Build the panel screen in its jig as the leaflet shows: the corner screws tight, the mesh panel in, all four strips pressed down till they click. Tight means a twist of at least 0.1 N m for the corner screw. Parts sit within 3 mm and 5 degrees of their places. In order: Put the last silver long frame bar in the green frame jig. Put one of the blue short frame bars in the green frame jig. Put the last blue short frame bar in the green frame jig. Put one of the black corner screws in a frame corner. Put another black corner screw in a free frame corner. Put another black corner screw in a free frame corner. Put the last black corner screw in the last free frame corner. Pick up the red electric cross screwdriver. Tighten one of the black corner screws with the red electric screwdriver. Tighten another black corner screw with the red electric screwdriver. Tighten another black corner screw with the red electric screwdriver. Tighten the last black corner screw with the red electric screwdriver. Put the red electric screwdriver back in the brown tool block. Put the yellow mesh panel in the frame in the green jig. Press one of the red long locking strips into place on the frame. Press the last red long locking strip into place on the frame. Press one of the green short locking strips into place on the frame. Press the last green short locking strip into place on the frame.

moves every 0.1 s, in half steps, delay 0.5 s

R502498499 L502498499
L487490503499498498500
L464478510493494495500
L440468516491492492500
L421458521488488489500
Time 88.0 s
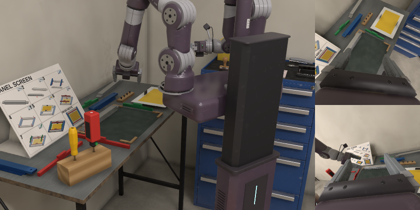C522 R520600684401507508509519598094e583529666 L466633661494573568599510498094e490528604

L424460519488488489500
L446470514492490494500
L471482506497494497500
L492490499
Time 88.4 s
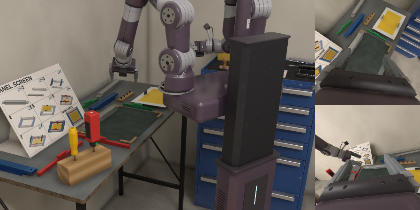C522 R521600684401507508509519598094e583529666 L461630663494575566600507500094e489526605

hold
hold
hold
hold
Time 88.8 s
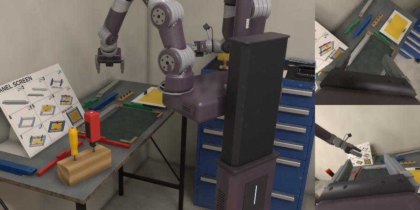C522 R520600684401507508509519598094e583529666 L446623667495580560600500508094e483523607

hold
L504496499
hold
hold
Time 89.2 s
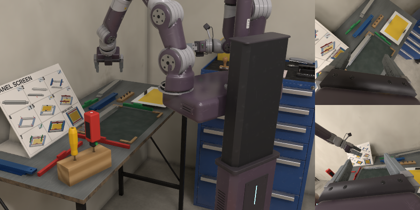C522 R520600684401507508509519598094e583529666 L446623667495580560600500508094e483522607

hold
B500499501
B502495506
B505489515
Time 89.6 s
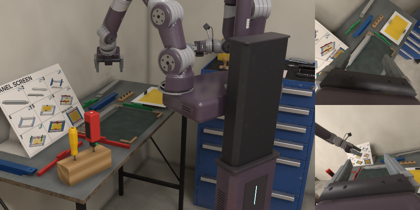C522 R520600684401507508509519598094e583529666 L446623667495580560600500508094e484522606

B509481525
B512473535
B515466544
B518461552
B522456560
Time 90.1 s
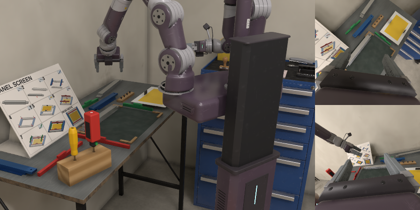C522 R520600684400507507508519598094e583529669 L446623666495580560600500509094e485522607

B524451566
B526447571
B528445574
B529442578
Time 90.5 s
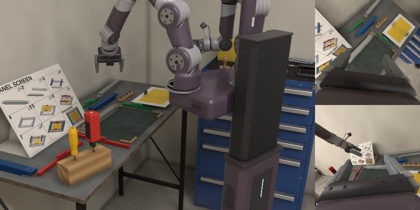C522 R517600691400507495496519598094e582529684 L446622664487580559598500521094e492522610

B529441579
B529442578
B529443577
B528445575
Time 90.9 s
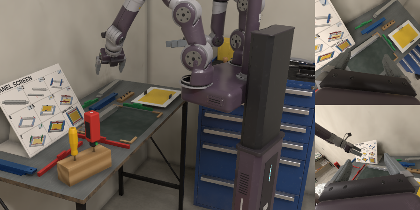C522 R510600701404507474476519595094e574529709 L446622660476580555591500540094e502522617

B526448571
L500500498 B524451565
B521456558
B518462551
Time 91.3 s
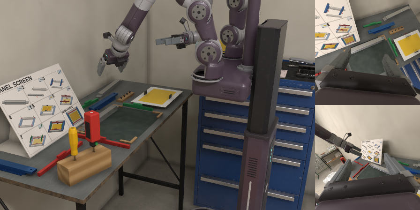C522 R501600710411506455456519588094e564529728 L447622657464580549581500559094e510522625

B515468542
B511475533
B508482523
B505490513
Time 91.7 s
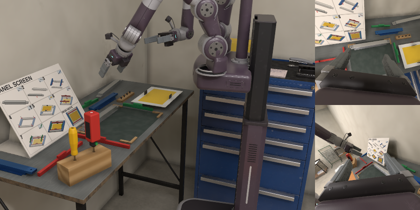C522 R489600717423507436438519576094e547529748 L448623654455580540566500575094e517522636

hold
hold
hold
hold
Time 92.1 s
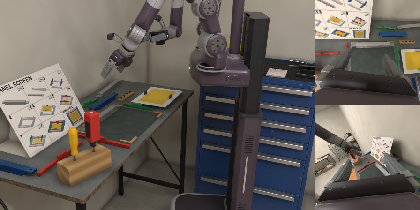C522 R482600721432507427429519568094e535529759 L449623652450580533556500583094e520522643

hold
R488516518502496500500
R476534533504494501500
R462548547504492501500
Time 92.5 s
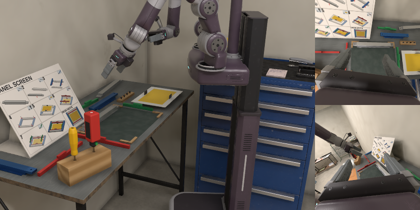C522 R480600721434507425427519566094e532529760 L449623651449580532554500584094e520522645

R454556555506488501500
R451562558506488501500
R453562561506490501466
R453562561510490500500
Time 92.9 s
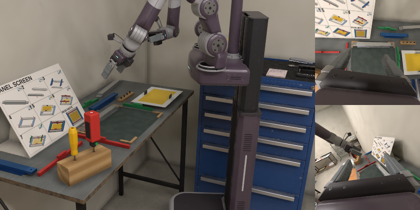C522 R479601722435507424426518565094e531530762 L449623651449580532554500584094e520522645

R453564559513490499500
R451566558515488495500
R451564558518488494500
R451566560519490496500
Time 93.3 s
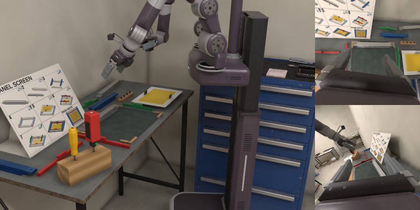C522 R468615735443509419420515558092e516546776 L449623651449580532554500584094e520522645

R451566560519490496500
R451566560524490495500
R451566560526490494500
R451566560532488493500
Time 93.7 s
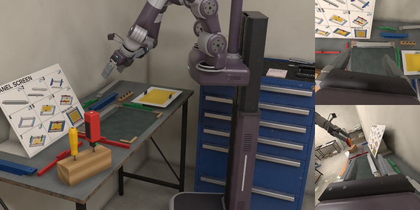C522 R459628747450516415415512552060e510556783 L449623651449580532554500584094e520522645

R451568560537488492500
R450568562539488493500
R450566562538488495500
R457556553534490496500
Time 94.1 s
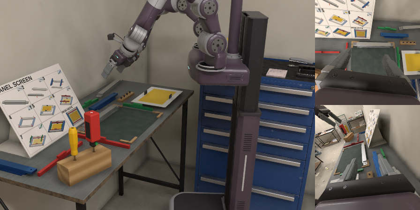C522 R447645762461533414410507544060e503573790 L449623651449580532554500584094e520522645

R468542540528492496500
R480526524519496498500
R489512512510498500500
R495502503
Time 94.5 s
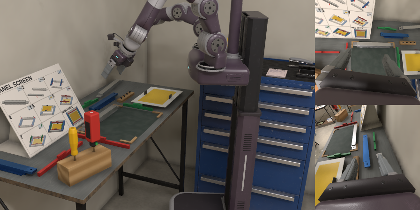C522 R437659774471553420407503536060e498584792 L449623651449580532554500584094e520522645

R498500500
hold
hold
hold
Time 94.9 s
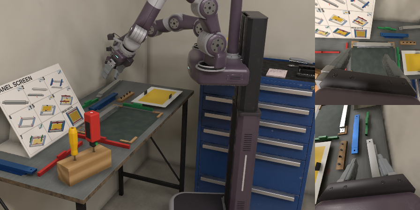C522 R430669784479569431404500529060e495599792 L449623652449580532554500584094e520522645

hold
hold
hold
hold
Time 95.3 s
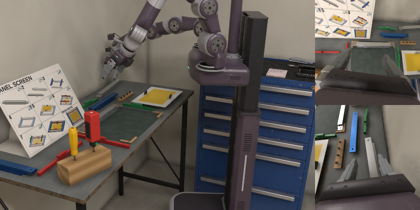C522 R429670785479570432404500529060e495601791 L449623651449580532554500584094e520522645

hold
hold
R503494497
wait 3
R504512501511500496500
R504530501524500493500
R501544502533498489500
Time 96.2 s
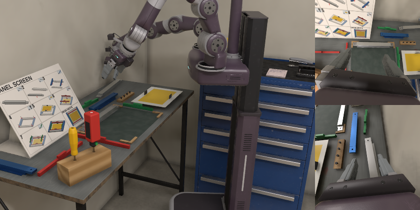C522 R429670784479570432404500529060e495600791 L449623651449580532554500584094e520522645

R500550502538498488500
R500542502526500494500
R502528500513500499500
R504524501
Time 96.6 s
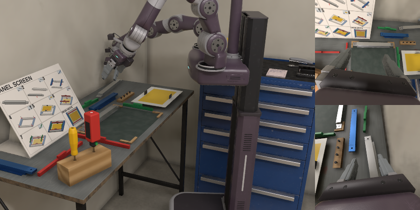C522 R429672785480574436404500529060e495600791 L449623652449580532554500584094e520522645

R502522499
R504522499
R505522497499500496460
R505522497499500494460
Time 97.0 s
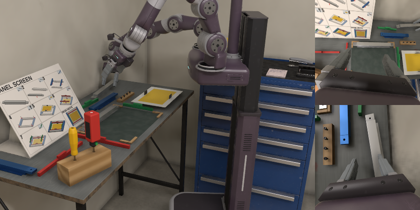C522 R429682785486587452404500528060e492599786 L449623651449580532554500584094e520522645

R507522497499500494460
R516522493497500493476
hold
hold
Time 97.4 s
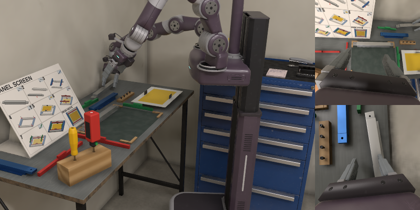C522 R428683785484587454404497528055e492602785 L450622651449580532554500584094e520522645

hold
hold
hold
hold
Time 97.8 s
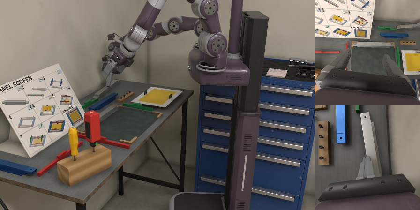C522 R428683786484587454404497528000e492602785 L450623651449580532554500584094e520522645

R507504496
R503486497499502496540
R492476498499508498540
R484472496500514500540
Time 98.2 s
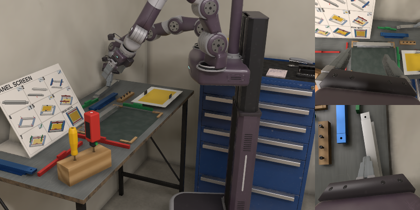C522 R428683786485587454404498528000e492603785 L450623651449580532554500584094e520522645

R493482496500510500528
R499490498500504500500
hold
hold
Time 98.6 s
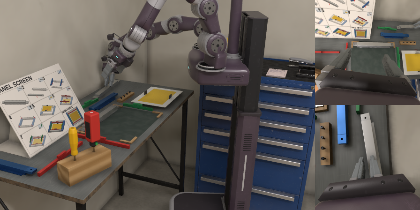C522 R427681786485587454405500530034e492601785 L449623652449580532554500584094e520522645

hold
hold
hold
hold
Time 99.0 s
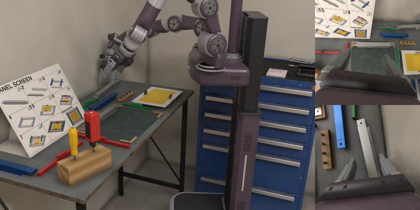C522 R425678785483588455406500535068e491598785 L449622651449580532554500584094e520522645

hold
R504510499
R504520499
R502522499
R502522499
R502520499
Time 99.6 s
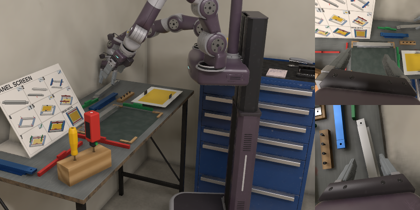C522 R425678785483587455406500535068e491598785 L449623651449580532554500584094e520522645

R504518499
hold
R502502500
hold
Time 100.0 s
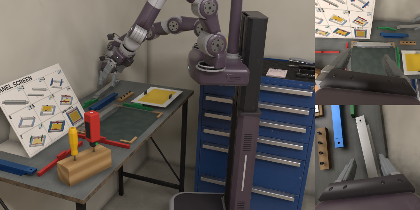C522 R425683785483587455406500535068e492604784 L449623651449580532554500584094e520522645

R502498499500500502460
R505498497500500502460
R504498499500500500460
R502498499500500500490
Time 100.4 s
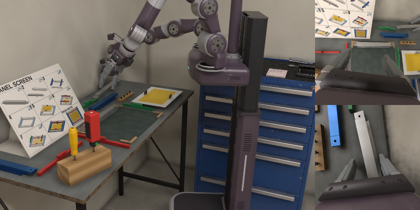C522 R426686785483587455406500535068e492607784 L449623651449580532554500584094e520522645

R502498499500500500490
R502498499500500500490
hold
hold
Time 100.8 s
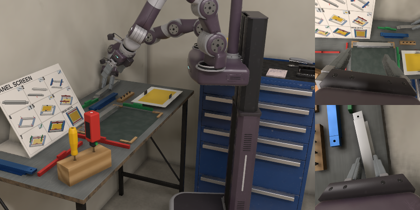C522 R426686785482587454406500535030e492607784 L449623651449580532554500584094e520522645

hold
hold
R502482499
R506464493
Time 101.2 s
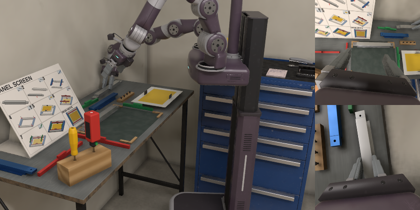C522 R425686785483587454406500535030e492608784 L449623651449580532554500584094e520522645

R518450465e486386491 Le500502500
R538448433
R551450415
R556454410500500498500
R554456408
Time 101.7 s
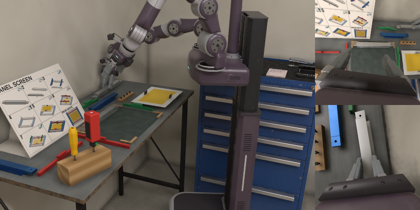C522 R425684785482587454406500535030e492606784 L449623652449580532554500584094e520522645

R553458408
R551462407499500498500
R553466408
R553472406
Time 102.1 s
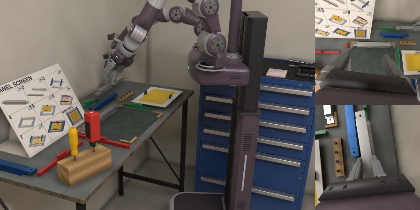C522 R435673768481587455407499536030e492574777 L449623651449580532554500584094e521522645

R553476404
R553480404
R553486406
R553492404500500500500
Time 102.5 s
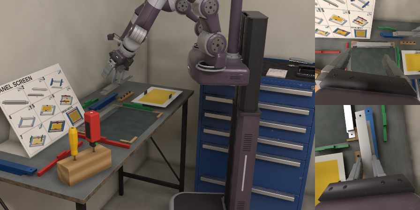C522 R444667750482588455407499537030e495562768 L449623651449580532554500584094e520522645

R553496404
R553498404498500500500
R553500404
R553500404498500500500
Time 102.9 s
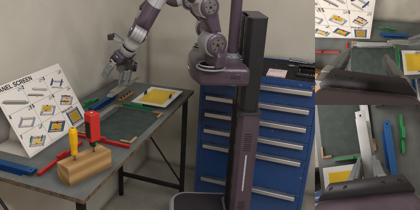C522 R457662727482588455407500537030e502551752 L449623651449580532554500584094e520522645

R553500404
R551502403
R550504403498500500500
R544512401
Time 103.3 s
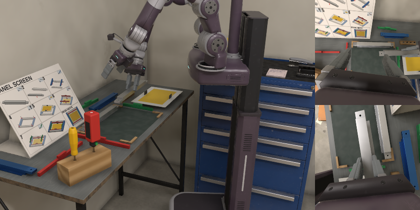C522 R467662708482588456407500538030e508550742 L449623651449580532554500584094e520522645

R535522401
R518540406
R501554416498500501500
R491554434
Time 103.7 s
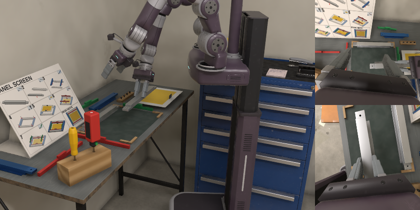C522 R479664686482588456408500538030e516551728 L449623651449580532554500584094e520522645

R488544454
R490526473
R493512484
R497502493
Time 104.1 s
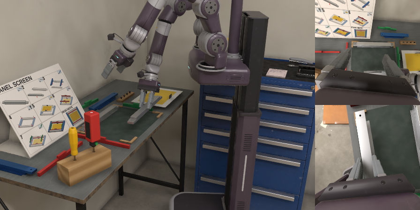C522 R484673664482588456408501539030e520562712 L449623651449580532554500584094e520522645

R500500498
R500498500
hold
hold
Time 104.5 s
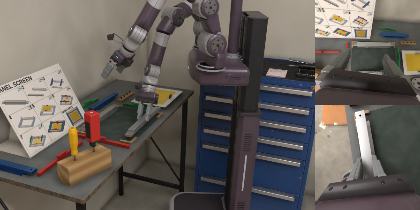C522 R482681656482588455408501539030e518570707 L449623651449580532554500584094e520522645

hold
hold
hold
hold
hold
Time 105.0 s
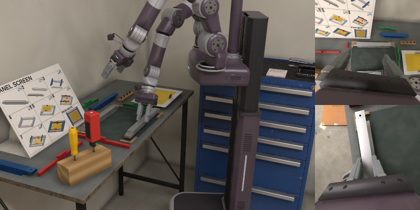C522 R482681656482588455408500539030e518571707 L449623651449580532554500584094e520522645

hold
R503498505
hold
hold
R501496502
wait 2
R500504502500502500500
R498510501
R500512502
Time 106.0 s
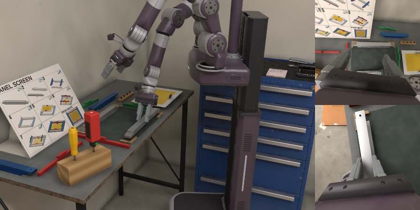C522 R482681656482587455408500539030e518571707 L449623651449580532554500584094e520522645

R502510500
R500504498
R501500496
R502502499
R502504500
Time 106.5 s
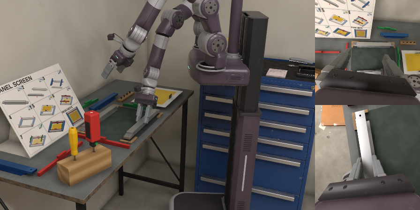C522 R481683656481588455408501540030e517573706 L449623651449580532554500584094e520522645

R503504503
R503502503498500501500
R503500503
R503500503
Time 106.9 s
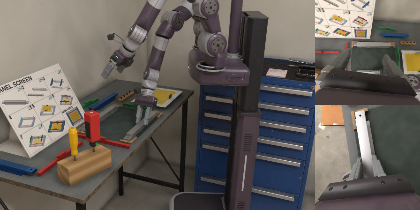C522 R481685656481588456408501540030e517574706 L449623651449580532554500584094e520522645

hold
hold
hold
R501498502500500500515
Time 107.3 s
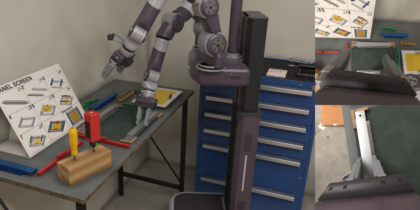C522 R481686656481587455408501540030e517576706 L449623651449580532554500584094e520522645

R501498502500500500513
hold
hold
hold
hold
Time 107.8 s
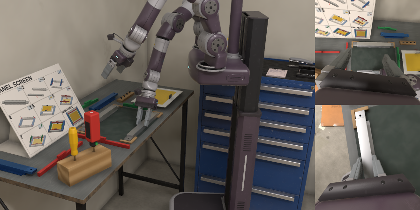C522 R481686656481587455408500540035e518576707 L449623651449580532554500584094e520522645

R504480501
R501458506
R493444531
R484436558498500500500
R481434574496500501500
R479436579
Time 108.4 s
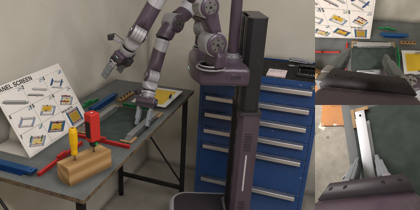C522 R481686656481587455408500540043e518575707 L449623651449580532554500584094e520522645

R479438579498500500500
R480438577498500500500
R479436579498500501500
R479436579
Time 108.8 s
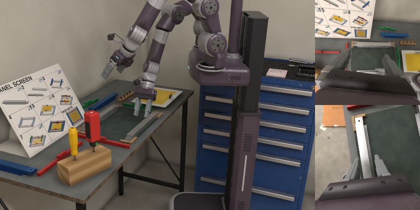C522 R479675662481587454408500540043e517565712 L449623651449580532554500584094e520522645

R479436579498500500500
R477436579498500500500
R477438579498500501500
R477436579
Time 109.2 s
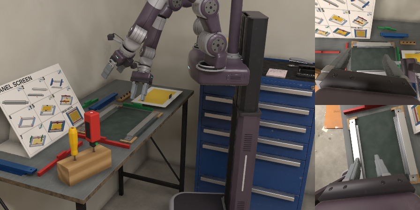C522 R474659681479585451408500540043e517549728 L449623651449580532554500584094e520522645

R479436579498500500500
R477436579498500500500
R477438579498500501500
R477438579
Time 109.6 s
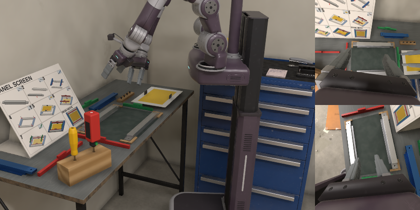C522 R469647697479584450408500540043e517540737 L449623651449580532554500584094e520522645

R477436579498500500500
R477434579498500500500
R477436579498500501500
R478440575
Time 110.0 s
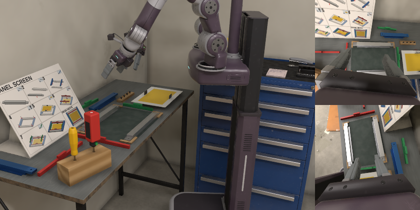C522 R464633714478582448408500540043e520530748 L449623651449580532554500584094e520522645

R484452558
R491468539498500500500
R495484519
hold
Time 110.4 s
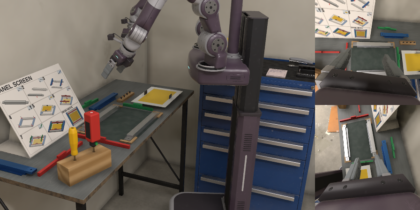C522 R459619731477581446408500539043e523525756 L449623651449580532554500584094e520522645

hold
hold
hold
hold
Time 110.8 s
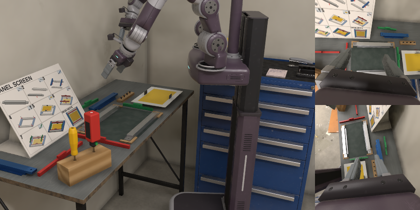C522 R456608744477580445408500539043e525524761 L449623651449580532554500584094e520522645

R502498499
hold
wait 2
B500502497
B499508489
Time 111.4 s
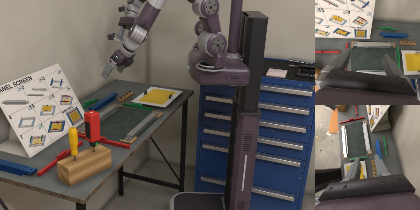C522 R455608745477580445408501539043e524524762 L449623651449580532554500584094e520522645

B499517477
B499526465
B499534454
B498541444
B498546437
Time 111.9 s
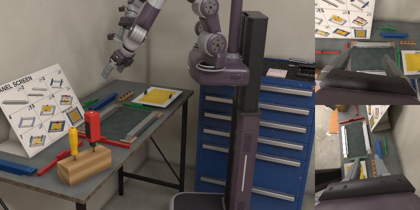C522 R456608745476580445408501540043e525524761 L449623652449580533554500584094e520522645

B499550431
B500553426
B499555424
B499554425
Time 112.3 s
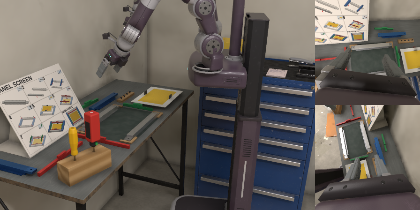C522 R462608747469580449415501553043e533523752 L442623655455580539566500575094e512522638

B499552427
B499550432
B499545439
B499539446
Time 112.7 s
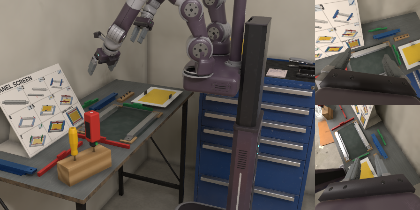C522 R472608748459580456427501568043e541524742 L435622662463580547579500561094e501523632

B499532456
B499524467
B499515479
B499507490
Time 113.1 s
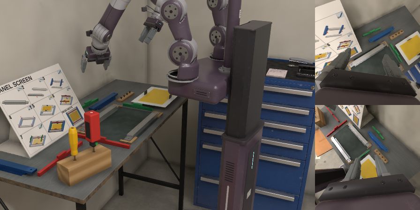C522 R483608745450580467445500584043e550524722 L426623671476580555591500541094e482523627

hold
hold
hold
hold
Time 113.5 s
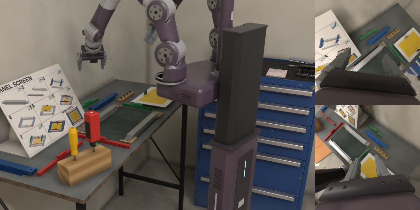C522 R487608744447580472454500589043e552524714 L423623676481580557595500531094e475522626

hold
L489508474500496500500
L479518450500490500500
L470526428503486501500
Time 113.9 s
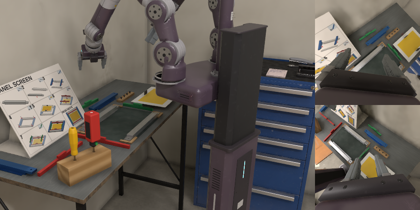C522 R489608745447580473455501589043e552524713 L424623677482580557595500530094e474522626

L461532414503484501500
L459534409501482502500
L458536407501482502500
L458536407501482502500
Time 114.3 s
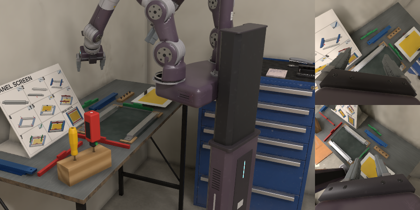C522 R488608744447580473455501589043e552524713 L421625671480580557594500534094e472523624

L458536407500482500460
L460534408500482500460
L459534409501480502460
L458534407499480503486
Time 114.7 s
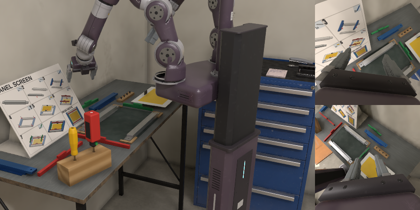C522 R488608744447580473455501589043e552524713 L412632652472578556589500545094e465529615

L458534407499482503500
L458534407501482502500
L459534409501482502500
L458534407499482503500
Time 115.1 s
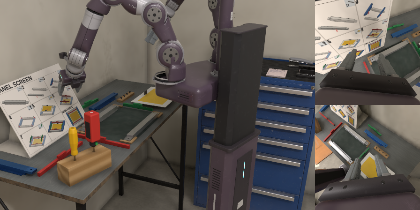C522 R488608744447580473455501589043e552524713 L403639634466578553583499555054e459534607

L458534407499480503500
L458534407499480503500
L460534406499482503500
L458534407499480503500
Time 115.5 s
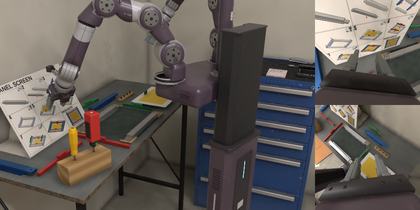C522 R488608744447580473455500589043e552524713 L392648611458577548574499567050e452545593

L456534408502480504500
L454534409502478504500
L450534413499476503500
L439536428499478503500
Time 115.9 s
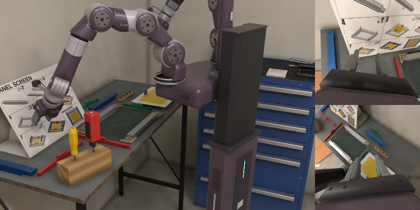C522 R488608744447580473455500589043e552524713 L383657591451576542565499576050e448556582

L428538447499480503500
L432530480499484503500
L441520507498486505500
L462510514498490505500
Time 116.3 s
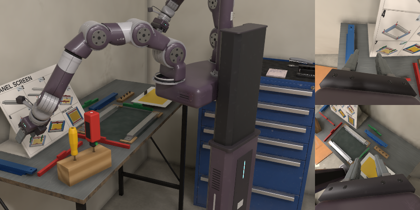C522 R488608744447580473455500589043e552524713 L374664573445575536554499584050e446566575

L479502511499494503500
L491498504
hold
hold
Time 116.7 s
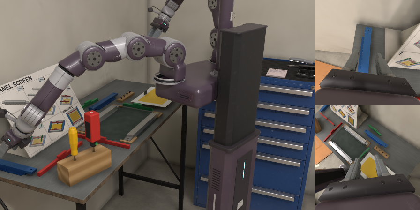C522 R488608744447580473455500589043e552524713 L359672565441575530543499590050e442583572

hold
hold
hold
hold
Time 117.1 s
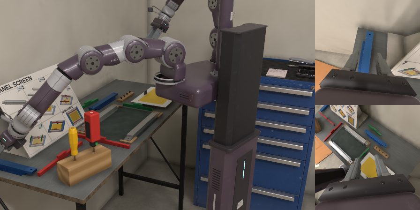C522 R488608744447580473455500589043e552524713 L355673566438574527540500592050e440588575

L505514502499500498500
L505532502
L505538502499500498500
L505538502
L504534503
L503526501
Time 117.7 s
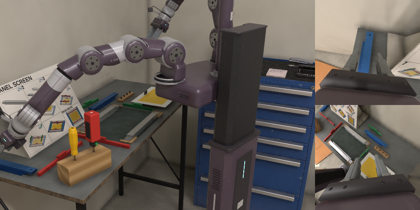C522 R488608744447580473455500589043e552524713 L355674567438574527540500592050e440589575

L503512501
L504502500
hold
hold
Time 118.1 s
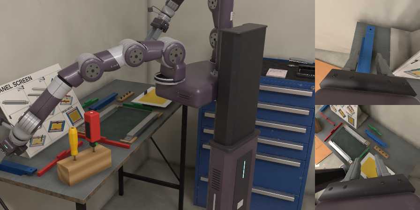C522 R488608744447580473455500589043e552524713 L355682567440575527540499592050e440596575

hold
L502496499498500501460
L502496499500500500460
L503498501500500500471
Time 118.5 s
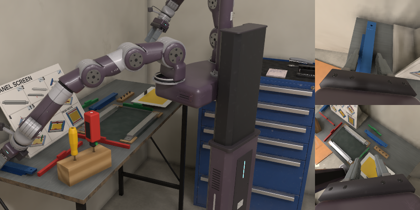C522 R488608744447580473455500589043e552524713 L356686567440575526540500592050e440600576

hold
hold
hold
L503482501
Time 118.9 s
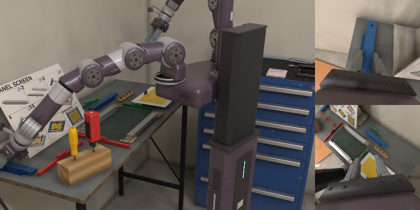C522 R488608744447580473455500589043e552524713 L355686567440575526540500592029e440600576

L503460501
L503430501
L504406500499500498500
L504392500498500496500
L505388502500502496500
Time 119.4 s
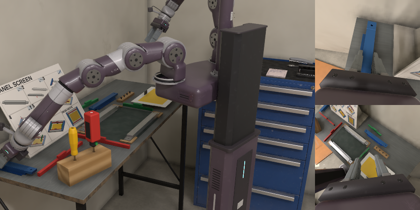C522 R488608744447580473455500589043e552524713 L355686567439575526540500592029e440600576

L504388503500502496500
L503388501
L505386502498500496500
L512388505
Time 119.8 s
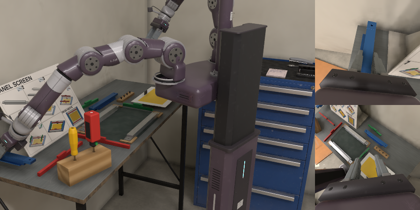C522 R488608744447580473455500589043e552524713 L355670567440576525539501592029e440580576

L525394519500500496500
L541402533500500496500
L555412542498502496500
L563426549498502496500
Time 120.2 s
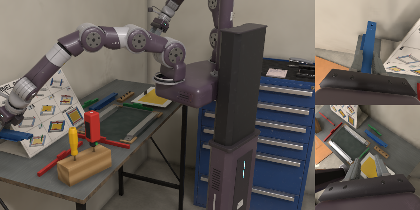C522 R488608744447580473455501589043e552524713 L356646567442577525539500592029e443562578

L574450559500500496500
L584476565499500494500
L587488570
L587490570500502496500
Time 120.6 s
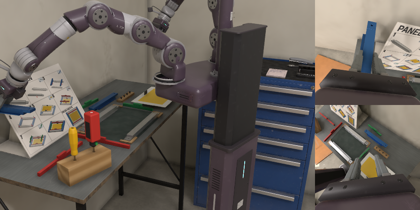C522 R488608744447580473455500589043e552524713 L361627571443579524539500592029e449547582

L589494570499502494500
L589498570
L589498570500502496500
L589498570499502494500
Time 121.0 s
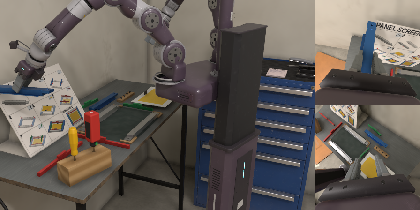C522 R488608744447580473455501589043e552524713 L376616583445580522539501592029e461531591

L589500570499500494500
L589500570499500494500
L588498568499502494500
L586500569499502494500
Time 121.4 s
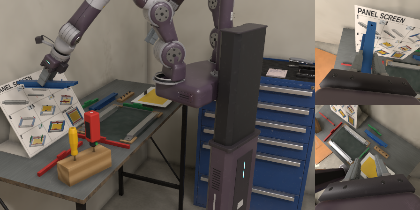C522 R488608744447580473455501589043e552524713 L397615600447582522539501592029e478519602

L589500570499500494500
L588500568499502494500
L584502570500502496500
L582504569
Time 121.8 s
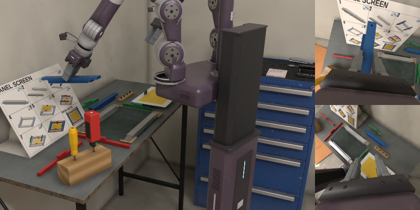C522 R488608744447580473455501589043e552524713 L416615616450584520539501592029e492514609

L573504564
L565506557
L558510554
L548518552
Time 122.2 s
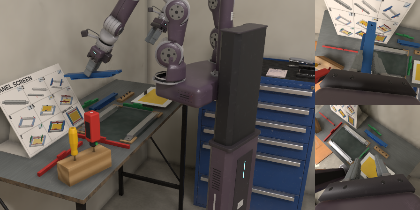C522 R488608744447580473455501589043e552524713 L432616629453586519539501592029e502512612

L538524553504502503500
L538528557504502504500
L543538568504500504500e471520557
Re500500500 L542552575505500506500e471532584
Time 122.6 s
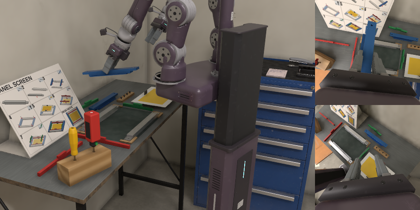C522 R488608744447580473455501589043e552524713 L450617644454587519539501592029e511512611

L532564578505502506500
L523572578505502506500
L519574573504502504500
L517576570504502504500
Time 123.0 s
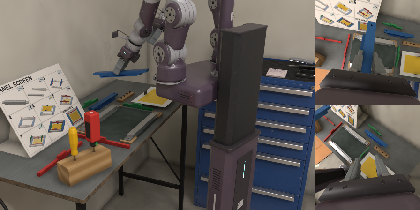C522 R488608744447580473455500589043e552524713 L457622655452585520539501592029e508514614

L514578569
L514580567504502503500
L514580567
L514578567504502500500
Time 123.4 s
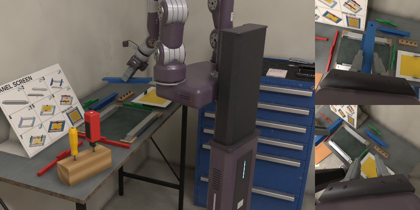C522 R488608744447580473455500589043e552524713 L464637671447582521538501592029e503524636

L513578570
L513574565503502501500
L511560553
L511546539
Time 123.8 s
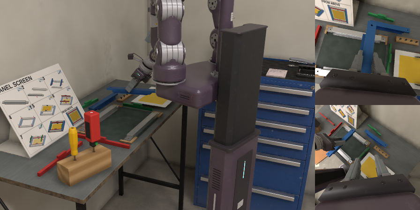C522 R488608744447580473455500589043e552524713 L467655687445580522538501592029e503542656

Re498498501 L506528526e505542488
L504514512
hold
hold
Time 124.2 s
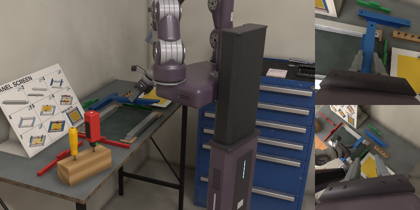C522 R488608745447580473455500589043e552524713 L469672702444580523539501592029e504560670

hold
L500498500
hold
hold
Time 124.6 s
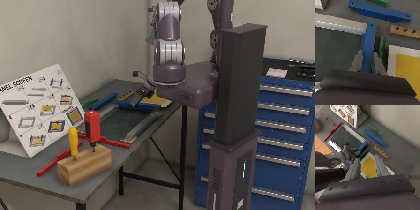C522 R489608745447580473455501589043e552523713 L471680708444580523539500592029e505569671

hold
hold
hold
hold
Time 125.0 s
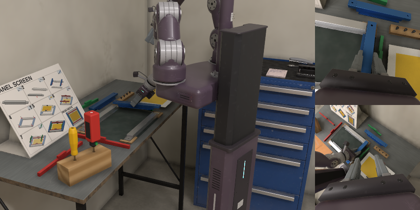C522 R489608745447580473455501589043e552523713 L471680708444580524539500592029e505569671

L498498496
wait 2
L501498497502500504500
L499498498503500505500
L498498496504500507500
L498500496504500507500
L499508498
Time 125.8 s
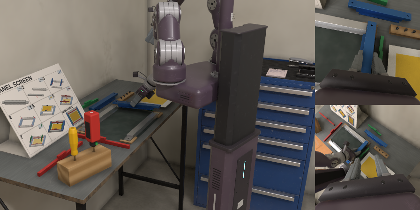C522 R489608745447580473455501589043e552523713 L470680708444580524539500592029e505569671

L501518497
L501516497
L499510498
L495504498
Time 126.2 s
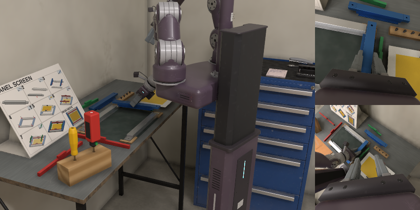C522 R489608745447580473455501589043e552523713 L470680708442577525539500592029e506570670

L493500499501500502500
L495502498
L498500496501500502500
L496500493
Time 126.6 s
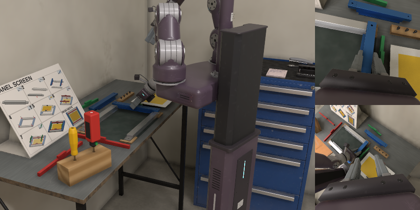C522 R489608745447580473455501589043e552523713 L470683708440576526539500592029e506574671

L497500490
L497502490
L501506493
L502506495
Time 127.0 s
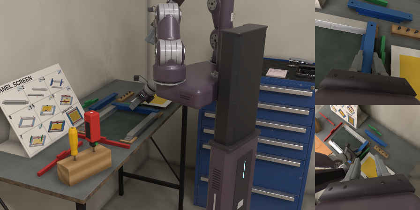C522 R489608744447580473455501589043e552523713 L469684709440576526539500592029e506575671

L502504495
L502502495
hold
L500500496
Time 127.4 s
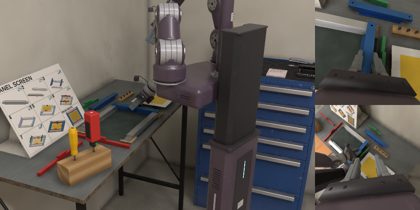C522 R489608745447580473455501589043e552523713 L469685708439575526539499592029e506576671

hold
hold
L501498497500500500500
hold
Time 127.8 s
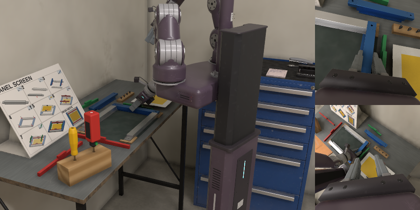C522 R489608745447580473455501589043e552523713 L469686708439575526539500592029e506577671

hold
hold
L501498497500500500514
L500500496500500500513
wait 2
L499498498
hold
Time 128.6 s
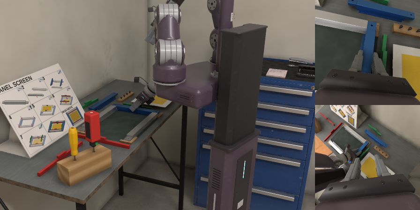C522 R489608745447580473455501589043e552523713 L469686708439575526539500592029e506577671

hold
L501480497
L498462501500504500500
L484454513498520496500
L470456524496538491500
L464462527490546485500
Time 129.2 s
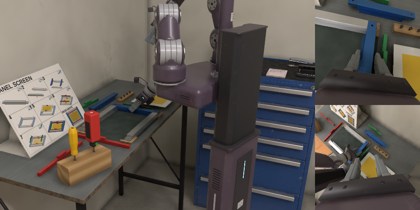C522 R489608745447580473455501589043e552523713 L469686708439575526539500592042e506577671

L465466529487550482508
L463470530486552485500
L462472531487552488500
L455478536495554494500
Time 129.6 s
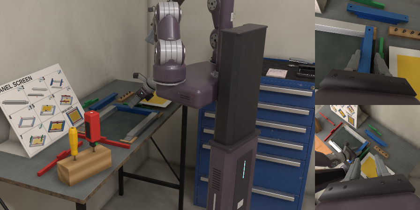C522 R489608745447580473455501589043e552523713 L468680710442576530545500589042e504570669

Re498498501 L449484537499556498500e472556445
Re498496501 L447490533505554502500e475574450
Re499498503 L449494537513554503500e467576470
Re499498503 L451500540519554502500e458576488
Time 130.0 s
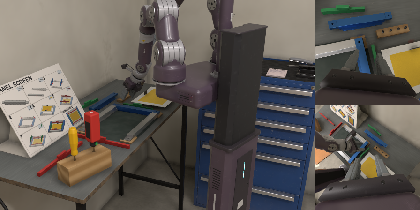C522 R488608744447580473455501589043e552523713 L460672716465585540575500566050e491562663

Re499498503 L454504541521552501500e445570503
Re499498503 L455508540521552498500e433564518
Re499498503 L456510538521552498500e424564527
Re499498503 L462510531517544498500e433560527
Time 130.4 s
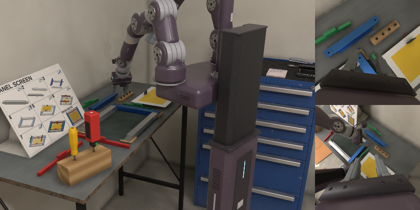C522 R489608744447580473455500589043e552523713 L447669725487586550597500525050e482575653

Re497498504 L471510522510534497500e447556524
Re496500504 L482508513504522500500e466540517
L493504508503510501500e483524511
Le494512505
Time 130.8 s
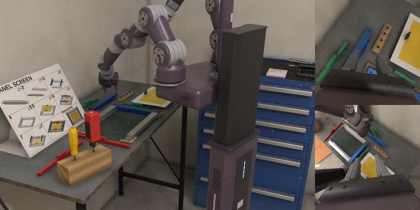C522 R488608745447580473455500589043e552522713 L437671734511578561599499484050e467589656

L503498501502500499500
L502496499
hold
hold
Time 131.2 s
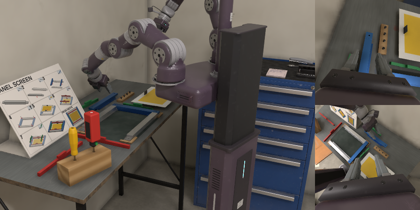C522 R488608744447580473455500589043e552522713 L431673738526575561592500462050e460596660

hold
hold
hold
hold
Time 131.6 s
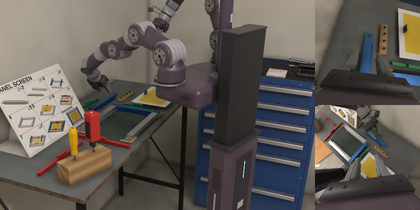C522 R488608744447580473455501589043e552522713 L431673739527574562592500460050e459597660

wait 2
Re495492507 L503516496493500504500e498500510
L503534496486500507500e498502519
L501544497486500507500
L501544497487500506500
L501534497
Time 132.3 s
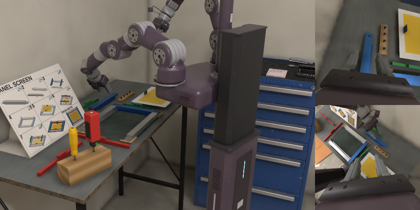C522 R488608744447580473455501589043e552522713 L431673739527574562592500460050e459597660

Re499500503 L503528496e499516507
L501514497
hold
hold
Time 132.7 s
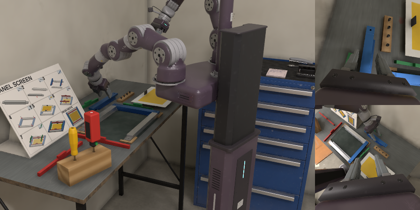C522 R488608745447580473455500589043e552522714 L431682739524581554592500460050e459601664

hold
hold
L503498496498500501460
L503498496498500501460
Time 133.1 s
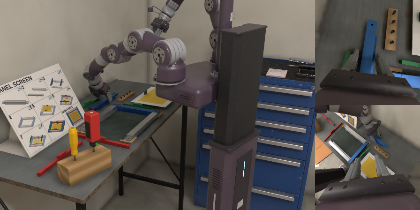C522 R488608744447580473455501589043e551521714 L431686739523582553592500460050e458603665

L502498499501500502460
L502498499503500501490
L502498499502500499490
L501498497500500500490
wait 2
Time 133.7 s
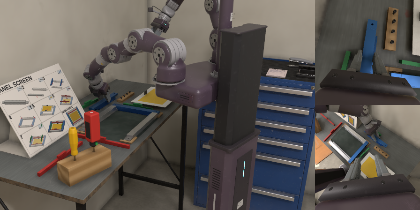C522 R488608744447580473455501589043e551521714 L431686738523582552592500460030e458603665

hold
hold
L502482499
L501466493502498499500
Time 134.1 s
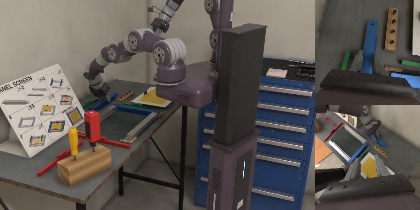C522 R488608744447580473455501589043e551522714 L431686739523582552592500460029e459603665

L499456467500486500500
L496450435500474500500
L497450414497468499500
L498458407497468499500
L499470427497474499500
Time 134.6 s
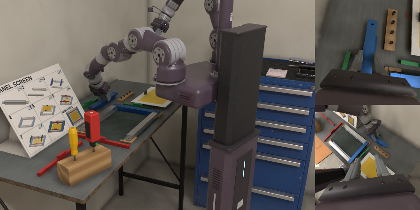C522 R488608744447580473455501589043e551522714 L431684739522582553592501460029e459601665

L501480453497484499500
L499490476497492499500
hold
hold
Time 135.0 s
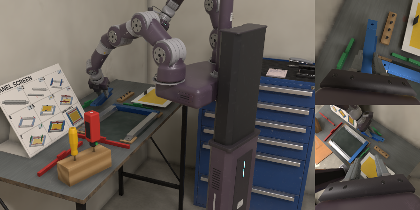C522 R489608744447580473455501589043e552521714 L430674724511582557598501480029e460582658

hold
B500499500
B500490499
B500475499
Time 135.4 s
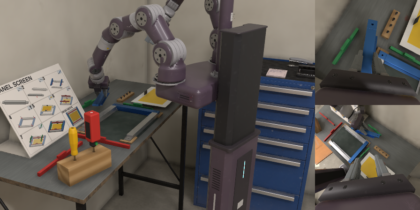C522 R488608744447580473455501589043e551522714 L429671716505582556600501491029e463573651

B499463498
B499458497
B499461497
B500473499
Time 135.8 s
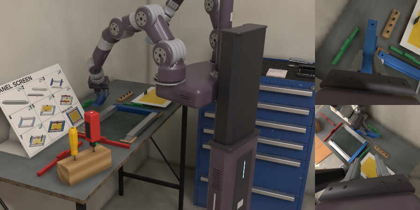C522 R489608745447580473455500589043e553522715 L430671716505582557600500490029e464573653

hold
hold
hold
hold
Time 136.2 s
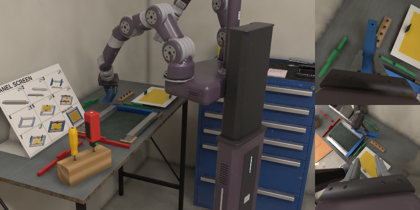C522 R503608760446580473456501590043e565522727 L444671731505583556599501490029e476573666

hold
hold
hold
hold
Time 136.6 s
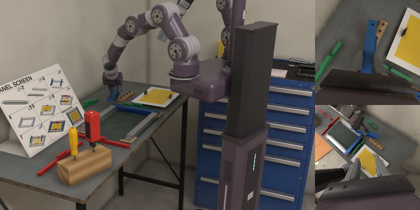C522 R502608759447581473455500590043e566521729 L443671731506582557599500490029e477573667

hold
hold
L500494473500490500500
L499492445500478500500
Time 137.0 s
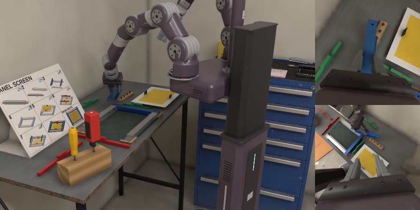C522 R504608761447580473456501590043e567522729 L445671732505583556599501490029e477573667

L496488419500470500500
L494488400500464500500
L493490394500462500500
L493492394497462499500
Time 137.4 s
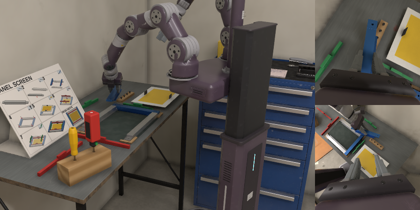C522 R504608760447580473456501590043e567522729 L444671730504582556600500493029e478572666

Re499502503 L493494394497460499500e522474451
Re498502501 L495496395497460499500e516474456
L494498393497460499500e516480456
Re498500501 L494500393499460498500e512484458
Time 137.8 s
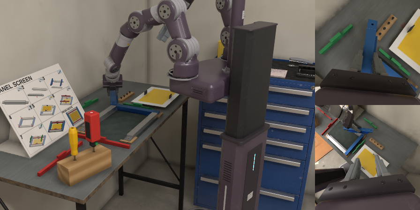C522 R504608760447580473455501590043e567522729 L442668710489582556598501519029e484566653

L494506393500460500500e509492461
L494514391498460501500
L495520394497460499500
L495526395497458499500
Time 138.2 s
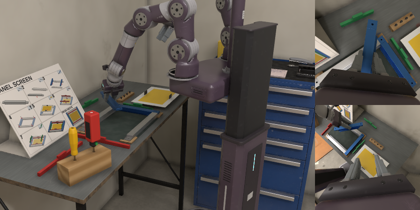C522 R504608760447580473455501590043e566522729 L441667690475582551590500544029e488562645

L494532397498458501500
L496534401498460501500
Re500502500 L498530413497466499500e471518470
L498522431497474499500e471512474
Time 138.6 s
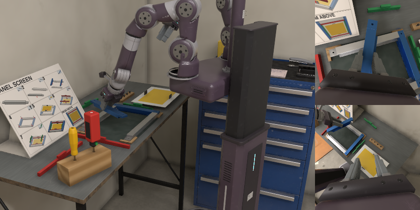C522 R504608760447580473456501590043e566521729 L439670663460582540570499571029e489559634

L500514455498482501500e483510484
Re500502500 L499506476498490501500e486506491
L502500490
L503498496500498500500
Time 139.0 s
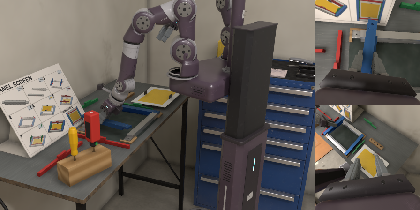C522 R504608760447580473456501590043e566521729 L438677645451582529550499587029e486562628

hold
hold
hold
hold
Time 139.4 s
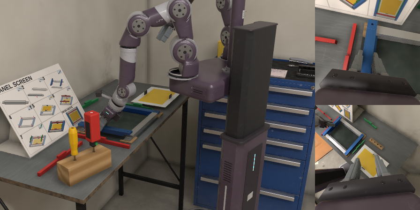C522 R503608760447580473456501590043e566522729 L437680636448583522540500592029e481565624

hold
hold
hold
L503496501
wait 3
L503510501
L503520501e487518502
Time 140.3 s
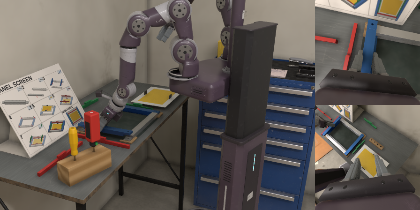C522 R504608760447580473456500590043e566522729 L437680636448583522539500592029e481565624

L503516501e485516501
L502510499e487508500
L498504501e488506499
L496500502
L497502504500502500500
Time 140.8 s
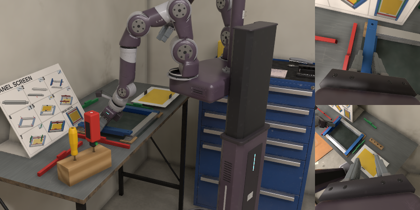C522 R504608760447580473456500590043e566522729 L437681636448583522539500592029e481565624

L500502504501502502500
Re500502500 L501502506e488502504
L505502509e487502505
L504504507e493506504
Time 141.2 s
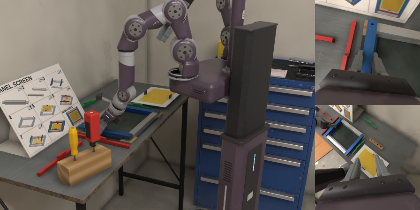C522 R504608760447580473456500590043e566522729 L437684637448582522539500592029e478568624

L504506503e493508499
L503504501
L504502498
hold
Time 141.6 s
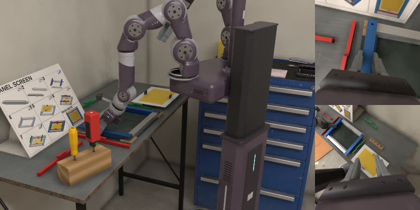C522 R504608760447580473456500590043e566522729 L437684637447582522539501592029e476568625

L503500501
hold
hold
hold
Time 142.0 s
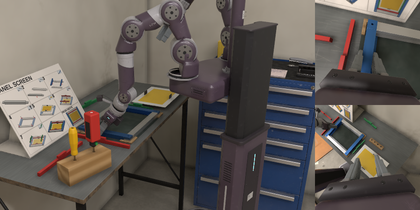C522 R504608760447580473456500590043e566522729 L437686638447582522539500592029e475570624

L503500501500500500514
L503500501500500500513
hold
hold
hold
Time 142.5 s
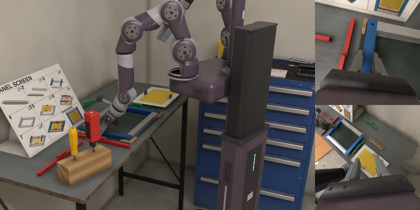C522 R504608760447580473456500590043e566522729 L437686638447582522539500592029e475570625

hold
L502478499
L502458508500502500500
L506462546500514500500
L512472588500526500500
L513480608500530500500
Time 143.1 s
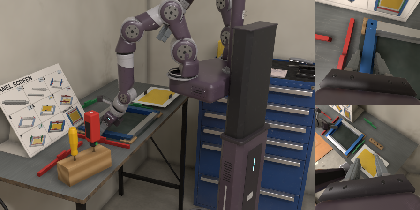C522 R504608760447580473456500590043e566522729 L437686638447582522539500592042e475570625

L514482614503532501479
L515484613503532501500
L515486612503532501500
L515490613502532499500
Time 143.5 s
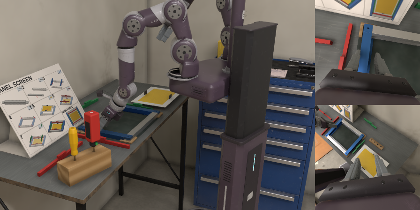C522 R504608760447580473456500590043e566522729 L438680645449582526545500589042e478563631

L515492613502534499500
L515496613502534499500
L515498613503532501500
L515498613503532501500
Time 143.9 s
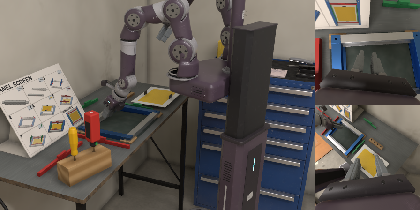C522 R504608760447580473456500590043e566522729 L441676670456582536565501576021e480561645

L516496611502532499500
L516498611502532499500
L515498612503532501500
L515498612503532501500
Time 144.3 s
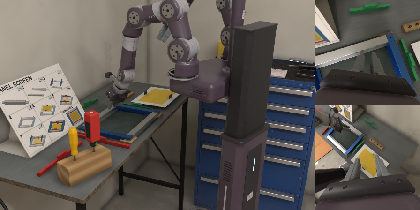C522 R504608760447580473456500590043e566522729 L443675692465582545579501561021e481562654

L515498609502532499500
L513500592502526499500
L511498571502520499500
L508496546503514501500
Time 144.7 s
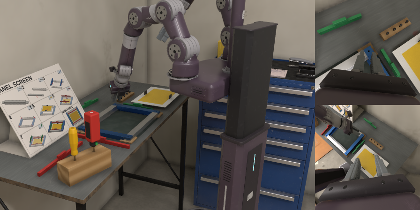C522 R504608760447580473456500590043e567522729 L447676720478582553593500538021e481566670

L506498524503508501500
L502498508
hold
hold
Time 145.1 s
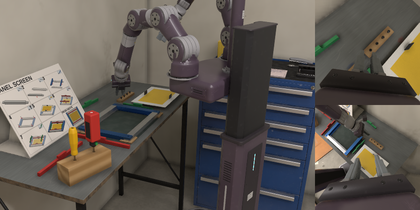C522 R504608760447580473456500590043e567522729 L450676740489582556598500519021e479569679

hold
hold
hold
hold
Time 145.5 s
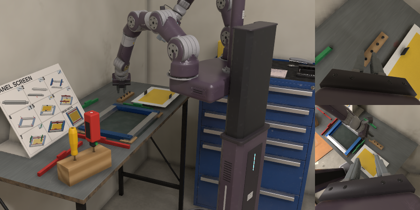C522 R504608760447580473456500590043e567522729 L451676747493582557599500512021e479571683

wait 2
L501514497
L501530497
L501534497
L499526498
L501514497
hold
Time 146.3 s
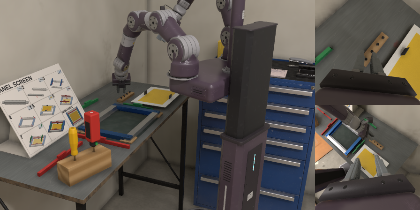C522 R504608760447580473456501590043e567522729 L451676747493581558599500512021e479571683

hold
hold
L501498497500500500479
hold
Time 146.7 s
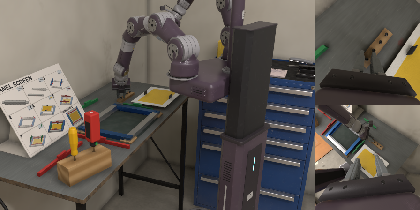C522 R504608760447580473456501590043e567522729 L451683747493581558599500512021e478577684

hold
hold
hold
hold
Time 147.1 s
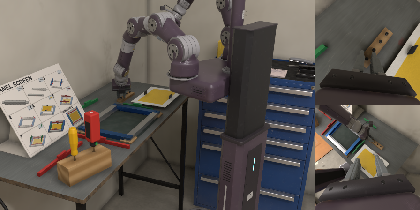C522 R504608760447580473456501590043e567522729 L451683746493581558599500512010e478578684

L501484497
L498470492
L489466465
L480470434
L472476415499500498500
L468484406
L469488404
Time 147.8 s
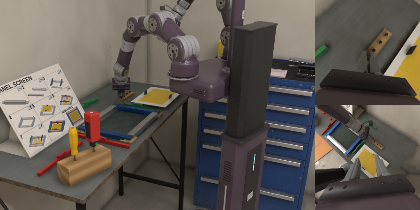C522 R504608760447580473456501590043e567522729 L451681746493581558599500512010e478577683

L469490404
L467492405
L469492404
L469494404
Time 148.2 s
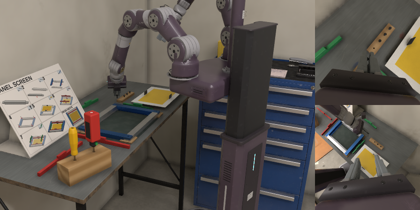C522 R504608760447580473456501590043e567522729 L445675732493581558599500512010e475569676

L469498404
L467498405
L467500405
L468500406
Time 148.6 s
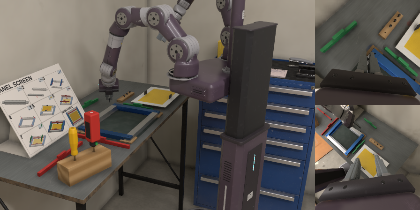C522 R504608760447580473456501590043e567522729 L437673708493581558599500512010e467563659

L468500406
L467500405
L467500405
L467502405
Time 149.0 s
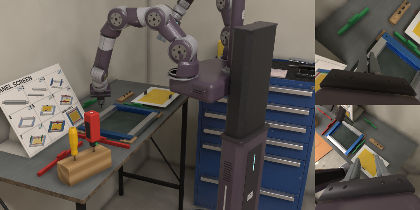C522 R504608760447580473456501590043e567522729 L429673687493581558599500512010e460562645

L469504408
L473510426
L482518447
L493518472
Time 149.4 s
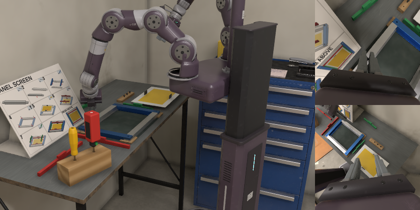C522 R504608760447580473456501590043e567522729 L422673669493582558599500512010e457563634

L498514492
hold
L503500501
hold
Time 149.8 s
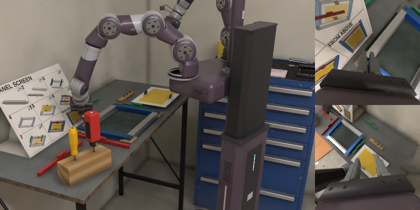C522 R504608760447580473456500590043e567522729 L416675651493582557599499512010e454567621

hold
hold
hold
hold
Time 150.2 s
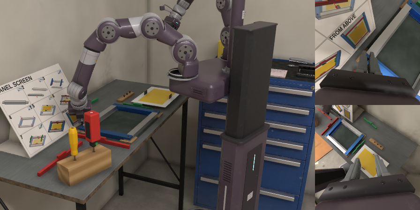C522 R503608760447580473456501590043e566522729 L415678649493582557599500512010e453570619

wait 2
L504500500501500502500
L504504500
L503504501
L503504501
L504504503
L504502503
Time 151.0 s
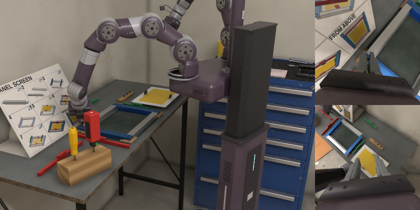C522 R504608760447580473456500590043e567522729 L415678649493582557599500512010e453570619

L503502501
L502504499
hold
hold
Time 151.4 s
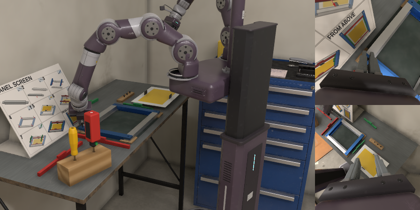C522 R504608760447580473456500590043e567522729 L415679649493582557599500512010e453571619

hold
L504500500
L504502498
L502502499
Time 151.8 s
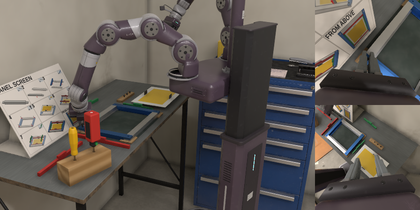C522 R504608760447580473456500590043e567522729 L415680650493582557599500512010e452572619

L500502500501500502514
L503502501501500502511
L504498500500500500500
hold
hold
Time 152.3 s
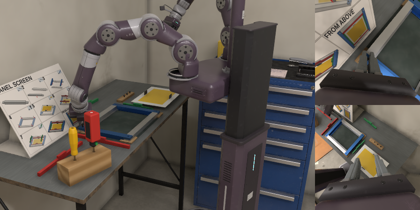C522 R504608760447580473456500590043e567522729 L415681649493582557599500512010e452573619

hold
L504482507
L508468520
L521470550
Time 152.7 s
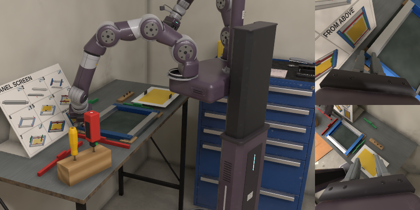C522 R504608760447580473456500590043e567522729 L415681649492581558599501512021e452573619

L532478580
L537484594
L538484595
L539486594
L539488593
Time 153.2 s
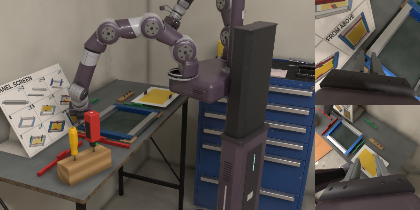C522 R503608760447580473456500590043e567522729 L416678651492581558599501512021e453570620

L537490594
L538492595
L538494595
L538496595
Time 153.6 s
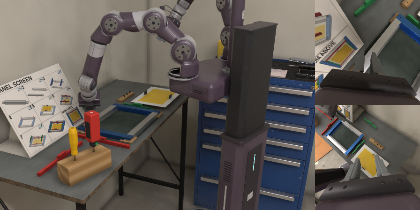C522 R504608760447580473456501590043e566522729 L423675671492582557599501512021e457565634

L536496596
L536498596
L537500594
L535502594
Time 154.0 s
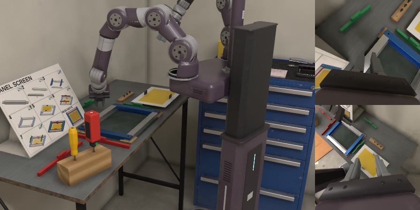C522 R504608760447580473456500590043e567522729 L431673692492582557599501513021e462563648

L535502594
L534504593
L535504594
L534504593
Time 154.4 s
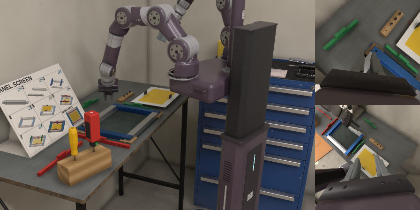C522 R504608760447580473456500590043e567522729 L439673713493582557599500512021e469564663

L529504579
L522504561
L513500538
L506498520
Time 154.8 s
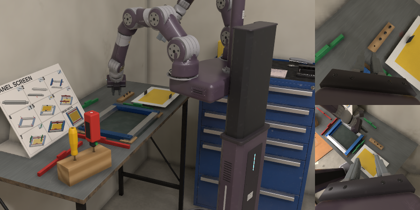C522 R504608760447580473456500590043e567522729 L447674734493582557599500512021e476567675

L503498505
hold
hold
hold
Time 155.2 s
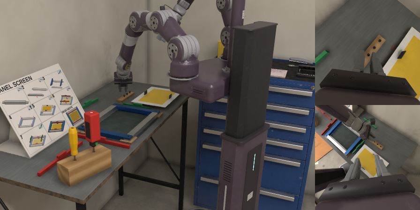C522 R504608760447580473456500590043e567522729 L454676753493582557599500512021e482572686

hold
hold
hold
L502498499
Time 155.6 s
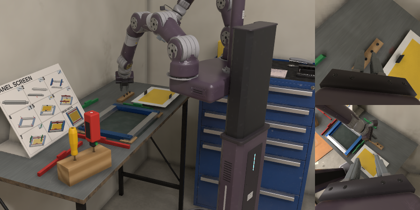C522 R504608760447580473456501590043e567522729 L455676755493581558599500512021e482573687

hold
L501498497
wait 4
L501498497
hold
hold
L500516496
L500532496499500498500
L500534496
L501526497
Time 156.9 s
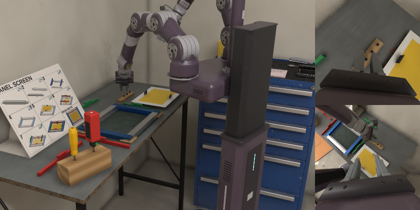C522 R504608760447580473456501590043e567522729 L454676755493581558599500512021e482573687

L501514497
hold
L501498497
hold
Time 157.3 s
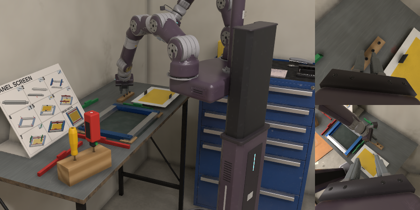C522 R504608760447580473456500590043e567522729 L454680754493582557599499512021e482576687

L501498497500500500479
hold
hold
hold
hold
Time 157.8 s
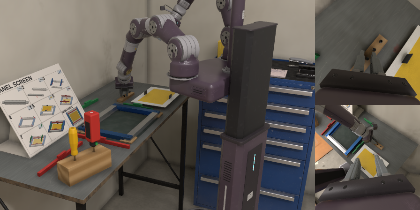C522 R504608760447580473456501590043e567522729 L454683754493582557599500512021e481580688

hold
L501486497
L499474494
L493472470
L488478441
Re497502499 L484486421e479470464
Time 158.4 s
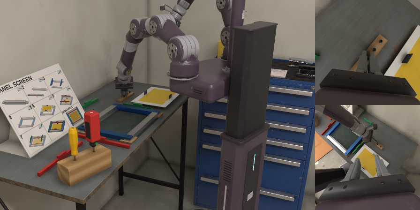C522 R504608760447580473456501590043e567522729 L454683754493582557599499512010e481580688

L480494413e473476460
L481500411
L482500413
L484500425
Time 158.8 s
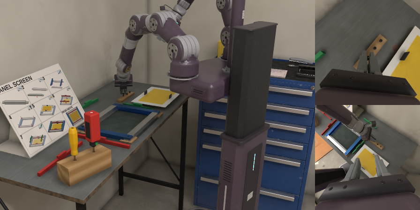C522 R504608760447580473456501590043e567522729 L453679750493582557599500512010e481575686

L488500441
L493500461498500501500
L498498479
hold
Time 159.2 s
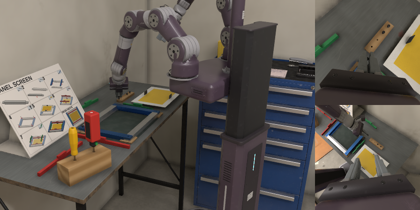C522 R504608760447580473456501590043e567522729 L448677732493581558599500512010e476570676

hold
hold
hold
hold
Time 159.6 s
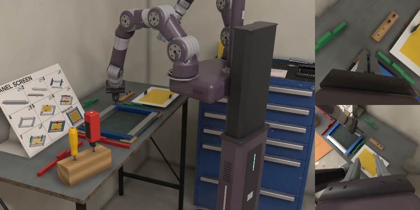C522 R504608760447580473456501590043e567522729 L446678721493582557599500512010e472568669

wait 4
L500504500
L500508500
L501508497
L501506497
L501504502
hold
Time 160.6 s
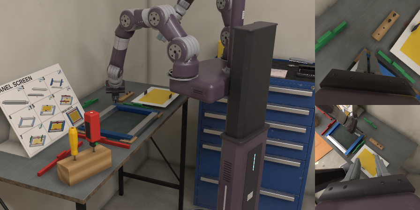C522 R504608760447580473456501590043e567522729 L446678720493582557599500512010e472568669

L502506499
L501504497
hold
hold
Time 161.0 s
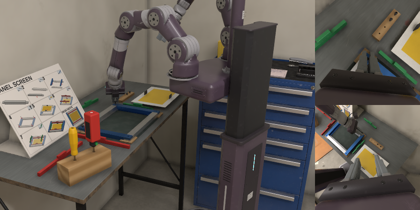C522 R504608760447580473456501590043e567522729 L445679720493582557599500512010e472569669

hold
L502500499
L500504500
L500504500
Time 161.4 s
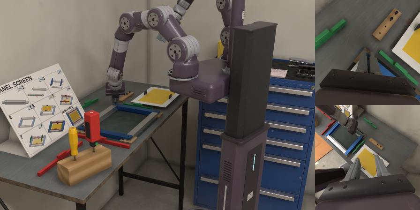C522 R504608760447580473456501590043e567522729 L445681721493582557599500512010e472570669

L501504497500500500514
L501500497500500500511
L502498499
L502498499
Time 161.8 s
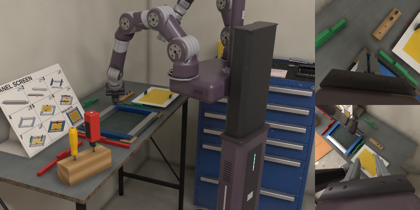C522 R504608760447580473456500590043e567522729 L445681721493582557599500512010e472570669

hold
hold
hold
hold
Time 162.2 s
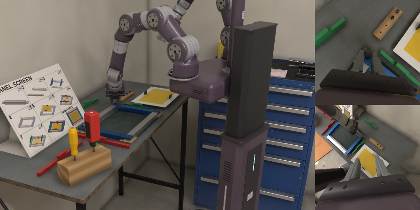C522 R504608760447580473456501590043e567522729 L445682721493582557599500512024e471571669

hold
L503482505
L507468519
L517476550
L525488579
L531494594
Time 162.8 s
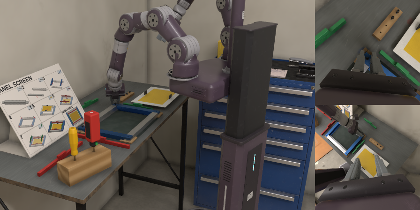C522 R504608760447580473456501590043e567522729 L445682721493582557599500512021e471571669

L529494595
L528492594
L527492592
L524494578503500501500
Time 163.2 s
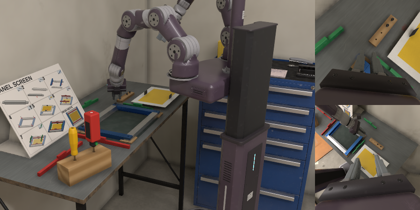C522 R504608760447580473456500590043e567522729 L448678729493582557599500512021e474568672

L519494562
L511494539
L507496519
hold
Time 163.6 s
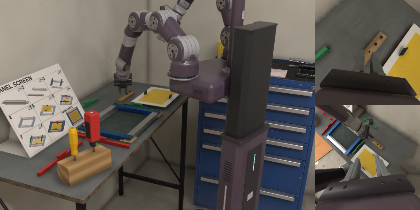C522 R504608760447580473456500590043e567522729 L455677753493582556599500512021e482572687

L500498500
hold
hold
hold
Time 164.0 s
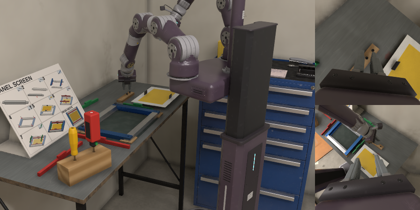C522 R504608760447580473456501590043e567522729 L458676762493582557599500512021e485575692

hold
hold
hold
hold
L502514495
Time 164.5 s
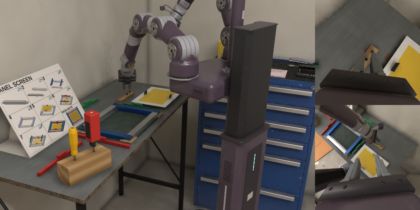C522 R504608760447580473456501590043e567522729 L458676763493582557599500512021e485575692

L502530495
L501532497
L501526497
L503514496
hold
L501498497
hold
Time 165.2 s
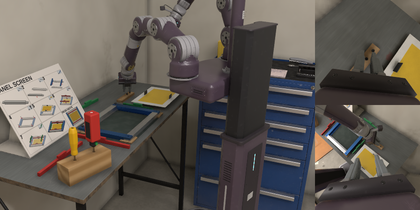C522 R504608760447580473456501590043e567522729 L458681763493582557599500512021e484580692

hold
L501498497500500500479
hold
hold
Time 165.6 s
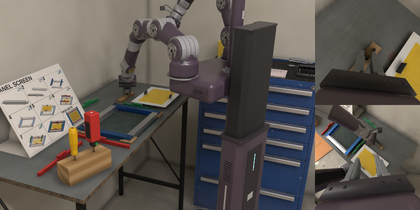C522 R504608760447580473456501590043e567522729 L458683762493582557599500512021e484582692

hold
hold
hold
L501482497
L504466491
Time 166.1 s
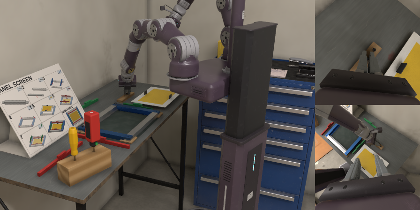C522 R504608760447580473456501590043e567522729 L458683762493582557599500512010e484582692

L524464463500506500500
L543468435499510498500
L555472418499512498500
L560480411499514498500
L559488409499516498500e516462460
L561492408499516498500e513464460
L562496410499514498500e514472461
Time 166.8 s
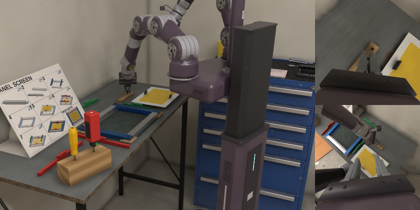C522 R504608760447580473455501590043e567522729 L461677758494582558600500510010e486572688

L562500410499514498500e512480462
L561504408499516498500e511486465
L561510408499516498500e506494468
L560514411500514500500e505500470
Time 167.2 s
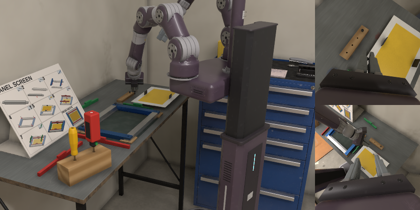C522 R504608760447580473455501590043e567522729 L473673739500581558600500500010e490563678

L557516414500514500500
L549516425499512498500
L540514441499510498500
L526508462
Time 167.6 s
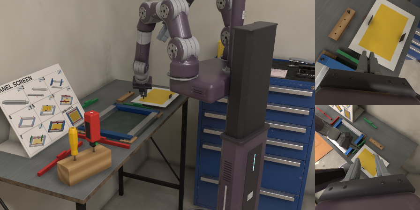C522 R504608760447580473455501590043e567522729 L486673719506582558599500489010e493559669

L514504479500504500500
hold
L503500496
hold
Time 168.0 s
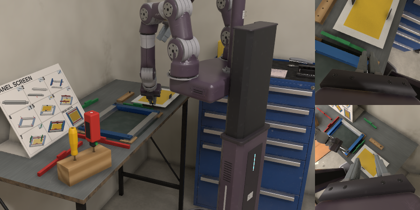C522 R504608760447580473456501590043e566522729 L496676704511582557598500481010e494560665

hold
hold
hold
hold
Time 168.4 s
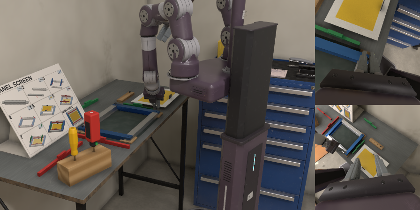C522 R504608760447580473456501590043e566522729 L499678698513582556597500477010e493562663

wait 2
L500502500
L500506500
L500508500
L500506500
L502504499
L502502499
L502504499
L501504497
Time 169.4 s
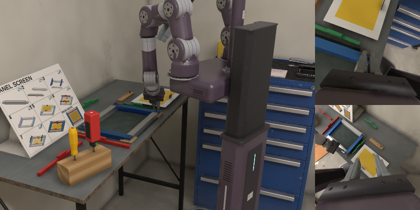C522 R504608760447580473456501590043e566522729 L499679698513582556597500477010e493563664

hold
hold
hold
L502502499
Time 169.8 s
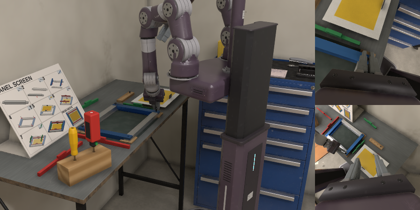C522 R504608760447580473456501590043e566522729 L499680699513582556597500477010e493564664

L501504497
L501504497
L501504497500500500515
L502502499500500500511
hold
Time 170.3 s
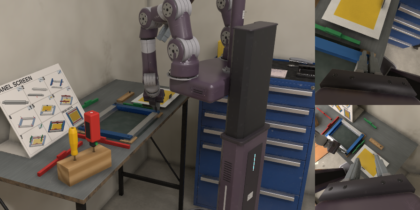C522 R504608760447580473456501590043e566522729 L499681699513582556597500477010e493565664

hold
hold
L499498498
hold
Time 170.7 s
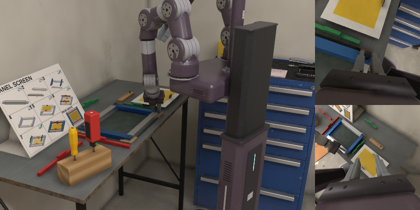C522 R504608760447580473456501590043e566522729 L499682698513582556597500477025e492566664

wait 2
L498482505501498502500
L491466518501496502500
L475466549500492500500
L459476577499490498500
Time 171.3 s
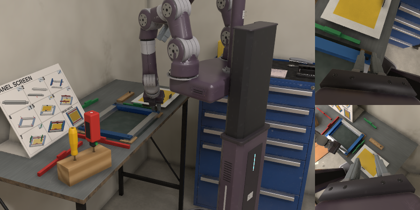C522 R504608760447580473456501590043e566522729 L499682699513582556597500477021e492566664

L452482590500488500500
L450484591500486500500
L450486591500486500500
L451488593501488502500
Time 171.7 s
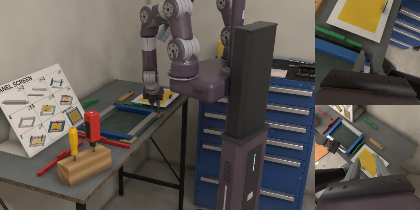C522 R504608760447580473456500590043e566522729 L496677704511582557598501481021e494561665

L450492591501488502500
L450496591501486502500
L450500591501486502500
L451502593503486501500
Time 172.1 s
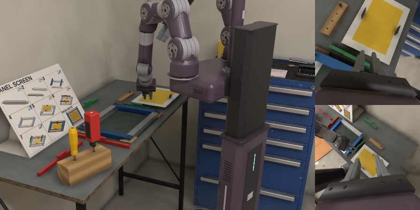C522 R504608760447580473456501590043e566522729 L487674722507582557599500489021e494560671

L450504591503486501500
L449506589501486502500
L458506576501488502500
L468504559503492501500
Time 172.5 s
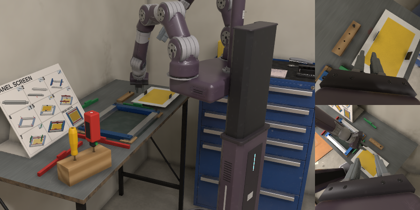C522 R504608760447580473456500590043e567522729 L475673746500582557600500500021e491565683

L476500537503494501500
L487498518
L495498507
hold
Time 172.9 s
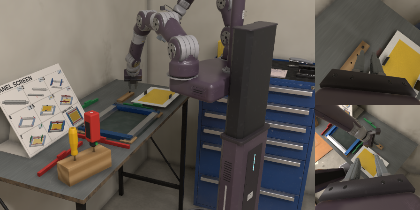C522 R504608760447580473456500590043e567522729 L465675765495582557600500509021e488573694

hold
hold
hold
hold
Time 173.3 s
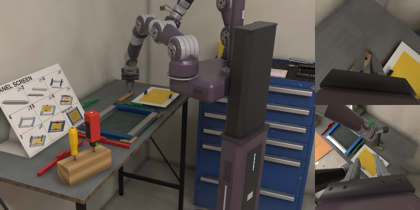C522 R504608760447580473456500590043e567522729 L461676770493582557599500512021e487577696

hold
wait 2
L502514495
L502530495
L502534495500498500500
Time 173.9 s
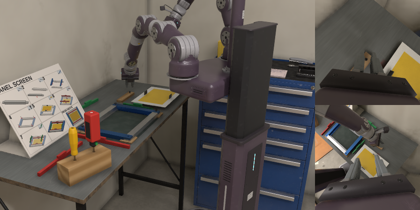C522 R504608760447580473456501590043e567522729 L461676771493582557599500512021e487577696

L501528497
L501514497
hold
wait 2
L501498497500500500479
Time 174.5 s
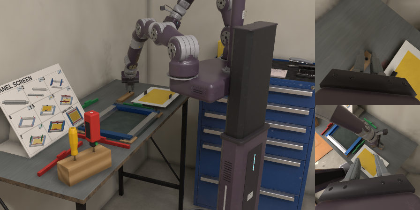C522 R504608760447580473456501590043e567522729 L461682770493582557599500513021e487584696

hold
hold
hold
hold
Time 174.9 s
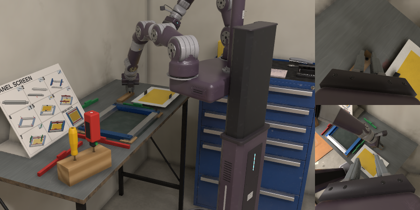C522 R504608760447580473456501590043e567522729 L461683770493582557599500513021e487584696

hold
L500482496
L502468490
L504468455500498500500
L505474419500496500500
L508480397500494500500
L510486389497494499500
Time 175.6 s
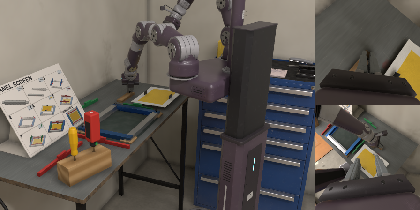C522 R504608760447580473456501590043e567522729 L461683770493582557599500513010e487583696

L509490390497494499500
L508492393499494498500
Re500502500 L508494393499492498500e498468447
L508494393497492499500
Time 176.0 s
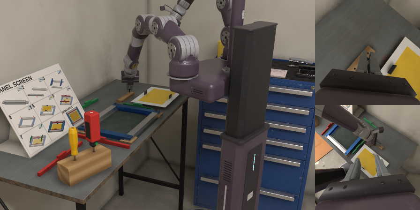C522 R504608761447580473455501590043e567522729 L461677762491581558599500515010e487575692

L508494393497494499500
L508496393499494498500
L508498393500494500500
L506498393500492500500
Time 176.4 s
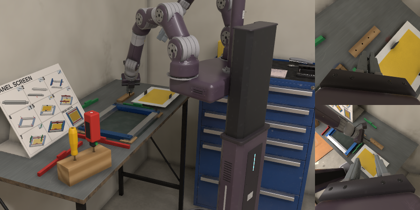C522 R504608760447580473455501590043e567522729 L463674736488581557598500520010e488565675

L507498395499492498500
L507500395497494499500
L508500393498494501500
L508500393500492500500
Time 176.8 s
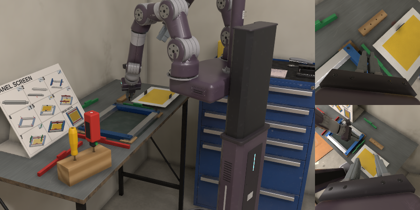C522 R504608760447580473455501590043e567522729 L464673713485582556597500526010e487560662

L507500395500492500500
L507500395500492500500
L506500393497492499500
L504500394497492499500
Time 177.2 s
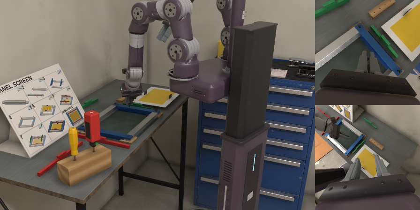C522 R504608760447580473456501590043e567522729 L464672689482582555595500531010e485557649

L505500396500492500500
L507502395500492500500
L507504395497492499500
L506506398497492499500
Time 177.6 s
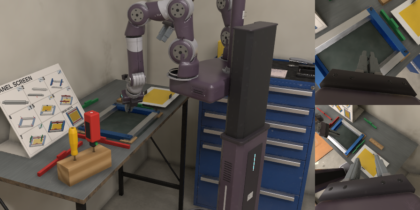C522 R504608760447580473456501590043e567522729 L465672669479581554593500536010e482557636

L505512417497494499500
L503518440499496498500
L503520467
L502516490
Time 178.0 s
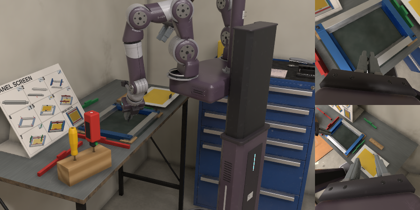C522 R504608760447580473456501590043e566522729 L466673643475581553591500542010e482557609

L502508499
hold
hold
hold
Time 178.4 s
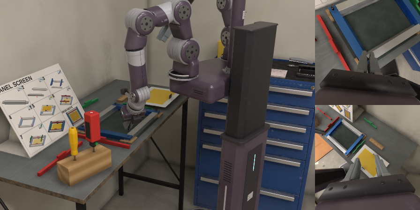C522 R504608760447580473456500590043e566522729 L467676626474582552589500545010e483560596

hold
hold
hold
hold
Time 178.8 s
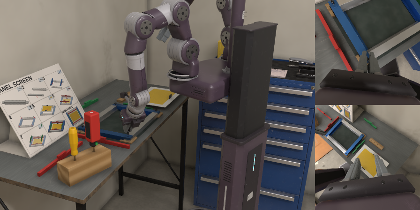C522 R504608760447580473456501590043e566522729 L467678626474582551589500545010e483561596

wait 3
L501498502
hold
L503498501
hold
hold
L503504501498498501500
L503510501
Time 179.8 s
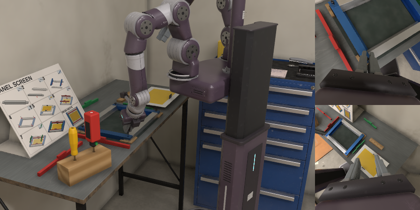C522 R504608760447580473456500590043e566522729 L467678626474582551589500545010e483561596

L501508502
L500506500
L501504502
L501502502
L503502501
L502504499
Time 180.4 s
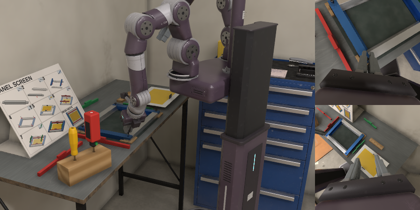C522 R504608760447580473456500590043e566522729 L467679626473582550589500546010e483562597

hold
hold
hold
L504500500
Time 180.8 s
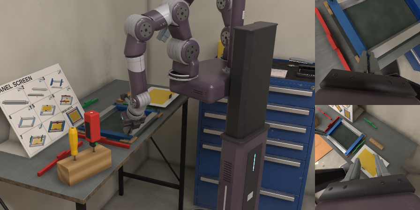C522 R504608760447580473456500590043e566522729 L467680627473582550589501546010e483564597

L504504500
L502504499
L502502499501500502515
L503502501501500502511
L503500501
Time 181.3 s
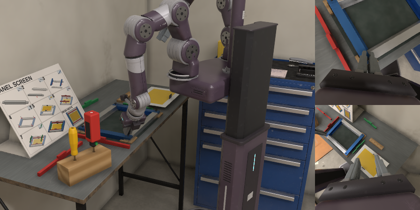C522 R504608760447580473456500590043e566522729 L467681627473582550589501546010e482564597

hold
hold
hold
hold
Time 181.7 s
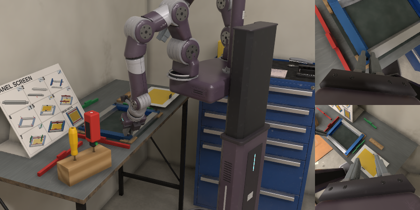C522 R504608760447580473456500590043e566522729 L467682627472582550589501546025e483566596

hold
L504478495500504500500
L508458489499510498500
L519440472499524498500
L528428454497542499500
L524424443497546499500
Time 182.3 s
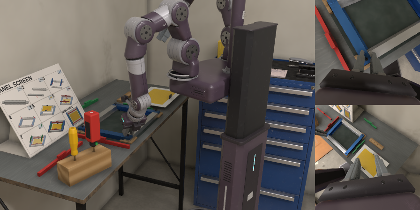C522 R504608760447580473456500590043e566522729 L467682627472582550589501546021e483566596

L512424440495546498540
L499434442485546501540
L489442447475546504540
L478442448470546507511
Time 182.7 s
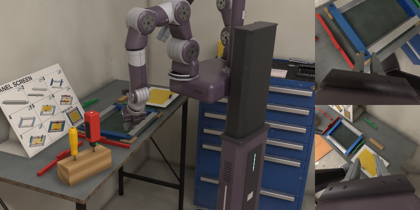C522 R504608760447580473456501590043e566522729 L470672622480583553594501534021e484557594

L473442447469548509500
L467440440467548510500
L462440439467548510500
L460444440467546510500
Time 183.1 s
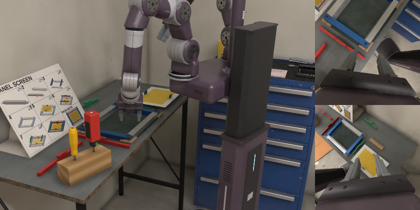C522 R504608760447580473456500590043e566522729 L471655608498589546600505495069e488538594

L458448440467544510500
L456450441471538508500
L455454438479530506500
L449466432488516504500
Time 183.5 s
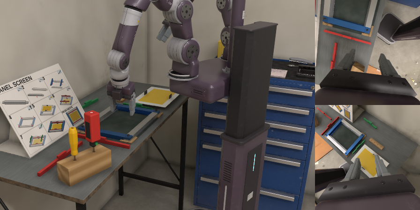C522 R504608760447580473456500590043e566522729 L465644597503597526593507464070e491529601

L445478427
L449488436
L460494449
L476496467
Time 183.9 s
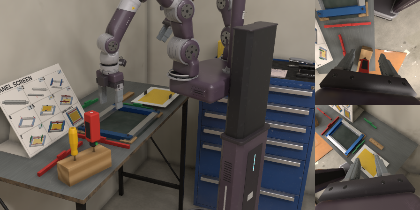C522 R504608760447580473456500590043e566522729 L455632584500600503577502436070e494524607

L490496485
L497498495
hold
hold
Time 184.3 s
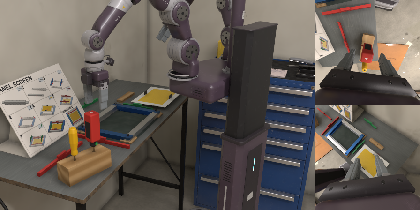C522 R504608760447580473456500590043e566522729 L443628569500600500574500433070e489527601

hold
hold
hold
hold
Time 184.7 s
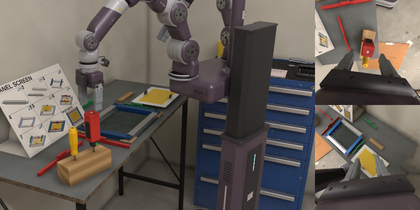C522 R504608760447580473456500590043e566522729 L440628566500600500574500433070e486529598

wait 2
L504514500
L506530499499500498500
L504542500
L503546501
L503548501
L504548500
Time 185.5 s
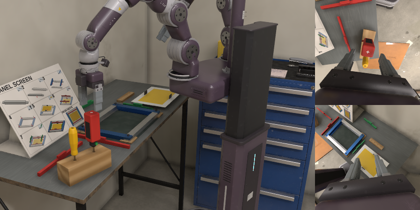C522 R504608760447580473456500590043e566522729 L440628566499600500574500433070e486529598

L504548500
L503546501
L503528501
hold
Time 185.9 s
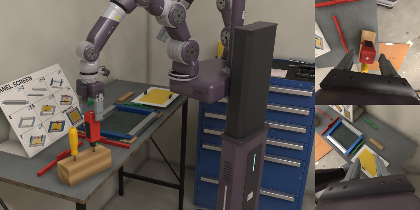C522 R504608760447580473456500590043e566522729 L441638566501600499574499433070e483533596

hold
hold
hold
L503498501500500500460
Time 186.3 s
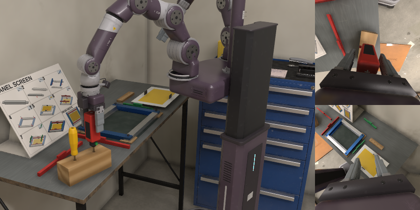C522 R503608760447580473456500590043e566522729 L441649566501600499574499433070e478540593

L503498501500500500460
L503498501500500500460
L503498501500500500490
L503498501500500500490
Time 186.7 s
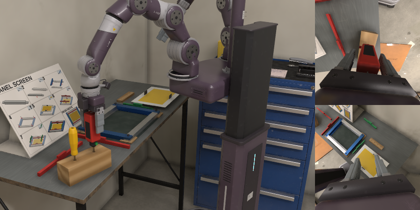C522 R504608760447580473456500590043e566522729 L441649566500600499574499433070e478540593

L503498501501500502490
hold
hold
L502498499500500500500
hold
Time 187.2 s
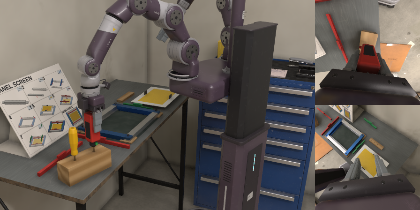C522 R504608760447580473456500590043e566522729 L441649566501600499574499433046e478540593

hold
L503498501
hold
hold
L503480501
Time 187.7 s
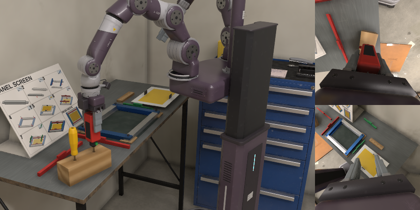C522 R504608760447580473456500590043e566522729 L441649566500600499574499433046e478540593

L503462501
L503444501
L503430501
L505428506
L510436520500502500500
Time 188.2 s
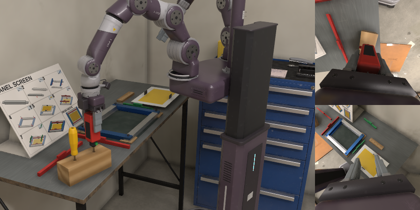C522 R504608760447580473456500590043e566522729 L441649566500600499574499433046e478540593

L526460550502504499500
L538480579502506499500
L546490593500508500500
L548494594502508499500
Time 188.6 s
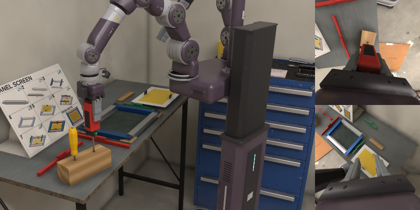C522 R504608760447580473456500590043e566522729 L441637566500600499574499433046e483534596

L548496594502508499500
L548498594502510499500
L547508593502510499500
L547518591504508498500
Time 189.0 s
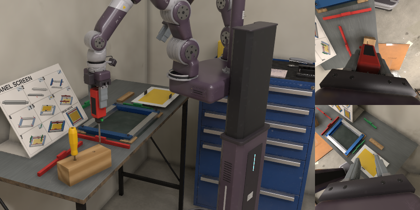C522 R504608760447580473456500590043e567522729 L448630581500600499571499430046e492524607

L543530588504508500500
L540538583503508501500
L535536568502506499500
L529530552502504499500
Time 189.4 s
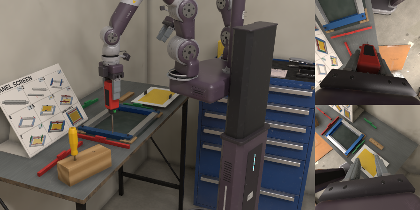C522 R504608760447580473456500590043e566522729 L457630599500600498567499425046e498520615

L519518533503504501500
L511508517503502501500
hold
hold
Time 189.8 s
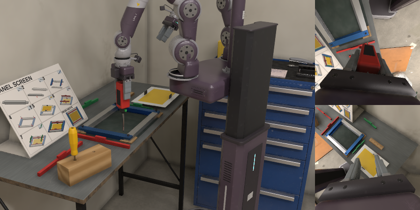C522 R504608760447580473456500590043e566522729 L466639620500600499562499421046e500521624

hold
hold
L503498501
hold
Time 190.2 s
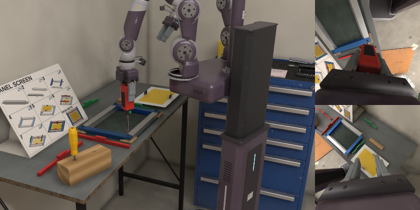C522 R504608760447580473456501590043e566522729 L469642624500600500561500420046e498522625

hold
L502496499
hold
hold
L501500497
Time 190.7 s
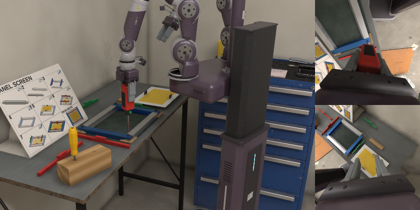C522 R504608760447580473456501590043e566522729 L469642625500600500561500420046e498522625

L501504497500502500500
L501506497
L502508499
L502508499
L502508499
hold
L502510499
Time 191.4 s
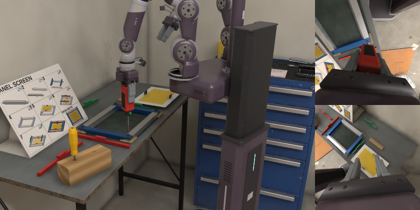C522 R504608760447580473456501590043e566522729 L469643624500600500560500420046e497522625

hold
hold
hold
L502510499
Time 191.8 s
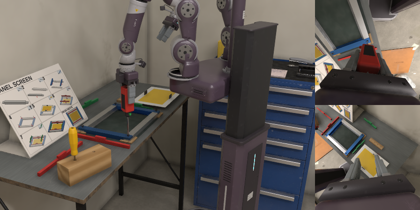C522 R504608760447580473456500590043e566522729 L469644624500600500560500420046e496523625

hold
hold
hold
hold
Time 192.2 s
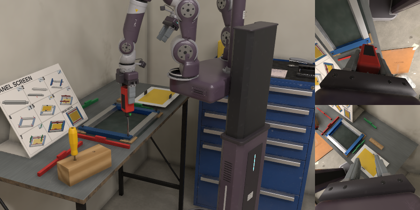C522 R504608760447580473456501590043e566522729 L469644624500600500560500420046e496523625

hold
L502508499
hold
L502508499
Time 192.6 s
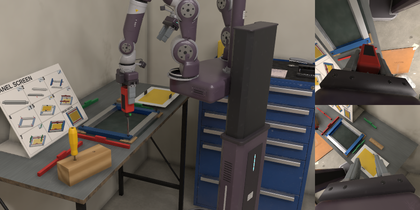C522 R504608760447580473456500590043e566522729 L469645624500600500560500420046e495523625

hold
L502508499
hold
L502508499
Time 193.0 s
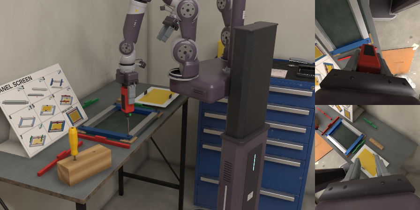C522 R504608760447580473456500590043e566522729 L469645624500600500560500420046e495523625

hold
hold
L502508499
hold
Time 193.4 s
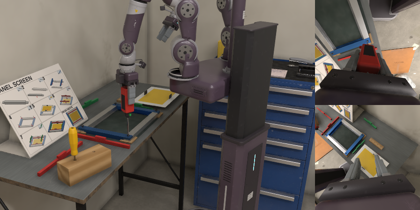C522 R504608760447580473456500590043e566522729 L469645624500600500560500420046e495524625

hold
L502508499
hold
hold
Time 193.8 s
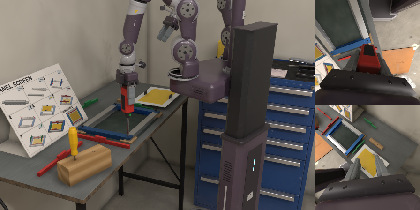C522 R504608760447580473456500590043e566522729 L469645624500600500560500420046e495524625

L504508498
hold
L502508499
hold
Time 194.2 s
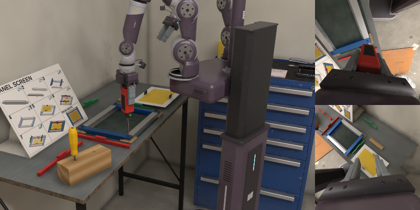C522 R504608760447580473456500590043e566522729 L469645624500600500560500420046e495524625

L502508499
hold
hold
hold
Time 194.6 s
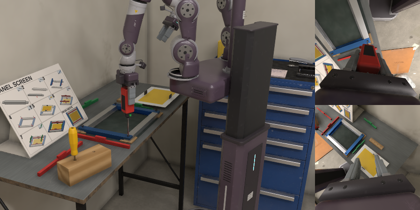C522 R504608760447580473456500590043e566522729 L469645624500600500560500420046e495524625

L502508499
hold
hold
hold
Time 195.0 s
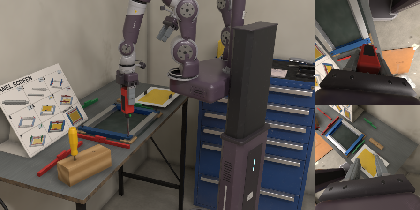C522 R504608760447580473456501590043e566522729 L469646624500600500560500420046e495524625

hold
hold
hold
hold
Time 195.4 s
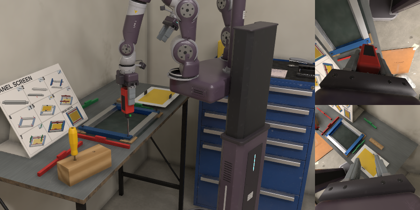C522 R504608760447580473456500590043e566522729 L469646624500600500560500420046e494524625

hold
hold
hold
hold
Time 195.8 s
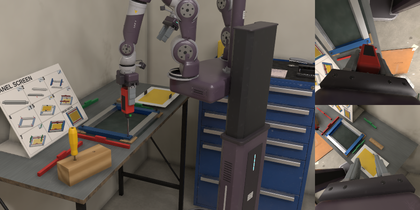C522 R504608760447580473456501590043e566522729 L469646624500600500562500421046e494524625

hold
L502506499500502500500
L502502499500498500500
L502498499500490500500
L502498499500486500500
L502496499500486500500
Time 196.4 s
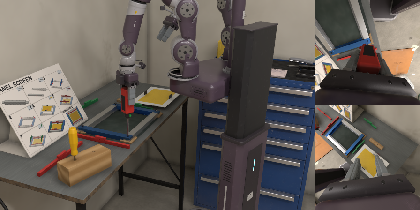C522 R504608760447580473456500590043e566522729 L469646624500600500561500421046e494524625

hold
L502496499500498500500
hold
hold
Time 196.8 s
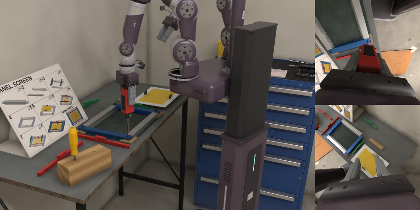C522 R504608760447580473456501590043e566522729 L469646624500600500565500424046e495524625

L505484504
L508474516
L522480547500502500500
L538492579502504499500
L541496593502504499500
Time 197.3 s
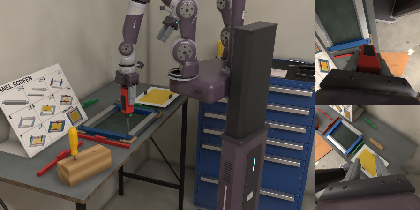C522 R504608760447580473456501590043e567522729 L469646624500600500569500428046e495524625

L541498593502504499500
L543498593504504498500
L543496593504506498500
L544496594
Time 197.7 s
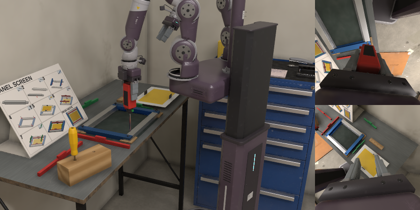C522 R504608760447580473456500590043e566522729 L472643632500600499568499427046e499522628

L543496593504504500500
L541496593504506498500
L541496593
L542498595504504498500
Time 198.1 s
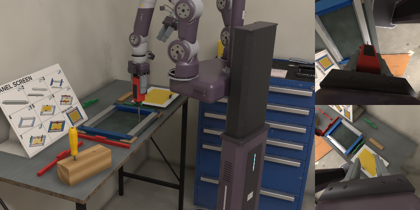C522 R504608760447580473456501590043e566522729 L480642652500600498566499425046e503521638

L542498591504504498500
L535496577502504499500
L528496560
L517496538504502498500
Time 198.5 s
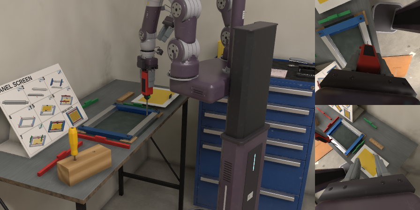C522 R504608760447580473456500590043e566522729 L490642676500600498563499422046e508523651

L510498520
hold
L500496500500500500500
L500496500
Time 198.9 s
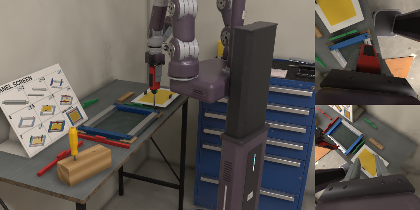C522 R504608760447580473456501590043e567522729 L498642693500600499561499421046e511525660

hold
hold
hold
hold
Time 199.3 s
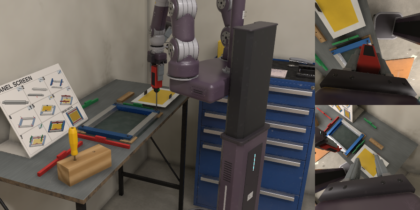C522 R504608760447580473456501590043e567522729 L499642696501600500560499420046e512526661

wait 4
L500498496
hold
hold
L501496497
hold
hold
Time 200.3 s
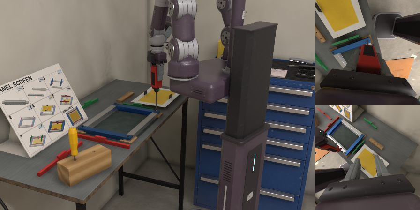C522 R504608760447580473456501590043e567522729 L499642696501600500560499420046e512526662

L501502497
L503506496
L503508496501500502500
L501508497
L501508497
L501508497
hold
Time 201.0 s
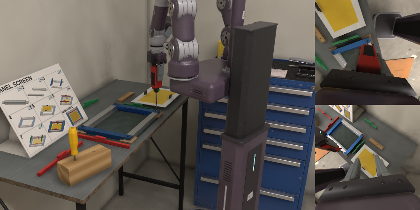C522 R504608760447580473456501590043e567522729 L499643696501600500560499420046e511526662

L499510498
hold
hold
L500510496
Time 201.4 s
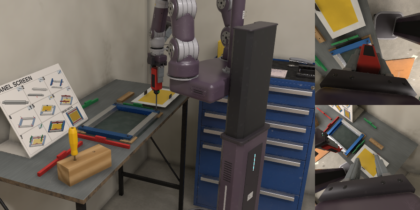C522 R504608760447580473456501590043e567522729 L499645696500600500560500420046e511527663

hold
hold
hold
L501510497
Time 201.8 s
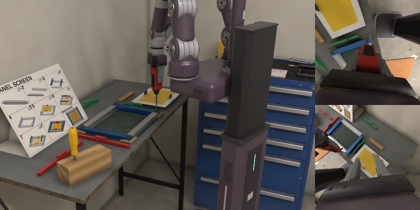C522 R504608760447580473456500590043e566522729 L499645696500600500560500420046e511527663

hold
hold
hold
hold
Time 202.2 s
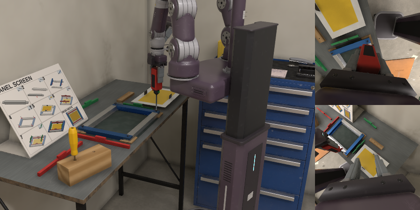C522 R504608760447580473456500590043e566522729 L499645696500600500560500420046e511527663

hold
hold
L501508497
hold
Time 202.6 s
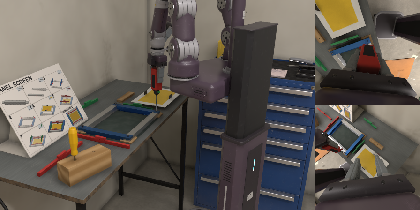C522 R504608760447580473456500590043e566522729 L499645696500600500560500420046e511527664

L500508496
hold
L499508498
hold
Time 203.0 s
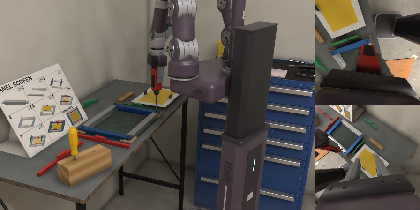C522 R504608760447580473456501590043e566522729 L499645696500600500560500420046e511527664

L501508497
hold
L500508496
hold
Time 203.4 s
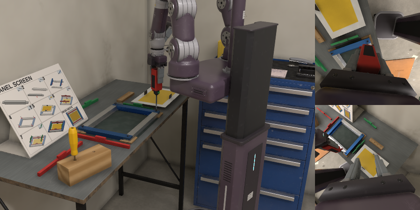C522 R504608760447580473456500590043e566522729 L499645696500600500560500420046e511528664

hold
L501508497
hold
hold
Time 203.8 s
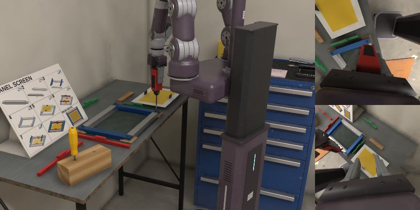C522 R504608760447580473456500590043e566522729 L499646696500600500560500420046e511528664

hold
hold
hold
L500508496
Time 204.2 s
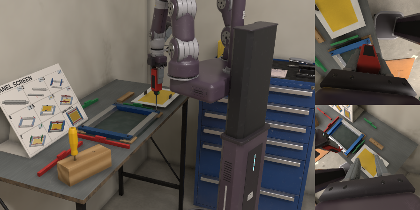C522 R504608760447580473456501590043e566522729 L499646696500600500560500420046e511528664

hold
hold
hold
hold
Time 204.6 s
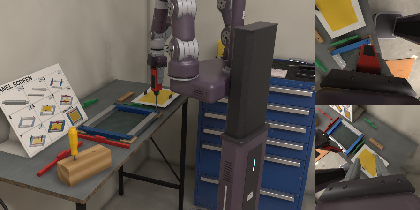C522 R504608760447580473456501590043e566522729 L499646696500600500561500421046e511528664

hold
hold
hold
L501510497
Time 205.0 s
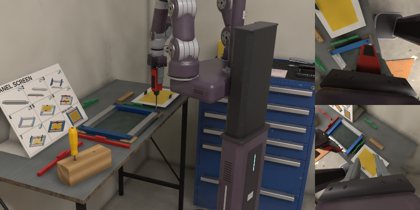C522 R504608760447580473456500590043e566522729 L499646696500600500562500421046e511528664

hold
hold
hold
hold
hold
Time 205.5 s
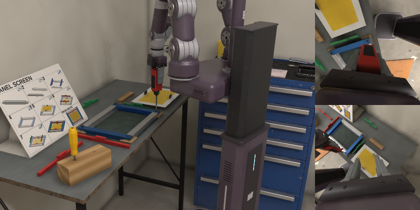C522 R504608760447580473456500590043e566522729 L499646696500600500562500421046e511528664

hold
L501508497500502500500
L500506496500496500500
L500502496500490500500
L501500497500486500500
L501498497500486500500
hold
L501498497500496500500
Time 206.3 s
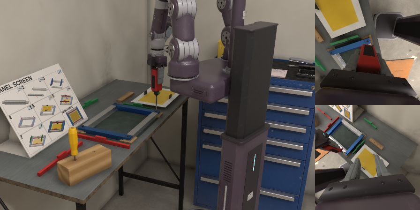C522 R504608760447580473456501590043e566522729 L499646696500600500563500422046e511528664

L501498497
hold
L501496497
L496486500
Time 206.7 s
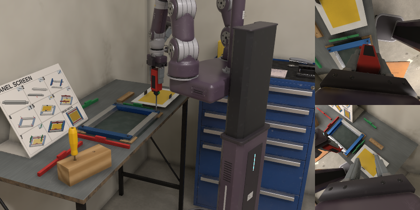C522 R504608760447580473456501590043e567522729 L499646696500600500569500427046e511528664

L482476505500502500500
L451480518501504502500
L418492533501506502500
L401498539500506500500
L399498540501506502500
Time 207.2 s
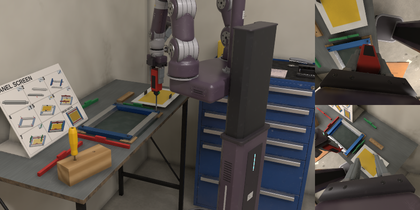C522 R504608760447580473456501590043e567522729 L499646696500600500570500428046e511528664

L402496541501506502500
L404496540501506502500
L403496539502508504500
L406496537502508504500
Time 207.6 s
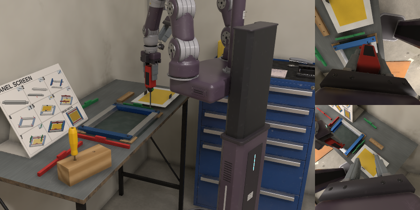C522 R504608760447580473456500590043e567522729 L489643700500600500568499426046e506528664

L418496533
L435498527501504502500
L459498517
L480496508
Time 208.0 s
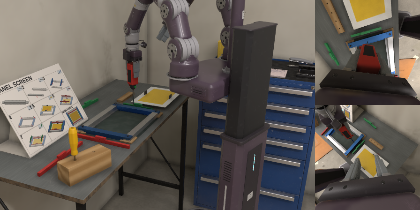C522 R504608760447580473456500590043e567522729 L467643709501600499564499423046e494535670

L494496501
hold
hold
hold
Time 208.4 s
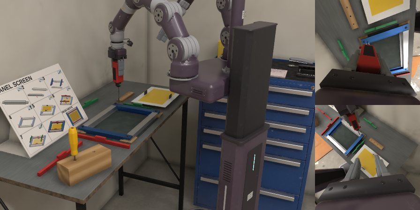C522 R504608760447580473456500590043e567522729 L448643717501600499561499420046e484545674

hold
hold
hold
hold
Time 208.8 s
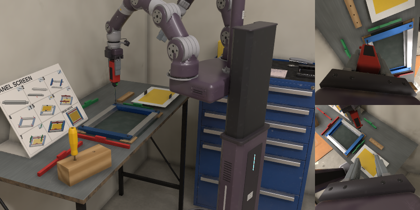C522 R504608760447580473456501590043e567522729 L446643718500600500560500420046e483546675

hold
L502498499
L502502499502500499500
L502506499
L501508497
L501508497
L502508499
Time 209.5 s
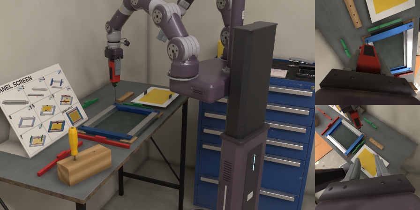C522 R504608760447580473456501590043e567522729 L446643718500600500560500420046e483546675

hold
L502510499
hold
hold
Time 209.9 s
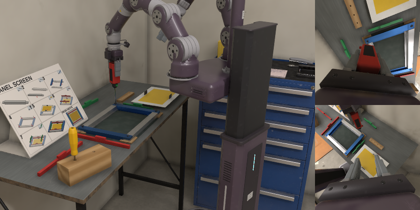C522 R504608760447580473456501590043e567522729 L446644718500600500560500420046e483547675

hold
L503510496
hold
hold
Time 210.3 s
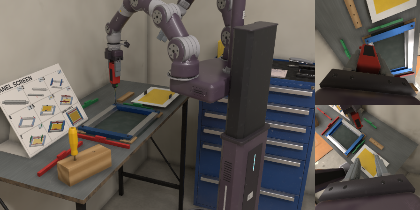C522 R504608760447580473456500590043e567522729 L446645718500600500560500420046e483547675

hold
L502510499
hold
hold
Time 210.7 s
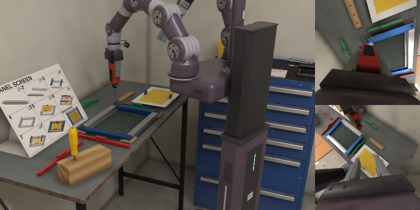C522 R504608760447580473456501590043e567522729 L446645718500600500560500420046e483547675

hold
hold
hold
L503510496
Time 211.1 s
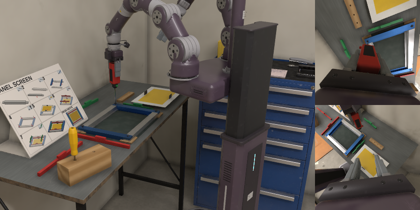C522 R504608760447580473456500590043e567522729 L446645718500600500560500420046e482547676

hold
hold
hold
hold
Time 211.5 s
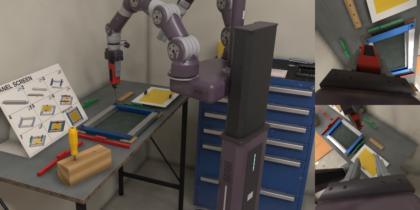C522 R504608760447580473456500590043e567522729 L446645718500600500560500420046e482548676

hold
hold
L502510499
hold
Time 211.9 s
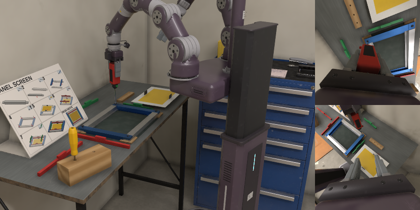C522 R504608760447580473456500590043e567522729 L446645718500600500560500420046e482547676

hold
hold
hold
hold
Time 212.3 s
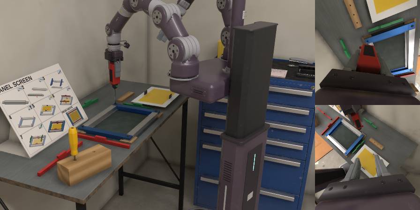C522 R504608760447580473456500590043e567522729 L446645718500600500560500420046e482548676

hold
L503508496
hold
hold
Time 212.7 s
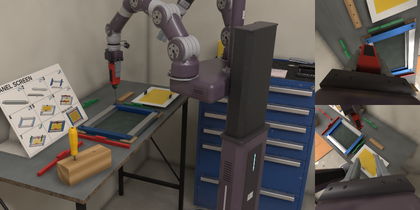C522 R504608760447580473456500590043e567522729 L446646718500600500560500420046e482548676

L502508499
hold
hold
L503508496
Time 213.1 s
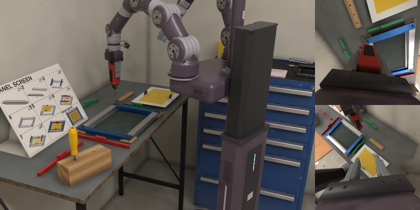C522 R504608760447580473456500590043e567522729 L446646718500600500560500420046e482548676

hold
hold
hold
hold
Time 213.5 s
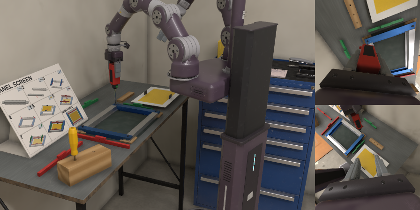C522 R504608760447580473456500590043e567522729 L446646718500600500560500420046e482548676

hold
hold
hold
hold
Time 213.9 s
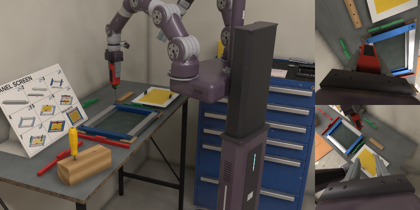C522 R504608760447580473456500590043e567522729 L446646718500600500561500421046e482548676

hold
hold
hold
hold
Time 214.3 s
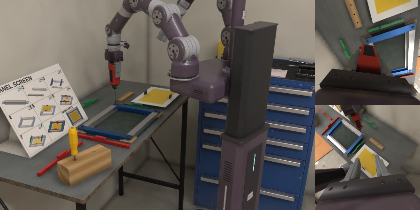C522 R504608760447580473456500590043e567522729 L446646718500600500562500422046e482548676

L502506499500500500500
L502502499500492500500
L503500496500486500500
L503498496502486499500
L503498496502492499500
hold
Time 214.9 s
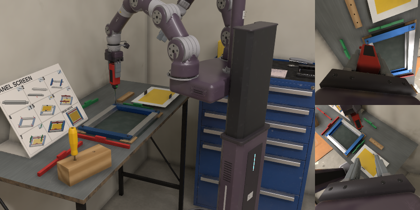C522 R504608760447580473456500590043e567522729 L446646718500600500562500422046e482548676

hold
L500486496
L497476486
L483478453500502500500
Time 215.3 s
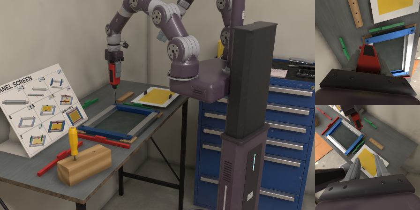C522 R504608760447580473456501590043e567522729 L446646718500600500568500427046e482548675

L467490418
L461496403500504500500
L461496403498506501500
L462496405498504501500
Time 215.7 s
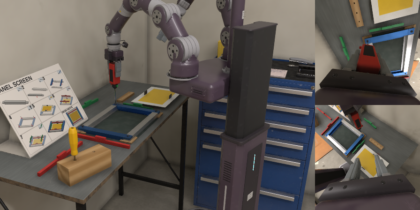C522 R504608760447580473456501590043e567522729 L446644717501600500569500428046e483546674

L461496406498504501500
L461496406498506501500
L461496403
L461494403500504500500
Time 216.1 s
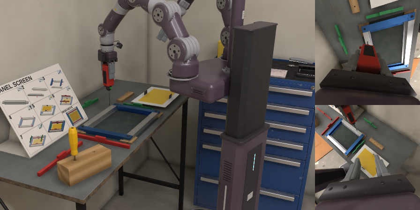C522 R504608760447580473456501590043e567522729 L439643701500600501567501426046e480542666

L461496403500506500500
L462496405498506501500
L463496406
L468496420498504501500
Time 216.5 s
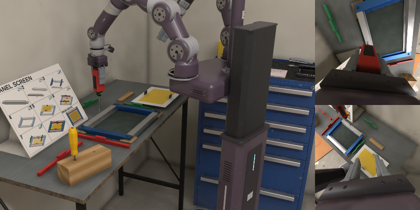C522 R504608760447580473456501590043e567522729 L430643680500600501564500424046e475539655

L475496439
L484494461498502501500
L494496479
hold
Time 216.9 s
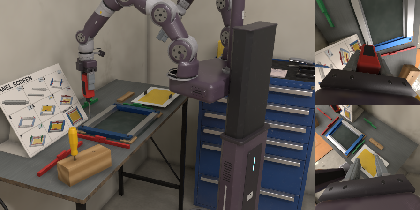C522 R504608760447580473456501590043e567522729 L421643659500600501562501421046e471539644

hold
L503494501
hold
hold
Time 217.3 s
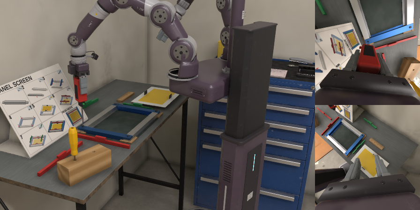C522 R503608760447580473456500590043e567522729 L416643647501600501560500420046e468540637

hold
hold
hold
hold
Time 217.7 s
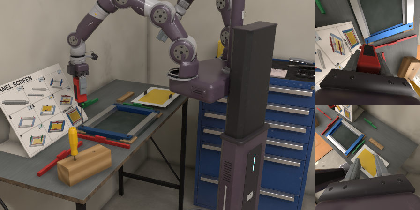C522 R504608760447580473456501590043e567522729 L415643647500600500560500420046e467540637

hold
hold
L504496500
hold
hold
L503494501
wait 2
L502500499
L502504499
L504506500
L504506500
L502506499
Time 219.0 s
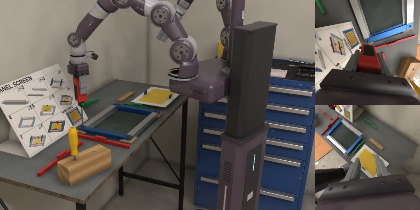C522 R504608760447580473456501590043e567522729 L416642647500600500560500420046e468540637

L503506501500500500500
L503508501
L502510499
hold
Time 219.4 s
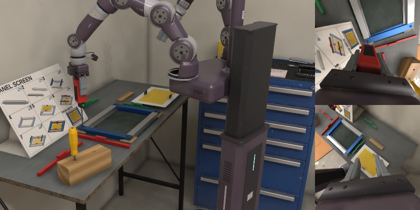C522 R503608760447580473456501590043e567522729 L416644647500600500560500420046e467541637

hold
L504510498
hold
hold
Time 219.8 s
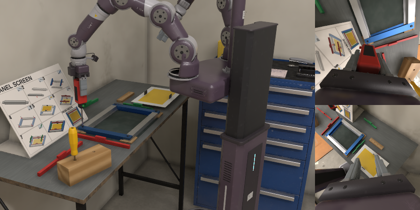C522 R504608760447580473456500590043e567522729 L416644647500600499560500420046e467541637

hold
L502510499
hold
hold
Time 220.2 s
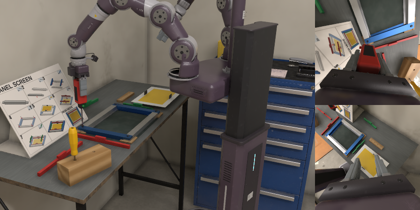C522 R504608760447580473456501590043e566522729 L416645647500600500560499420046e466542637

L504510498
hold
hold
hold
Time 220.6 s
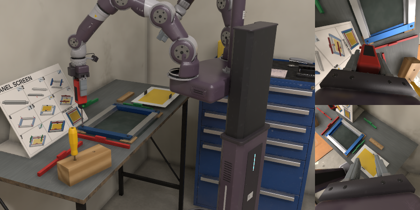C522 R504608760447580473456500590043e566522729 L416645647500600499560499420046e466542637

hold
hold
L504510498
hold
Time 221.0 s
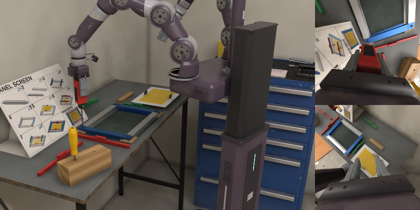C522 R504608760447580473456500590043e566522729 L416645647500600499560499420046e466542637

hold
hold
hold
hold
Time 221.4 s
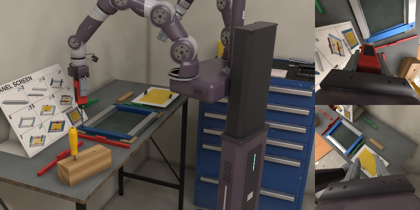C522 R504608760447580473456501590043e566522729 L416645647500600499560499420046e466542637

hold
hold
L504510498
hold
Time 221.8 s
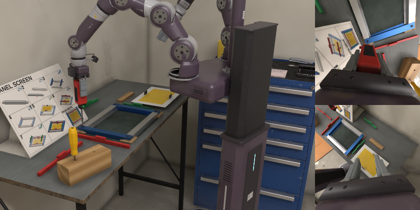C522 R504608760447580473456501590043e566522729 L416645647500600500560500420046e466542637

hold
hold
hold
hold
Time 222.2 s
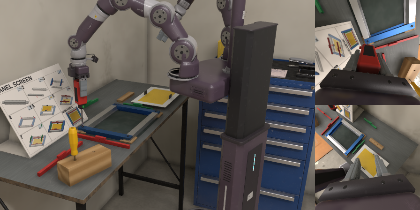C522 R504608760447580473456500590043e567522729 L416645647500600500560500420046e466542637

hold
hold
L502508499
hold
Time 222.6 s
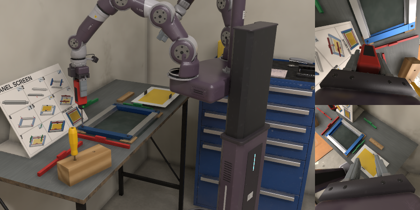C522 R504608760447580473456501590043e566522729 L416646647500600500560500420046e466542637

hold
hold
hold
hold
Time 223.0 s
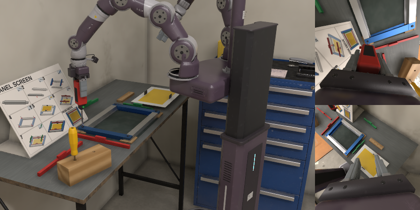C522 R504608760447580473456501590043e566522729 L416646647500600500560500420046e466542637

hold
hold
hold
L502508499
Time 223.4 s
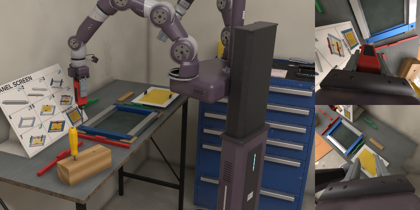C522 R504608760447580473456501590043e566522729 L416646647500600499561499421046e466542637

hold
hold
hold
hold
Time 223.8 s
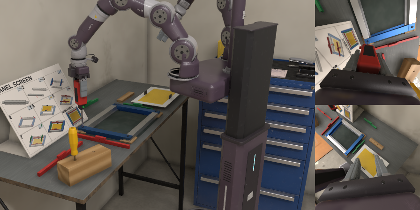C522 R504608760447580473456500590043e566522729 L416646647500600500562500421046e466542637

hold
L504504498501498502500
L504502498501492502500
L502500499500488500500
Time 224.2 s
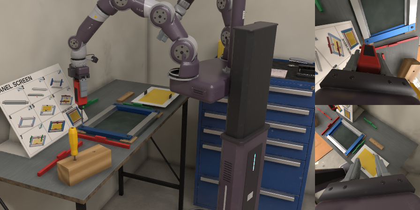C522 R504608760447580473456500590043e566522729 L416646647500600499562500422046e466542637

L502498499500486500500
L502498499500490500500
hold
hold
L504484498
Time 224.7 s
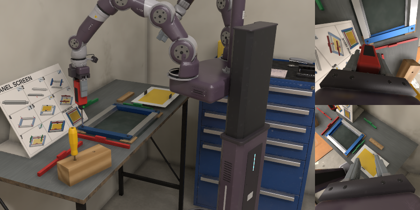C522 R504608760447580473456501590043e567522729 L416646647500600499566500425046e466542638

L506470490
L515460459
L525456426500498500500
L531456412
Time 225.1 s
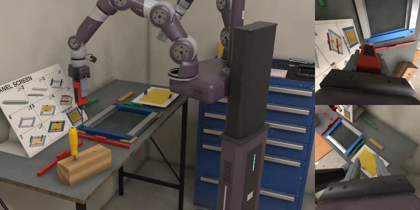C522 R504608760447580473456500590043e567522729 L416646647500600499569500428046e466542637

L532458409500498500500
L531464408
L531472408499498498500
L531480408
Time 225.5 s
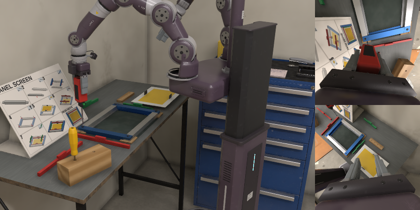C522 R503608760447580473456501590043e567522729 L417640641500600500569500428046e469538635

L532486405498498501500
L535492401498498501500
L535496401499498498500
L534496404499498498500
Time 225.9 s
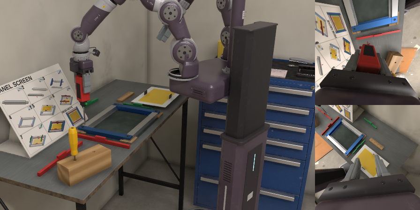C522 R504608760447580473456501590043e567522729 L424632621500600500570501429046e477531625

L534498404
L533498402498498501500
L532498405
L530496419497498499500
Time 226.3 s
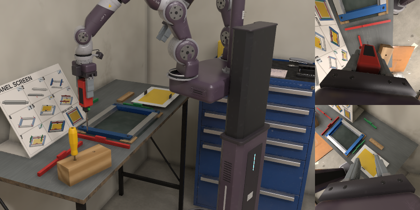C522 R504608760447580473456501590043e567522729 L430630600500600501571501430046e481528615

L523496436
L515496459
L510496479
L505496493
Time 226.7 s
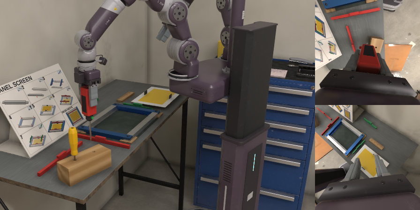C522 R503608760447580473456501590043e566522729 L437631579500600501572501431046e484529605

hold
hold
hold
hold
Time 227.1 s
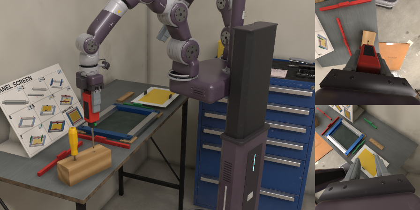C522 R504608760447580473456500590043e566522729 L441631566500600500573500431046e486531598

hold
hold
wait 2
L504504500501498502500
L504514500
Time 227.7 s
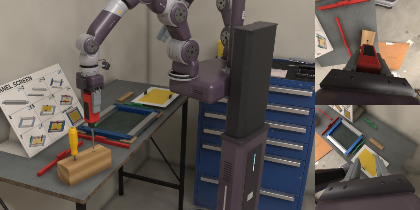C522 R503608760447580473456500590043e566522729 L441631566500600500573500431046e485531598

L504518500
L503514501
L503506501
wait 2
L503514501
L503534501
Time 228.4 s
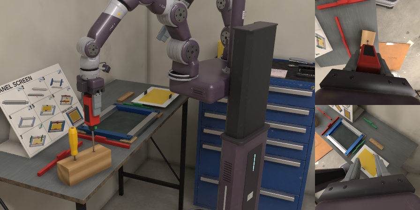C522 R503608760447580473456500590043e566522729 L441634566500600500573500432046e484532597

L503540501
L503538501
L503530501
L503522501
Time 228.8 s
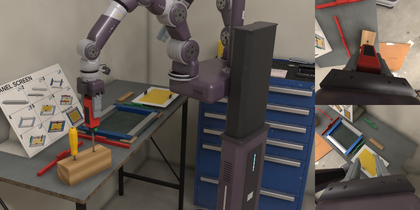C522 R504608760447580473456500590043e566522729 L441636566500600500573500432046e484533597

L504516500
L504514500500500500519
L503508501
hold
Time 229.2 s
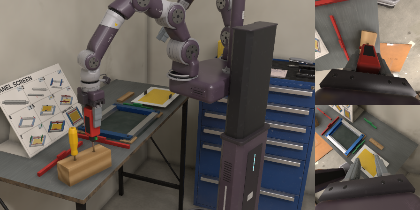C522 R503608760447580473456500590043e566522729 L441645566500600500573500432046e481537594

hold
hold
hold
L503478501
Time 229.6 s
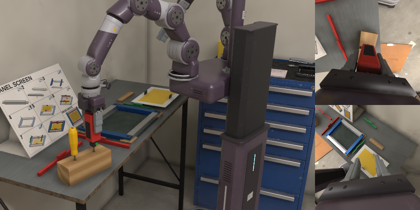C522 R504608760447580473456500590043e566522729 L441650566500600500573500432065e479540593

L503454501
L503434501
L505426504
L515440524504498495500
L526464550510496493500
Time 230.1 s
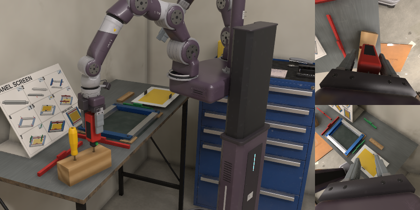C522 R504608760447580473456500590043e566522729 L441650566500600500573500432065e479540593

L535492577513496491500
L543512597516496487500
L548520603517494485500
L549522605517494485500
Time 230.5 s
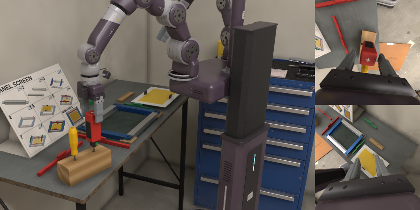C522 R504608760447580473456500590043e566522729 L442635567500600500574500432065e485532598

L548520603518494486500
L548520603518494486500
L549520605520494485500
L549520605520494487460
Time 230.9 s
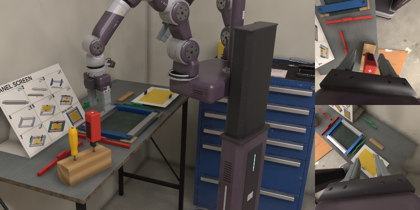C522 R504608760447580473456500590043e566522729 L448634582506599508575501434065e487529603

L548520603519494488460
L548518603516494487460
L548518603515494490500
L548520601512494494500
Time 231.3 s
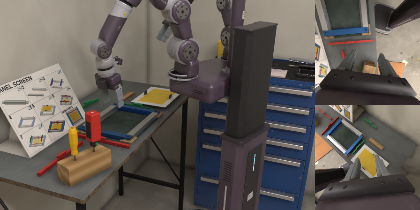C522 R504608760447580473456500590043e566522729 L458639605516597520578500438065e487528609

L547520600511494495500
L547518600511494495500
L547518600512494496500
L547520600512494496500
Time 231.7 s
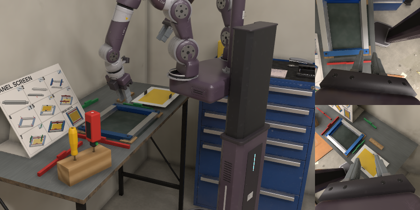C522 R504608760447580473456500590043e566522729 L468644627524591532581499441023e484529616

L544520599511494495500
L544518599511494495500
L546518598512494496500
L546518598512492496500
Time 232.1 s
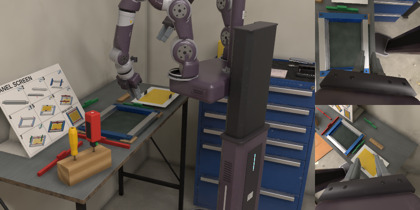C522 R504608760447580473456500590043e566522729 L479649653527587541583499445020e483533630

L544518599509492495500
L543520597507494496500
L543520597506494499500
L543520597504494500500
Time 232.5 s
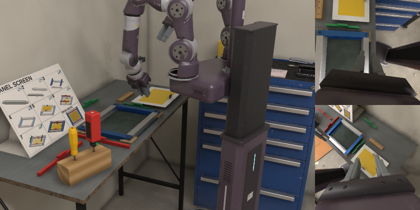C522 R504608760447580473456500590043e567522729 L489654675529584547585499448020e486539644

L543520597504494500500
L543520597504492500500e539530563
L543520597504492500500
L543520597504494500500
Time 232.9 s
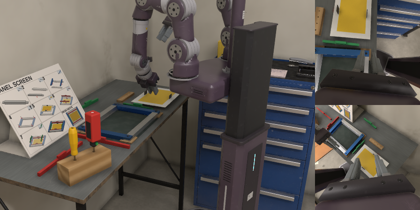C522 R504608760447580473456500590043e567522729 L498659697529580552588499452020e493546659

L543520597504494498500
L542520595504494498500
L535516581504496500500
L527512562503496501500
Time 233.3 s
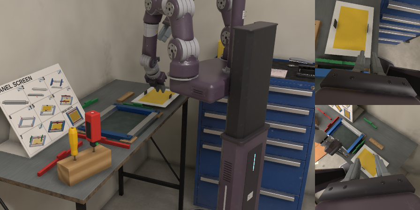C522 R504608760447580473456500590043e567522729 L506663717527580554590500456020e500551669

L517506538
L510502520502498499500
hold
hold
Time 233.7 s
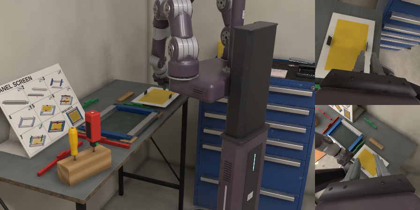C522 R504608760447580473456500590043e567522729 L517669741525578557592500460020e510560683

hold
hold
hold
hold
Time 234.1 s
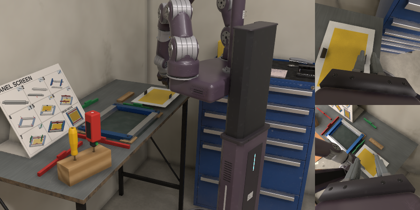C522 R504608760447580473456501590043e567522729 L520670749524578558592500461020e512563686

hold
hold
hold
L498500496
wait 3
L499514494496500502500
L497532495493500504500
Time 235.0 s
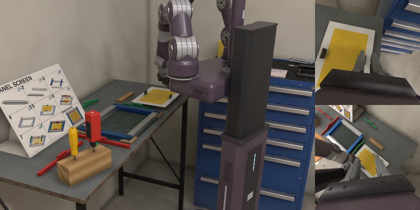C522 R504608760447580473456501590043e567522729 L520670749524578558592500461020e512563686

L498536496493500504500
L498534496495500503500
L498530496
L500526496
L500512496501500502500
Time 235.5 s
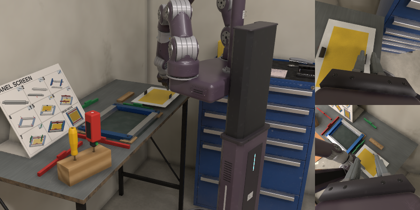C522 R504608760447580473456500590043e567522729 L520673748524579556592500461020e512564686

L501502497
hold
L501498497
L501498497500500500480
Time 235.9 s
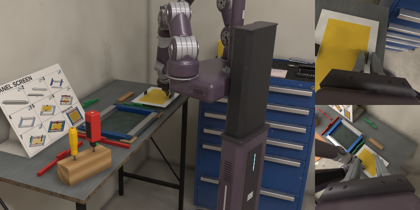C522 R504608760447580473456501590043e567522729 L519681748523581554592500461020e512570689

hold
hold
hold
hold
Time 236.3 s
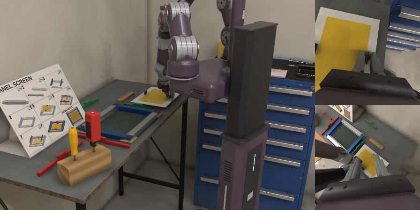C522 R504608760447580473456501590043e567522729 L519682748522581554592501461020e512572689

hold
L499482498
L496466493
L487462471
L474464448
L463478427
L454492411498500501500
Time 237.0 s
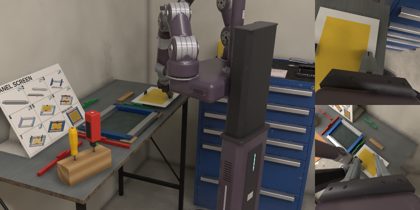C522 R504608760447580473456501590043e567522729 L519682748522582554592500461002e512571689

L450498407
L452500406
L452500406
L452500406499500503500
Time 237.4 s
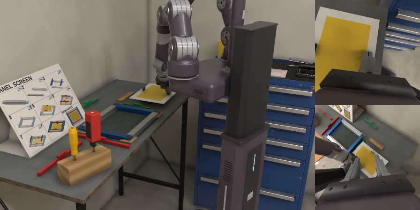C522 R504608760447580473456501590043e567522729 L516675742522581554592501461002e510564684

L453502405
L452502406
L453500407
L453500407
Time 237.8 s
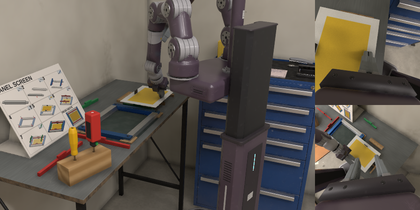C522 R504608760447580473456501590043e567522729 L505674723522581554592501461002e501560674

L453500407
L452502406497500504500
L450504407
L454508411
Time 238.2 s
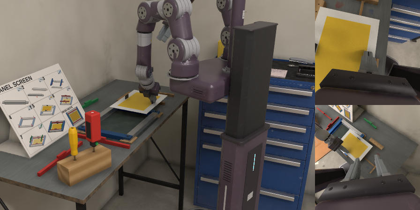C522 R504608760447580473456501590043e567522729 L494674703521582554592502461002e490558662

L463514427
L474520448
L485520472
L495516491
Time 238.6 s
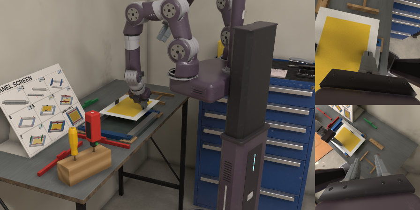C522 R504608760447580473456501590043e567522729 L483674682520582554592503461002e479558647

hold
hold
hold
hold
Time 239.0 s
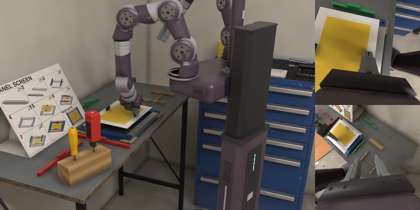C522 R504608760447580473456500590043e566522729 L474677666520582554592503461002e470562633

hold
hold
hold
hold
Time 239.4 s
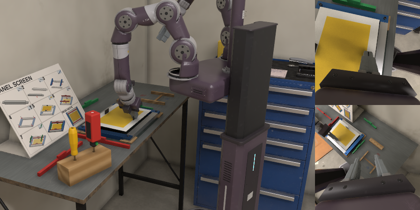C522 R504608760447580473456501590043e567522729 L474679666519583553592503461002e470562633

hold
L503498501
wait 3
L502504499
L502510499
L504510498
L504508498
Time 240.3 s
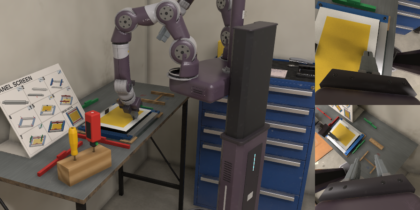C522 R504608760447580473456501590043e566522729 L474679666519583553592503461002e470562633

L505504502
L508502503
L507504501
L504508500500502500500
L502510499
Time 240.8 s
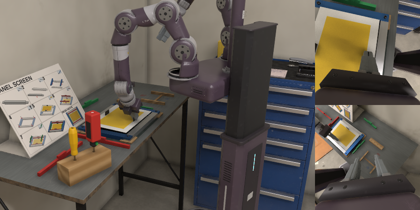C522 R504608760447580473456501590043e567522729 L474681666519582553592503461002e469564633

L500512500
L500510500501500497500
L501506497
L499504498501500497500
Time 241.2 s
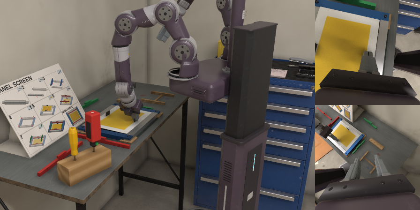C522 R504608760447580473456500590043e566522729 L475682666519583553592503461002e469565634

L500502500
hold
L502500499500500500500
hold
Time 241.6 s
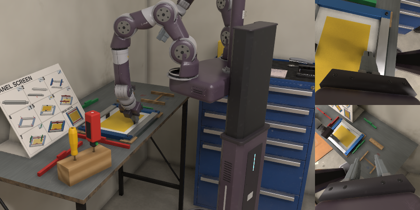C522 R504608760447580473456501590043e566522729 L475685666521582553592502461002e468568634

hold
hold
hold
L502500499500500500514
hold
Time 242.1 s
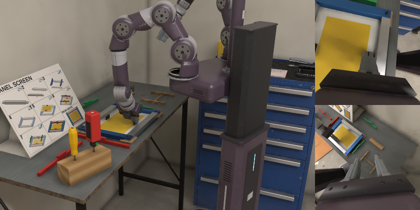C522 R504608760447580473456501590043e567522729 L475686666522582553592501461002e467570634

hold
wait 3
L502478499
L498460496500496500500
L485462479500478500500
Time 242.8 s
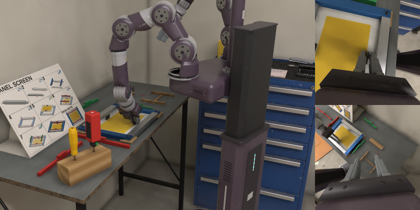C522 R504608760447580473456501590043e566522729 L475686666522582553592500461016e467570634

L469472457502458499500
L458482445503446501500
L456488440503440501507
L455490438502438499500e516492443
L455488438502440499500e518492452
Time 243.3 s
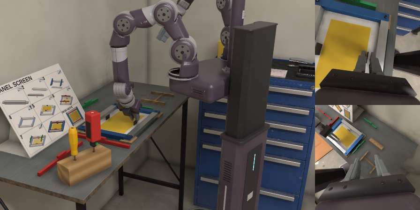C522 R504608760447580473456501590043e566522729 L473680664518582555595501468016e469564631

L455490438500440500500e525492460
L455490435501438502500e527492466
L455488435501438502500e525492474
L455488433501438502500e521490480
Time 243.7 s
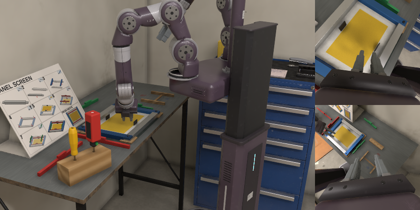C522 R504608760447580473456501590043e566522729 L464677653496580559600501506023e472562620

L454488432499438503500
L458490432498440501500
L465490441498448501500
L472492454499460503500
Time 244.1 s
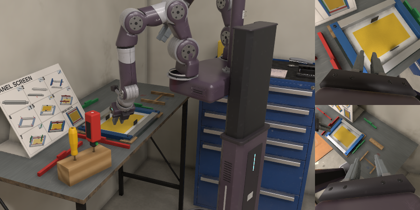C522 R504608760447580473456501590043e566522729 L453674637467579551584500555023e478560609

L483494471501474502500
L492496484500486500500
L496498493
L501498497498498501500
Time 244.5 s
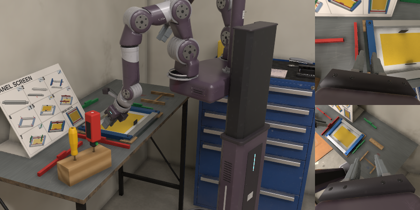C522 R504608760447580473456501590043e566522729 L444672624449579534556500583023e481558607

L502498499
hold
hold
hold
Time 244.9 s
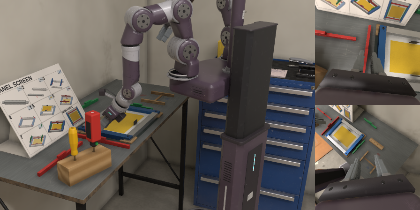C522 R504608760447580473456500590043e566522729 L441671619444578526542500591023e482558607

hold
L504512500496500493500
L506528499494500485500
L505538497493498481500
L505542497493498481500
L504536498495500489500
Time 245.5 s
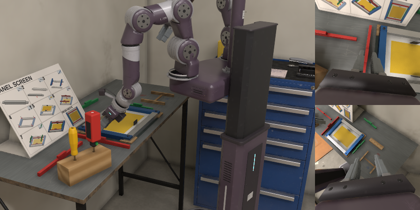C522 R504608760447580473456500590043e566522729 L440671618443578525541501591023e482558607

L504524498498500496500
L504510500
hold
L502498499
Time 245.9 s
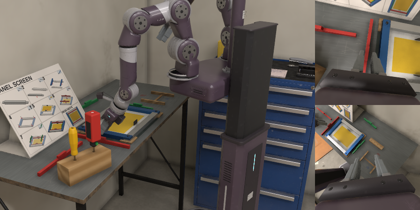C522 R504608760447580473456500590043e566522729 L441677618451584522541500591023e479560609

hold
L502498499500500500477
hold
hold
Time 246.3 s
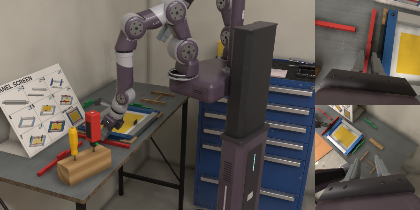C522 R503608760447580473456500590043e566522729 L441683618455587520541500591023e477564609

hold
hold
hold
L502484499
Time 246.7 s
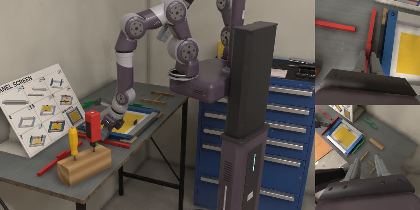C522 R504608760447580473456501590043e566522729 L441683618455587520541500591011e477564609

L502466499500504500500
L504442503500518500500
L507426510500534500500
L524436528500544500500
L541458549502548499500
L548476559502552499500
L546486559500556500500
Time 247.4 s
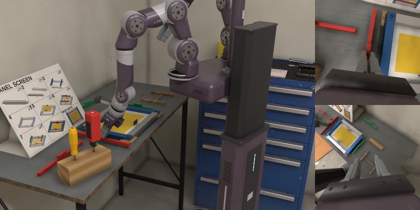C522 R503608760447580473456501590043e566522729 L441678618456587521543500590011e478558609

L552492561499558498500
L556496566501558497500
L560498568502558499500
L562500569502558499500
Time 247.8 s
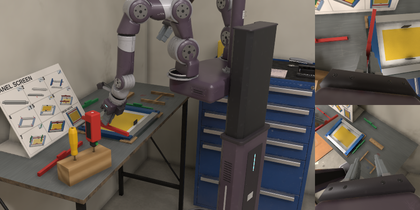C522 R504608760447580473456500590043e566522729 L446667624463587532567501574011e480549610

L559502562502558499500
L553506556502558499500
L552512554500554500500
L549520551499548498500
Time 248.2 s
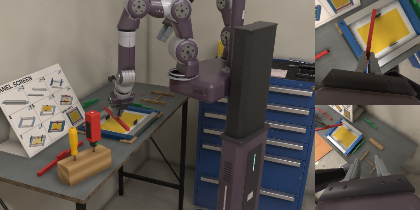C522 R504608760447580473456500590043e566522729 L457665638480588543591501540011e479546615

L536534535500542500500
L519542515502534499500
L510534502502522499500
L504518498500512500500
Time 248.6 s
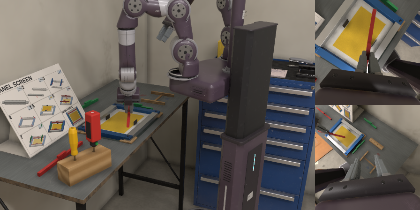C522 R504608760447580473456500590043e566522729 L470666653503588547600501493011e477547627

L504506498
L504500498501502502500
hold
L500498500500500500500
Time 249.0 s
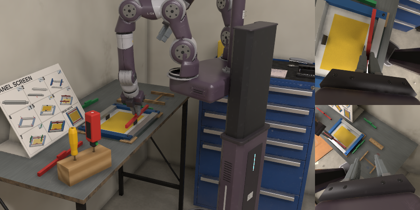C522 R504608760447580473456500590043e566522729 L476673660516588544594500466011e472553633

hold
hold
hold
hold
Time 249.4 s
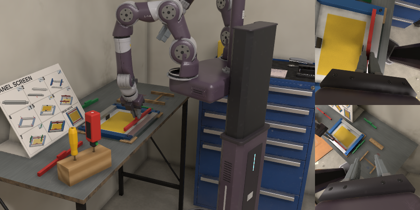C522 R504608760447580473456500590043e567522729 L477676659518588543592501461011e471556633

L504504500
L504510500498500501500
L502510499
L502508499
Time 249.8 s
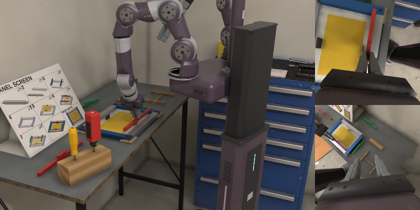C522 R504608760447580473456501590043e566522729 L477676659518588543592500461011e471556633

L504506503
L505504504
L505504502
L504508498503500501500
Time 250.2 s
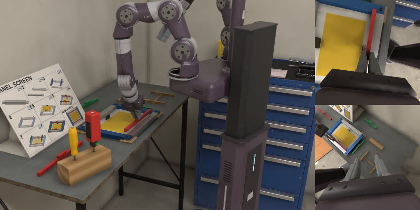C522 R504608760447580473456500590043e566522729 L477678660518589543592500461011e471557634

L503510496504500498500
L503510496
L503508496
L504506498
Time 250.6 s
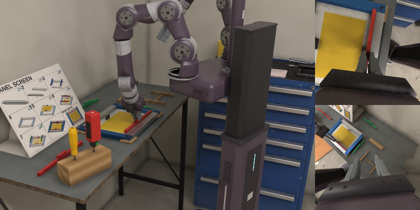C522 R504608760447580473456500590043e566522729 L477679660518589543592500461011e471559634

L502506499
L502506499
hold
hold
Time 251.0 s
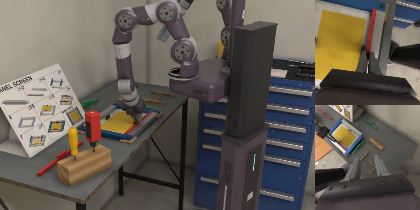C522 R504608760447580473456501590043e566522729 L478682660519588544592500461011e470562633

hold
L504502500
L504500500500500500514
L504500500500500500508
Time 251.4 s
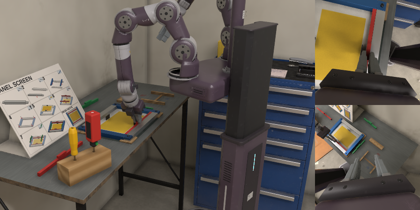C522 R504608760447580473456500590043e566522729 L477682660519587545592500461011e469563633

L502500499
hold
hold
hold
L502484499
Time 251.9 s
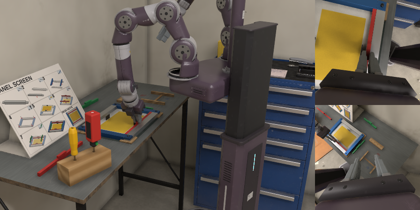C522 R504608760447580473456501590043e566522729 L478682660519587545592500461023e469563633

L502468499
L502448499
L504436500
L503444501
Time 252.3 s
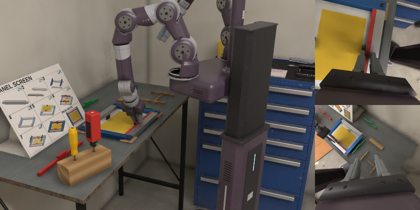C522 R504608760447580473456500590043e567522729 L478682660519588545592500461019e469563633

L503464501
L502482499
hold
hold
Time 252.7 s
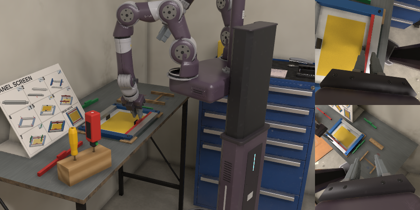C522 R504608760447580473456501590043e566522729 L478672659518588544592500461019e473552632

hold
hold
B501501506
B501503517
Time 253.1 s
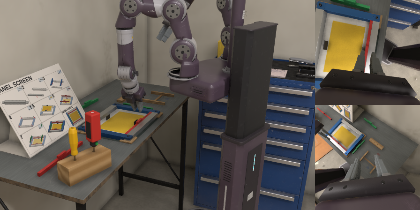C522 R504608760447580473456501590043e566522729 L478667660519588544592500461019e474548632

B502506530
B503509541
B504511551
B504512560
B505514567
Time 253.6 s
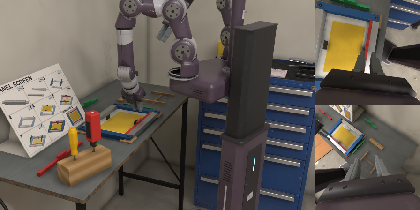C522 R502608759447580472454500589043e564522729 L478667658518588545593500462019e474548630

L502498499 B505515571
B505516575
B505516575
B505515574
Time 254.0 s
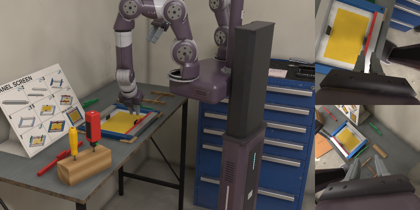C522 R487608749451580466445501583043e553522726 L474667646513588546596500473019e474548619

B505514570
L504498502 B505514566
B504512558
B503510549
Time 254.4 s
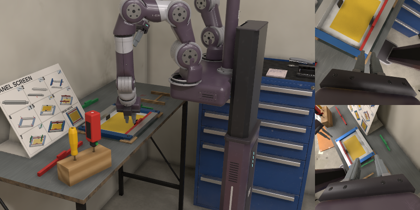C522 R462608726459580457428501569043e531522718 L471667623503588548600500494019e477548596

B503508539
B502506527
B501503515
hold
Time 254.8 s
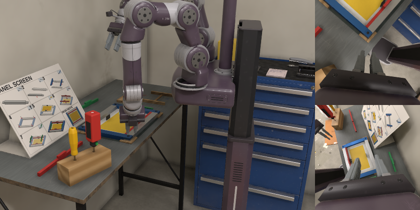C522 R442608697469580449415501552043e512522705 L474667599492587548599500516019e485548574

hold
hold
hold
hold
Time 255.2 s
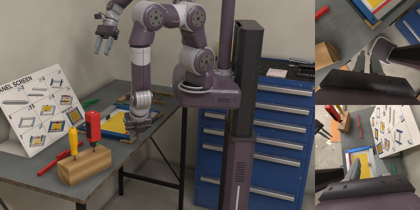C522 R434608678476580446409501541043e502522695 L478667585486587546596500528019e493548561

R497512479
R491528457
R485542437498500502500
R482550424
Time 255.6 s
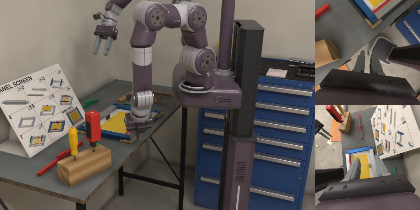C522 R434608679476580445409501540043e502522695 L478667585486588546596500529019e493548561

R481552420
R481552420498500502481
R481552420
R481554420497500503500
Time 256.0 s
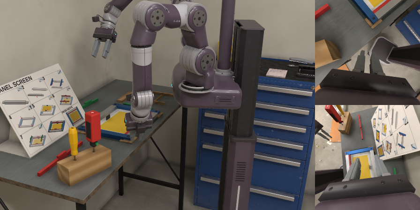C522 R432612672476580445408501540043e498524692 L478667585486588546596500529019e493548562

R481554420
R481552420
R479552419498500502500
R479552419497500503500
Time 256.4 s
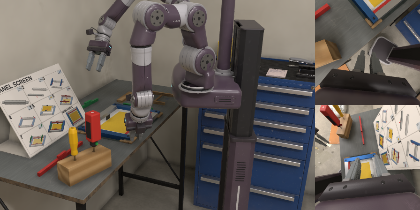C522 R427623656477579444408501540028e491529686 L478667585486588546596500529019e493548562

R481554422497502503500
R481552422
R479552419497500503500
R479552419
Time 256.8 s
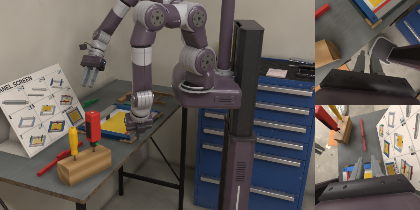C522 R422636636476579443408501539024e481541674 L478667585486588546596500529019e493548562

R481552420495500503500
R479552421
R479552421
R479550421
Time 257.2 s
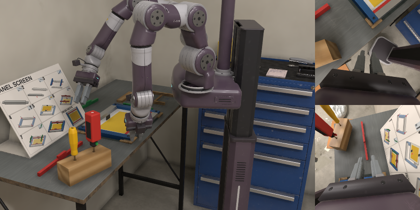C522 R417649618476578442408501539024e475554663 L478667585486588546596500529019e493548562

R482542434497502503500
R487532448
R491518467
R495510485498500502500
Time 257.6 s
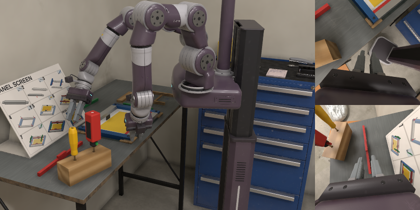C522 R412661600476577440408501539024e471570653 L478667585486588546596500529019e493548562

R499502496
hold
hold
hold
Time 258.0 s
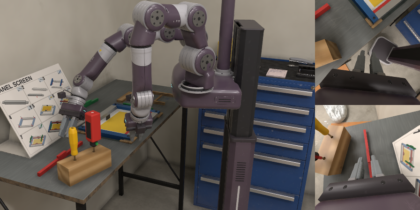C522 R408669587475576440408500539024e471582647 L478667585486588546596500529019e493548562

hold
hold
hold
hold
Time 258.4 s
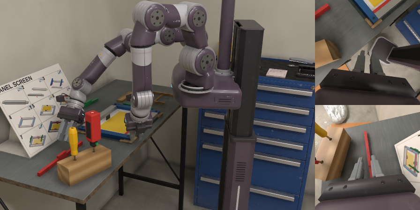C522 R407671585475575439408500539024e471585646 L478667585486588546596500529019e493548562

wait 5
R501512504
R501526504
R501536504
R501540504500500502500
R502534502
R503524503
R503510503
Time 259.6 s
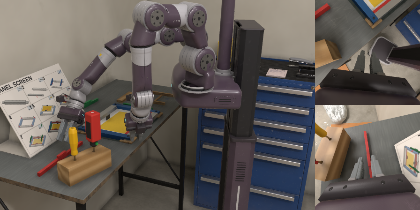C522 R407672585475575439408500539024e471586646 L478667585486588546596500529019e493548562

hold
hold
R502498500498500500477
hold
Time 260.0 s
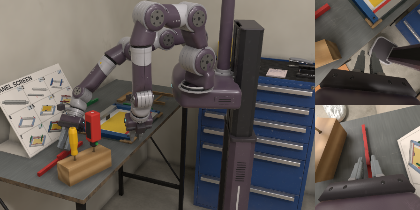C522 R407681585474575439408500539024e471595646 L478667585486588546596500529019e493548562

hold
hold
hold
hold
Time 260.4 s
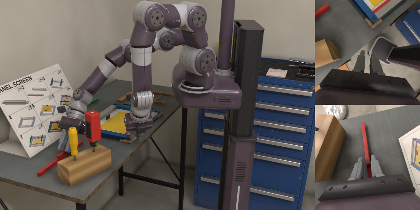C522 R407682586474575439408500539024e471596646 L478667585486588546596500529019e493548562

R502482502
R504466509
R514456538
R524454569
R530456587
R532462595502500498500
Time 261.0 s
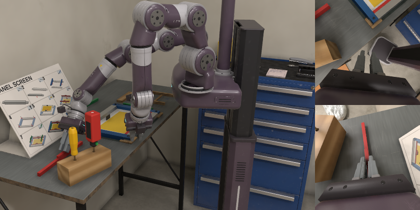C522 R407682585474575439408500539011e471597646 L478667585486588546596500529019e493548562

R533468600
R535474600
R535478600500498498500
R533482600
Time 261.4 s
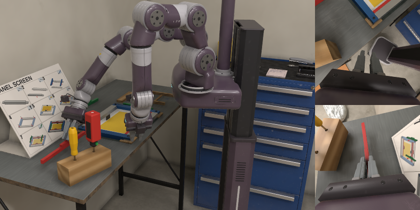C522 R410673595473574439408500539011e470583650 L478667585486587546596500529019e493548562

R533488602e499466561 Le502500500
R535494602
R534496604
R534500604
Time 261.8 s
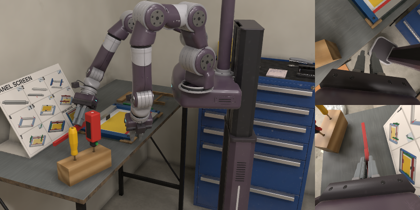C522 R417666620473575439408499540011e472566665 L478667585486587546596500529019e493548561

R535500602502498498500
R533500602
R533500602
R533504602
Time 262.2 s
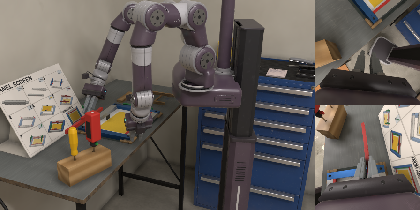C522 R423664639473575439408499539011e472561675 L478667585486587546596500529019e493548561

R533512602
R530522593
R521538562
R511548531
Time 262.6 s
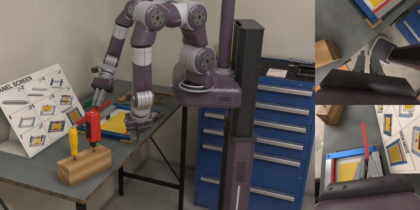C522 R430664662474576440408499539011e475558691 L478667585486587546596500529019e493548562

R506538510
R504520501
R502506500
hold
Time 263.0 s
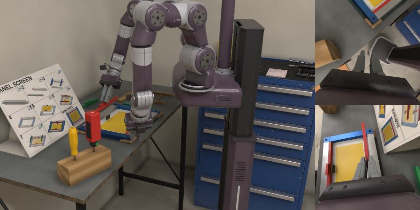C522 R436668682474575440408499539011e477560706 L478667585486588546596500529019e493548562

hold
hold
hold
hold
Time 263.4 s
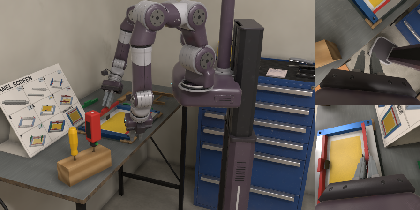C522 R437675684474576440408499539011e476567709 L478667585486588546596500529019e493548562

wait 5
R500500498
hold
hold
hold
R503502497500500498500
R501506494
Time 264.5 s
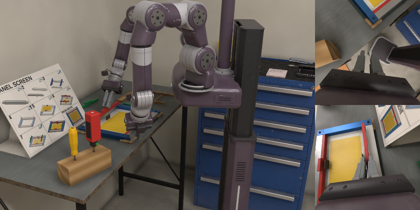C522 R437675684474576440408499539011e476567710 L478667585486588546596500529019e493548562

R501508496
R500508500502500500500
R500506498
R499502496
R498504498
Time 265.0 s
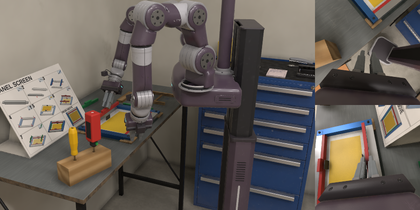C522 R437676684475576440408500539011e475568709 L478667585486588546596500529019e493548562

R500508500498500502500
R500512500
R500512502498500502500
R502508502
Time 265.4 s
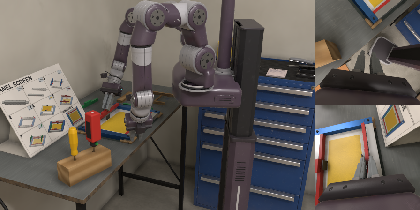C522 R436678683475577441408500539011e475570708 L478667585486588546596500529019e493548562

R502504500
R500506500
R500506500
hold
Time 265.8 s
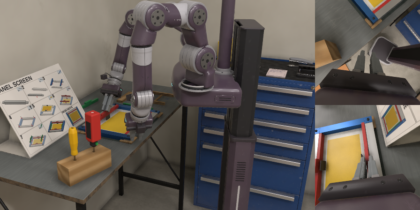C522 R436680683475576440408500538011e474573709 L478667585486588546596500529019e493548562

hold
R500502498
R502498498500500500515
R502498498500500500508
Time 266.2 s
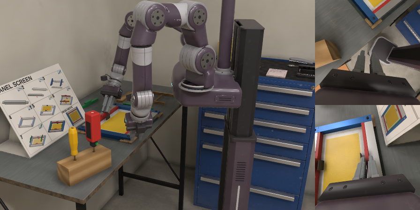C522 R436681684475575439408500539011e474574710 L478667585486588546596500529019e493548562

hold
hold
hold
hold
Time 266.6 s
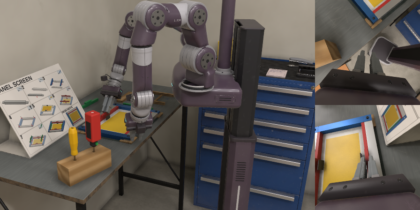C522 R436681684475575439408500539013e474574710 L478667585486588546596500529019e493548562

hold
R499482504
R493468513
R475474537504502499500
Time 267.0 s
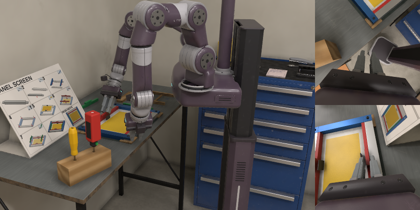C522 R436681683475575439408500538019e474574710 L478667585486588546596500529019e493548562

R455484562505504497504
R447490572505504497500
R444492576506504499500
R447490574506506499500
R449490573506506499500
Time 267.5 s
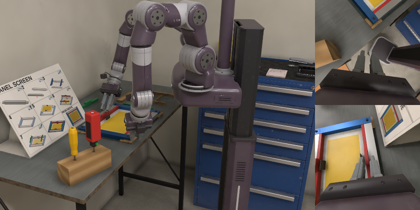C522 R435678685475575439408500539019e475571710 L478667585486588546596500529019e493548562

R447490572506506499500
R447490570506504499500
R453492561504504499500
R465494547504504499500
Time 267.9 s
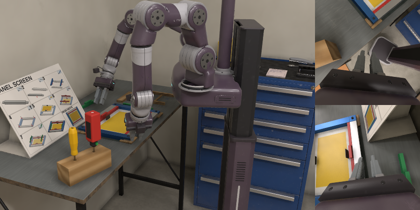C522 R424676700475578443409500541023e474573716 L478667585486588546596500529019e493548562

R479494530
R491496514
R497498503
R500498500
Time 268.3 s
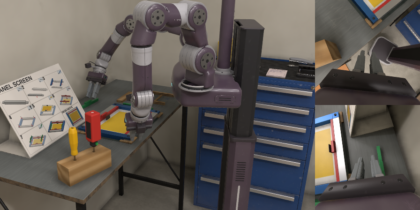C522 R411673718474581447410500544023e472583722 L478667585486588546596500529019e493548562

hold
hold
hold
hold
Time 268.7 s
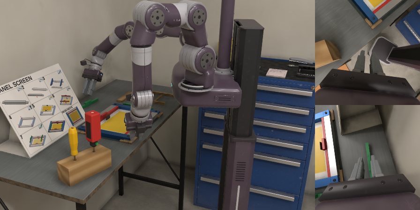C522 R407673723474582449411500546023e472588724 L478667585486588546596500529019e493548562

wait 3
R502510500
R502522500500502500500
R502532500
R502536498
R502530498
R502520498
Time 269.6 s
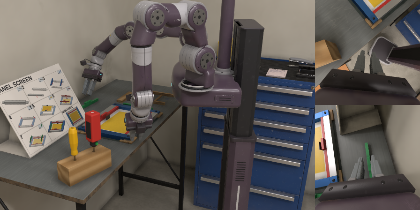C522 R407674724474582449411500546023e472589724 L478667585486588546596500529019e493548562

R502508500
R502500500
hold
R502498498500500500477
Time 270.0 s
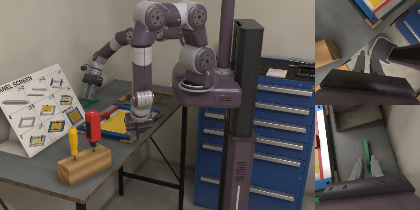C522 R407681724474582449411500546023e472595724 L478667585486588546596500529019e493548562

hold
hold
hold
hold
hold
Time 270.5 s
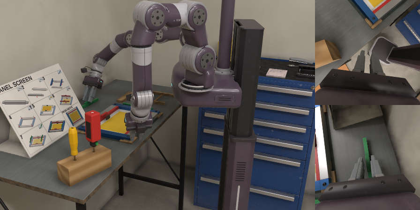C522 R407683724473582449411500547023e473598724 L478667585486588546596500529019e493548562

R502484498
R502466498500502502500
R506444493500516500500
R515432487500530498500
R518438485500530498500
R515456489500522498500
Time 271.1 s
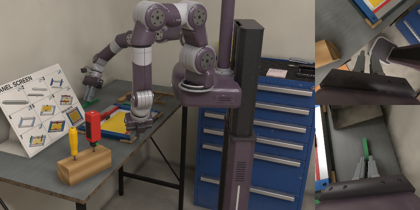C522 R407683724474582449411500546011e473597724 L478667585486588546596500529019e493548562

R508478494500512498500
R502494498
hold
hold
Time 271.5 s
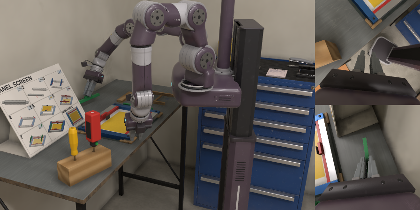C522 R408673723467582453418499557011e473581723 L478667585486588546596500529019e493548562

hold
B497507493
B491518480
B486531467
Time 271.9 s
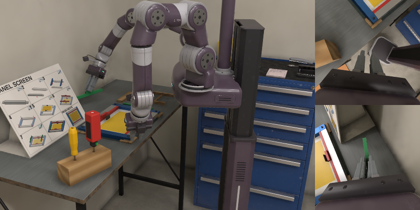C522 R410667721463582457425500566011e475572721 L478667585486588546596500529019e493548562

B482541456
B478548448
B476553444
B477554443
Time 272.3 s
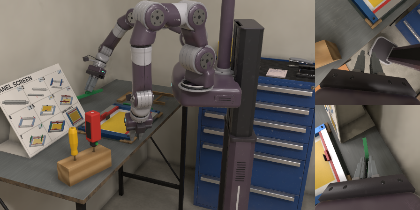C522 R411667722463582457425500566011e476572721 L478667585486588546596500528019e493548561

B478552444
B480545451
B484536461
B489525473
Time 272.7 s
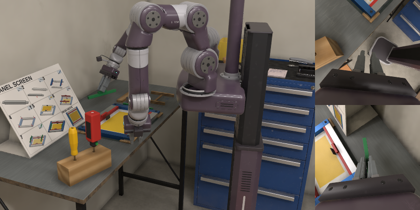C522 R433667721456582464436500577011e500571709 L479667575493588548599500513019e489548548

B494512487
hold
hold
hold
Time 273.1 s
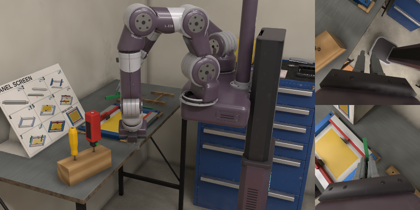C522 R453667717452582470448500585011e515572698 L478667566501587548600500499019e485548540

hold
hold
hold
hold
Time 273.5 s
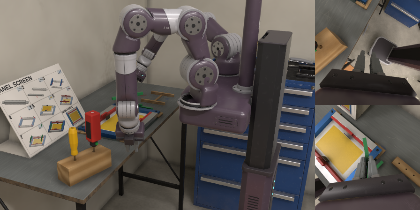C522 R460667715450582473452500588011e521572693 L477667563503587548600500494019e483548537

hold
R505504491500514500500
R510510483500530500500
R514512472502542500500
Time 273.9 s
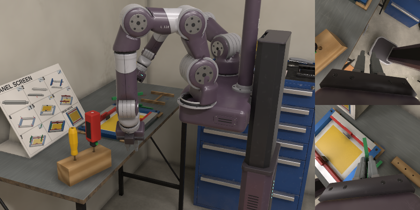C522 R460667715450582473452500588011e521572693 L477667564503588548600500494019e483548537

R518512465502548498500
R522508465500552498500
R522504467500554498500
R522504471500554498500
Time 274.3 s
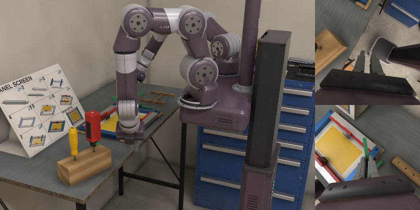C522 R460668715449582475456500590011e521571692 L477667564503588548600500494019e483548537

R519508475500552498500
R514518484500546498500
R509522493500536498500
R504516499500522498500
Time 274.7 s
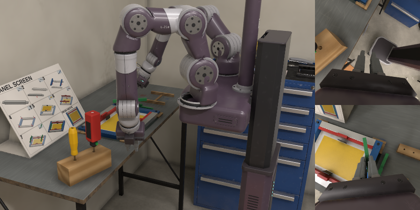C522 R464670708444582497495500600011e522563682 L477667564503588548600500494019e483548537

R502508502500512500500
R502504500
hold
hold
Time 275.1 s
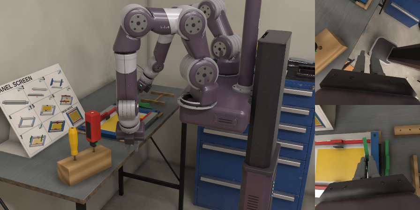C522 R467673703447583515528500596011e524565673 L477667564503588548600500494019e483548537

hold
R502498500
hold
hold
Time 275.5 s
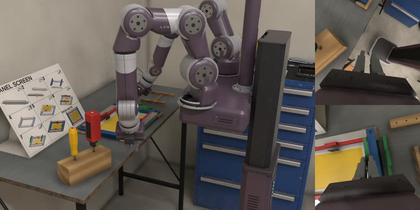C522 R467676703449584521539500592011e525568669 L477667564503588548600500494019e483548537

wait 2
R502500500500502500500
R504504499
R504506499502502500500
R502508500
R498504500
R496504503
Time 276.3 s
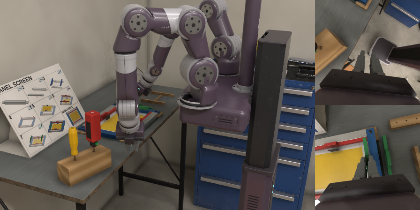C522 R467676703449584521539500592011e525568669 L477667564503588548600500494019e483548537

R498506502
R500506502501500504500
R502508502503500506500
R502510502
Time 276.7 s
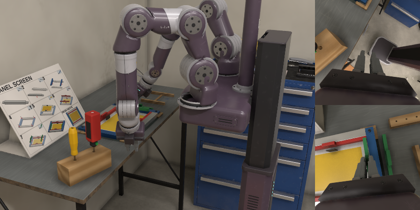C522 R467678703450584522540500591011e526570668 L477667564503588548600500494019e483548537

R502508502503500504500
R502506502500500502500
R502504502
R502504500
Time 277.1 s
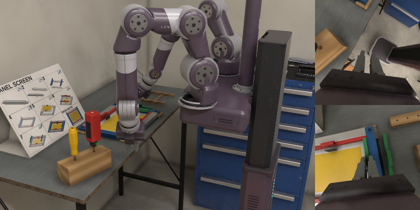C522 R467679704449583523540500592011e525572669 L477667564503588548600500494019e483548537

R502504500
hold
hold
R500502502
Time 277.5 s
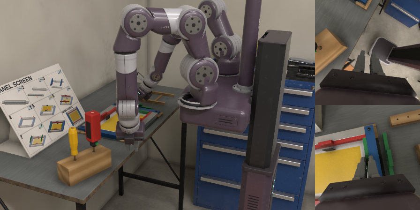C522 R467681704447582523540500592011e526575668 L477667564503588548600500494019e483548537

R501500504
R501504504
R499508504
R499510504
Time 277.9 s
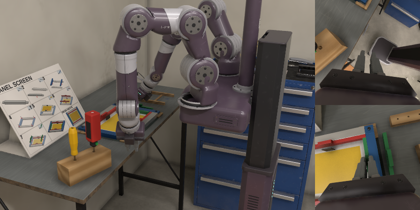C522 R468681704447582524540499592011e526575668 L477667564503588548600500494019e483548537

R499514504
hold
hold
R500506502
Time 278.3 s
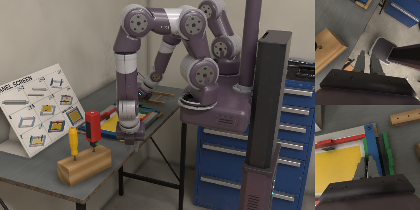C522 R468681704447582523540500592011e526575668 L477667564503587548600500494019e483548537

R502500500500500500514
R502498500500500500512
hold
hold
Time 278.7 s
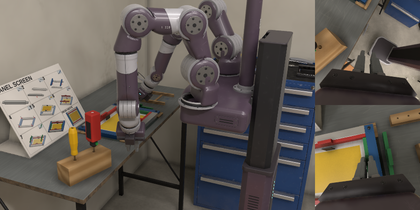C522 R468682704447582523540500592011e526575668 L477667563503587548600500494019e483548537

hold
hold
hold
hold
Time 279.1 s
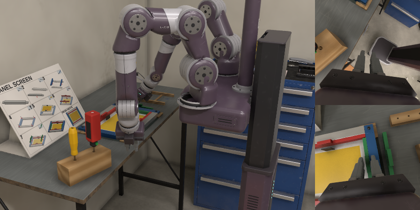C522 R468682704447582523540500592023e527575668 L477667564503588548600500494019e483548537

hold
R502482502
R505464509500502500500
R511456535
R518460560500502500500
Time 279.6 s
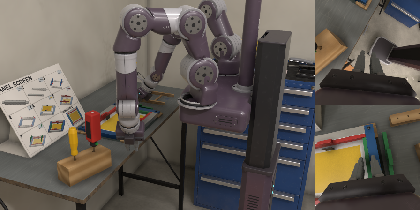C522 R468681704447582523540500592023e527575668 L477667564503588548600500494019e483548537

R521478564500504500500
R515492554
R511496537500502500500
R507496519
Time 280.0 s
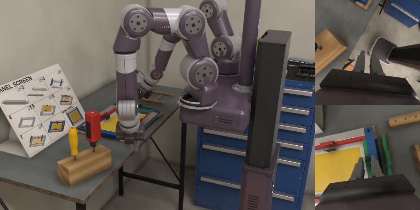C522 R468678705448582524541500591023e528572668 L477667564503588548600500494019e483548537

R505498507
hold
hold
hold
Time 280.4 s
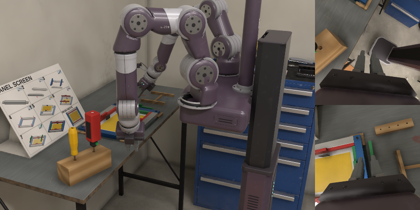C522 R472673717448582525542500591023e528567677 L477667564503588548600500494019e483548537

hold
hold
hold
hold
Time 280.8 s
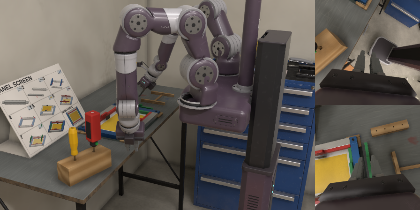C522 R473672720448582525543500590023e528566679 L477667564503588548600500494019e483548537

hold
R500510498
R500524498500500502500
R500532500
R502534500
R502528498500498500500
R502520498
R502510500
hold
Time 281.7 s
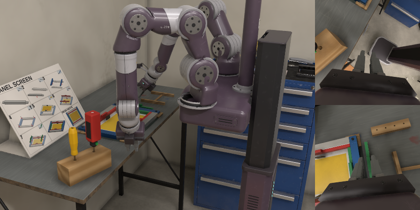C522 R472675720448582525543500590023e528569679 L477667564503588548600500494019e483548537

hold
R502498498500500502477
R502498498
hold
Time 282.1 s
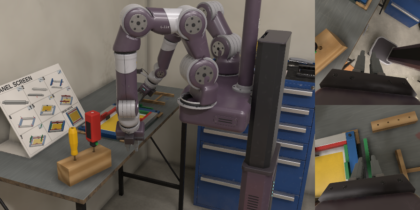C522 R472682720448582524542500591023e527575680 L477667564503588548600500494019e483548537

hold
hold
hold
R502484500
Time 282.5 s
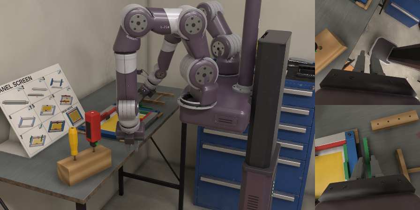C522 R472682720447581524542500591011e528576679 L477667564503588548600500494019e483548537

R502466500
R500440498
R496424488
R487434459498498498500
R474456429
R468476411
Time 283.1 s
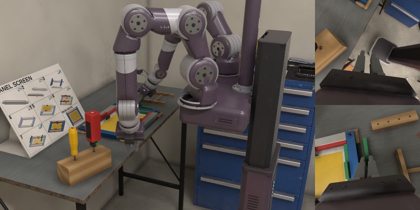C522 R472681720447581524542500591011e528575679 L477667564503588548600500494019e483548537

R466488408500498498500
R465496406
R468498409
R477498430498498500500
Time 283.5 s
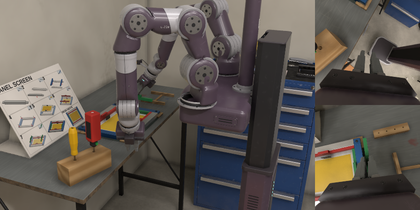C522 R470667714447582524542500591011e528561672 L477667564503588548600500494019e483548537

R486500455
R490502469
R490500471
R490498471
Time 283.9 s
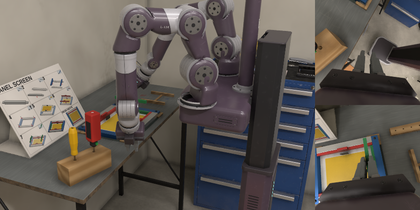C522 R463664696448582524541500591011e529561661 L477667564503588548600500494019e483548537

R492498469
R488502459
R481504448e481500478 Le498500498
R480504440e473494475
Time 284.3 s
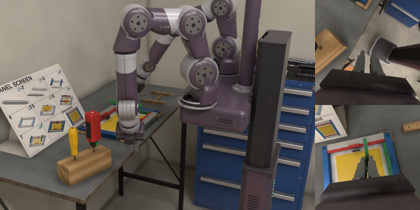C522 R459665685448582523541500591011e530565653 L477667564503588548600500494019e483548537

R469514421498498500500e469506468 Le492500499
R466524410e468518460
R466522410e462516459
R470528411e462522457 Le498500500
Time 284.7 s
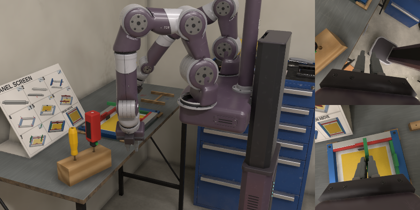C522 R456665677448583522540501591011e531567648 L477667564503588548600500494019e483548537

R476528423
R480524438
R487516459500498500500
R493508479
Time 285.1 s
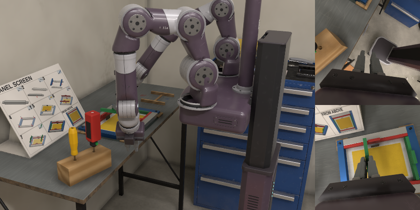C522 R449668659449583522540501592011e523569639 L477667564503588548600500494019e482548537

R501502492
R502498498
hold
hold
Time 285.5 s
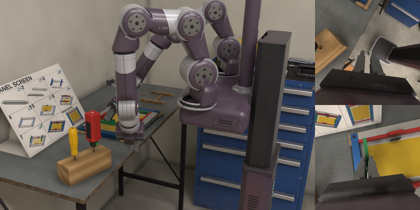C522 R443674644449583522540501592011e517574632 L477667564503588548600500494019e482548537

hold
hold
hold
hold
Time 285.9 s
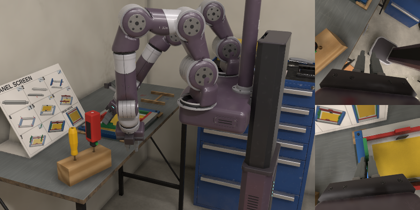C522 R442675642449583521539500592011e517574632 L477667564503588548600500494019e482548537

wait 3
R504498501
hold
R502498502
hold
hold
R502504502
R502508502498500500500
R502510502
R502510502
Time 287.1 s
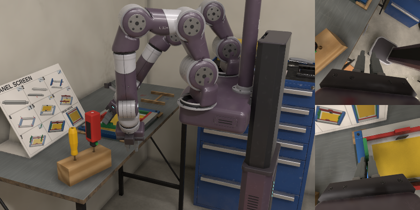C522 R442675642449583521539500592011e517574632 L477667564503588548600500494019e482548537

R498506502
R494502503
R498504500
R502506500503500504500
R502510498503500506500
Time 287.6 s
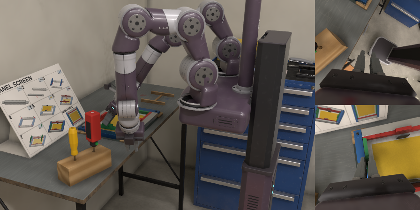C522 R442677642449583521539501592011e516576632 L477667564503588548600500494019e482548537

R504510497501500506500
R504508499
R504506499
R502506500
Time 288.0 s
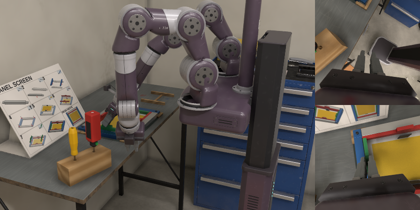C522 R441679642449583521539501592011e515577632 L477667564503588548600500494019e482548537

R502506502
R502506502
hold
hold
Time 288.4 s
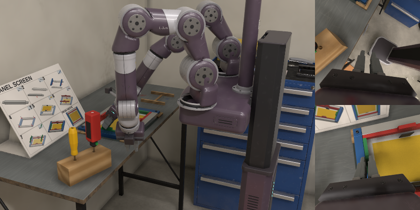C522 R441681642446581522539501592011e518582631 L477667564503588548600500494019e482548537

hold
R502502502
R502500502500500500514
R502500502500500500512
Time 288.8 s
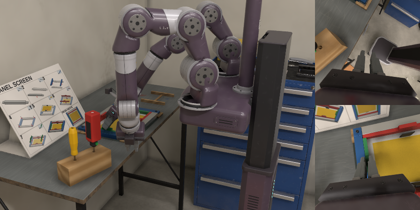C522 R441681642446581522539501592011e518582631 L477667564503588548600500494019e482548537

R502498502
hold
hold
hold
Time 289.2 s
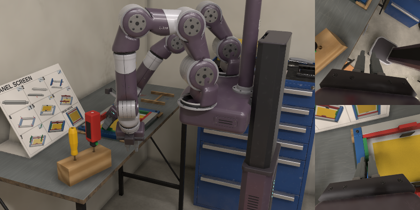C522 R441681641446581522539501592020e518582631 L477667564503588548600500494019e482548537

hold
R503482504
R505462509
R516448528
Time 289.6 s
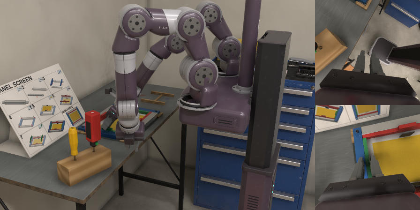C522 R441681642446581522539501592023e518582631 L477667564503588548600500494019e482548537

R525442549e516440526 Le502500500
R528440561
R527438563
R529440563
R528442559
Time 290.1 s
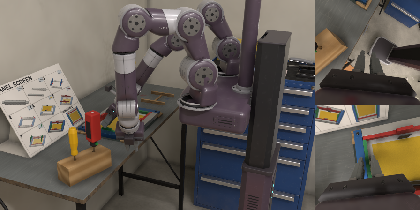C522 R442676643446581522539501592023e520575633 L477667564503588548600500494019e482548537

R522454545
R514470530
R508486517
hold
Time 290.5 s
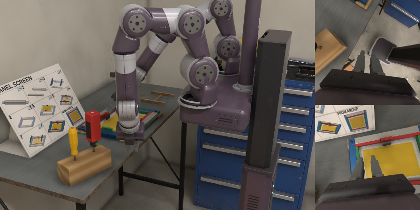C522 R447664654446581522539501592023e524565638 L477667564503587548600500494019e482548537

hold
hold
hold
hold
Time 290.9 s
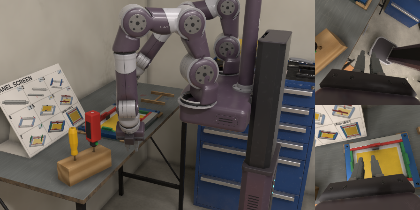C522 R451654664446581522539501592023e528556643 L477667564503588548600500494019e482548537

R502498500
hold
hold
hold
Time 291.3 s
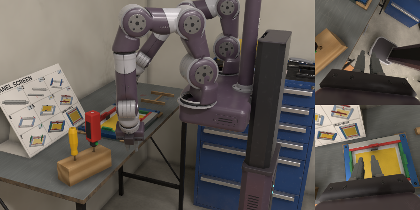C522 R451654665446581522539501592023e528556643 L477667564503588548600500494019e482548537

hold
hold
hold
hold
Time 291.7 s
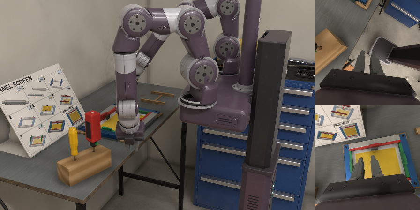C522 R451654665446581522539501592023e528556643 L477667564503588548600500494019e482548537

hold
hold
hold
hold
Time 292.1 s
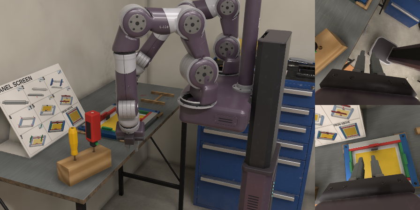C522 R451654665446581522539501592023e528556643 L477667564503588548600500494019e482548537

done
